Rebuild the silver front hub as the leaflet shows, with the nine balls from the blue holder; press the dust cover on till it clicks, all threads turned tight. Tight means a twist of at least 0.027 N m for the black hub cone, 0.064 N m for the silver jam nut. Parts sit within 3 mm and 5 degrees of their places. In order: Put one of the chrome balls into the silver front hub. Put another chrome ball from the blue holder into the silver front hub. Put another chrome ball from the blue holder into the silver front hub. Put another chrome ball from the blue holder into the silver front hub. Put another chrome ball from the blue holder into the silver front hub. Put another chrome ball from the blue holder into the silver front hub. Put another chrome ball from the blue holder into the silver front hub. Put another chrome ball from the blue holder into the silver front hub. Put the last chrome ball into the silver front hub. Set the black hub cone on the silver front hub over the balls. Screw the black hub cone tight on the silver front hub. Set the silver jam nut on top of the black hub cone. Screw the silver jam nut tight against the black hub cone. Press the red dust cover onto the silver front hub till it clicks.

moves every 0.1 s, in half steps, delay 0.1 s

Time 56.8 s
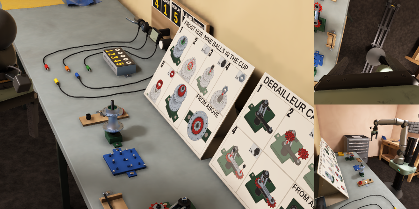C529 R429643466501599488432492427110e340581491

hold
R504502507499508499500
R511504521499520499500
R517508532497536497500
R521512539494554495500
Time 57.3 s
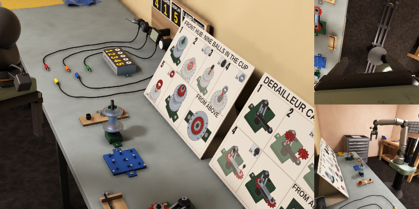C529 R430644469500599487425492435110e340581491

R521512545494564495500
R521512545493566496500
R520514540490568496500
R517514538490570496500
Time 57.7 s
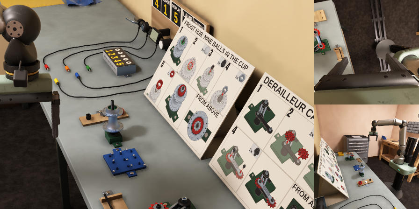C529 R435646478496598482403492477110e346582492

R514512538491570497500
R515514536492570500500
R514514535490570502500
R514514535490570502500
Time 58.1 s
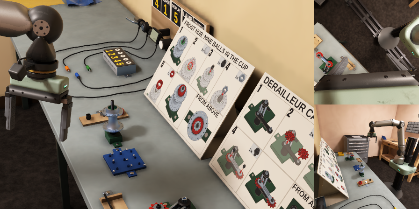C529 R438649486487597480405493531110e355585493

R513512536492568503500
R514514535493568504500
R514514535493570504500
R514514535493570507500
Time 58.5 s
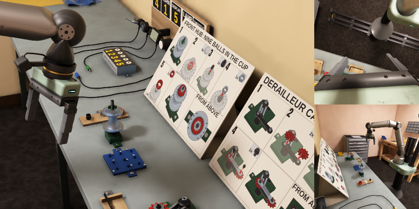C529 R441652494474595484434495575110e365589495

R514514535495570509500
R514514535496570507500
R515514536497570509500
R517514535499568510500
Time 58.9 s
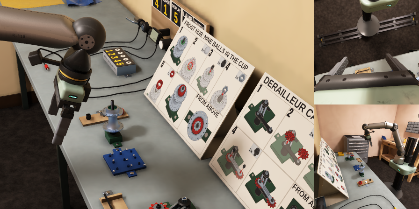C529 R444655502463593497482496598110e375594497

R518516533499568510500
R517514535500570508500
R518514536503570508500
R520514535503570508500
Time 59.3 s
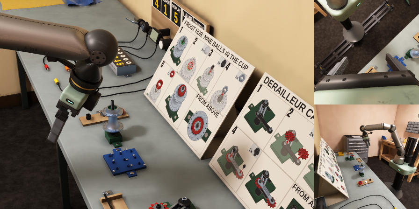C529 R449658510460590517534497594110e382598498

R521516533503570508500
R521518533506570508500
R521516533507568507500
R522516535507570507500
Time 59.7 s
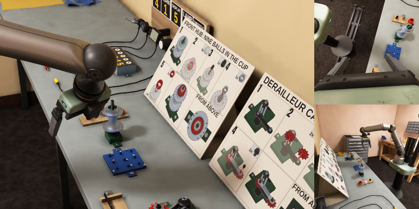C529 R453662517469587540577498563110e382598497

R524518536509570505500
R524518533509570503500
R525518534510568501500
R525520537510568501500
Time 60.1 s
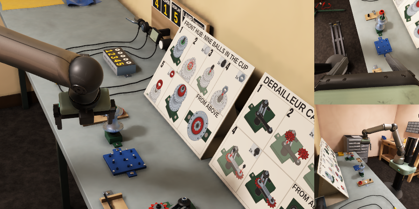C529 R458666525492583556599499515110e377595498

R527524539508570500500
R527526541507568498500
R531532548508564497500
R539540555507556496500
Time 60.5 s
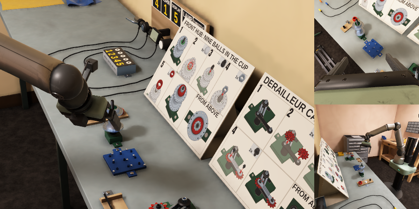C529 R464671533519579558595500470110e369590500

R542550566504538498500
R545558575501516499500
R539556567
R527546547
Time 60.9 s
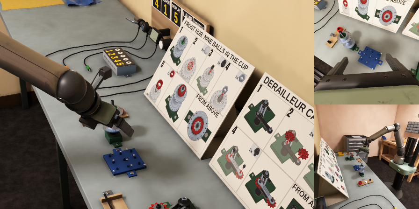C529 R474683548536577553582501443110e373593507

R517528526
hold
R500500503
hold
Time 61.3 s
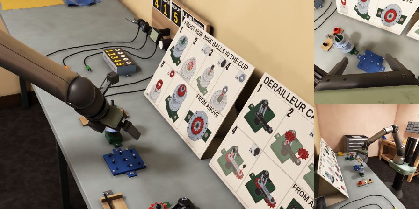C529 R477688553536577553582500443110e379597510

R500502500500500500460
R500510506500500500460
R502524515500502500460
R502544524500506500460
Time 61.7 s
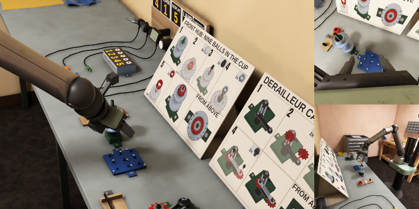C529 R477689554536577553582500443056e379597510

R501562528499510501460
R502562524499510501481
R501552514500506500500
R499530504
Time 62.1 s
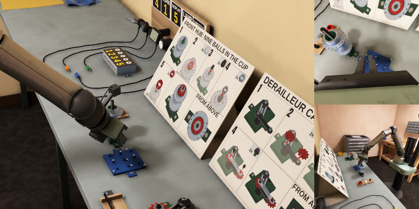C529 R478701560539577550579500438011e384601513

R500512500500502500500
hold
R500500500
hold
R500506500
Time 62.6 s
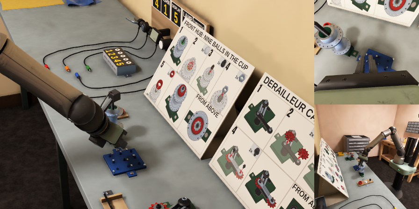C529 R477704560540577550578500437011e385603513

R501516501
R501522501
R499522501
R499514501
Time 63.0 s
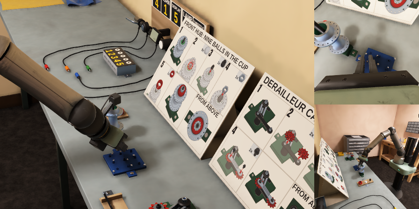C529 R478708560540577550578500437011e387604513

R500506500500500500496
hold
R500500500500500500497
R500490500
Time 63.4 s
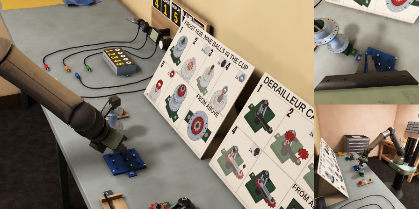C529 R478709560540577550578500437005e388605513

R500472503
R498448511497500500509
R495428523494500503500
R494422533485502513500
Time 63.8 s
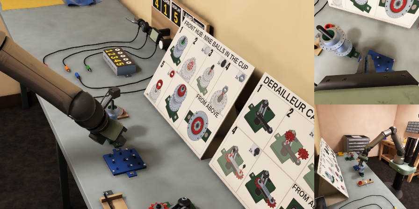C529 R477701562539578549578500437005e384602514

R494426538473502524500
R493430543463504531500
R492436544456506536500
R490444548456506536500
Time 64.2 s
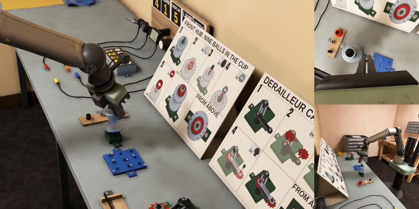C529 R476684570524592530577501436005e378603529

R489454553460504531500
R488466549470502527500
R487482543479502519500
R490492532489502512500
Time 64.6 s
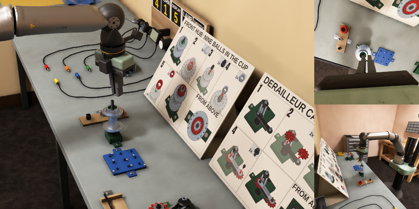C529 R473675581504600504574500433005e387619542

R493498516495500506500
R499502504
hold
hold
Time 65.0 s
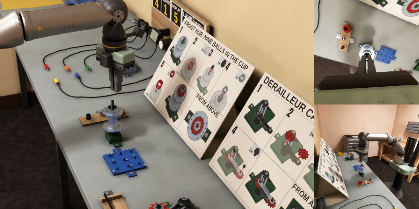C529 R472674584500600500574500433005e391627545

R500518500
R500536500
R500544503
R500544503
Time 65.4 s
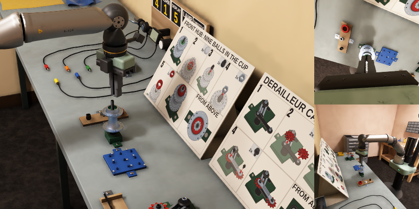C529 R472679584500600500574500433005e391627545

R500538500
R501526499
R500512500
R500504500500500500510
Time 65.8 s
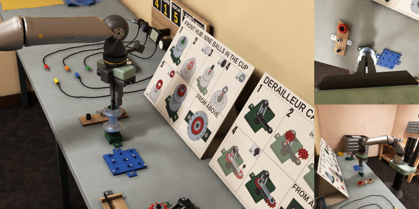C529 R472686584500600500574500433005e390627547

R500500500500500500505
R500496500
R504478501
R507458496
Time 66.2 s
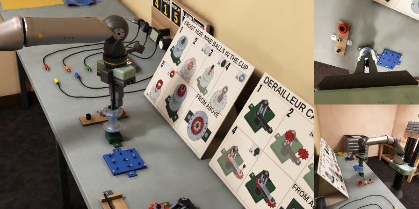C529 R472686584500600500574500433010e390627547

R510448466
R513450433501500499500
R511480406507502496500
R508516395512502490500
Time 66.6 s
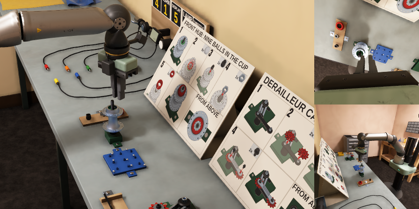C529 R475676574501600501574500433010e391623542

R502536401521502481500
R498544414529504472500
R497554421536504468500
R499564425538504465500
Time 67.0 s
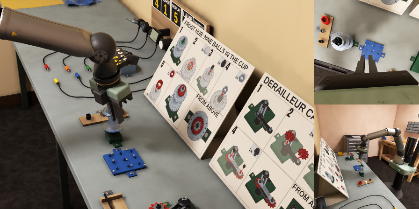C529 R475684554518597519573500431010e380605531

R499572434536504465500
R497576445531504469500
R499568460520504478500
R499556477511504488500
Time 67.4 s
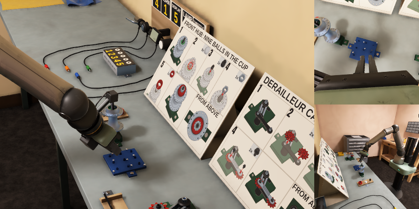C529 R475700540540582541571501429010e378597512

R498536493505502494500
hold
hold
hold
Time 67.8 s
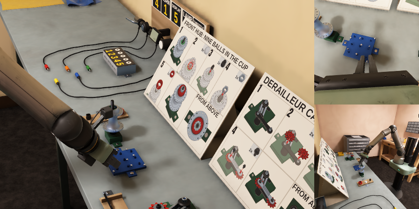C529 R474706539544579543570500428010e382599505

R500510500
R499522501
R500524500
R499518501500498500500
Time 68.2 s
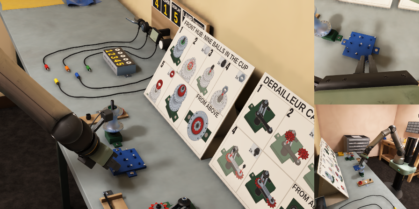C529 R474709539544579543570500428010e383600505

R499510501
R501504501500500500497
hold
hold
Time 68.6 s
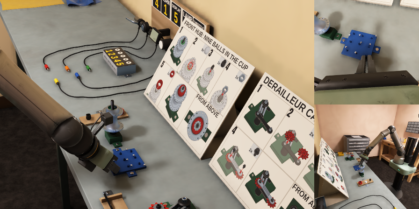C529 R474711539544579543570500429006e385601505

R500500500500500500497
hold
hold
R500496500
R499480504
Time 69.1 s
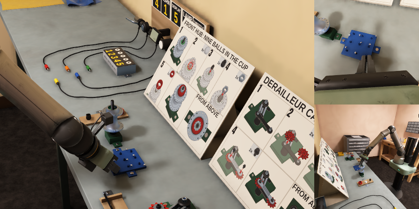C529 R474711539544579543570500429004e385601505

R499460516499498501509
R497442535493486507500
R496430554486472512500
R493430567477460516500
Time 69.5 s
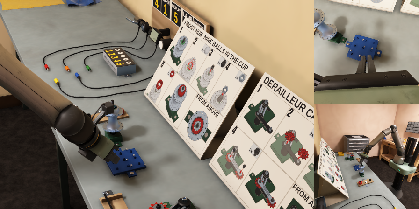C529 R474705541542580543571500430005e381598509

R491438571471454519500
R491446571467450518500
R490448570465448514500
R490452573464448510500
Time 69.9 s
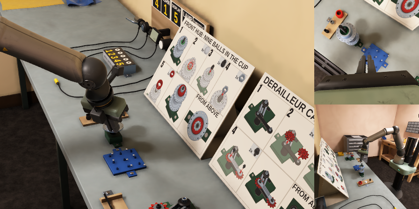C529 R473690556519591537589500455005e381602521

R490456578463448507500
R489460580466454504500
R489464577470460502500
R491476565480470501500
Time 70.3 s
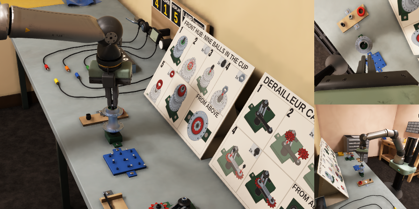C529 R470678574501599511600499497005e386612534

R495490550489482500500
R498496526496492499500
R500500508
hold
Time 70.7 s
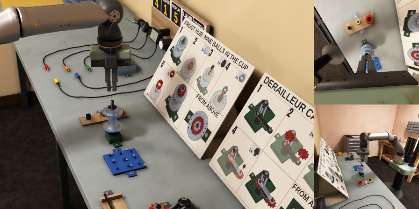C529 R469675585500600500599500512005e390622542

hold
R500516500
R500534500
R500544500
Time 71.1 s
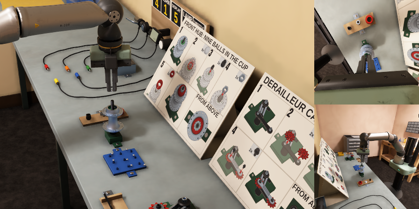C529 R469676585500600500599500512005e389622542

R500544500
R500536500
R500526500
hold
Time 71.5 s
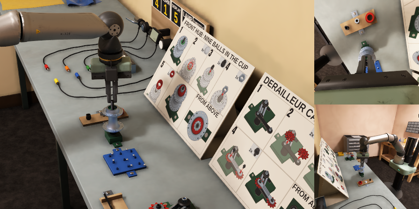C529 R469685585500600500599500512005e389622543

R500502500500500500510
R500500500500500500505
R500496500
R500476497
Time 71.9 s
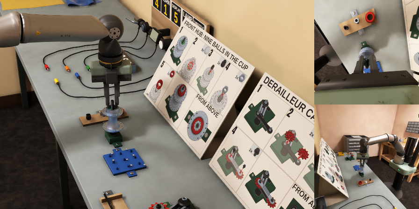C529 R469686585500600500599500513010e389622543

R501456490504504501500
R503448467517518502500
R506456443530532500500
R509494429540542499500
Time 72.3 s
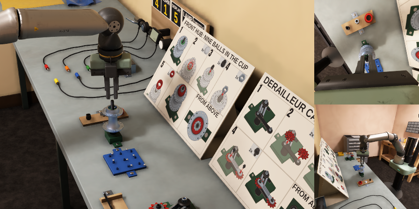C529 R469679582500600506600500507010e388618539

R507538430545548496500
R506566438546548491500
R504574446545548487500
R505584456541546486500
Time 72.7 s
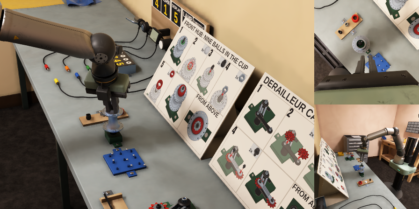C529 R471684567511593536596500473010e381603523

R503588465533540485500
R501576476521528487500
R501556487510514493500
R500532497
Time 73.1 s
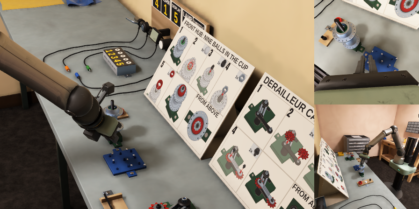C529 R471702560533579551584500446010e382600512

hold
R500500500500500500500
hold
R500502500
R499512501
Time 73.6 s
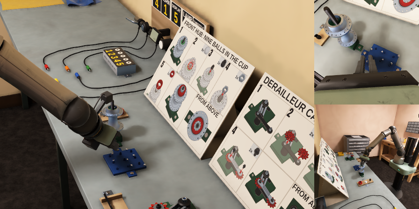C529 R472706559535578552583500444010e385601510

R500520500
R500522500
R500518500
hold
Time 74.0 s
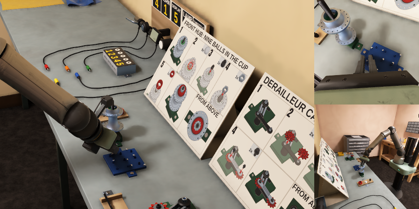C529 R472709559535578552583500444010e386603510

R500502500500500500497
hold
hold
R500500500500500500497
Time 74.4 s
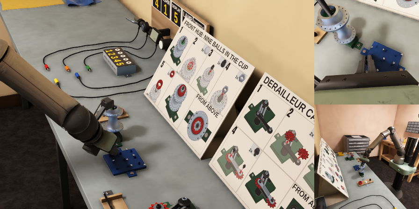C529 R471710559535578552583500444006e387603510

hold
hold
R500498500
R500480503
R500460506499496501509
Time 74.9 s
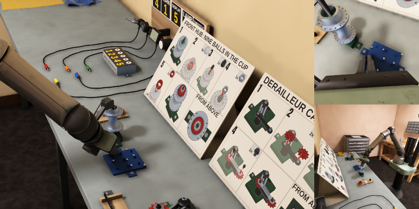C529 R471710559535578552583500444004e387603510

R499442510490476505500
R498436514482454508500
R494440519475442509500
R492446520472436510500
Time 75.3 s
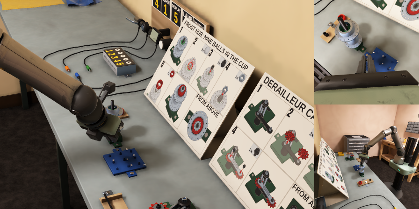C529 R471699561523582552592499460005e384601514

R491450522470434505500
R492454523472434501500
R491456527472434498500
R491460530470434494500
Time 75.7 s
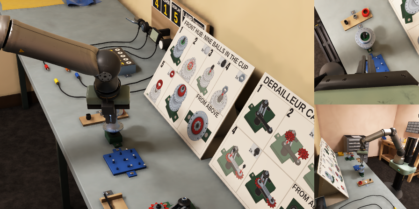C529 R469687566498593537600499508005e388607520

R490462534473434488500
R490464540474434487500
R492468544478438485500
R490474548481444485500
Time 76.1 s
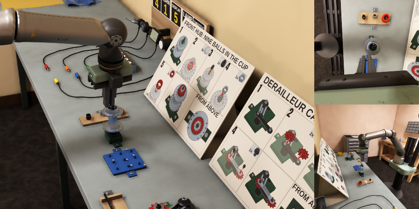C529 R468679573492599513583500556005e390613529

R493482543485458486500
R497492535493472490500
R498496520497486494500
hold
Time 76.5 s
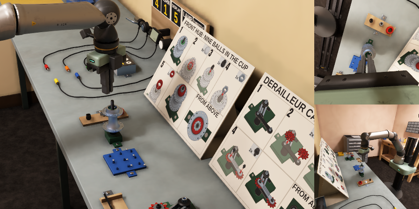C529 R466674583499600500560500580005e388616536

hold
hold
R500518500
R500536500
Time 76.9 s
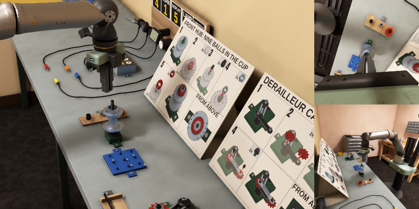C529 R466674583500600500559500581005e388616537

R501546501
R501544501
R500536500
R500524500
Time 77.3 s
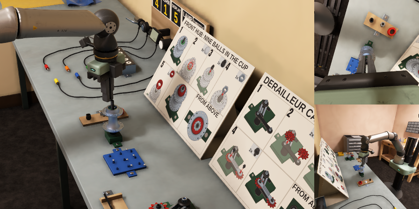C529 R466683583500600500559500581005e388617537

R500512500
R500504500500500500510
R500500500500500500505
hold
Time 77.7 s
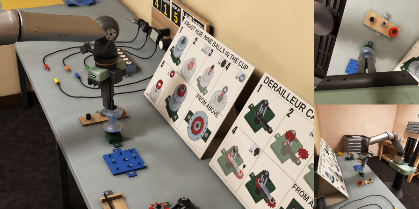C529 R466687583500600500559500581015e389617538

hold
R499496501
R496476502
R497454497503506503500
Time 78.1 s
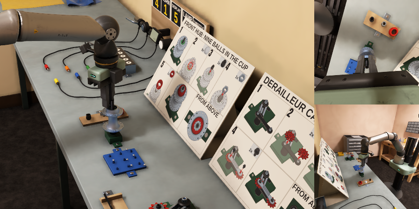C529 R466686583500600500559500581010e389617538

R515446473506520508500
R535458448510536512500
R550500435516548515500
R554538433520554516500
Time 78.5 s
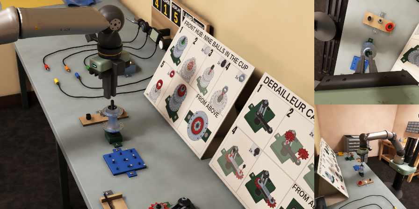C529 R469676578495600505570500571010e391617534

R554564436523556516500
R547576443526556513500
R539586452524552509500
R533592462520546505500
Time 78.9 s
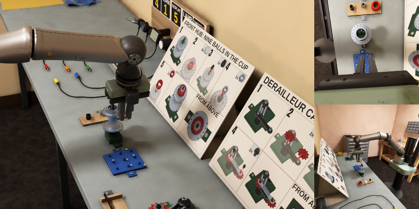C529 R480688564490596525593500536010e400622523

R522578477513530501500
R510556490506514500500
R503530497
hold
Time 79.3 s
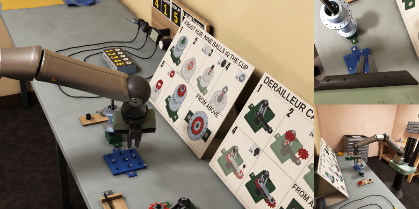C529 R485705558495593537599500513010e404624518

R500500500500500500500
R500500500
R500502500
R500510500
R500520500
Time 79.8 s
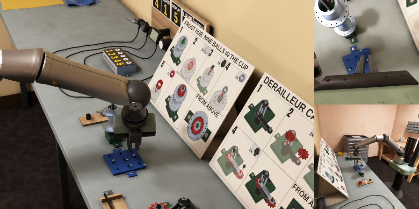C529 R485707558495593537599500513010e404625518

R500522500
R501518499
R501510499
R500504500500500500497
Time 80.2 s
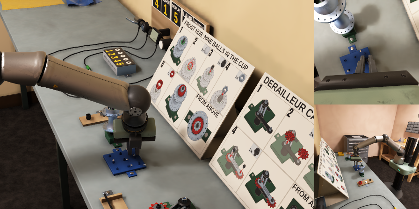C529 R486711558495593537599500513010e405626518

hold
hold
R500500500500500500497
hold
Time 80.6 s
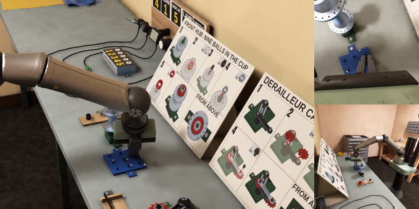C529 R486711558495593537599500513006e405626518

hold
R500496500
R499482501
R495462506500496500509
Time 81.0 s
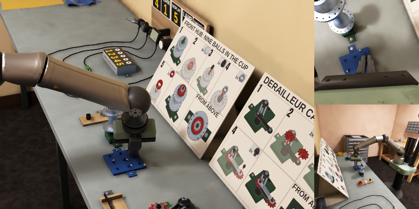C529 R486710558495593537599500513004e405626518

R488446513496478499500
R481436521489456498500
R475438524486440495500
R474446525484434493500
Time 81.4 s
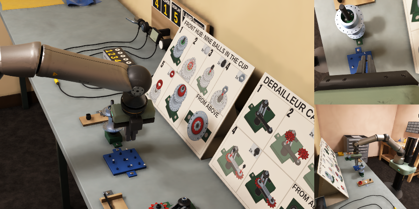C529 R482698562489595530594499535005e403624520

R474452525486432492500
R474456525487432491500
R474456525490432488500
R474458525491432486500
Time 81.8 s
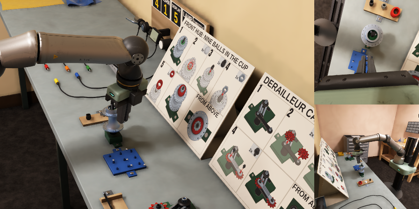C529 R477688567485598513564499577005e402626526

R473460526492432485500
R471462531492432485500
R470462535495436485500
R470466538498442487500
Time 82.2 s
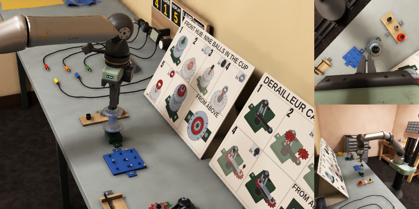C529 R471679573493600501517500599005e396620530

R473476532500456489500
R480488528501472493500
R488494516500488497500
R496500507500496500500
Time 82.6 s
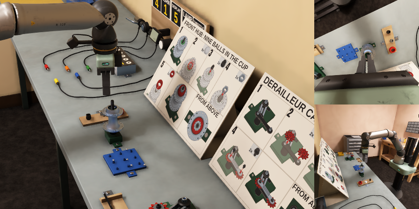C529 R465674580500600500488500599005e389614532

hold
hold
R501518499
R500536500
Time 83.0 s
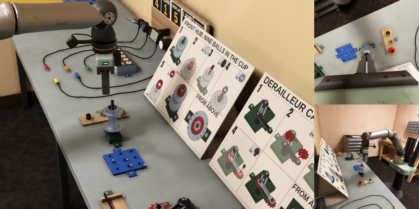C529 R465675580500600500487500599005e389614532

R500544500
R500544500
R500536500
R500526500
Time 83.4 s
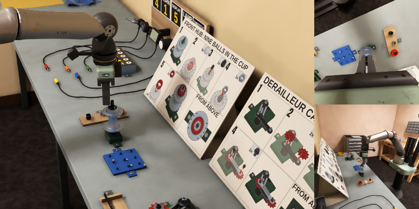C529 R465684580500600500487500599005e389614533

R500512500
R500504500500500500510
R500500500500500500505
hold
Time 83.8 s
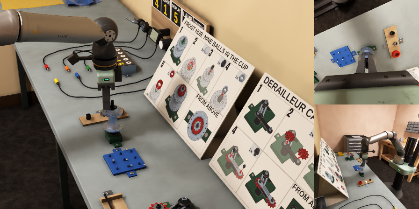C529 R465686580500600500487500599015e390615533

hold
R499496499
R496480493499504501500
R497468483500512506500
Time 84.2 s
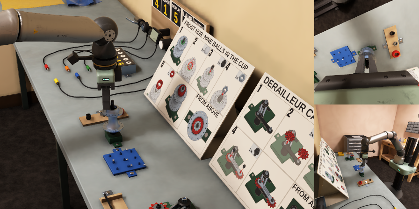C529 R465686580499600500487500599010e389615533

R510478468501532517500
R527498457501554528500
R534520458504564534500
R533528462510568534500
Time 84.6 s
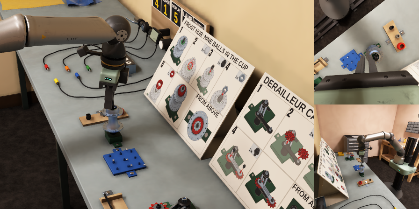C529 R468683573485599503517500599010e395619531

R531534469514570532500
R532536475517570532500
R530540479522568529500
R529544481526568525500
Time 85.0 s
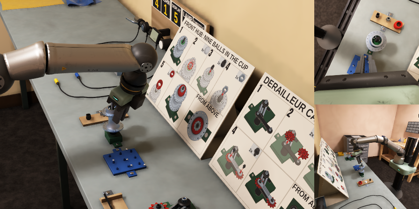C529 R475690566469591527565500576010e407632523

R523550484529566522500
R519556491528560517500
R510552501519544509500
R500542511511526502500
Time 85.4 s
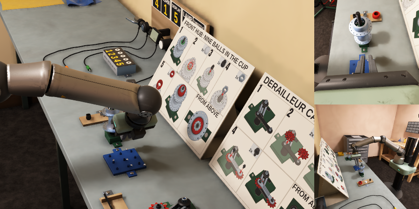C529 R480702563476578557592501538010e410631511

R497524509
hold
R500500500500500500500
hold
R500502500
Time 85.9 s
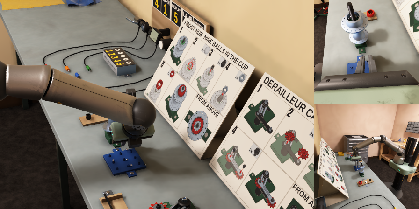C529 R480706565480576562595500531010e409630509

R500510500
R500520500
R500522500
R500518500
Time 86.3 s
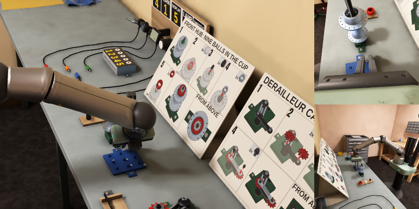C529 R480709565480576562595500531010e410631509

R500510500
R500504500500500500497
hold
hold
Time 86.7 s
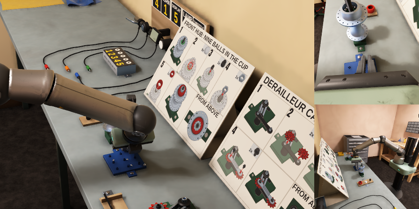C529 R480710565480576562595500531006e410632509

R500500500500500500497
hold
hold
R500496500
R499478501500498500500
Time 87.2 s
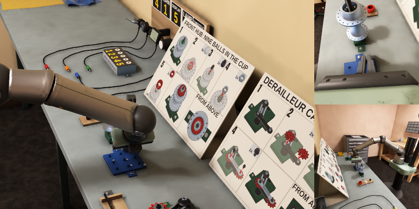C529 R480710565480576562595500531004e410632509

R497458503497490500509
R494448503488468495500
R492446506484444491500
R488450508481432488500
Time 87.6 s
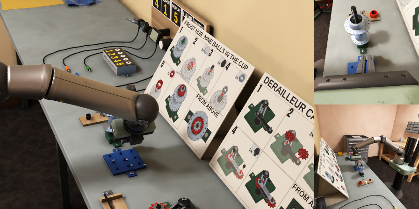C529 R479703565474579556591500542005e410632511

R489458506481428485500
R488464508484434482500
R488472508488440483500
R485472505489440482500
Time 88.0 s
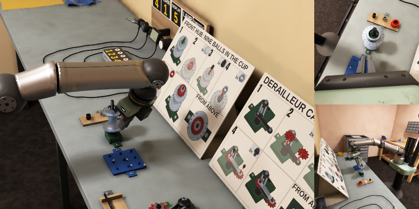C529 R477693567462588528559499581005e413645522

R485476508491434481500
R483468512494430478500
R485472513496430477500
R483470512501430476500
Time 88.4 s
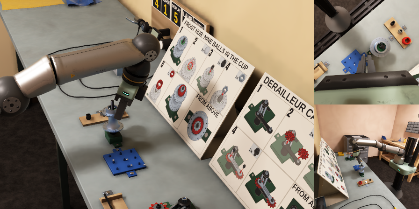C529 R474687569468595505513499599005e411648531

R484470515503430476500
R484470520506428476500
R482470525510430477500
R482470525512436478500
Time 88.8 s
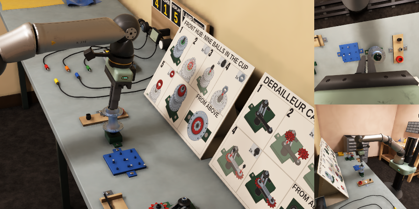C529 R470680572487599495460499592005e398626533

R484474523511450485500
R487480520508466491500
R495490512504484496500
hold
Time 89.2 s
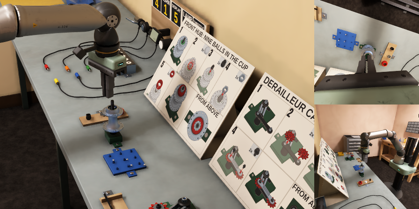C529 R467675577500600500428500570005e390614531

R500500500
hold
R500504500
R500520500
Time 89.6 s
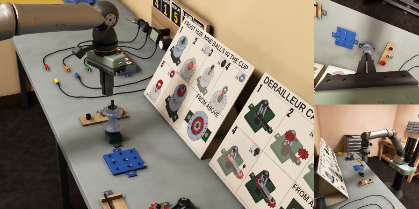C529 R467674578500600500427500568005e389613530

R500534500
R500542500
R500544500
R500536500
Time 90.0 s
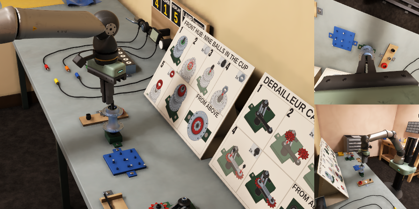C529 R467682578500600500427500568005e390614531

R500524500
R500512500
R500504500500500500510
R500500500500500500505
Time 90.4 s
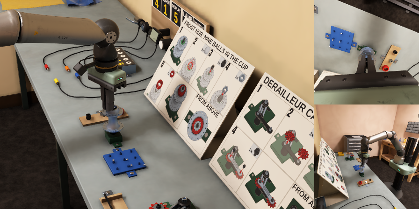C529 R467687578500600500427500568005e390614531

hold
hold
R500496497499498501500
R497486486499496501500
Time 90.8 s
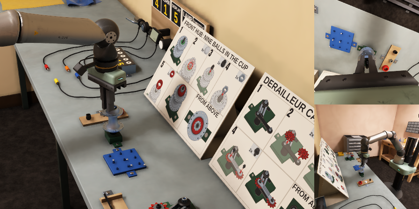C529 R467686578500600500427500568010e390614531

R495480473497490503500
R496484458492468506500
R502496450485448510500
R509506449479438511500
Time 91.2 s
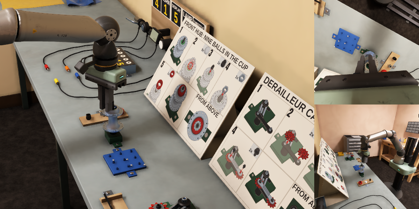C529 R466683571497600495416500554010e390613528

R511512453476434508500
R510516460475432507500
R513518463475432504500
R514520467474432498500
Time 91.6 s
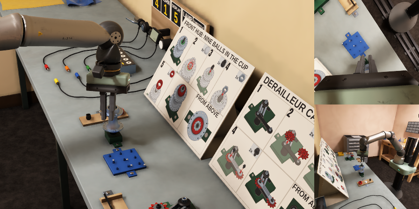C529 R468686561498597476400500507010e393616528

R512520470474432495500
R510522471476432494500
R512526473477432490500
R512526473478432485500
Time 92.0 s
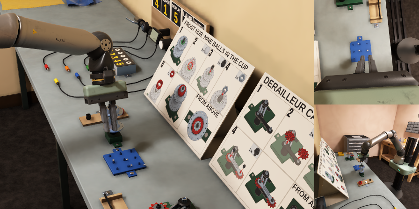C529 R471691554518591462410500456010e389612529

R512530476481434482500
R510536477484438482500
R508540480487444485500
R504540487493462490500
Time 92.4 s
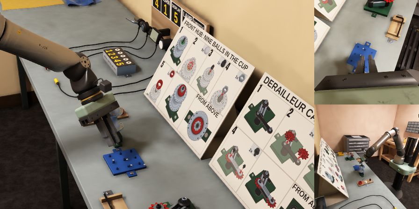C529 R473697549544582465437500422010e382604526

R501534493497480494500
R500520497
hold
hold
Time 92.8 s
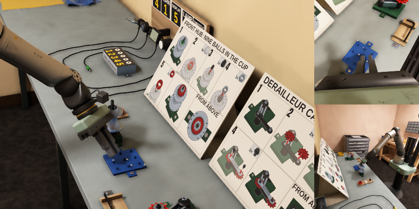C529 R474704547555579471454500411010e380603526

R500502500
R501512501
R501520501
R500522500
R500518500
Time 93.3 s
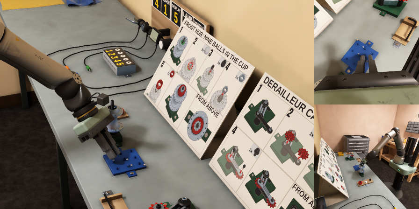C529 R474707547555579471453500412010e381605527

R500510500
R501504499500500500497
hold
hold
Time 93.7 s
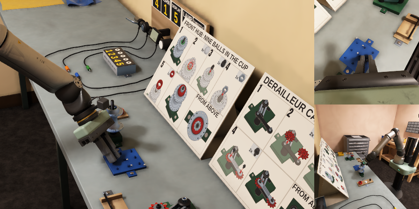C529 R474709547555579471453500412008e382606528

R500500500501500499497
hold
hold
R499496501500500500507
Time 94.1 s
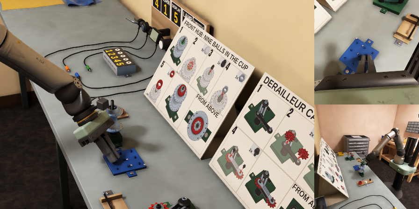C529 R474709547555578471453500412006e382605528

R496478504
R490454510500502500500
R485434522502512504500
R486426530505526510500
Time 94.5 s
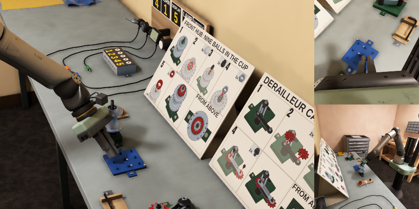C529 R473704548555578471453501412005e380603527

R488436530509548514500
R491452530515566516500
R493466531519572518500
R493470529522572515500
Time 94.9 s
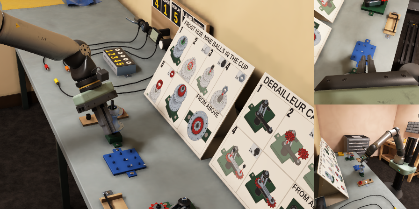C529 R470690555536585462426501432005e382605528

R494474527524574512500
R494478530524574509500
R494478530526574505500
R494478533527574500500
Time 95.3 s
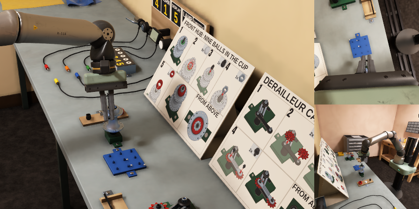C529 R469684561507594466402501482005e390615532

R494478536527572498500
R494480538527572495500
R494478541524570492500
R494476541521566489500
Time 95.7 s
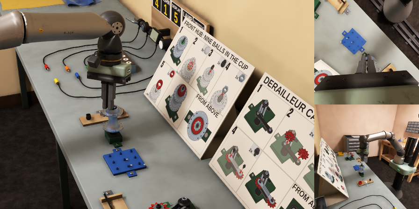C529 R467680569495599486407500538005e393617531

R496478540515552490500
R495480531510534493500
R498490517504516496500
R502498504503506497500
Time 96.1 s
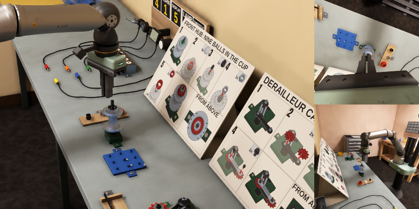C529 R466675577499600499429500570005e390614531

hold
hold
R500518500
R500534500
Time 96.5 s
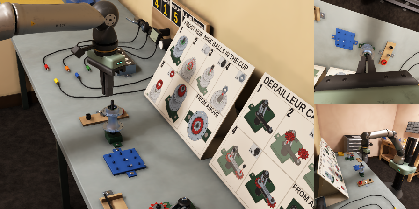C529 R467674578500600501431500572005e389613531

R500544500
R500544500
R501536499
R501526499
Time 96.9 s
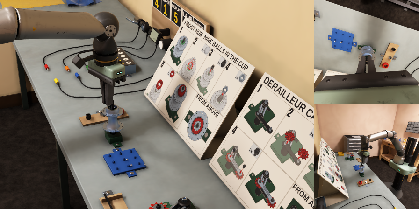C529 R466683578500600501431500572005e390614531

R500512500
R500504500499500501510
R500500500500500500505
hold
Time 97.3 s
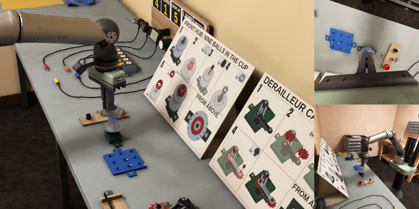C529 R467686578500600500431500572014e390615531

hold
R501498499
R508488488
R518478475499496501500
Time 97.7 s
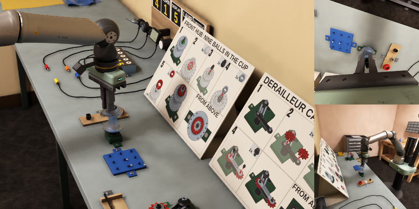C529 R467686578500600501431500572010e390614531

R534488455494484503500
R546506442490470507500
R545514443485450510500
R538516453481434512500
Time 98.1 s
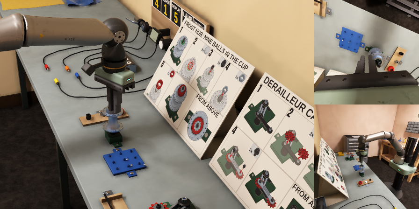C529 R473684569498600497423500563010e395619529

R531516463478428509500
R531518466476428505500
R529516469475428504500
R526516472473428500500
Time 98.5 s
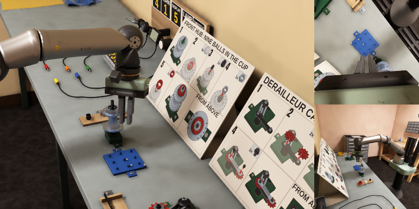C529 R481688560497598479401500516010e402630531

R526516475474426495500
R525516474476426491500
R525520476477428490500
R523520478480428487500
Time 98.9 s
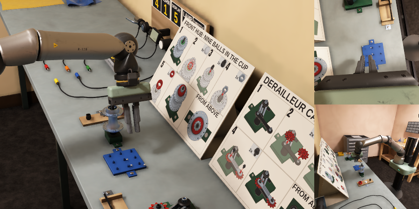C529 R487692554516592463408500461010e399626532

R523522478481426482500
R522526477484426479500
R522532479487430479500
R520536478491438481500
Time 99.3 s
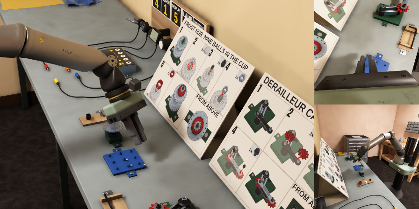C529 R492697549547582467442500418010e391614528

R512538484495456487500
R507536490498476493500
R504524496500490497500
R501508499501498499500
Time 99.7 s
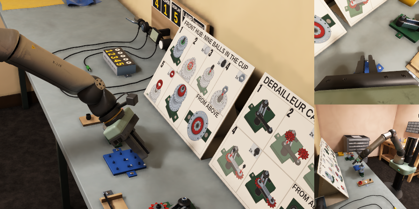C529 R495705545563575482473499404010e389610526

hold
hold
R500510500
R501520499
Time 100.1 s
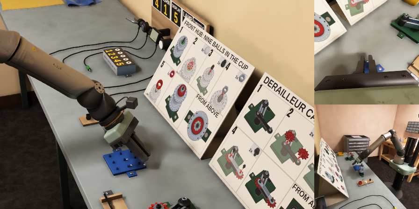C529 R496706545564575483474500403010e389611526

R501522499
R500518497
hold
R500504500500500500497
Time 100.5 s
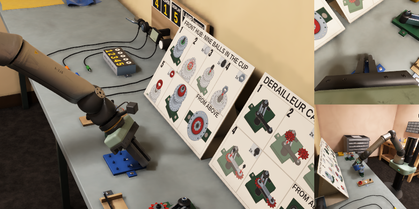C529 R496710544564575483474500403010e390612527

hold
hold
R500500500500500500497
hold
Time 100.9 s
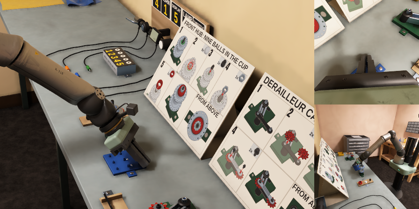C529 R496710544564575483474500403006e390613528

hold
R499496501500500500509
R492482506
R482466513500500503500
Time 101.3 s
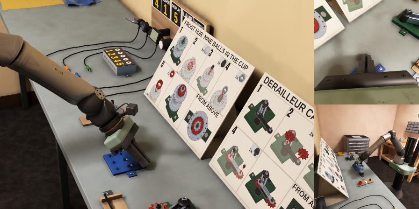C529 R496710545564575483474500403005e390613528

R471448531502496513500
R465434547505494524500
R461428559508490538500
R460432569510488548500
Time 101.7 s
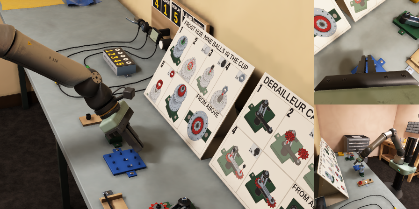C529 R490699551558580486476500403005e387607522

R462434576510486553500
R459438582509484555500
R459442579507486551500
R462446574506488544500
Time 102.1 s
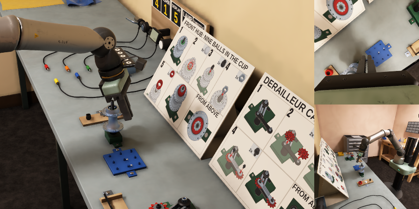C529 R481684567525597496487499401005e394612518

R468458558504492531500
R477472539502494518500
R487486520500498508500
hold
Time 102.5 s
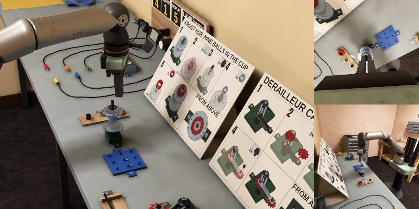C529 R474675580502600500494501400005e400624527

R500500500
hold
R500504500
R500518500
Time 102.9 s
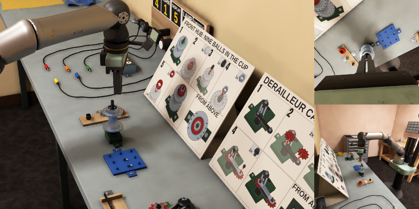C529 R474674581500600500493500400005e401625528

R501532499
R501544499
R500546497
R499536499
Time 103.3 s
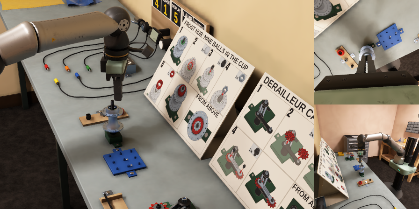C529 R474681581500600500493500400005e401625527

R500522500
R500512500
R500504500500500500510
R500500500500500500505
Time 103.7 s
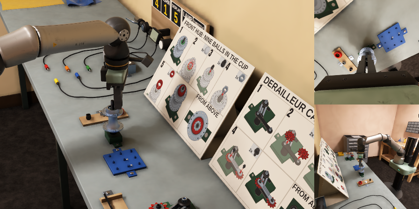C529 R474686580500600500493500400005e402625526

R501498499
R505486486
R510478468
R522494438500498494500
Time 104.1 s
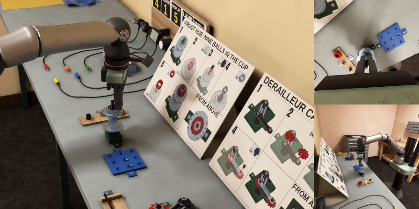C529 R474685579500600500493500400010e402625525

R534520411499496483500
R539540397499494472500
R535552401499490463500
R531566411500490462500
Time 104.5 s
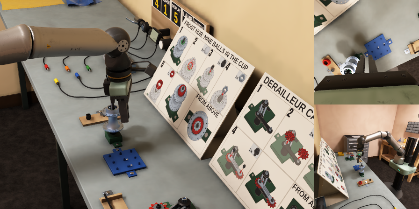C529 R481689562512599500496500400010e399616513

R527570424500492465500
R518562451501494476500
R509548476
R504528490501500496500
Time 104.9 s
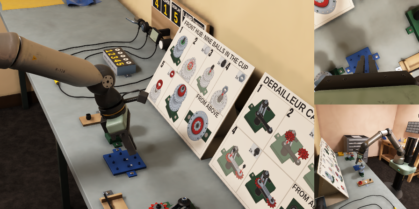C529 R486703546536593501503500400010e394609505

hold
hold
R500500500
R500502500
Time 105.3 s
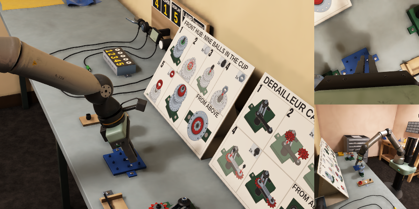C529 R487706544538593502503501400010e395609505

R500510500
R500520500
R500522500
R500518500
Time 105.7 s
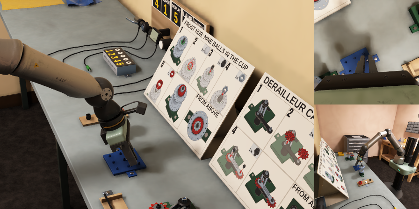C529 R487709544537593501503501400010e395610505

R500510500
R500504500500500500497
hold
hold
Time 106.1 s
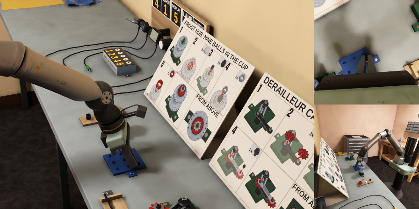C529 R487711544538593502503501400006e396611506

R500500500500500500497
hold
hold
R500496500
R499480504
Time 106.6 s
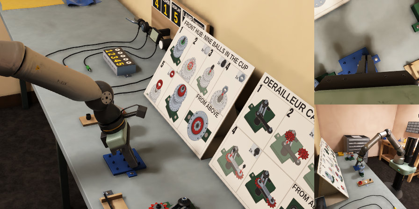C529 R487711544538593502503501400004e396611506

R495462512500500500509
R490442529499502501500
R483428547499506504500
R477424563501520514500
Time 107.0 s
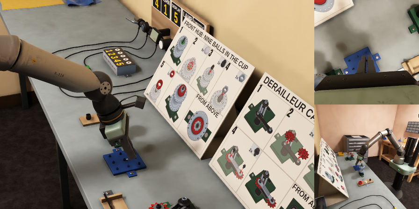C529 R486703547537593501502500400004e394609506

R473428567502536524500
R473436570504546531500
R471440572505548532500
R473446570508546529500
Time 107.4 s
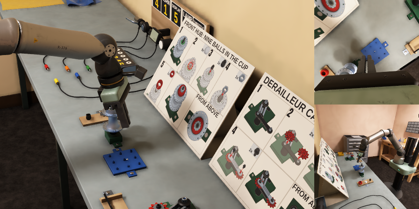C529 R481689560525597496483501401005e394611515

R473450567511540526500
R477460555509530519500
R484472537506518511500
R492486520502508504500
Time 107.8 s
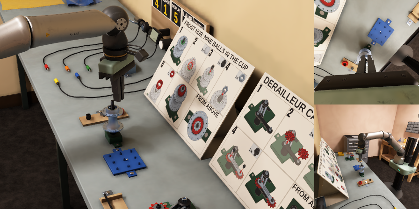C529 R474676576502600499451500413005e398621526

hold
hold
hold
hold
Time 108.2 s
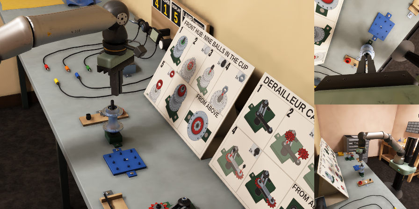C529 R473674579500600500448500415005e399623528

hold
R501518499
R501534499
R500544500
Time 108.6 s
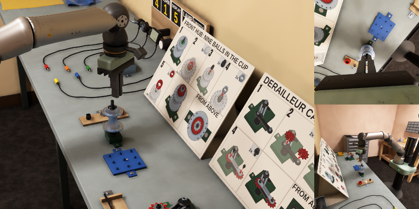C529 R473677578500600500448500415005e399623527

R499544501
R500536500
R501524499
R499512499
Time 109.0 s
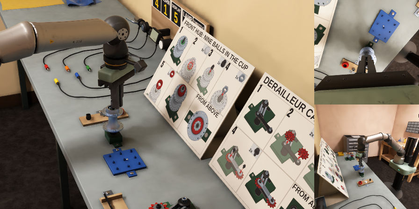C529 R473685578500600500448500415005e400623526

R500504500500500500510
R500500500500500500505
R501498499
R504488487
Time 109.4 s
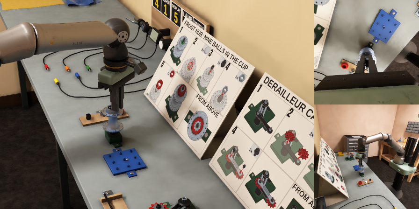C529 R473686578500600500448500415010e400623526

R510480471500498497500
R521498443495490487500
R530524421488480475500
R531544420482470461500
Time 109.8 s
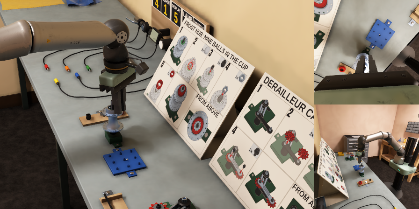C529 R476685572504600498450501413010e398619522

R527552430478462450500
R522558438481462447500
R518562448487466452500
R510560466493476469500
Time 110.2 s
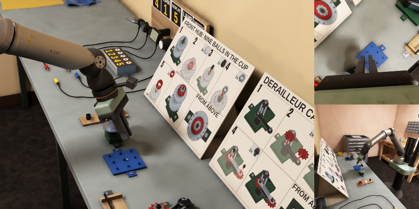C529 R482698554543590490477500403010e389607517

R504548484498486485500
R501526496
R500508500500498497500
hold
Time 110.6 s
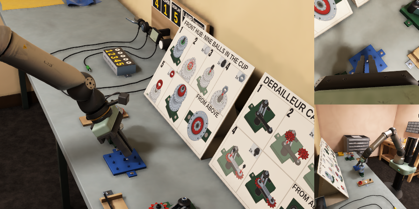C529 R483706551553584493487500401010e387605518

hold
R500512500
R501522499
R501524499
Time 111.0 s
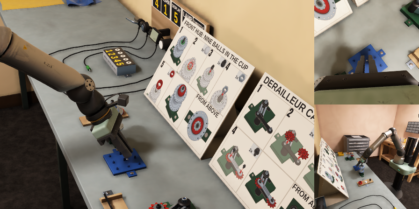C529 R483708550554584493487500401010e387606519

R500518500
R500510500
R500504500500502500497
hold
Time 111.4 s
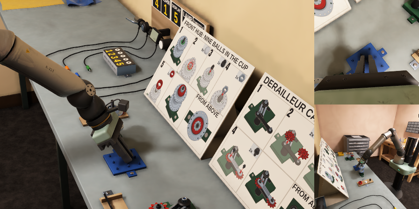C529 R483711551554584493487500401010e388607520

R500502500500500500500
hold
hold
R500502500500500500497
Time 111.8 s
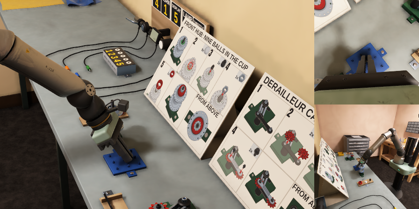C529 R483711550554584493486500401006e388607521

hold
hold
R500498500
R494480500
R487456505500502500509
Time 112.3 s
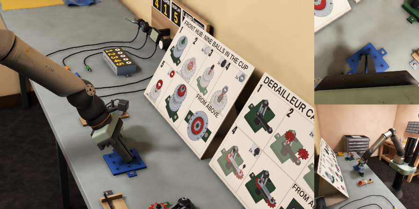C529 R483710551554584492486500401004e388607521

R481432515502514504500
R478424523500528508500
R480436525503550511500
R484454523508568515500
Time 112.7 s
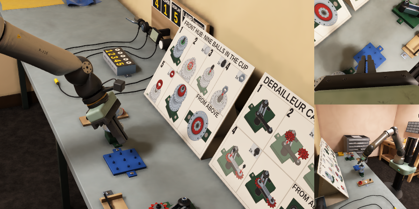C529 R479696554549586485471500404005e383603519

R487466523511576518500
R487470520512578517500
R487474520513578515500
R485478522515578514500
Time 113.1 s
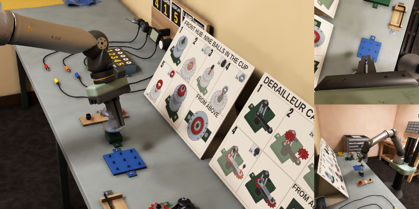C529 R476689558528592472428501430005e387609527

R485480522516576509500
R485480525517576505500
R485480527519576504500
R485480527520578502500
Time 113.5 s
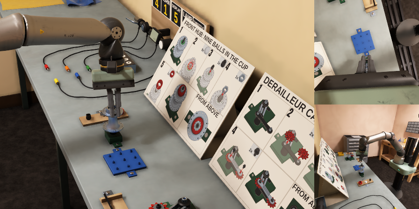C529 R473684563505597475402501482005e393618531

R484480529521578498500
R483478533520576494500
R484476537518574492500
R486478539515570492500
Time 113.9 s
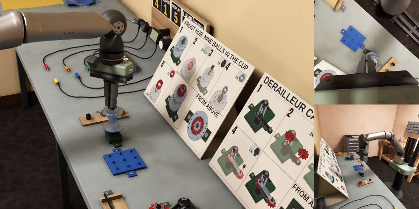C529 R469679571496600492411501546005e393618531

R486480533511554494500
R488482527507538493500
R493488516504520496500
hold
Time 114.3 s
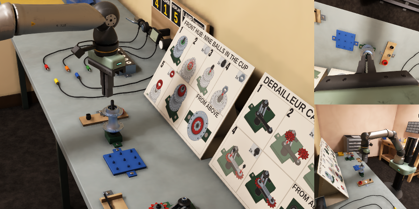C529 R466674578500600500434500575005e389614532

hold
hold
R500518500
R501536499
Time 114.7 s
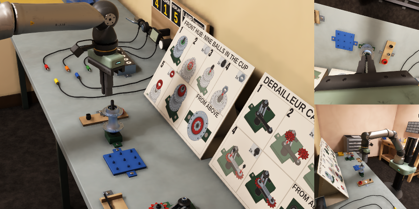C529 R466675578500600500435500576005e388613532

R501546499
R499544499
R500536500
R500526500
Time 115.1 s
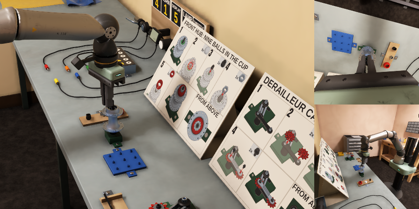C529 R466684578500600500434500576005e389614532

R500514500
R500504500500500500510
R500500500500500500505
hold
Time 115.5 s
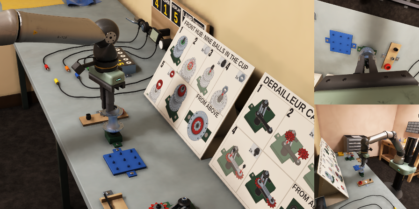C529 R466687578500600500434500575014e389614532

R500500500
R499498501
R495486509500498500500
R486476517500492500500
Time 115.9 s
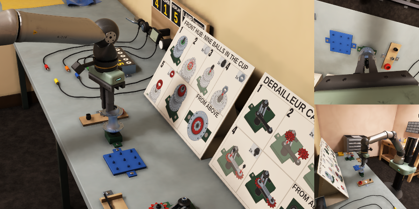C529 R466686578500600500434500575010e389614532

R473486538500470500500
R460502555500444500514
R456518562500426500500
R460528558500418500500
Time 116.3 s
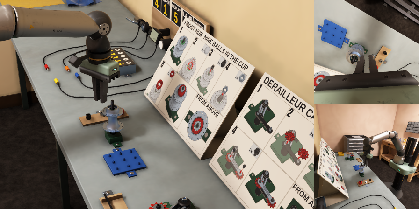C529 R459684588500600500415500552024e387614534

R464538557500412500500
R465546555500412500500
R468552549500422500500
R470556544500434500500
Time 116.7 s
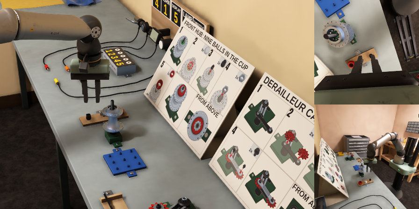C529 R452692598500600500400500497024e387616538

R480552530500456500500
R491542516501478499500
R497524506
hold
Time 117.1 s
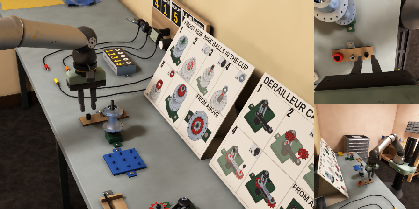C529 R448704605500600500408500462024e389620541

hold
R500510500500496500500
R500522500500494500500
R503526500500496500500
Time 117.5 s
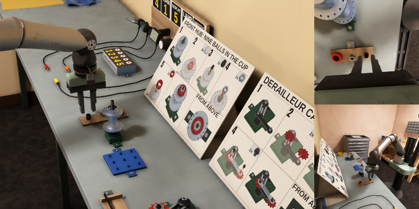C529 R448705606500600500408500460024e389621541

R503520500
R500512500
R500504500500500500483
hold
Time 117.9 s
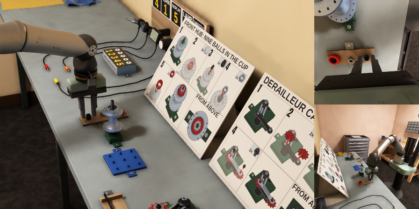C529 R448709606500600500409500459024e390622542

hold
hold
R500496500
R500480497
R503458494
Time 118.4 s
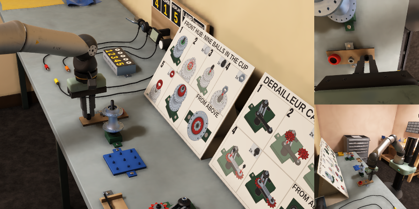C529 R448709606500600500409500459013e390622542

R509434484500494500500
R516416477499482501500
R524416471499452501500
R530428468500424500500
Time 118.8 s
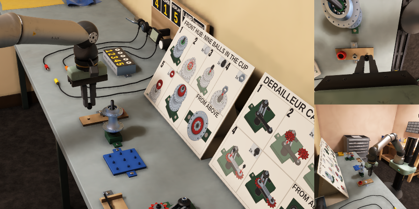C529 R450695602500600500411500454013e389618538

R534440466500410500500
R534448463500406500500
R535460462500404500500
R538468459500404500500
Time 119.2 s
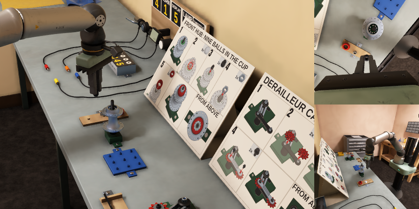C529 R456682596500600500449500414013e392617532

R541478456500408500500
R544490453500418500500
R537498458500438500500
R529502469500460500500
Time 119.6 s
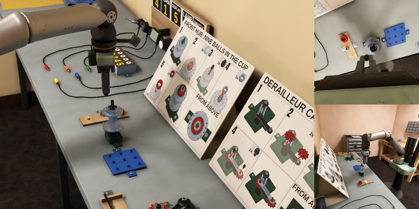C529 R466676585500600500524500403013e397620526

R515504484500480500500
R505502494
hold
hold
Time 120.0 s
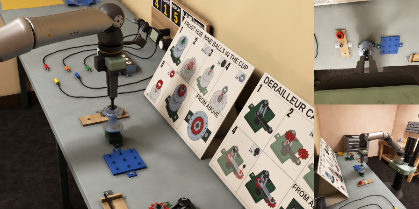C529 R470677581500600500542500409013e399621524

hold
R499502501
R497504500
R499506499
R500508500
R500510500
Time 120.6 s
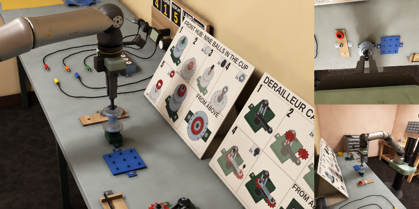C529 R469677581500600500542500409013e399621523

R500510500
R500510500
R500512500
R500510500
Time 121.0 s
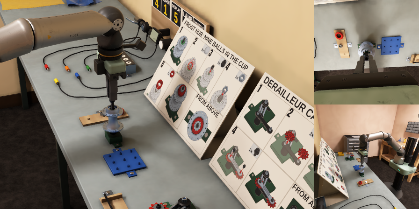C529 R469679581500600500542500409013e400621523

R500510500
R500510500
R500510500
R500508500
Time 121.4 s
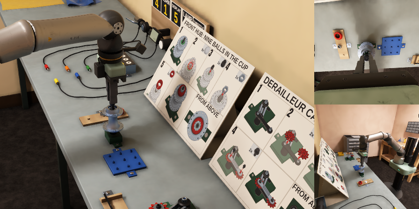C529 R469682581500600500542500409013e400621523

R500508500
R500510500
R500510500500498500500
R500506500
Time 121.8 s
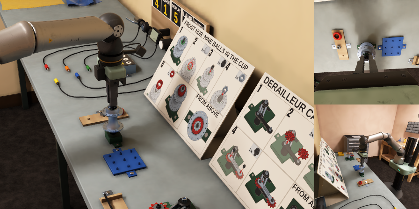C529 R469684581500600500542500409013e400621523

hold
hold
R499502499500550500500
R499502499500600500500
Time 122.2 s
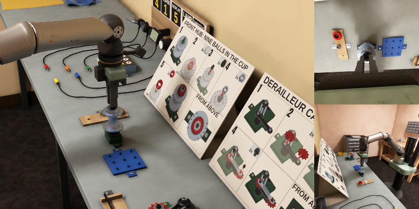C529 R470684581500600500538500407013e400622523

R500502500499618501500
R500502500499620501500
R500502500499618499500
R500502500499616499500
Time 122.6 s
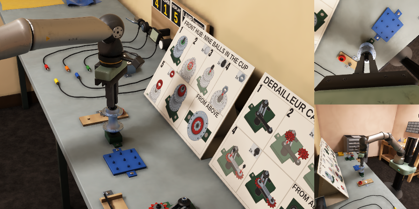C529 R470684581500600500452500412013e398620526

R500502500499618501500
R500502500500618500500
R500502500500618500500
R500502500500618500500
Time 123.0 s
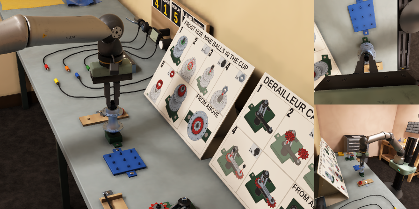C529 R470684581501600500402501483013e395619529

R500502500500618500500
R500502500500616500500
R500502500500616500500
R500502500500618500500
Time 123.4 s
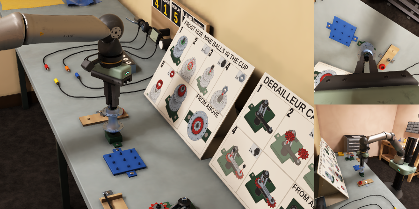C529 R470684581500600500425500566013e393619533

R500502500500618500500
R500502500500618500500
R500502500500618500500
R500502500500618500500
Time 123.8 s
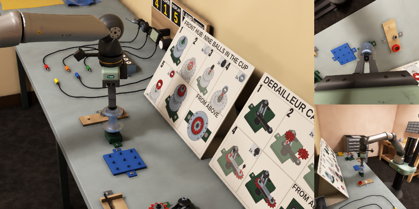C529 R470684581500600500505500600013e391619537

R500502500500618500500
R500502500500618500500
R500500500500618500500
R500500500500618500500
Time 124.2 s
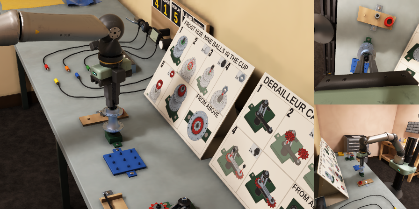C529 R470684581500600500581500558013e389620540

R500500500500618500500
R500500500500616500500
R500500500500616500500
R500500500499614499500
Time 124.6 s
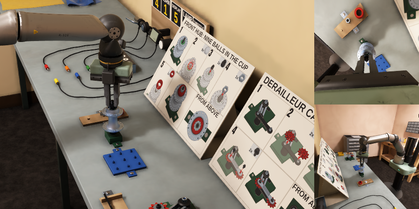C529 R470684581500600500596500473013e387621544

R500500500499600499500
R500500500500584500500
R500500500500574500500e491512522
R500500500499546499500
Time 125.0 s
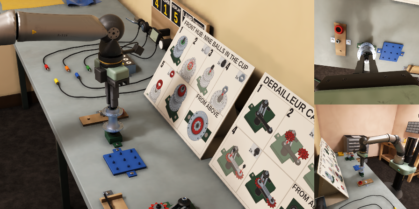C529 R470685581500600500554500416013e386622547

R500500500499516499500
hold
R500500500500500500500
R500500500500500500510
hold
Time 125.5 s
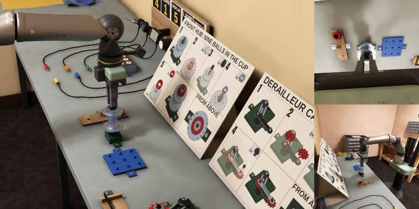C529 R470685581500600500542500409013e385623549

hold
hold
R500500500500494500500
R500500500500456500500
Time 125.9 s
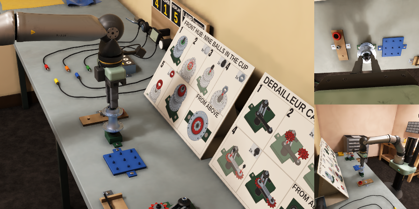C529 R469685581500600500542500409023e385623549

R501500499500410500500
R501500499500386500500
R500500500500382500500
R500500500500382500500
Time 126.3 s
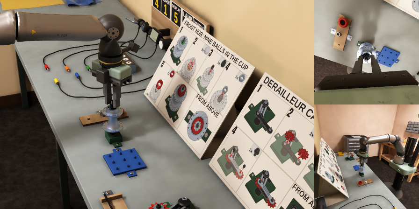C529 R470685581500600500584500446023e386622547

R500500500500382500500
R500500500500384500500
R499500501499384501500
R500500500499382501500
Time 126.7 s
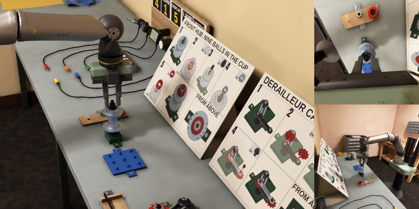C529 R470685581501600500595499532023e387620543

R500500500501382501500e508498488
R500498500501382501500
R499500501500382500500
R500500500500382500500
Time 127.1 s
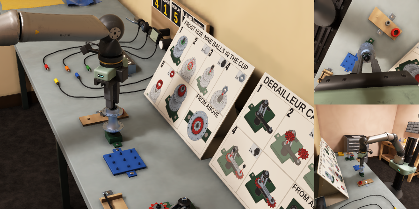C529 R470685581500600500544500590023e389620540

R500500500500382500500
R501500499500382500500
R500500500500384500500
R500500500500382500500
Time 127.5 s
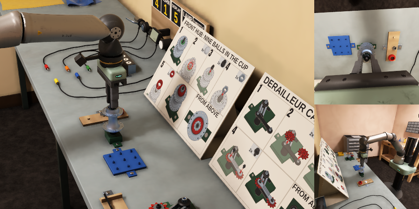C529 R470684581500600500447500585023e391619536

R500502500500382500500
R500502500500384500500
R500500500500382500500
R500500500500382500500
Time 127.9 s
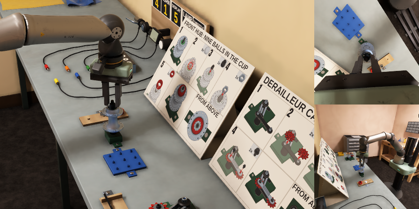C529 R470685581500600500401500512023e394619532

R500500500500382500500
R500500500500382500500
R500500500500384500500
R500500500500382500500
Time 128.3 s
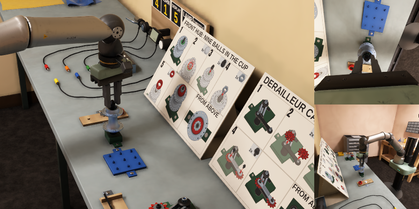C529 R470685581500600500429500430023e396620529

R500500500500382500500
R500500500500382500500
R500500500500388500500
R500500500501428501500
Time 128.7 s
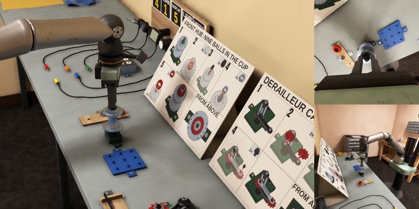C529 R470684581500600499511499401023e398621526

R500500500501472501500
hold
hold
R500500500500502500485
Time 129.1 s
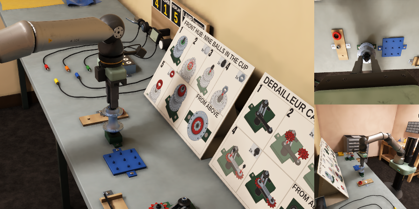C529 R470685581500600500543500410023e399621524

hold
hold
hold
R500500500500506500500
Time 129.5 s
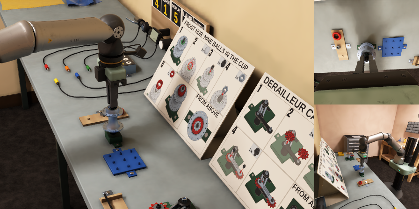C529 R470685581500600500542500409013e399621524

R500500500500544500500
R500500500500590500500
R500500500500614500500
R500500500500618500500
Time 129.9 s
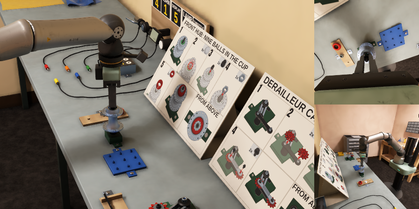C529 R470685581500600500498500400013e399621525

R500500500499618499500
R500500500499616499500
R500500500500618500500
R500500500500618500500
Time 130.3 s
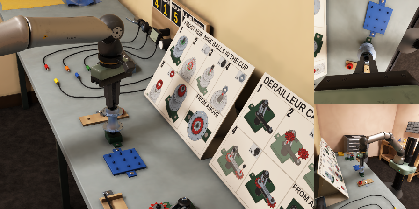C529 R470685581500600500420500439013e396619529

R500500500500618500500
R500500500500618500500
R500500500500618500500
R500500500500618500500
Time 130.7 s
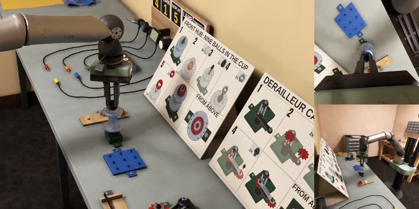C529 R469685581500600500403500525013e394619532

R500500500500618500500
R501500501500618500500
R501500501500618500500
R501500501500618500500
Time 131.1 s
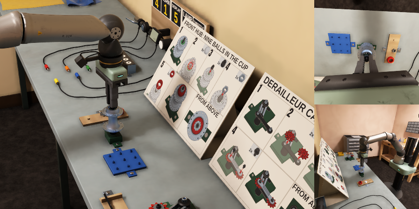C529 R469685581500600500459500591013e391619536

R500500500500618500500
R501500499500618500500
R501500499500616500500
R501500499500618500500
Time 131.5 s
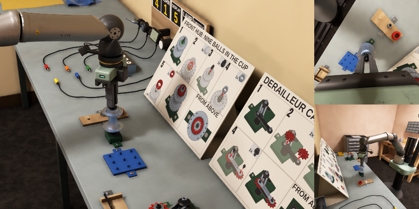C529 R469685581500600500536500593013e389619539

R501500499500618500500
R501500499500618500500
R501500499499618499500e488508524
R501500499499618499500
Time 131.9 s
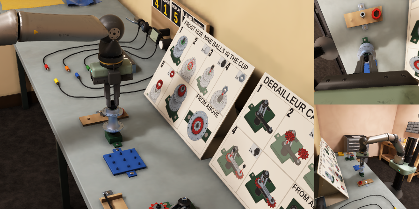C529 R470685581500600501598500520013e388620543

R501500499500618500500
R501500499500618500500
R500500500497618500500
R500500500499612501500
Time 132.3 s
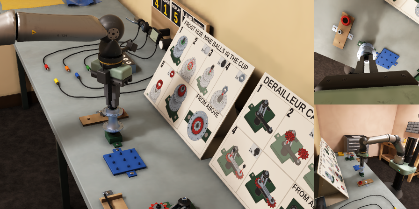C529 R470685581500600500576500435013e386622547

R500500500500572500500
R500500500499526499500
hold
R500500500500500500500
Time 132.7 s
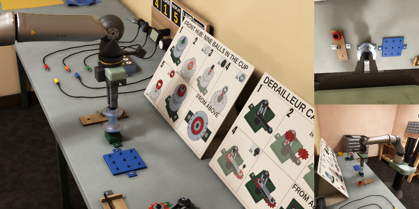C529 R470685581500600500542500409013e385624549

R500500500500500500510
hold
hold
hold
R500500500500494500500
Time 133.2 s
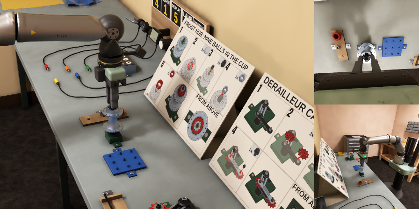C529 R470685581500600500542500409023e385624549

R500500500500454500500
R500500500500410500500
R500500497500388500500
R499500499500382500500
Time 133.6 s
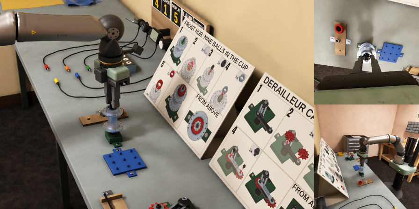C529 R470685581500600500570500429023e385623548

R500500500500382500500
R501500501500382500500
R500500500500382500500
R499500501501382501500
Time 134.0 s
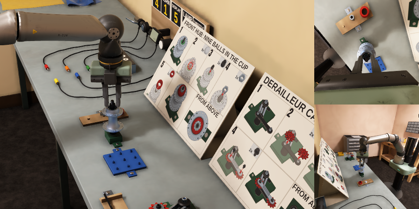C529 R470685581500600500599500511023e387621544

R500500500500382500500
R501500499500382500500
R499498501500384500500
R500500500500384500500
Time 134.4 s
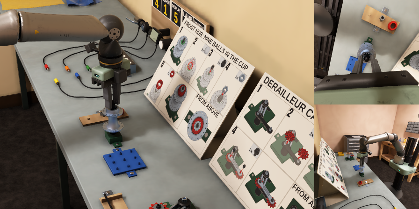C529 R470685581500600500553500585023e389619540

R500500500500382500500
R500500500500382500500e508500491
R500500500500382500500
R500500500500382500500
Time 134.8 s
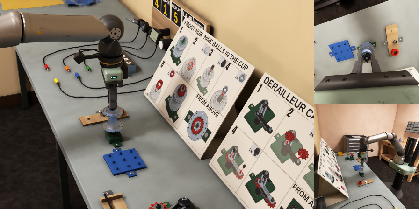C529 R470685581500600500468500595023e391619537

R501500499500382500500
R500500500499382499500
R499500501499382499500
R500500500500384500500
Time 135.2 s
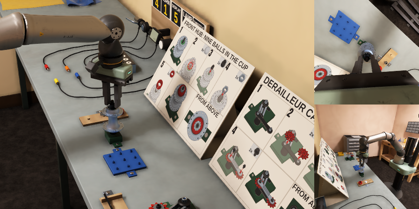C529 R470685581500600500406500533023e393619533

R501502499500382500500
R500500500500382500500
R499500501500382500500
R500500500500382500500
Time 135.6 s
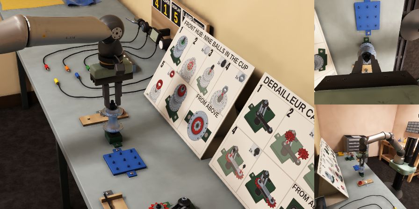C529 R470685581500600500415500447023e395619530

R500500500500382500500
R501500499500382500500
R500500500500384500500
R500500500500388500500
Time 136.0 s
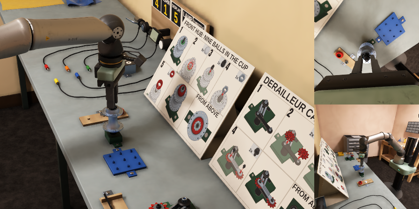C529 R470685581500600500489500401023e398620526

R500500500500428500500
R500500500500474500500
hold
hold
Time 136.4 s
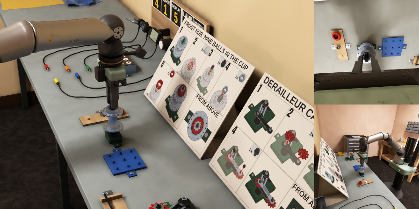C529 R470685581500600500542500409023e399621524

R500500500500500500485
hold
hold
hold
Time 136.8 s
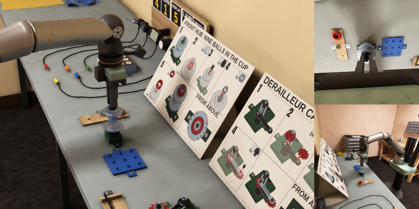C529 R470685581500600500542500409013e399621524

R500500500500506500500
R500502500500546500500
R500502500500592500500
R500502500500612500500
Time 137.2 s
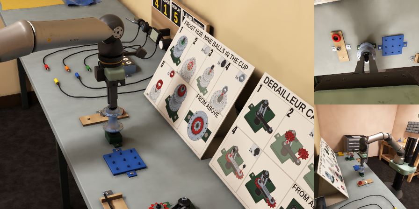C529 R470685581500600500529500404013e399621525

R500502500500616500500
R500502500500618500500
R500502500500618500500
R500502500500618500500
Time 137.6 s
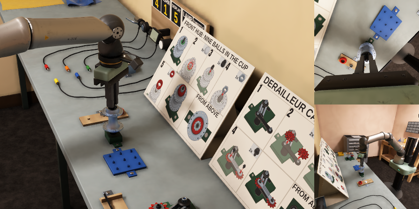C529 R470685581500600500445500417013e397620528

R500502500500618500500
R500502500500618500500
R500502500500618500500
R500502500500618500500
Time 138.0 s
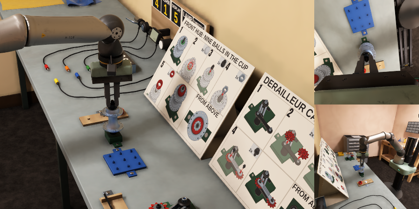C529 R470685581500600500400500492013e394619531

R500502500499616501500
R500502500499618501500
R500502500500618500500
R500502500500618500500
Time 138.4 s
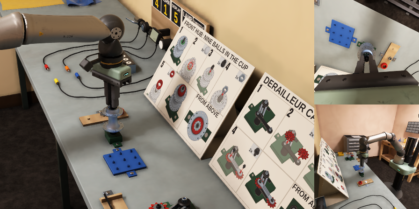C529 R470685581500600500431500573013e392619535

R500502500500618500500
R500502500500616500500
R500502500500618500500
R500502500500618500500
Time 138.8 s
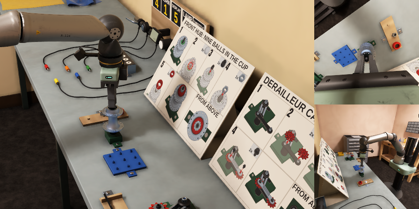C529 R470685581500600500513500599013e390619538

R500502500500618500500
R500502500500618500500
R500502500500618500500
R500502500500618500500
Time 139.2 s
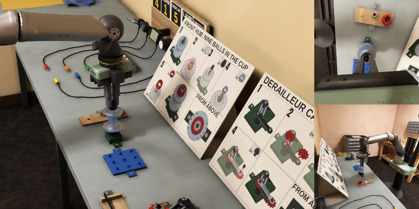C529 R470685581500600500580500560013e388620542

R500502500500618500500
R500502500500618500500
R500502500500616500500e492512523
R500502500500618500500
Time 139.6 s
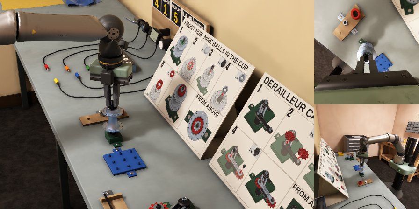C529 R470685581500600500593500464013e386621546

R500502500500612500500
R500502500500572500500
R500500500500526500500
hold
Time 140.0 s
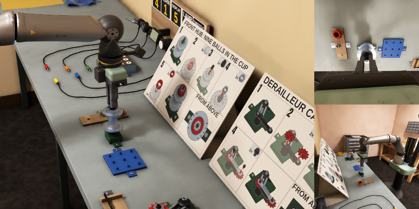C529 R470685581500600500544500410013e385623549

R500500500500500500500
R500500500500500500510
hold
R500500500500494500500
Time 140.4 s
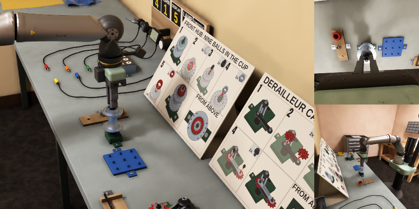C529 R470685581500600500542500409015e384623549

R500500500500456500500
R500500500500410500500
R501500499500386500500
R500500500500382500500
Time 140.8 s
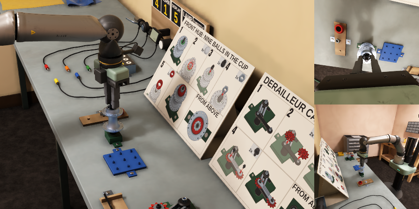C529 R470685581500600500570500429023e385623548

R500500500500382500500
R500500500500382500500
R501500499500382500500
R500500500500382500500
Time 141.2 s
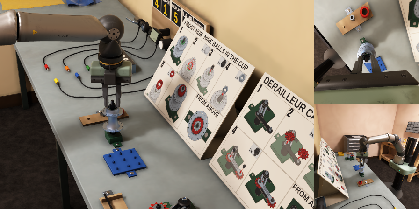C529 R470685581500600500599500511023e387621544

R500500500500382500500
R500500500500382500500
R500500500500382500500
R500500500500384500500
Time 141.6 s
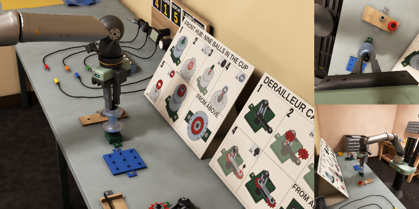C529 R470685581500600500553500585023e389620540

R499500501500382500500
R500500500500382500500
R500500500500382500500
R500500500500382500500
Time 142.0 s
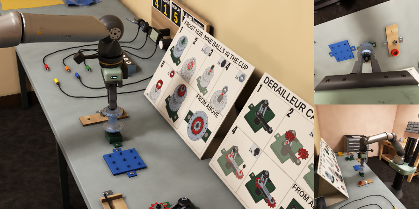C529 R470685581500600500467500595023e391619536

R500500500500382500500e507500490
R500500500500382500500
R500500500500384500500
R500500500500384500500
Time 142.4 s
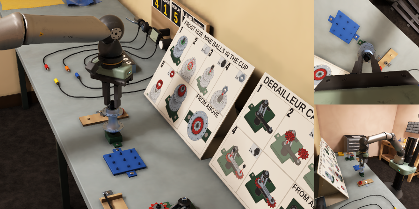C529 R470685581500600500406500533023e393619533

R500502500499382499500
R500502500499382499500
R500500500500382500500
R500500500500382500500
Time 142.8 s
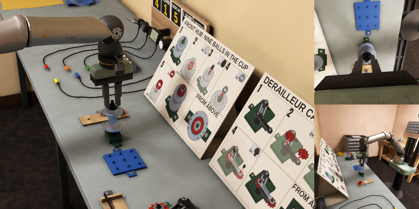C529 R469685581500600500415500447023e395619530

R500500500500382500500
R500498500500382500500
R500500500500382500500
R500500500500388500500
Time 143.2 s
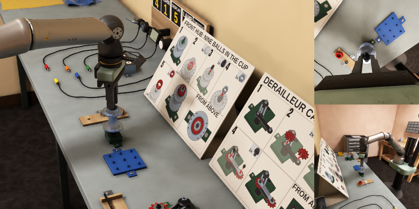C529 R470685581500600500489500401023e398620526

R500500500500428500500
R500500500500474500500
hold
hold
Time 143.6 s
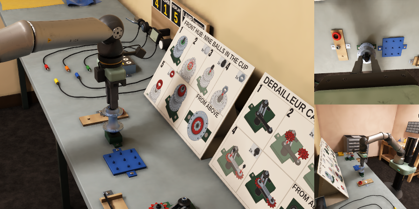C529 R469685581500600500542500409023e399621524

R500500500501502501485
hold
R501500499500500500500
hold
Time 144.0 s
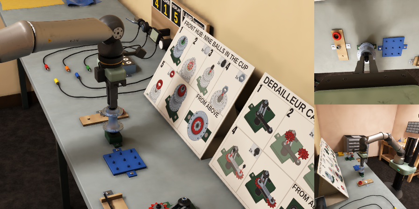C529 R469685581500600500542500409013e399621524

R500500500500522500500
R500500500500570500500
R500500500500604500500
R500500500499616499500
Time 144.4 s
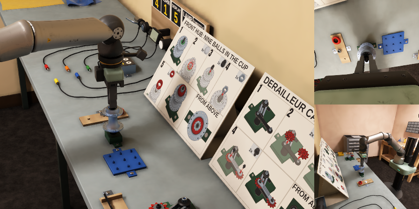C529 R469685581500600501519501402013e399621525

R500500500499618501500
R500500500500618500500
R500500500500618500500
R500502500500618500500
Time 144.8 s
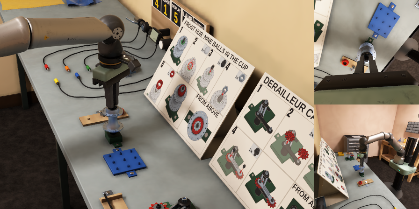C529 R469685581500600501436500423013e396619528

R500502500499618501500
R500502500499616501500
R500502500500616500500
R500500500500618500500
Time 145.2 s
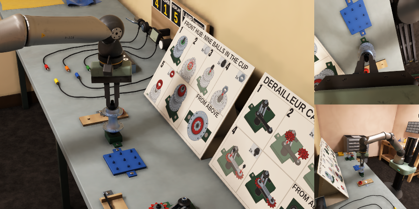C529 R470685581500600500400500502013e394619532

R500500500499618501500
R500500500500618500500
R500500500500618500500
R500502500500618500500
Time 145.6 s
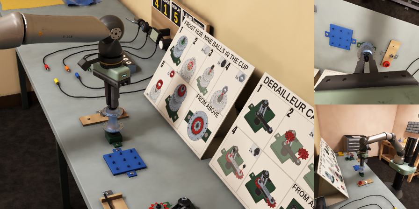C529 R470685581500600500440500580013e392619535

R500500500500618500500
R500500500500618500500
R500500500500618500500
R500500500500618500500
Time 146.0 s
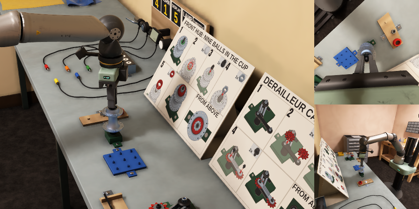C529 R470685581500600500525500597013e390619539

R500500500500618500500
R500500500500618500500
R500502500500618500500
R500502500500618500500
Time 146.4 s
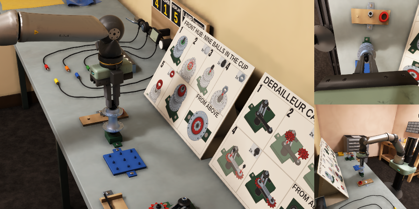C529 R470685581500600500591500541013e388620543

R500502500500616500500
R500500500500616500500e490510523
R500500500500618500500
R500500500500618500500
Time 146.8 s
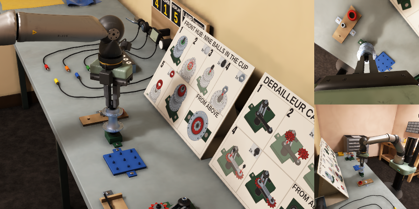C529 R470685581500600500589500455013e386622547

R500500500500596500500
R500500500500550500500
hold
hold
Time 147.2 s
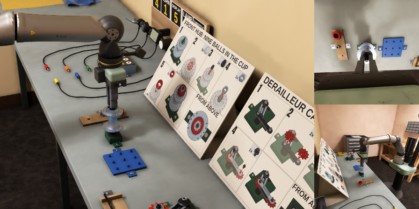C529 R469685581500600500542500409013e385623549

R500500500500500500510
hold
hold
hold
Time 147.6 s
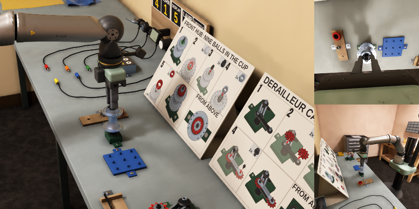C529 R469685581500600500541500409023e385623549

R500500500500494500500
R500500500500454500500
R501500499500408500500
R501500499499388499500
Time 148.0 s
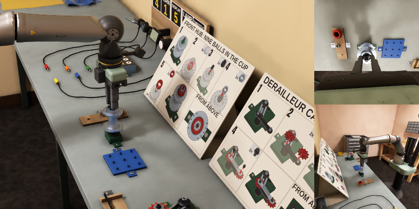C529 R469685581500600500554500416023e385623549

R500500500499382499500
R500500500500382500500
R500500500500382500500
R500500500500382500500
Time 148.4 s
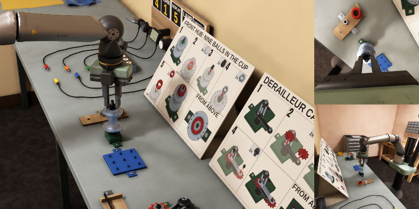C529 R470685581500600500599500488023e386621545

R499500501500382500500
R500500500500382500500
R500500500500382500500
R500500500499384501500
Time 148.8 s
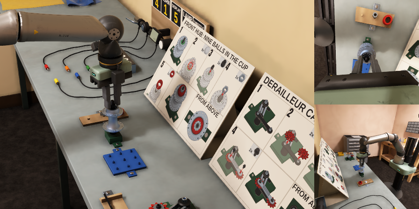C529 R470685581500600500578500562023e388620541

R500500500499382501500
R500500500500382500500
R501500499500382500500
R500500500500382500500
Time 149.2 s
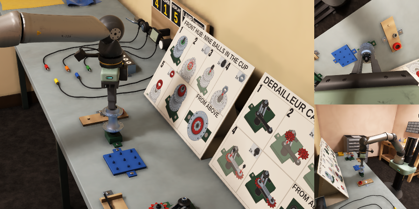C529 R470685581500600500490500599023e390619537

R500502500500382500500
R500500500500382500500
R500500500500382500500
R500500500500382500500
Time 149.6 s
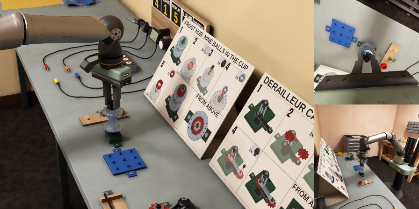C529 R470685581500600500416500554023e393619534

R500500500500382500500
R500500500500382500500
R500500500500382500500
R500500500500384500500e507502493
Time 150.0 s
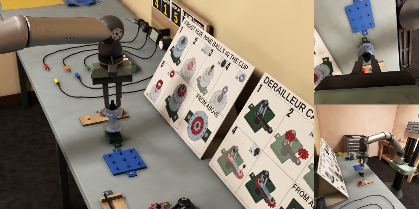C529 R470685581500600500406500467023e395619530

R500500500500384500500
R499500501500382500500
R500500500500382500500
R500500500500382500500
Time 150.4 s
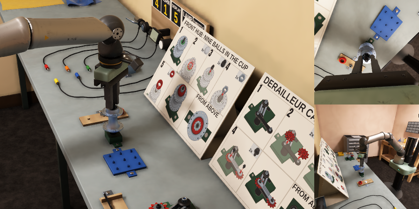C529 R469685581500600500466500406023e397620527

R501500499500388500500
R500500500500426500500
hold
hold
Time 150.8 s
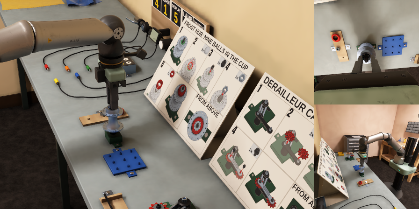C529 R470685581500600500540500409023e399621525

R500502500500500500500
hold
R500500500500500500485
hold
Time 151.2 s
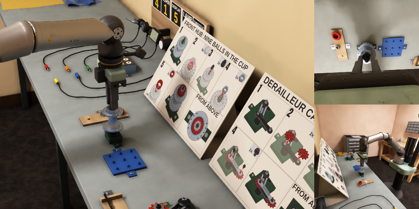C529 R470685581500600500542500409023e399621524

hold
hold
R500500500500506500500
R500500500500546500500
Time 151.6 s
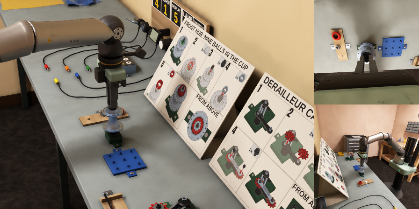C529 R470685581500600500542500409013e399621524

R500500500500590500500
R500500500500612500500
R500500500500618500500
R500500500500618500500
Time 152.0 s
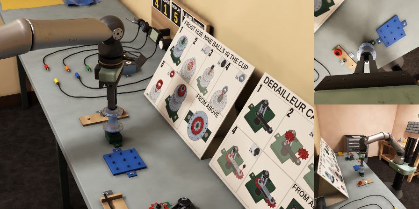C529 R470685581500600500475500403013e398620526

R500500500500618500500
R500500500499616499500
R500500500499616499500
R500500500500618500500
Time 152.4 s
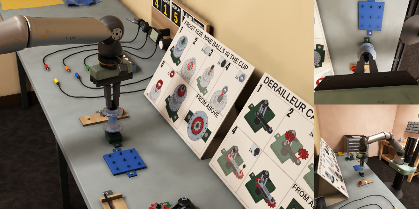C529 R470685581500600500409500458013e395619530

R500500500500618500500
R500500500500618500500
R500500500500618500500
R500500500500618500500
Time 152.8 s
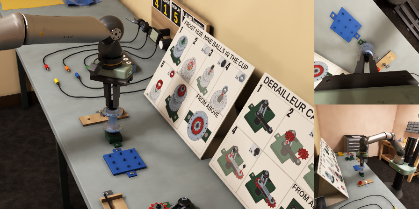C529 R470685581500600500411500545013e393619533

R500500500500616500500
R500500500500616500500
R500500500500618500500
R500500500500618500500
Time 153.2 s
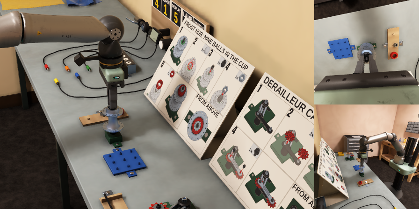C529 R470685581500600500479500598013e391619537

R500500500500618500500
R500500500500618500500
R500500500500618500500
R500500500500616500500
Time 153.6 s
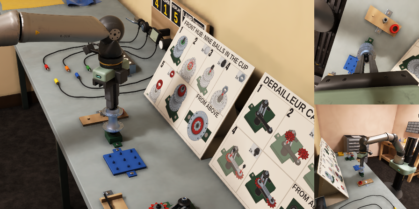C529 R470686581500600500564500577013e389620541

R500500500500616500500
R500500500500618500500
R500500500500618500500
R500500500500618500500
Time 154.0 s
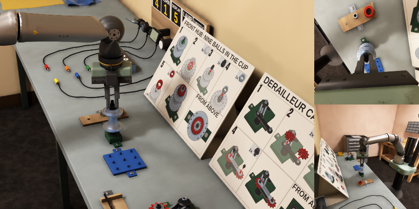C529 R470686581500600500600500499013e387621544

R500500500500616500500
R500500500500604500500
R500500500499590499500
R500500500499570499500
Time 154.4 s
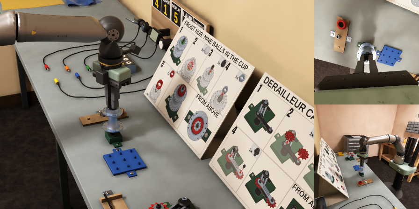C529 R470686581500600500567500426013e385622547

R500500500500550500500e494514519
R501502499499536501500e491526530
R501500499500524500500e489530539
R500500500
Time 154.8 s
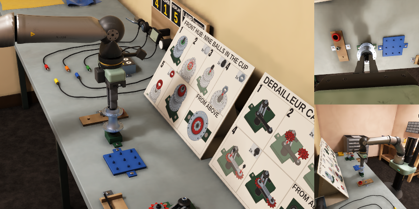C529 R470686581499600500537500407013e384625552

R500500500499504499500
hold
hold
R500500500500502500511
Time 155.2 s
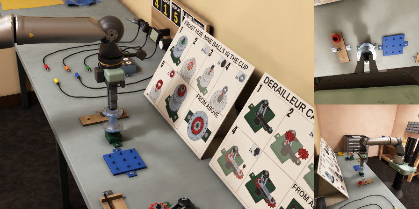C529 R470686581500600500534500406013e383628555

hold
hold
hold
R500490500e500504503
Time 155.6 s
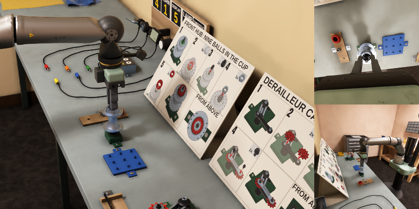C529 R470686581500600500534500406024e383628555

R499470501e500504503
R496450510499486499500e503502500
R491432524496460499500e508500494
R486432542491436497500
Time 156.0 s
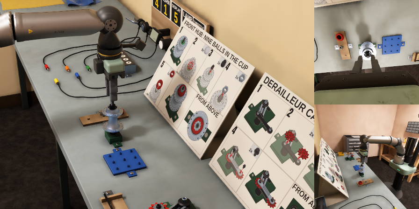C529 R469677583501600499541499409024e383628555

R480452560489420498500
R476480573487412499500
R476504573486410501500
R475524565485408502500
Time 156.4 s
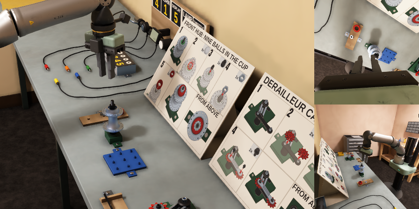C529 R465669596505600492586492450024e386632555

R477538560483408503500
R478546553483408506500
R483554544482408508500
R484562537481408509500
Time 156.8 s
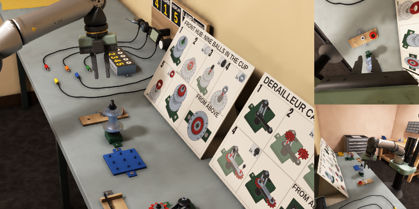C529 R460677608510598484598493519024e388642559

R488570530479410511500
R492576520479414511500
R499582507481420512500
R501576499483438509500
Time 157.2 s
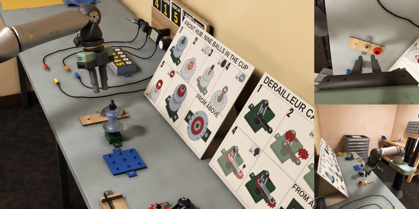C529 R458693614515596477565508576024e383647566

R505564494490466505500e478512521
R503542494496486502500
hold
R501502499
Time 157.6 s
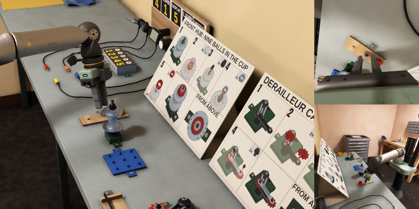C529 R458706613517595475544515588024e378650570

hold
hold
R503510497
R504520496501502501500
R504524496
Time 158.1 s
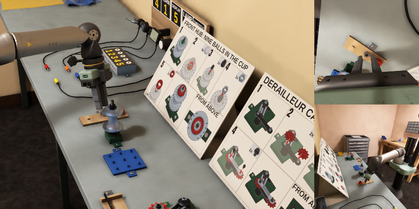C529 R459706613518595475545515588024e378650571

R504518496
R503510497
R501504499500500500486
hold
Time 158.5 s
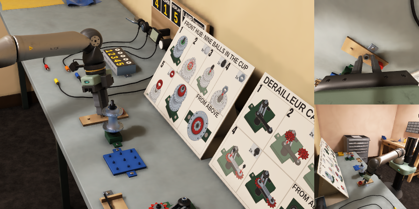C529 R459710612517595475545515588024e378651571

hold
hold
R500496500
R500480497500498500500
R500460492500490500500
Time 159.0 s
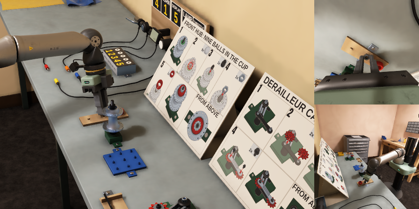C529 R459710612517595475545515588016e378650571

R499452483501458501500
R499454477503424506500
R500456473503406506500
R502462472503400506500
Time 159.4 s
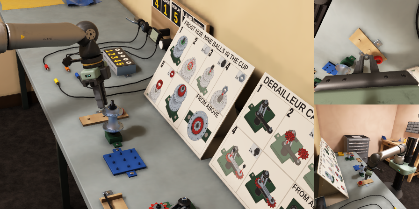C529 R459702609521596480524514596016e372637569

R502466472502398507500e494422448
R506468473500398508500e512440443
R508472474497398509500e528454441
R509474473497398509500e538468442
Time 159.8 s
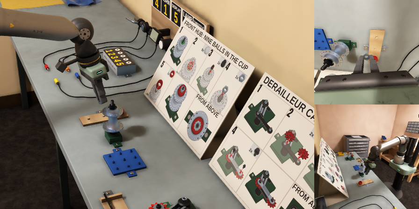C529 R460693602522597502443511581016e370619558

R510474474496396507500e541482448
R512476476495396506500
R512476478493398504500
R512478478493398504500
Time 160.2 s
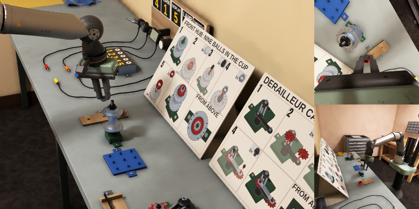C529 R462688597512599512404509526016e378614546

R512480478492396503500
R511480480493396502500
R511482480493398499500
R512482478493398496500
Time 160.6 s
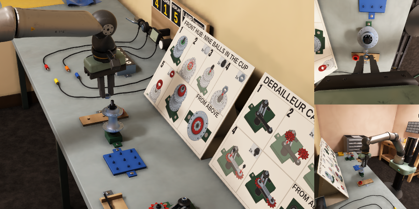C529 R465683592499599510419505441016e388618540

R510482477493396496500e517516497
R509484476493398496500
R509488473494402495500
R510494468497408494500
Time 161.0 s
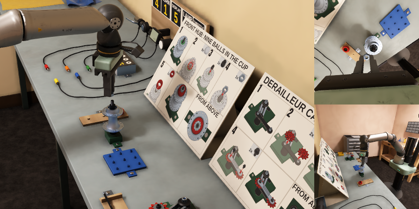C529 R467679587497600503484502401016e392621538

R507498471500426494500
R508502477501450496500
R504504487499474499500e505494483
hold
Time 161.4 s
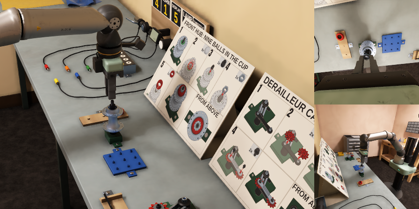C529 R469678581500600501539501408016e392618534

hold
hold
hold
R499502499
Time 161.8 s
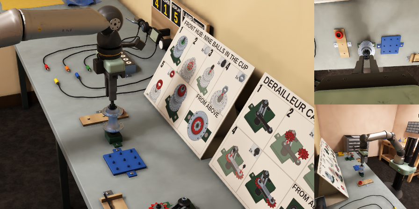C529 R469679580500600500542500409016e392618533

R499506499
R499508499
R500510500
R500510500
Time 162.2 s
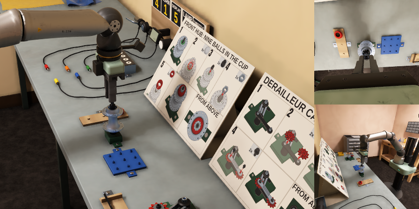C529 R469680580500600500542500409016e392617532

R500512500
R500510500
R500508500
hold
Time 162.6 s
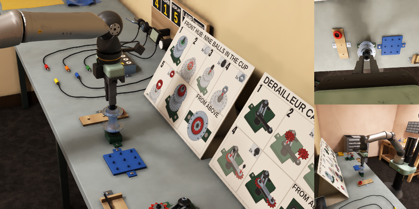C529 R469682580500600500542500409016e392618532

R499504499500500500500
hold
hold
R500504500500550500500
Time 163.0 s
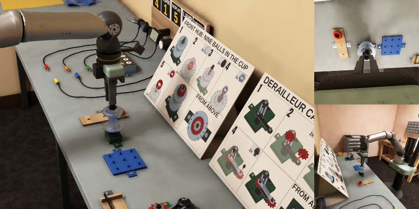C529 R469682580500600500542500409016e392617532

R499504501500600500500
R500504503500616500500
R501504501500618500500
R501502501500620500500
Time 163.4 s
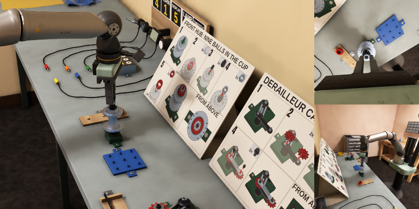C529 R469682581501600500485500401016e391617535

R503502500499620501500
R503502500499620501500
R501502499500620500500e491506522
R503502497500620500500
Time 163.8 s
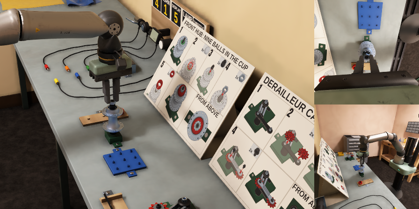C529 R469682582500600500408500460016e390619538

R503502497499620501500
R501502496499620501500
R501502496500620500500
R500502494499618501500
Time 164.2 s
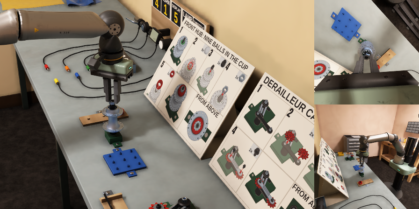C529 R470682582500600500412500547016e388620542

R500502494499618501500
R500502494499620501500e491510522
R498502496499620501500
R497502494499620501500
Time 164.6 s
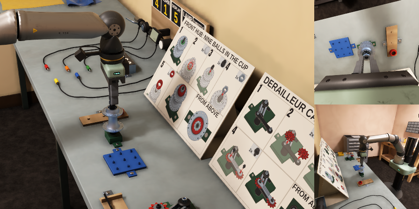C529 R471682581500600500482500598016e387622545

R497502494500620500500
R496502496500618500500
R497502497500618503500
R496502499500618503500
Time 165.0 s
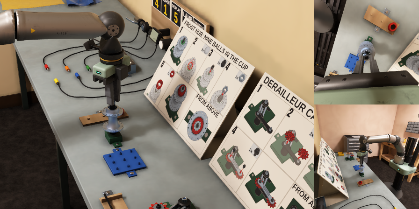C529 R470682580501600500565500576016e385623549

R496500499500620500500e489510520
R497500500499620499500
R496500502500618500500
R497500503500618500500
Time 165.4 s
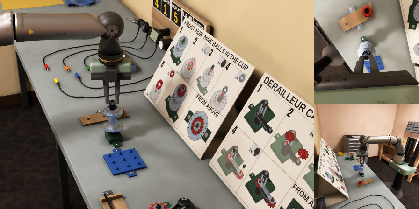C529 R469682580500600500600500495016e384625552

R497500503500618500500
R500500503500618500500
R500500503500608500500e495516517
R500500503500568500500
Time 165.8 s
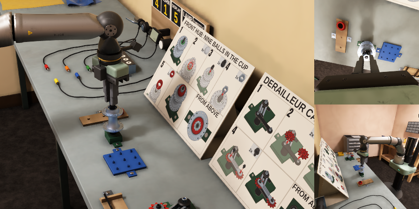C529 R469682580499600500559500419016e382627555

R501500501
hold
hold
R503500500500500497510
R503500500500500497509
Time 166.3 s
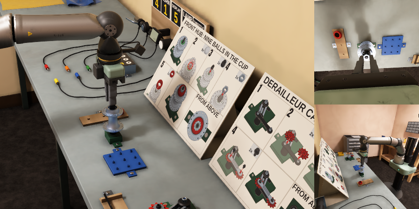C529 R469682580499600500542500409016e382629557

hold
hold
R500500500500472500500
R501500499500424500500
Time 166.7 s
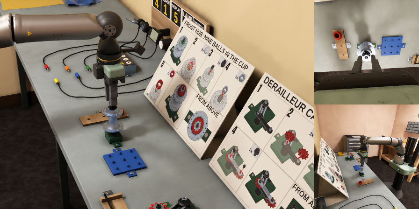C529 R469682580500600500542500409025e381628557

R501500499500392500500
R501500499499384501500
R503500500500384500500
R503500500500382500500e507494487
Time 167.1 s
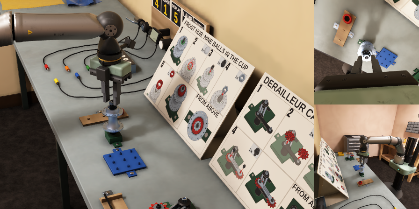C529 R469682580500600500591500458025e383626554

R503500500500382500500
R501500501500382500500
R501498501500382500500
R501500501500382500500
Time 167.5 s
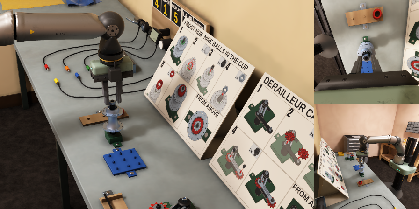C529 R470682580500600500589500545025e384624550

R501500501500382500500e507494490
R500500500500384500500
R499500504500382500500
R500500503500382500500
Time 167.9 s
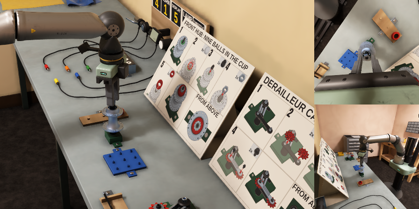C529 R470682581500600500521500598025e386623547

R500500500500382500500
R500500500500382500500
R499500501500384500500
R499500501500382500500e503496491
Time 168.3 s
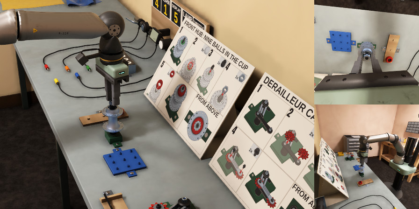C529 R470682581500600500436500577025e387621543

R497500500499382499500
R499500499499382499500
R500500497500382500500
R500500500500382500500
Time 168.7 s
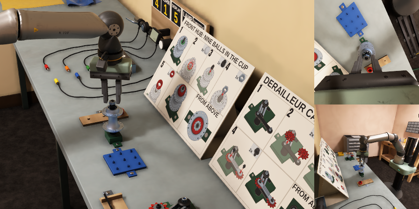C529 R469682581500600500400500498025e388620541

R500500500500382500500
R500500500500382500500
R500500500500384500500
R500500500500384500500
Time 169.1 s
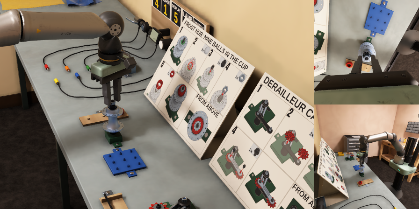C529 R470682581500600500439500420025e391619537

R501500499500382500500
R500500500500382500500e507500490
R500500500500410500500
R499500501500456500500
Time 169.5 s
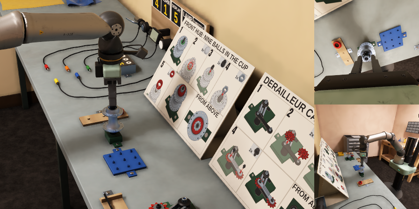C529 R470682581500600500524500403025e393619533

hold
hold
R501500499500502500484
hold
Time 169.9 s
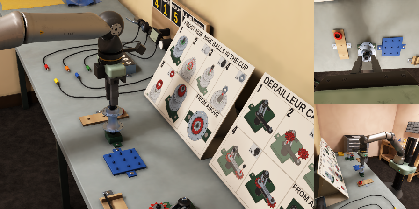C529 R469682581500600500542500409025e393619533

hold
hold
R500500500500508500500
R500500500500550500500
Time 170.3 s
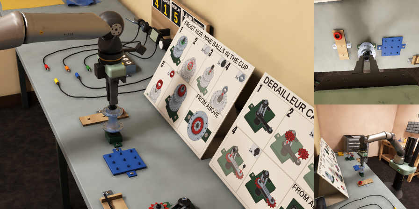C529 R470682581500600500541500409016e393619533

R500500500500594500500
R500500500500614500500
R500500500500618500500
R500500500500618500500
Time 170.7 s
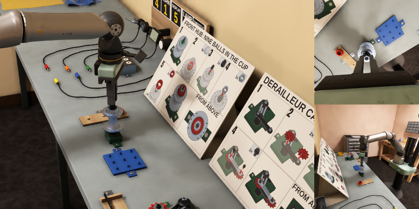C529 R470682581500600500473500404016e392619535

R500500500500616500500
R500500500500616500500
R500500500500618500500e488504522
R500500500500618500500
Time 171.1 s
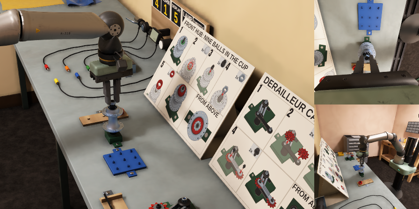C529 R470682581500600500408500461016e390619538

R500500500500618500500
R500500500500618500500
R500500500500618500500
R500500500500618500500
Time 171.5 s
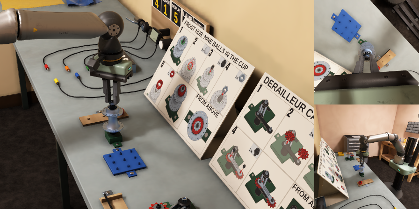C529 R469682581500600500412500547016e388620542

R500500500500618500500
R500500500500618500500
R500500500500618500500e494512521
R500500500500618500500
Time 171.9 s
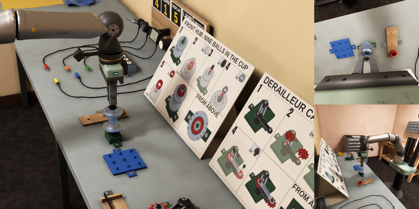C529 R469682581500600500482500598016e386621545

R500500500500618500500
R501500499500618500500
R501500499500618500500
R501500499500618500500
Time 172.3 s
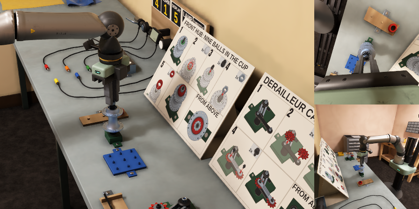C529 R469682581500600500566500575016e385623549

R501500499500618500500e492512520
R500500500500618500500
R501500499500618500500
R501500499500618500500
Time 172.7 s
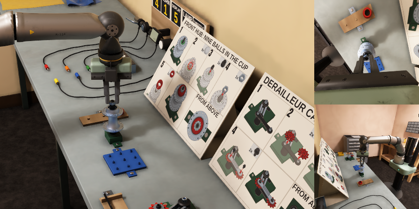C529 R470682581500600500600500506016e384626553

R501500499499618499500
R500500500499618499500
R500500500500610500500
R500500500500568500500e499512510
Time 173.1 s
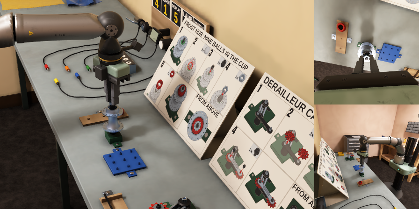C529 R470683581500600500559500419016e383628555

R500500500500524500500
hold
hold
R500500500500500500510
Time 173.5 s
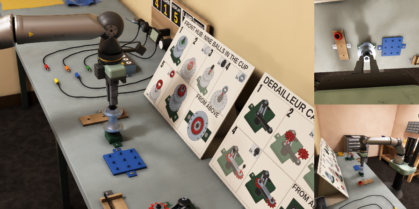C529 R470683581500600500541500409016e382629556

R500500500500500500509
hold
hold
R500500500500490500500
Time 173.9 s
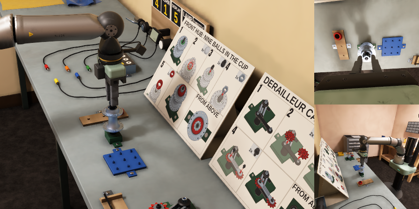C529 R470683581500600500541500409025e382629556

R500500500500450500500
R501500499500406500500
R501500499500386500500
R500500500500382500500
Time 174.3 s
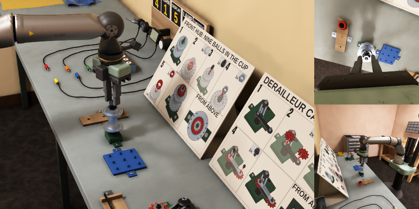C529 R470683581500600500579500439025e383628555

R499500501500382500500e503492491
R500500500500382500500
R500500500500382500500
R500498500500382500500
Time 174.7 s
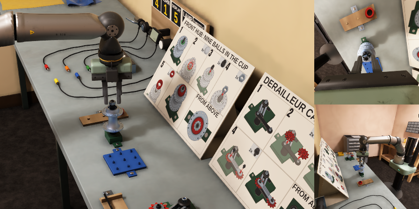C529 R470683581500600500599500513025e384626552

R500500500500382500500
R500502500500382500500
R499500499500382500500
R500498500500382500500e504494490
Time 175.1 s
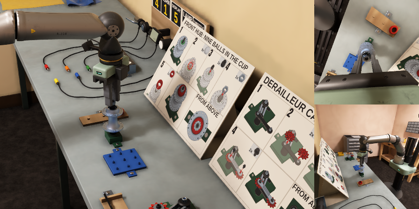C529 R470683581500600500542500591025e385623548

R500500500500382500500
R500500500500384500500
R500500500500384500500
R500500500500382500500
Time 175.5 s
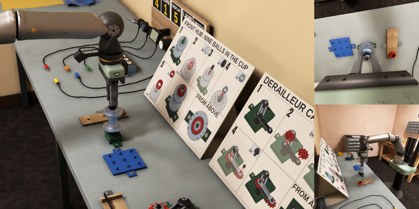C529 R470683581500600500455500590025e386621545

R500500500500382500500
R500500500500382500500
R500500500500382500500
R500500500500382500500e505498488
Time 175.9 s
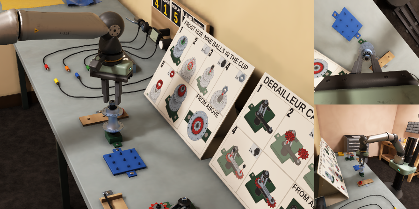C529 R470683581500600500402500521025e388620541

R500500500500382500500
R500500500500382500500
R501498499501382499500
R500500500500382500500
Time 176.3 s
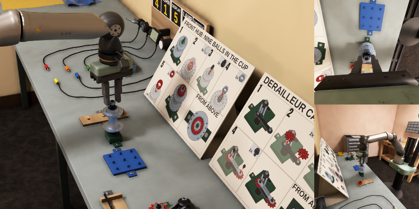C529 R470683581500600500423500436025e390619538

R499500501500382500500
R500502500500382500500
R501500499500382500500e505500488
R500500500500390500500
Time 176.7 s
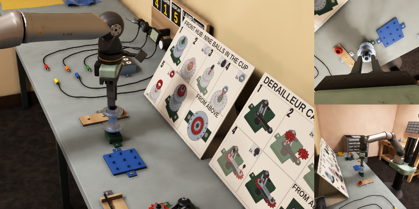C529 R470683581500600500502500400025e392619534

R499500501500432500500
hold
hold
hold
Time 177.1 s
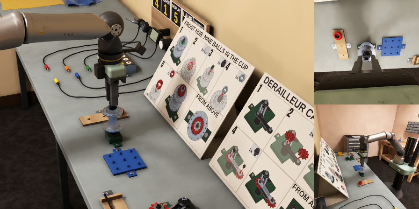C529 R470683581500600500542500409025e393619533

R500500500500500500484
hold
hold
hold
R500500500500508500500
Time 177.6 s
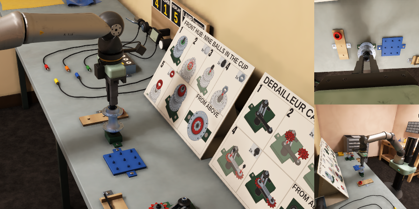C529 R470683581500600500542500409016e393619533

R500500500500550500500
R500500500500594500500
R500500500500614500500
R500500500500618500500
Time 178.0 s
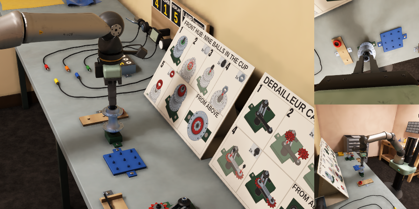C529 R470683581500600500507500400016e392619534

R500500500500618500500
R500500500500618500500
R500500500500618500500
R500500500500618500500e488504522
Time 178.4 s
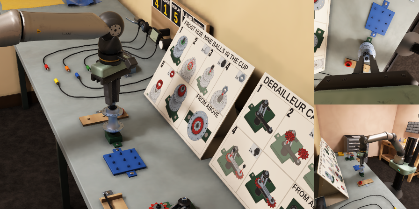C529 R470683581500600500426500433016e390619537

R500500500500618500500
R500500500500618500500
R500500500500618500500
R500500500500616500500
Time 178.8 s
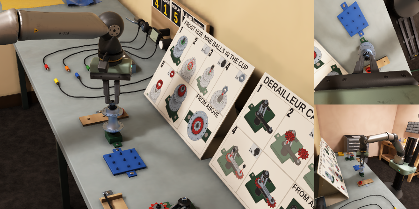C529 R470683581500600500400500505016e388620541

R500500500500618500500
R500500500500618500500
R500500500500618500500e494510521
R500500500500618500500
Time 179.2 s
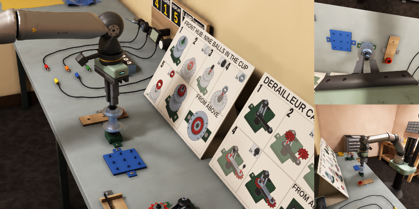C529 R470683581500600500451500587016e387621544

R500500500500618500500
R500500500500618500500
R501500499500616500500
R500500500500616500500
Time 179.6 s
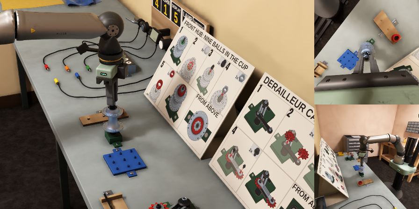C529 R470683581500600500538500593016e385623548

R500500500500618500500e494514519
R500500500500618500500
R500500500500618500500
R500500500500618500500
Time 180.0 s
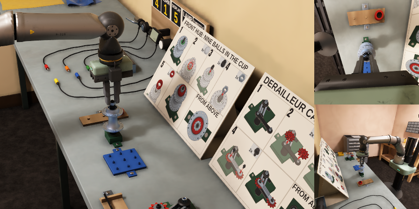C529 R470683581500600500596500529016e384625552

R500500500500618500500
R500500500500618500500
R501500499500618500500e495516517
R500500500500610500500
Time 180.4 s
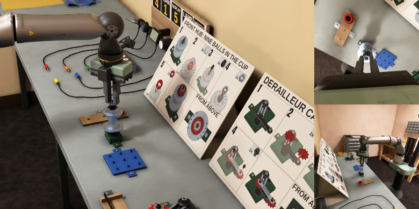C529 R470683581500600500582500443016e383627554

R500500500500568500500
R500500500500524500500
hold
hold
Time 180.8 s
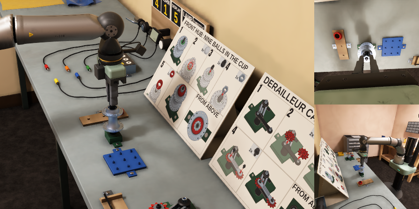C529 R470683581500600500542500409016e382629556

R500500500500500500510
R500500500500500500509
hold
hold
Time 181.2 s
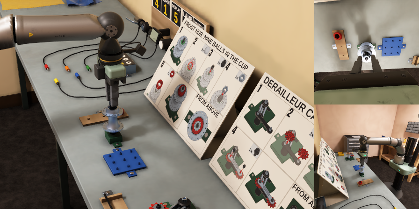C529 R470683581500600500542500409026e382629556

R500500500500492500500
R500500500500450500500
R501500499500406500500
R501500499500386500500
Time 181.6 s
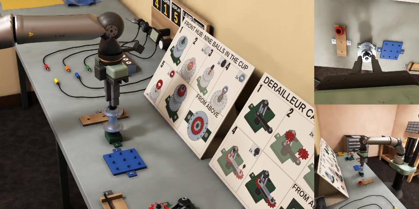C529 R470683581500600500564500423025e383629556

R500500500500382500500
R499498501500382500500e501492493
R500500500500382500500
R500502500500382500500
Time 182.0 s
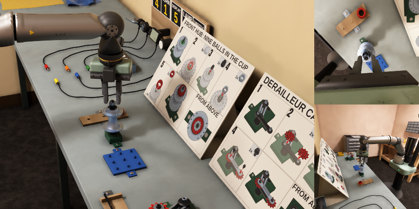C529 R470683581500600500600500501025e384626553

R501500499500382500500
R500498500500382500500
R500500500500382500500
R500500500500382500500
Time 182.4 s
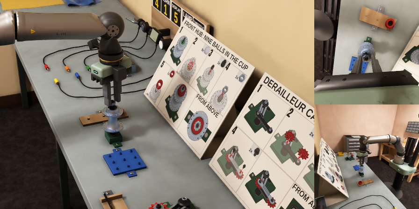C529 R470683581500600500561500579025e385624550

R500500500500382500500
R500500500500382500500e504494490
R500500500500384500500
R499500501500382500500
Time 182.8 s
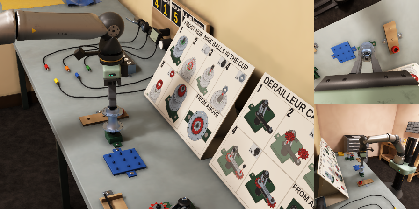C529 R470683581500600500476500597025e386622546

R500500500500382500500
R499500499500382500500
R500500500500382500500
R500498500500384500500
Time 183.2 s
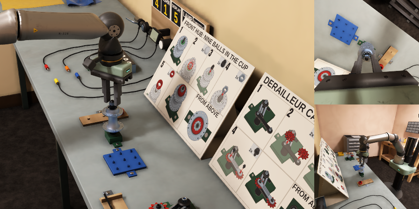C529 R469683581500600500409500542025e388620543

R500500500500384500500
R500500500500382500500e505498488
R500500500500382500500
R500500500500382500500
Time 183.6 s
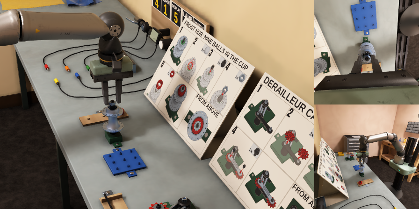C529 R470683581500600500411500455025e389619539

R501500499500382500500
R500500500500382500500
R500500500500382500500
R500500500500382500500
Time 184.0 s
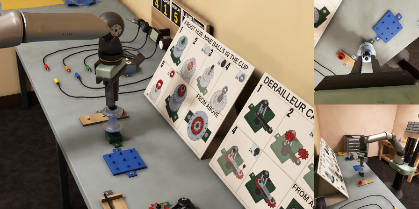C529 R470683581500600500479500402025e392619535

R500500500500390500500
R500500500500432500500
R500500500
hold
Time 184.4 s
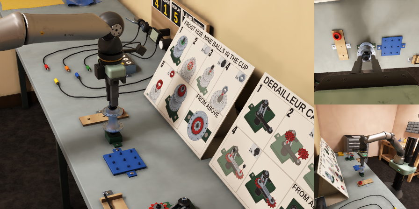C529 R470683581500600499542500409025e394619532

R500500500500500500500
hold
R500500500
R500500500500500500484
hold
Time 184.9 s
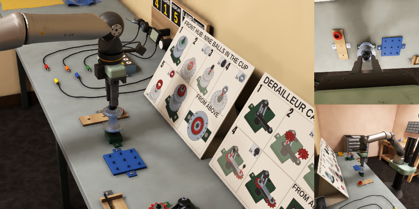C529 R470683581500600499542500409024e394619532

hold
hold
R500500500500510500500
R500500500500550500500e492498512
R500500500500594500500
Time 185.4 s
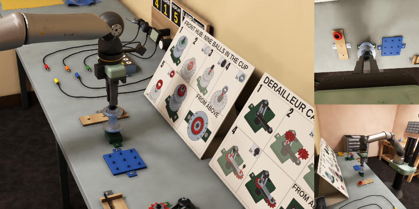C529 R470683581500600500540500408016e394619532

R500500500500614500500
R500500500500618500500
R500500500500618500500
R500500500500616500500
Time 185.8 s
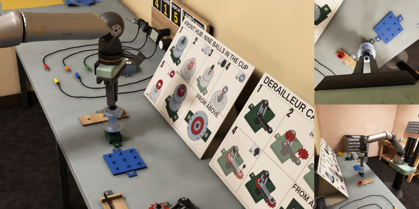C529 R470683581500600500462500407016e391619536

R500500500500618500500
R500500500500618500500e488504522
R500500500500618500500
R500500500499618499500
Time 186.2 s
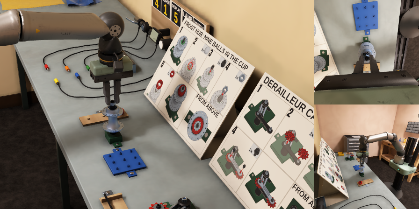C529 R470683581500600500404500472016e389619539

R500500500500618500500
R500500500500618500500
R500500500500618500500
R500500500500618500500
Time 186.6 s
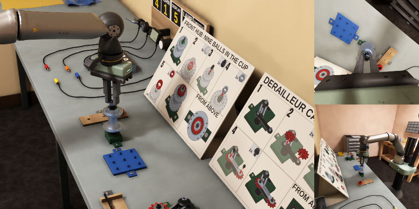C529 R470683581500600500418500557016e387620543

R500500500500618500500e492510520
R500500500500616500500
R500500500500616500500
R500500500500618500500
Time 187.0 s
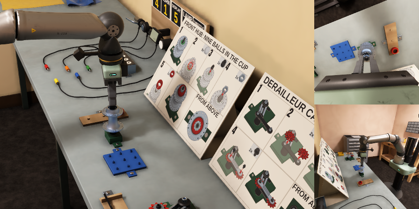C529 R469683581500600500493500600016e386622547

R501500499500618500500
R500500500500618500500
R500500500500618500500e492514520
R500500500500618500500
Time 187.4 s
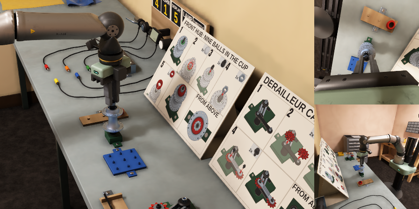C529 R470683581500600500574500567016e385624550

R500500500500618500500
R500500500500618500500
R500500500500618500500
R501500499500618500500
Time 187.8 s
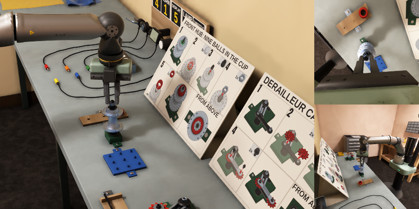C529 R470683581500600500599500484016e383626553

R500500500500618500500
R500500500500610500500e495516517
R500500500500568500500
hold
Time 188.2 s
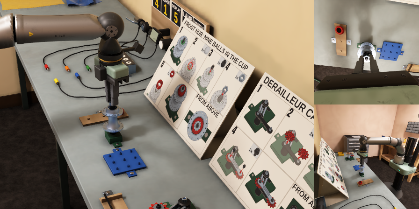C529 R470683581500600500551500414016e383629556

hold
hold
R500500500500500500510
R500500500500500500509
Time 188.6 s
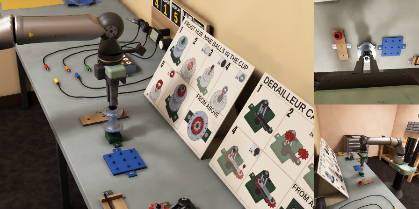C529 R470683581500600500542500409016e382629557

hold
hold
R500500500500474500500
R500500500500426500500
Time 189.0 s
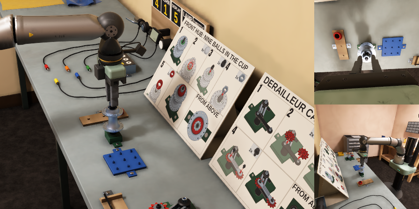C529 R470683581500600500542500409025e382629557

R501500499500392500500
R501500499500384500500
R500500500500382500500
R499500501500382500500
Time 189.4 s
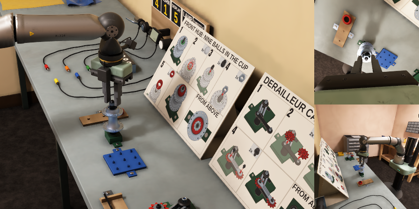C529 R470683581500600500591500458025e383627554

R500500500500382500500e503492491
R500500500500382500500
R500500500500382500500
R501500499500382500500
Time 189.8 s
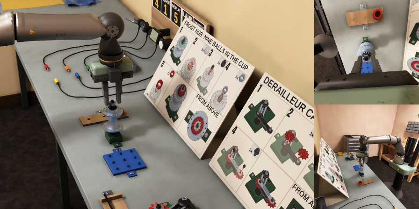C529 R470683581500600500589500545025e384625551

R500500500500382500500
R499500501500384500500
R500500500500384500500
R500500500500382500500e505496488
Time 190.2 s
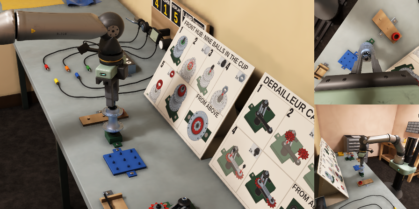C529 R470683581500600500521500598025e385622547

R500498500500382500500
R500500500500382500500
R501500499500382500500
R500500500500382500500
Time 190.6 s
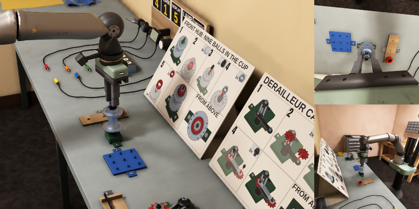C529 R470683581500600500437500577025e387621544

R500500500500382500500
R500500500500382500500
R500500500500382500500
R500500500500384500500e502496489
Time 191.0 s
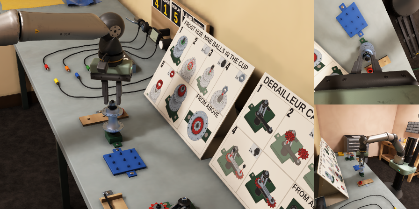C529 R470683581500600500400500498025e389620540

R500500500500382500500
R499500501500382500500
R500500500500382500500
R500500500500382500500
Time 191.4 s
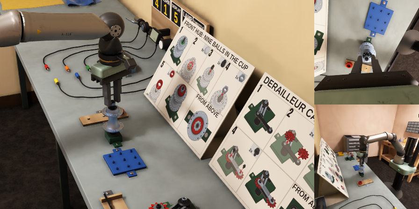C529 R470683581500600500439500421025e391619537

R500500500500384500500
R500500500500382500500
R500500500500408500500
R500500500501456501500
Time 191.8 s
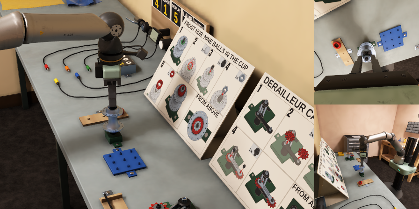C529 R470683581500600500513500401025e393619533

hold
hold
hold
R500500500500500500484
hold
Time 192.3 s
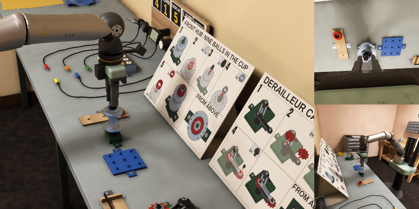C529 R470683581500600500542500409025e394619532

hold
hold
R500500500500528500500
R500500500500576500500e488498516
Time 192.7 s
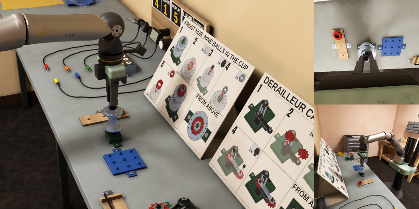C529 R470683581500600500542500409016e394619532

R500500500499606499500
R500500500499616499500
R500500500500618500500
R500500500500618500500
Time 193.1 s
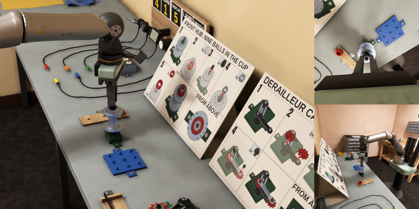C529 R470683581500600500473500404016e391619536

R500500500500616500500
R500500500500616500500
R500500500500618500500
R500500500500618500500
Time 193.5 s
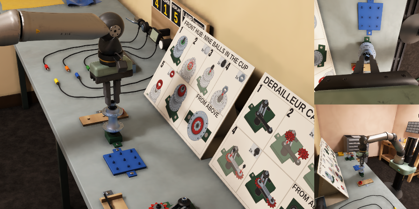C529 R470683581500600500408500460016e390619539

R500500500500618500500e490508523
R500500500500618500500
R500500500500618500500
R500500500500618500500
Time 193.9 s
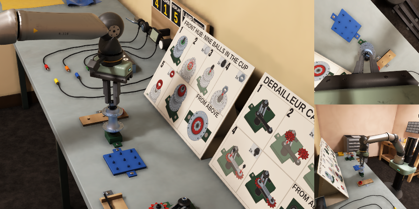C529 R469683581500600500412500547016e387620543

R500500500500618500500
R500500500500616500500
R500500500500616500500
R501500499500618500500
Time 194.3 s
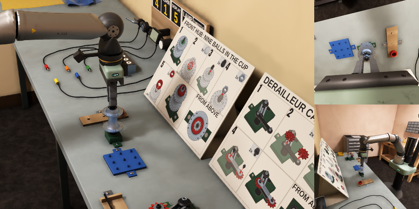C529 R469683581500600500482500598016e386621546

R501500499500618500500e494512521
R501500499500618500500
R501500499500618500500
R501500499500616500500
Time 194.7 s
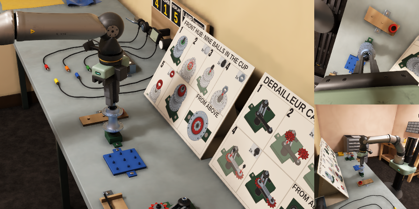C529 R469683581500600500565500576016e384624550

R501500499500618500500
R501500499500618500500
R501500499500618500500e495516517
R500500500500618500500
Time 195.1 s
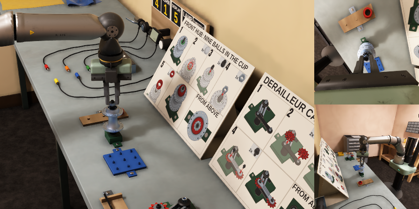C529 R470683581500600500600500496016e384626552

R500500500499610501500
R501500499499596501500
R501500499499578499500
R500500500499558499500
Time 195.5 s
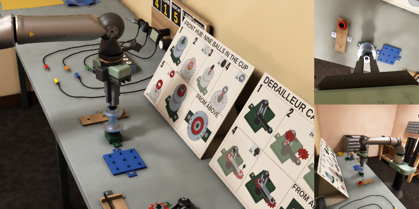C529 R470683581499600500565501424016e383629555

R500500500500540500500
R500500500500528500500
R500500500500516500500
R500500500500508500500
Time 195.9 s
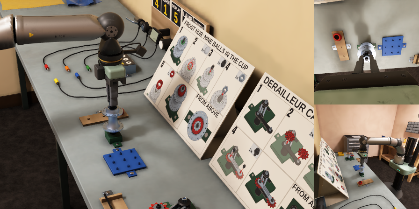C529 R470683581500600500537500407017e383629556

hold
hold
R500500500500504500510
hold
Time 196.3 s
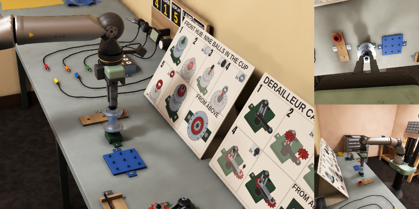C529 R470683581500600500535500406017e383629556

R500500500500502500500
hold
R500488500
R500464503
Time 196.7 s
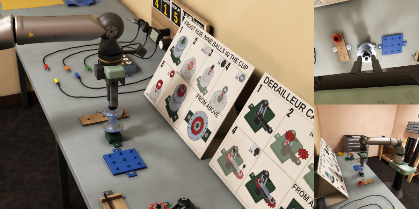C529 R470683581500600500534500406027e383629556

R502446521504496490500
R505438551509490476500
R504466578516486463518e437472532
R506516593522482455500
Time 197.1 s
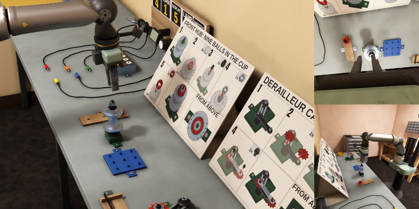C529 R470672589512599505539500408027e380626556

R508560595527478451500
R506578585528478449500
R504588572527482454500
R502594562525484458500
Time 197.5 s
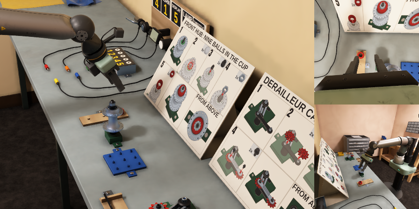C529 R472685608543586528553501415045e363621564

R502588542519488468500
R499568521509494484500
R500544508503498494500e513510501
R500520503501500499500e503508506
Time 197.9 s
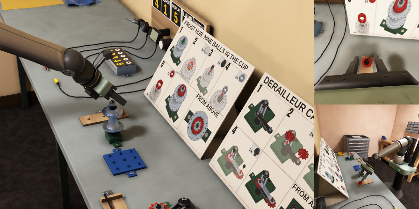C529 R472701616555573540559500419045e362620564

R499506501
hold
hold
hold
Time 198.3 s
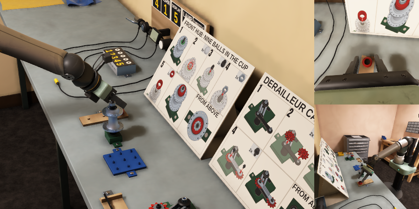C529 R472703616556572541559500419045e363622564

R501514501
R501528501
R503530500
R500522500
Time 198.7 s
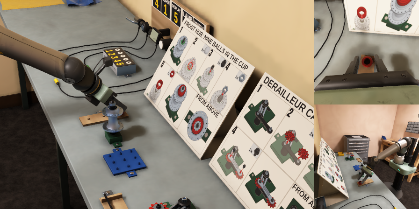C529 R473706616556573541559500419045e364623564

R499514501
hold
hold
R500500500500500500460
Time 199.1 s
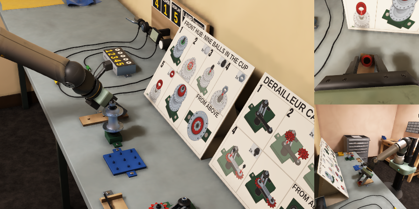C529 R472709617556572541559500419045e365624564

R500500500500500500460
R500500500500500500467
hold
R500496500
R500480503
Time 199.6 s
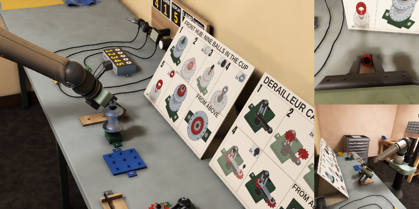C529 R472709617556572541559500419033e365624564

R500458506
R500432503500498500500
R500414497500494500500
R499402480500490500500
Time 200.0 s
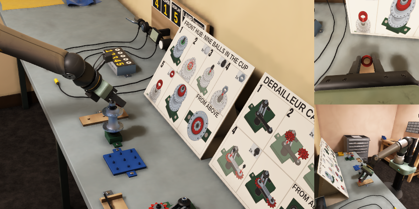C529 R473700617556572541559500420033e362621564

R499400466500488500500
R497406448500486500500
R498420432500486500500e491446445
R497436415500486500500
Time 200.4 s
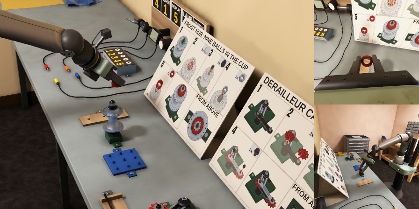C529 R472679610552572546566500425033e360610555

R495460408499486501500
R497492407499488501500
R497522418500490500500
R498536443500492500500
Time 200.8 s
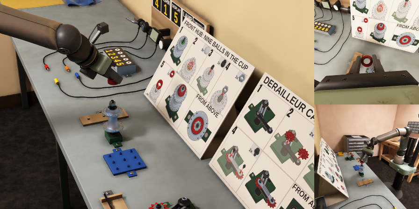C529 R471670591547572550573500432033e360600542

R500536467
R501524487
hold
hold
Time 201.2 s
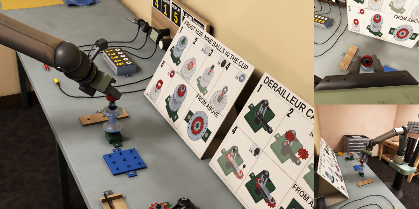C529 R471677582545572552576500435033e362598537

R500500500
hold
R499504501
R499510501
R500512500
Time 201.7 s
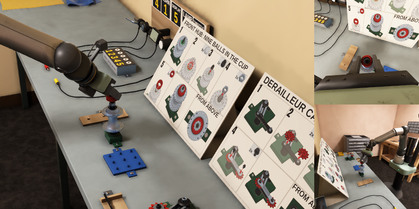C529 R471677582545572552576500435033e362598537

R500510500
R500508500
R500506500
R500506500
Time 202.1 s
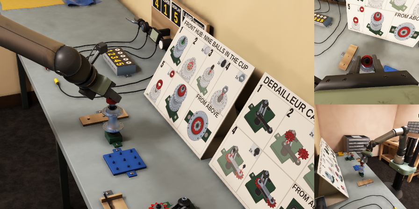C529 R471679582545572552576500435033e363599538

R500504500
R500502500
hold
hold
R500504500
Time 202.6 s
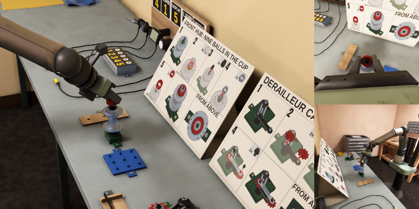C529 R471680582545572552576500435033e363599538

R500510500
R500512500
R500512500
R500512500
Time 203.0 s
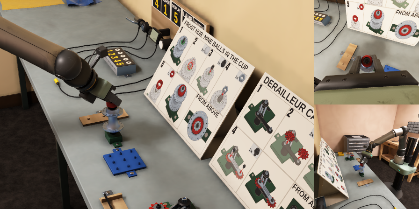C529 R471682582545572552576500435033e364599538

R500510500
R500510500
R500512500
R500516500e503508508
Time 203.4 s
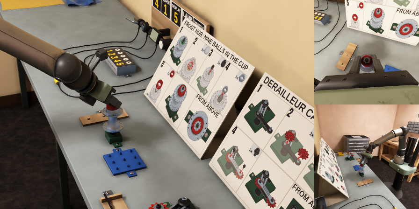C529 R471684582545572552576500435033e365600538

R500520500
R500524500
R500526500
hold
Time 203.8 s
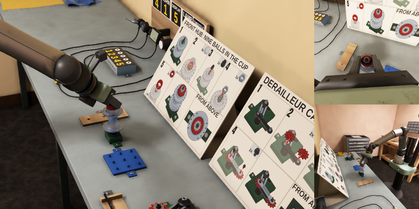C529 R471684582546571553576500435033e365600538

hold
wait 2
R500520500
R500514500
R500508500
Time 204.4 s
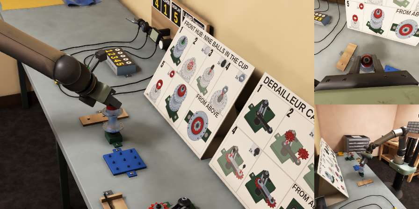C529 R471684582546571553576500435033e365600538

R500502500
R500498500
R500496500
hold
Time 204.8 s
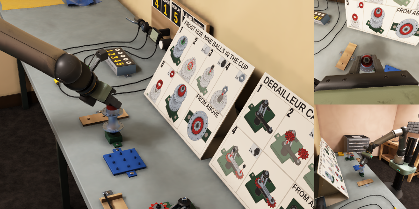C529 R471684582545572552576500435033e365600538

hold
R500500500
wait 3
R500500500500500500517
hold
hold
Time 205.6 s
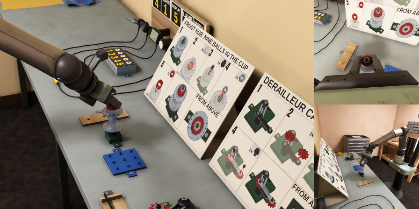C529 R471684582545572552576500435042e365600539

hold
R499492499
R494472497499500501500
R484448491497500503500
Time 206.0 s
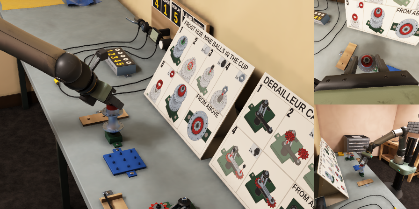C529 R471683582545572552576500435050e364600538

R462430479493500507500
R441426464490500507500
R423440453489500509500
R422460449489500509500
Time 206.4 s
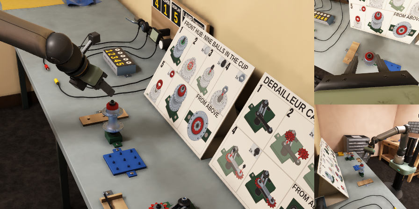C529 R463670578542576549576500435050e355593533

R436480460493500507500
R457494473496500504500
hold
R494502497
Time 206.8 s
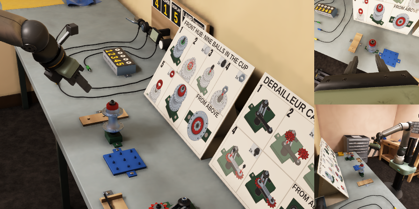C529 R449664569539580545576500435050e344586522

R500502500
hold
hold
hold
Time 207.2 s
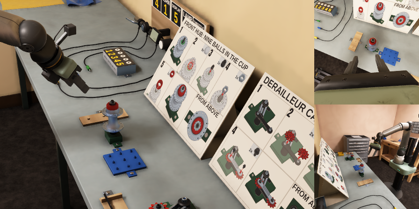C529 R448664569539581544576500435050e343586521

hold
hold
hold
hold
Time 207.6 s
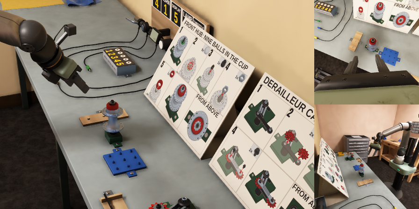C529 R449664569539581544576500435050e343586521

hold
hold
hold
hold
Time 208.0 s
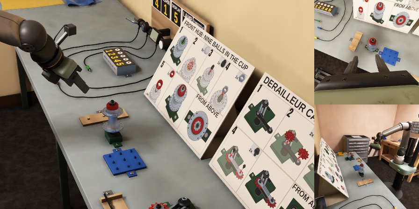C529 R448664569539581544576500435050e343586521

done
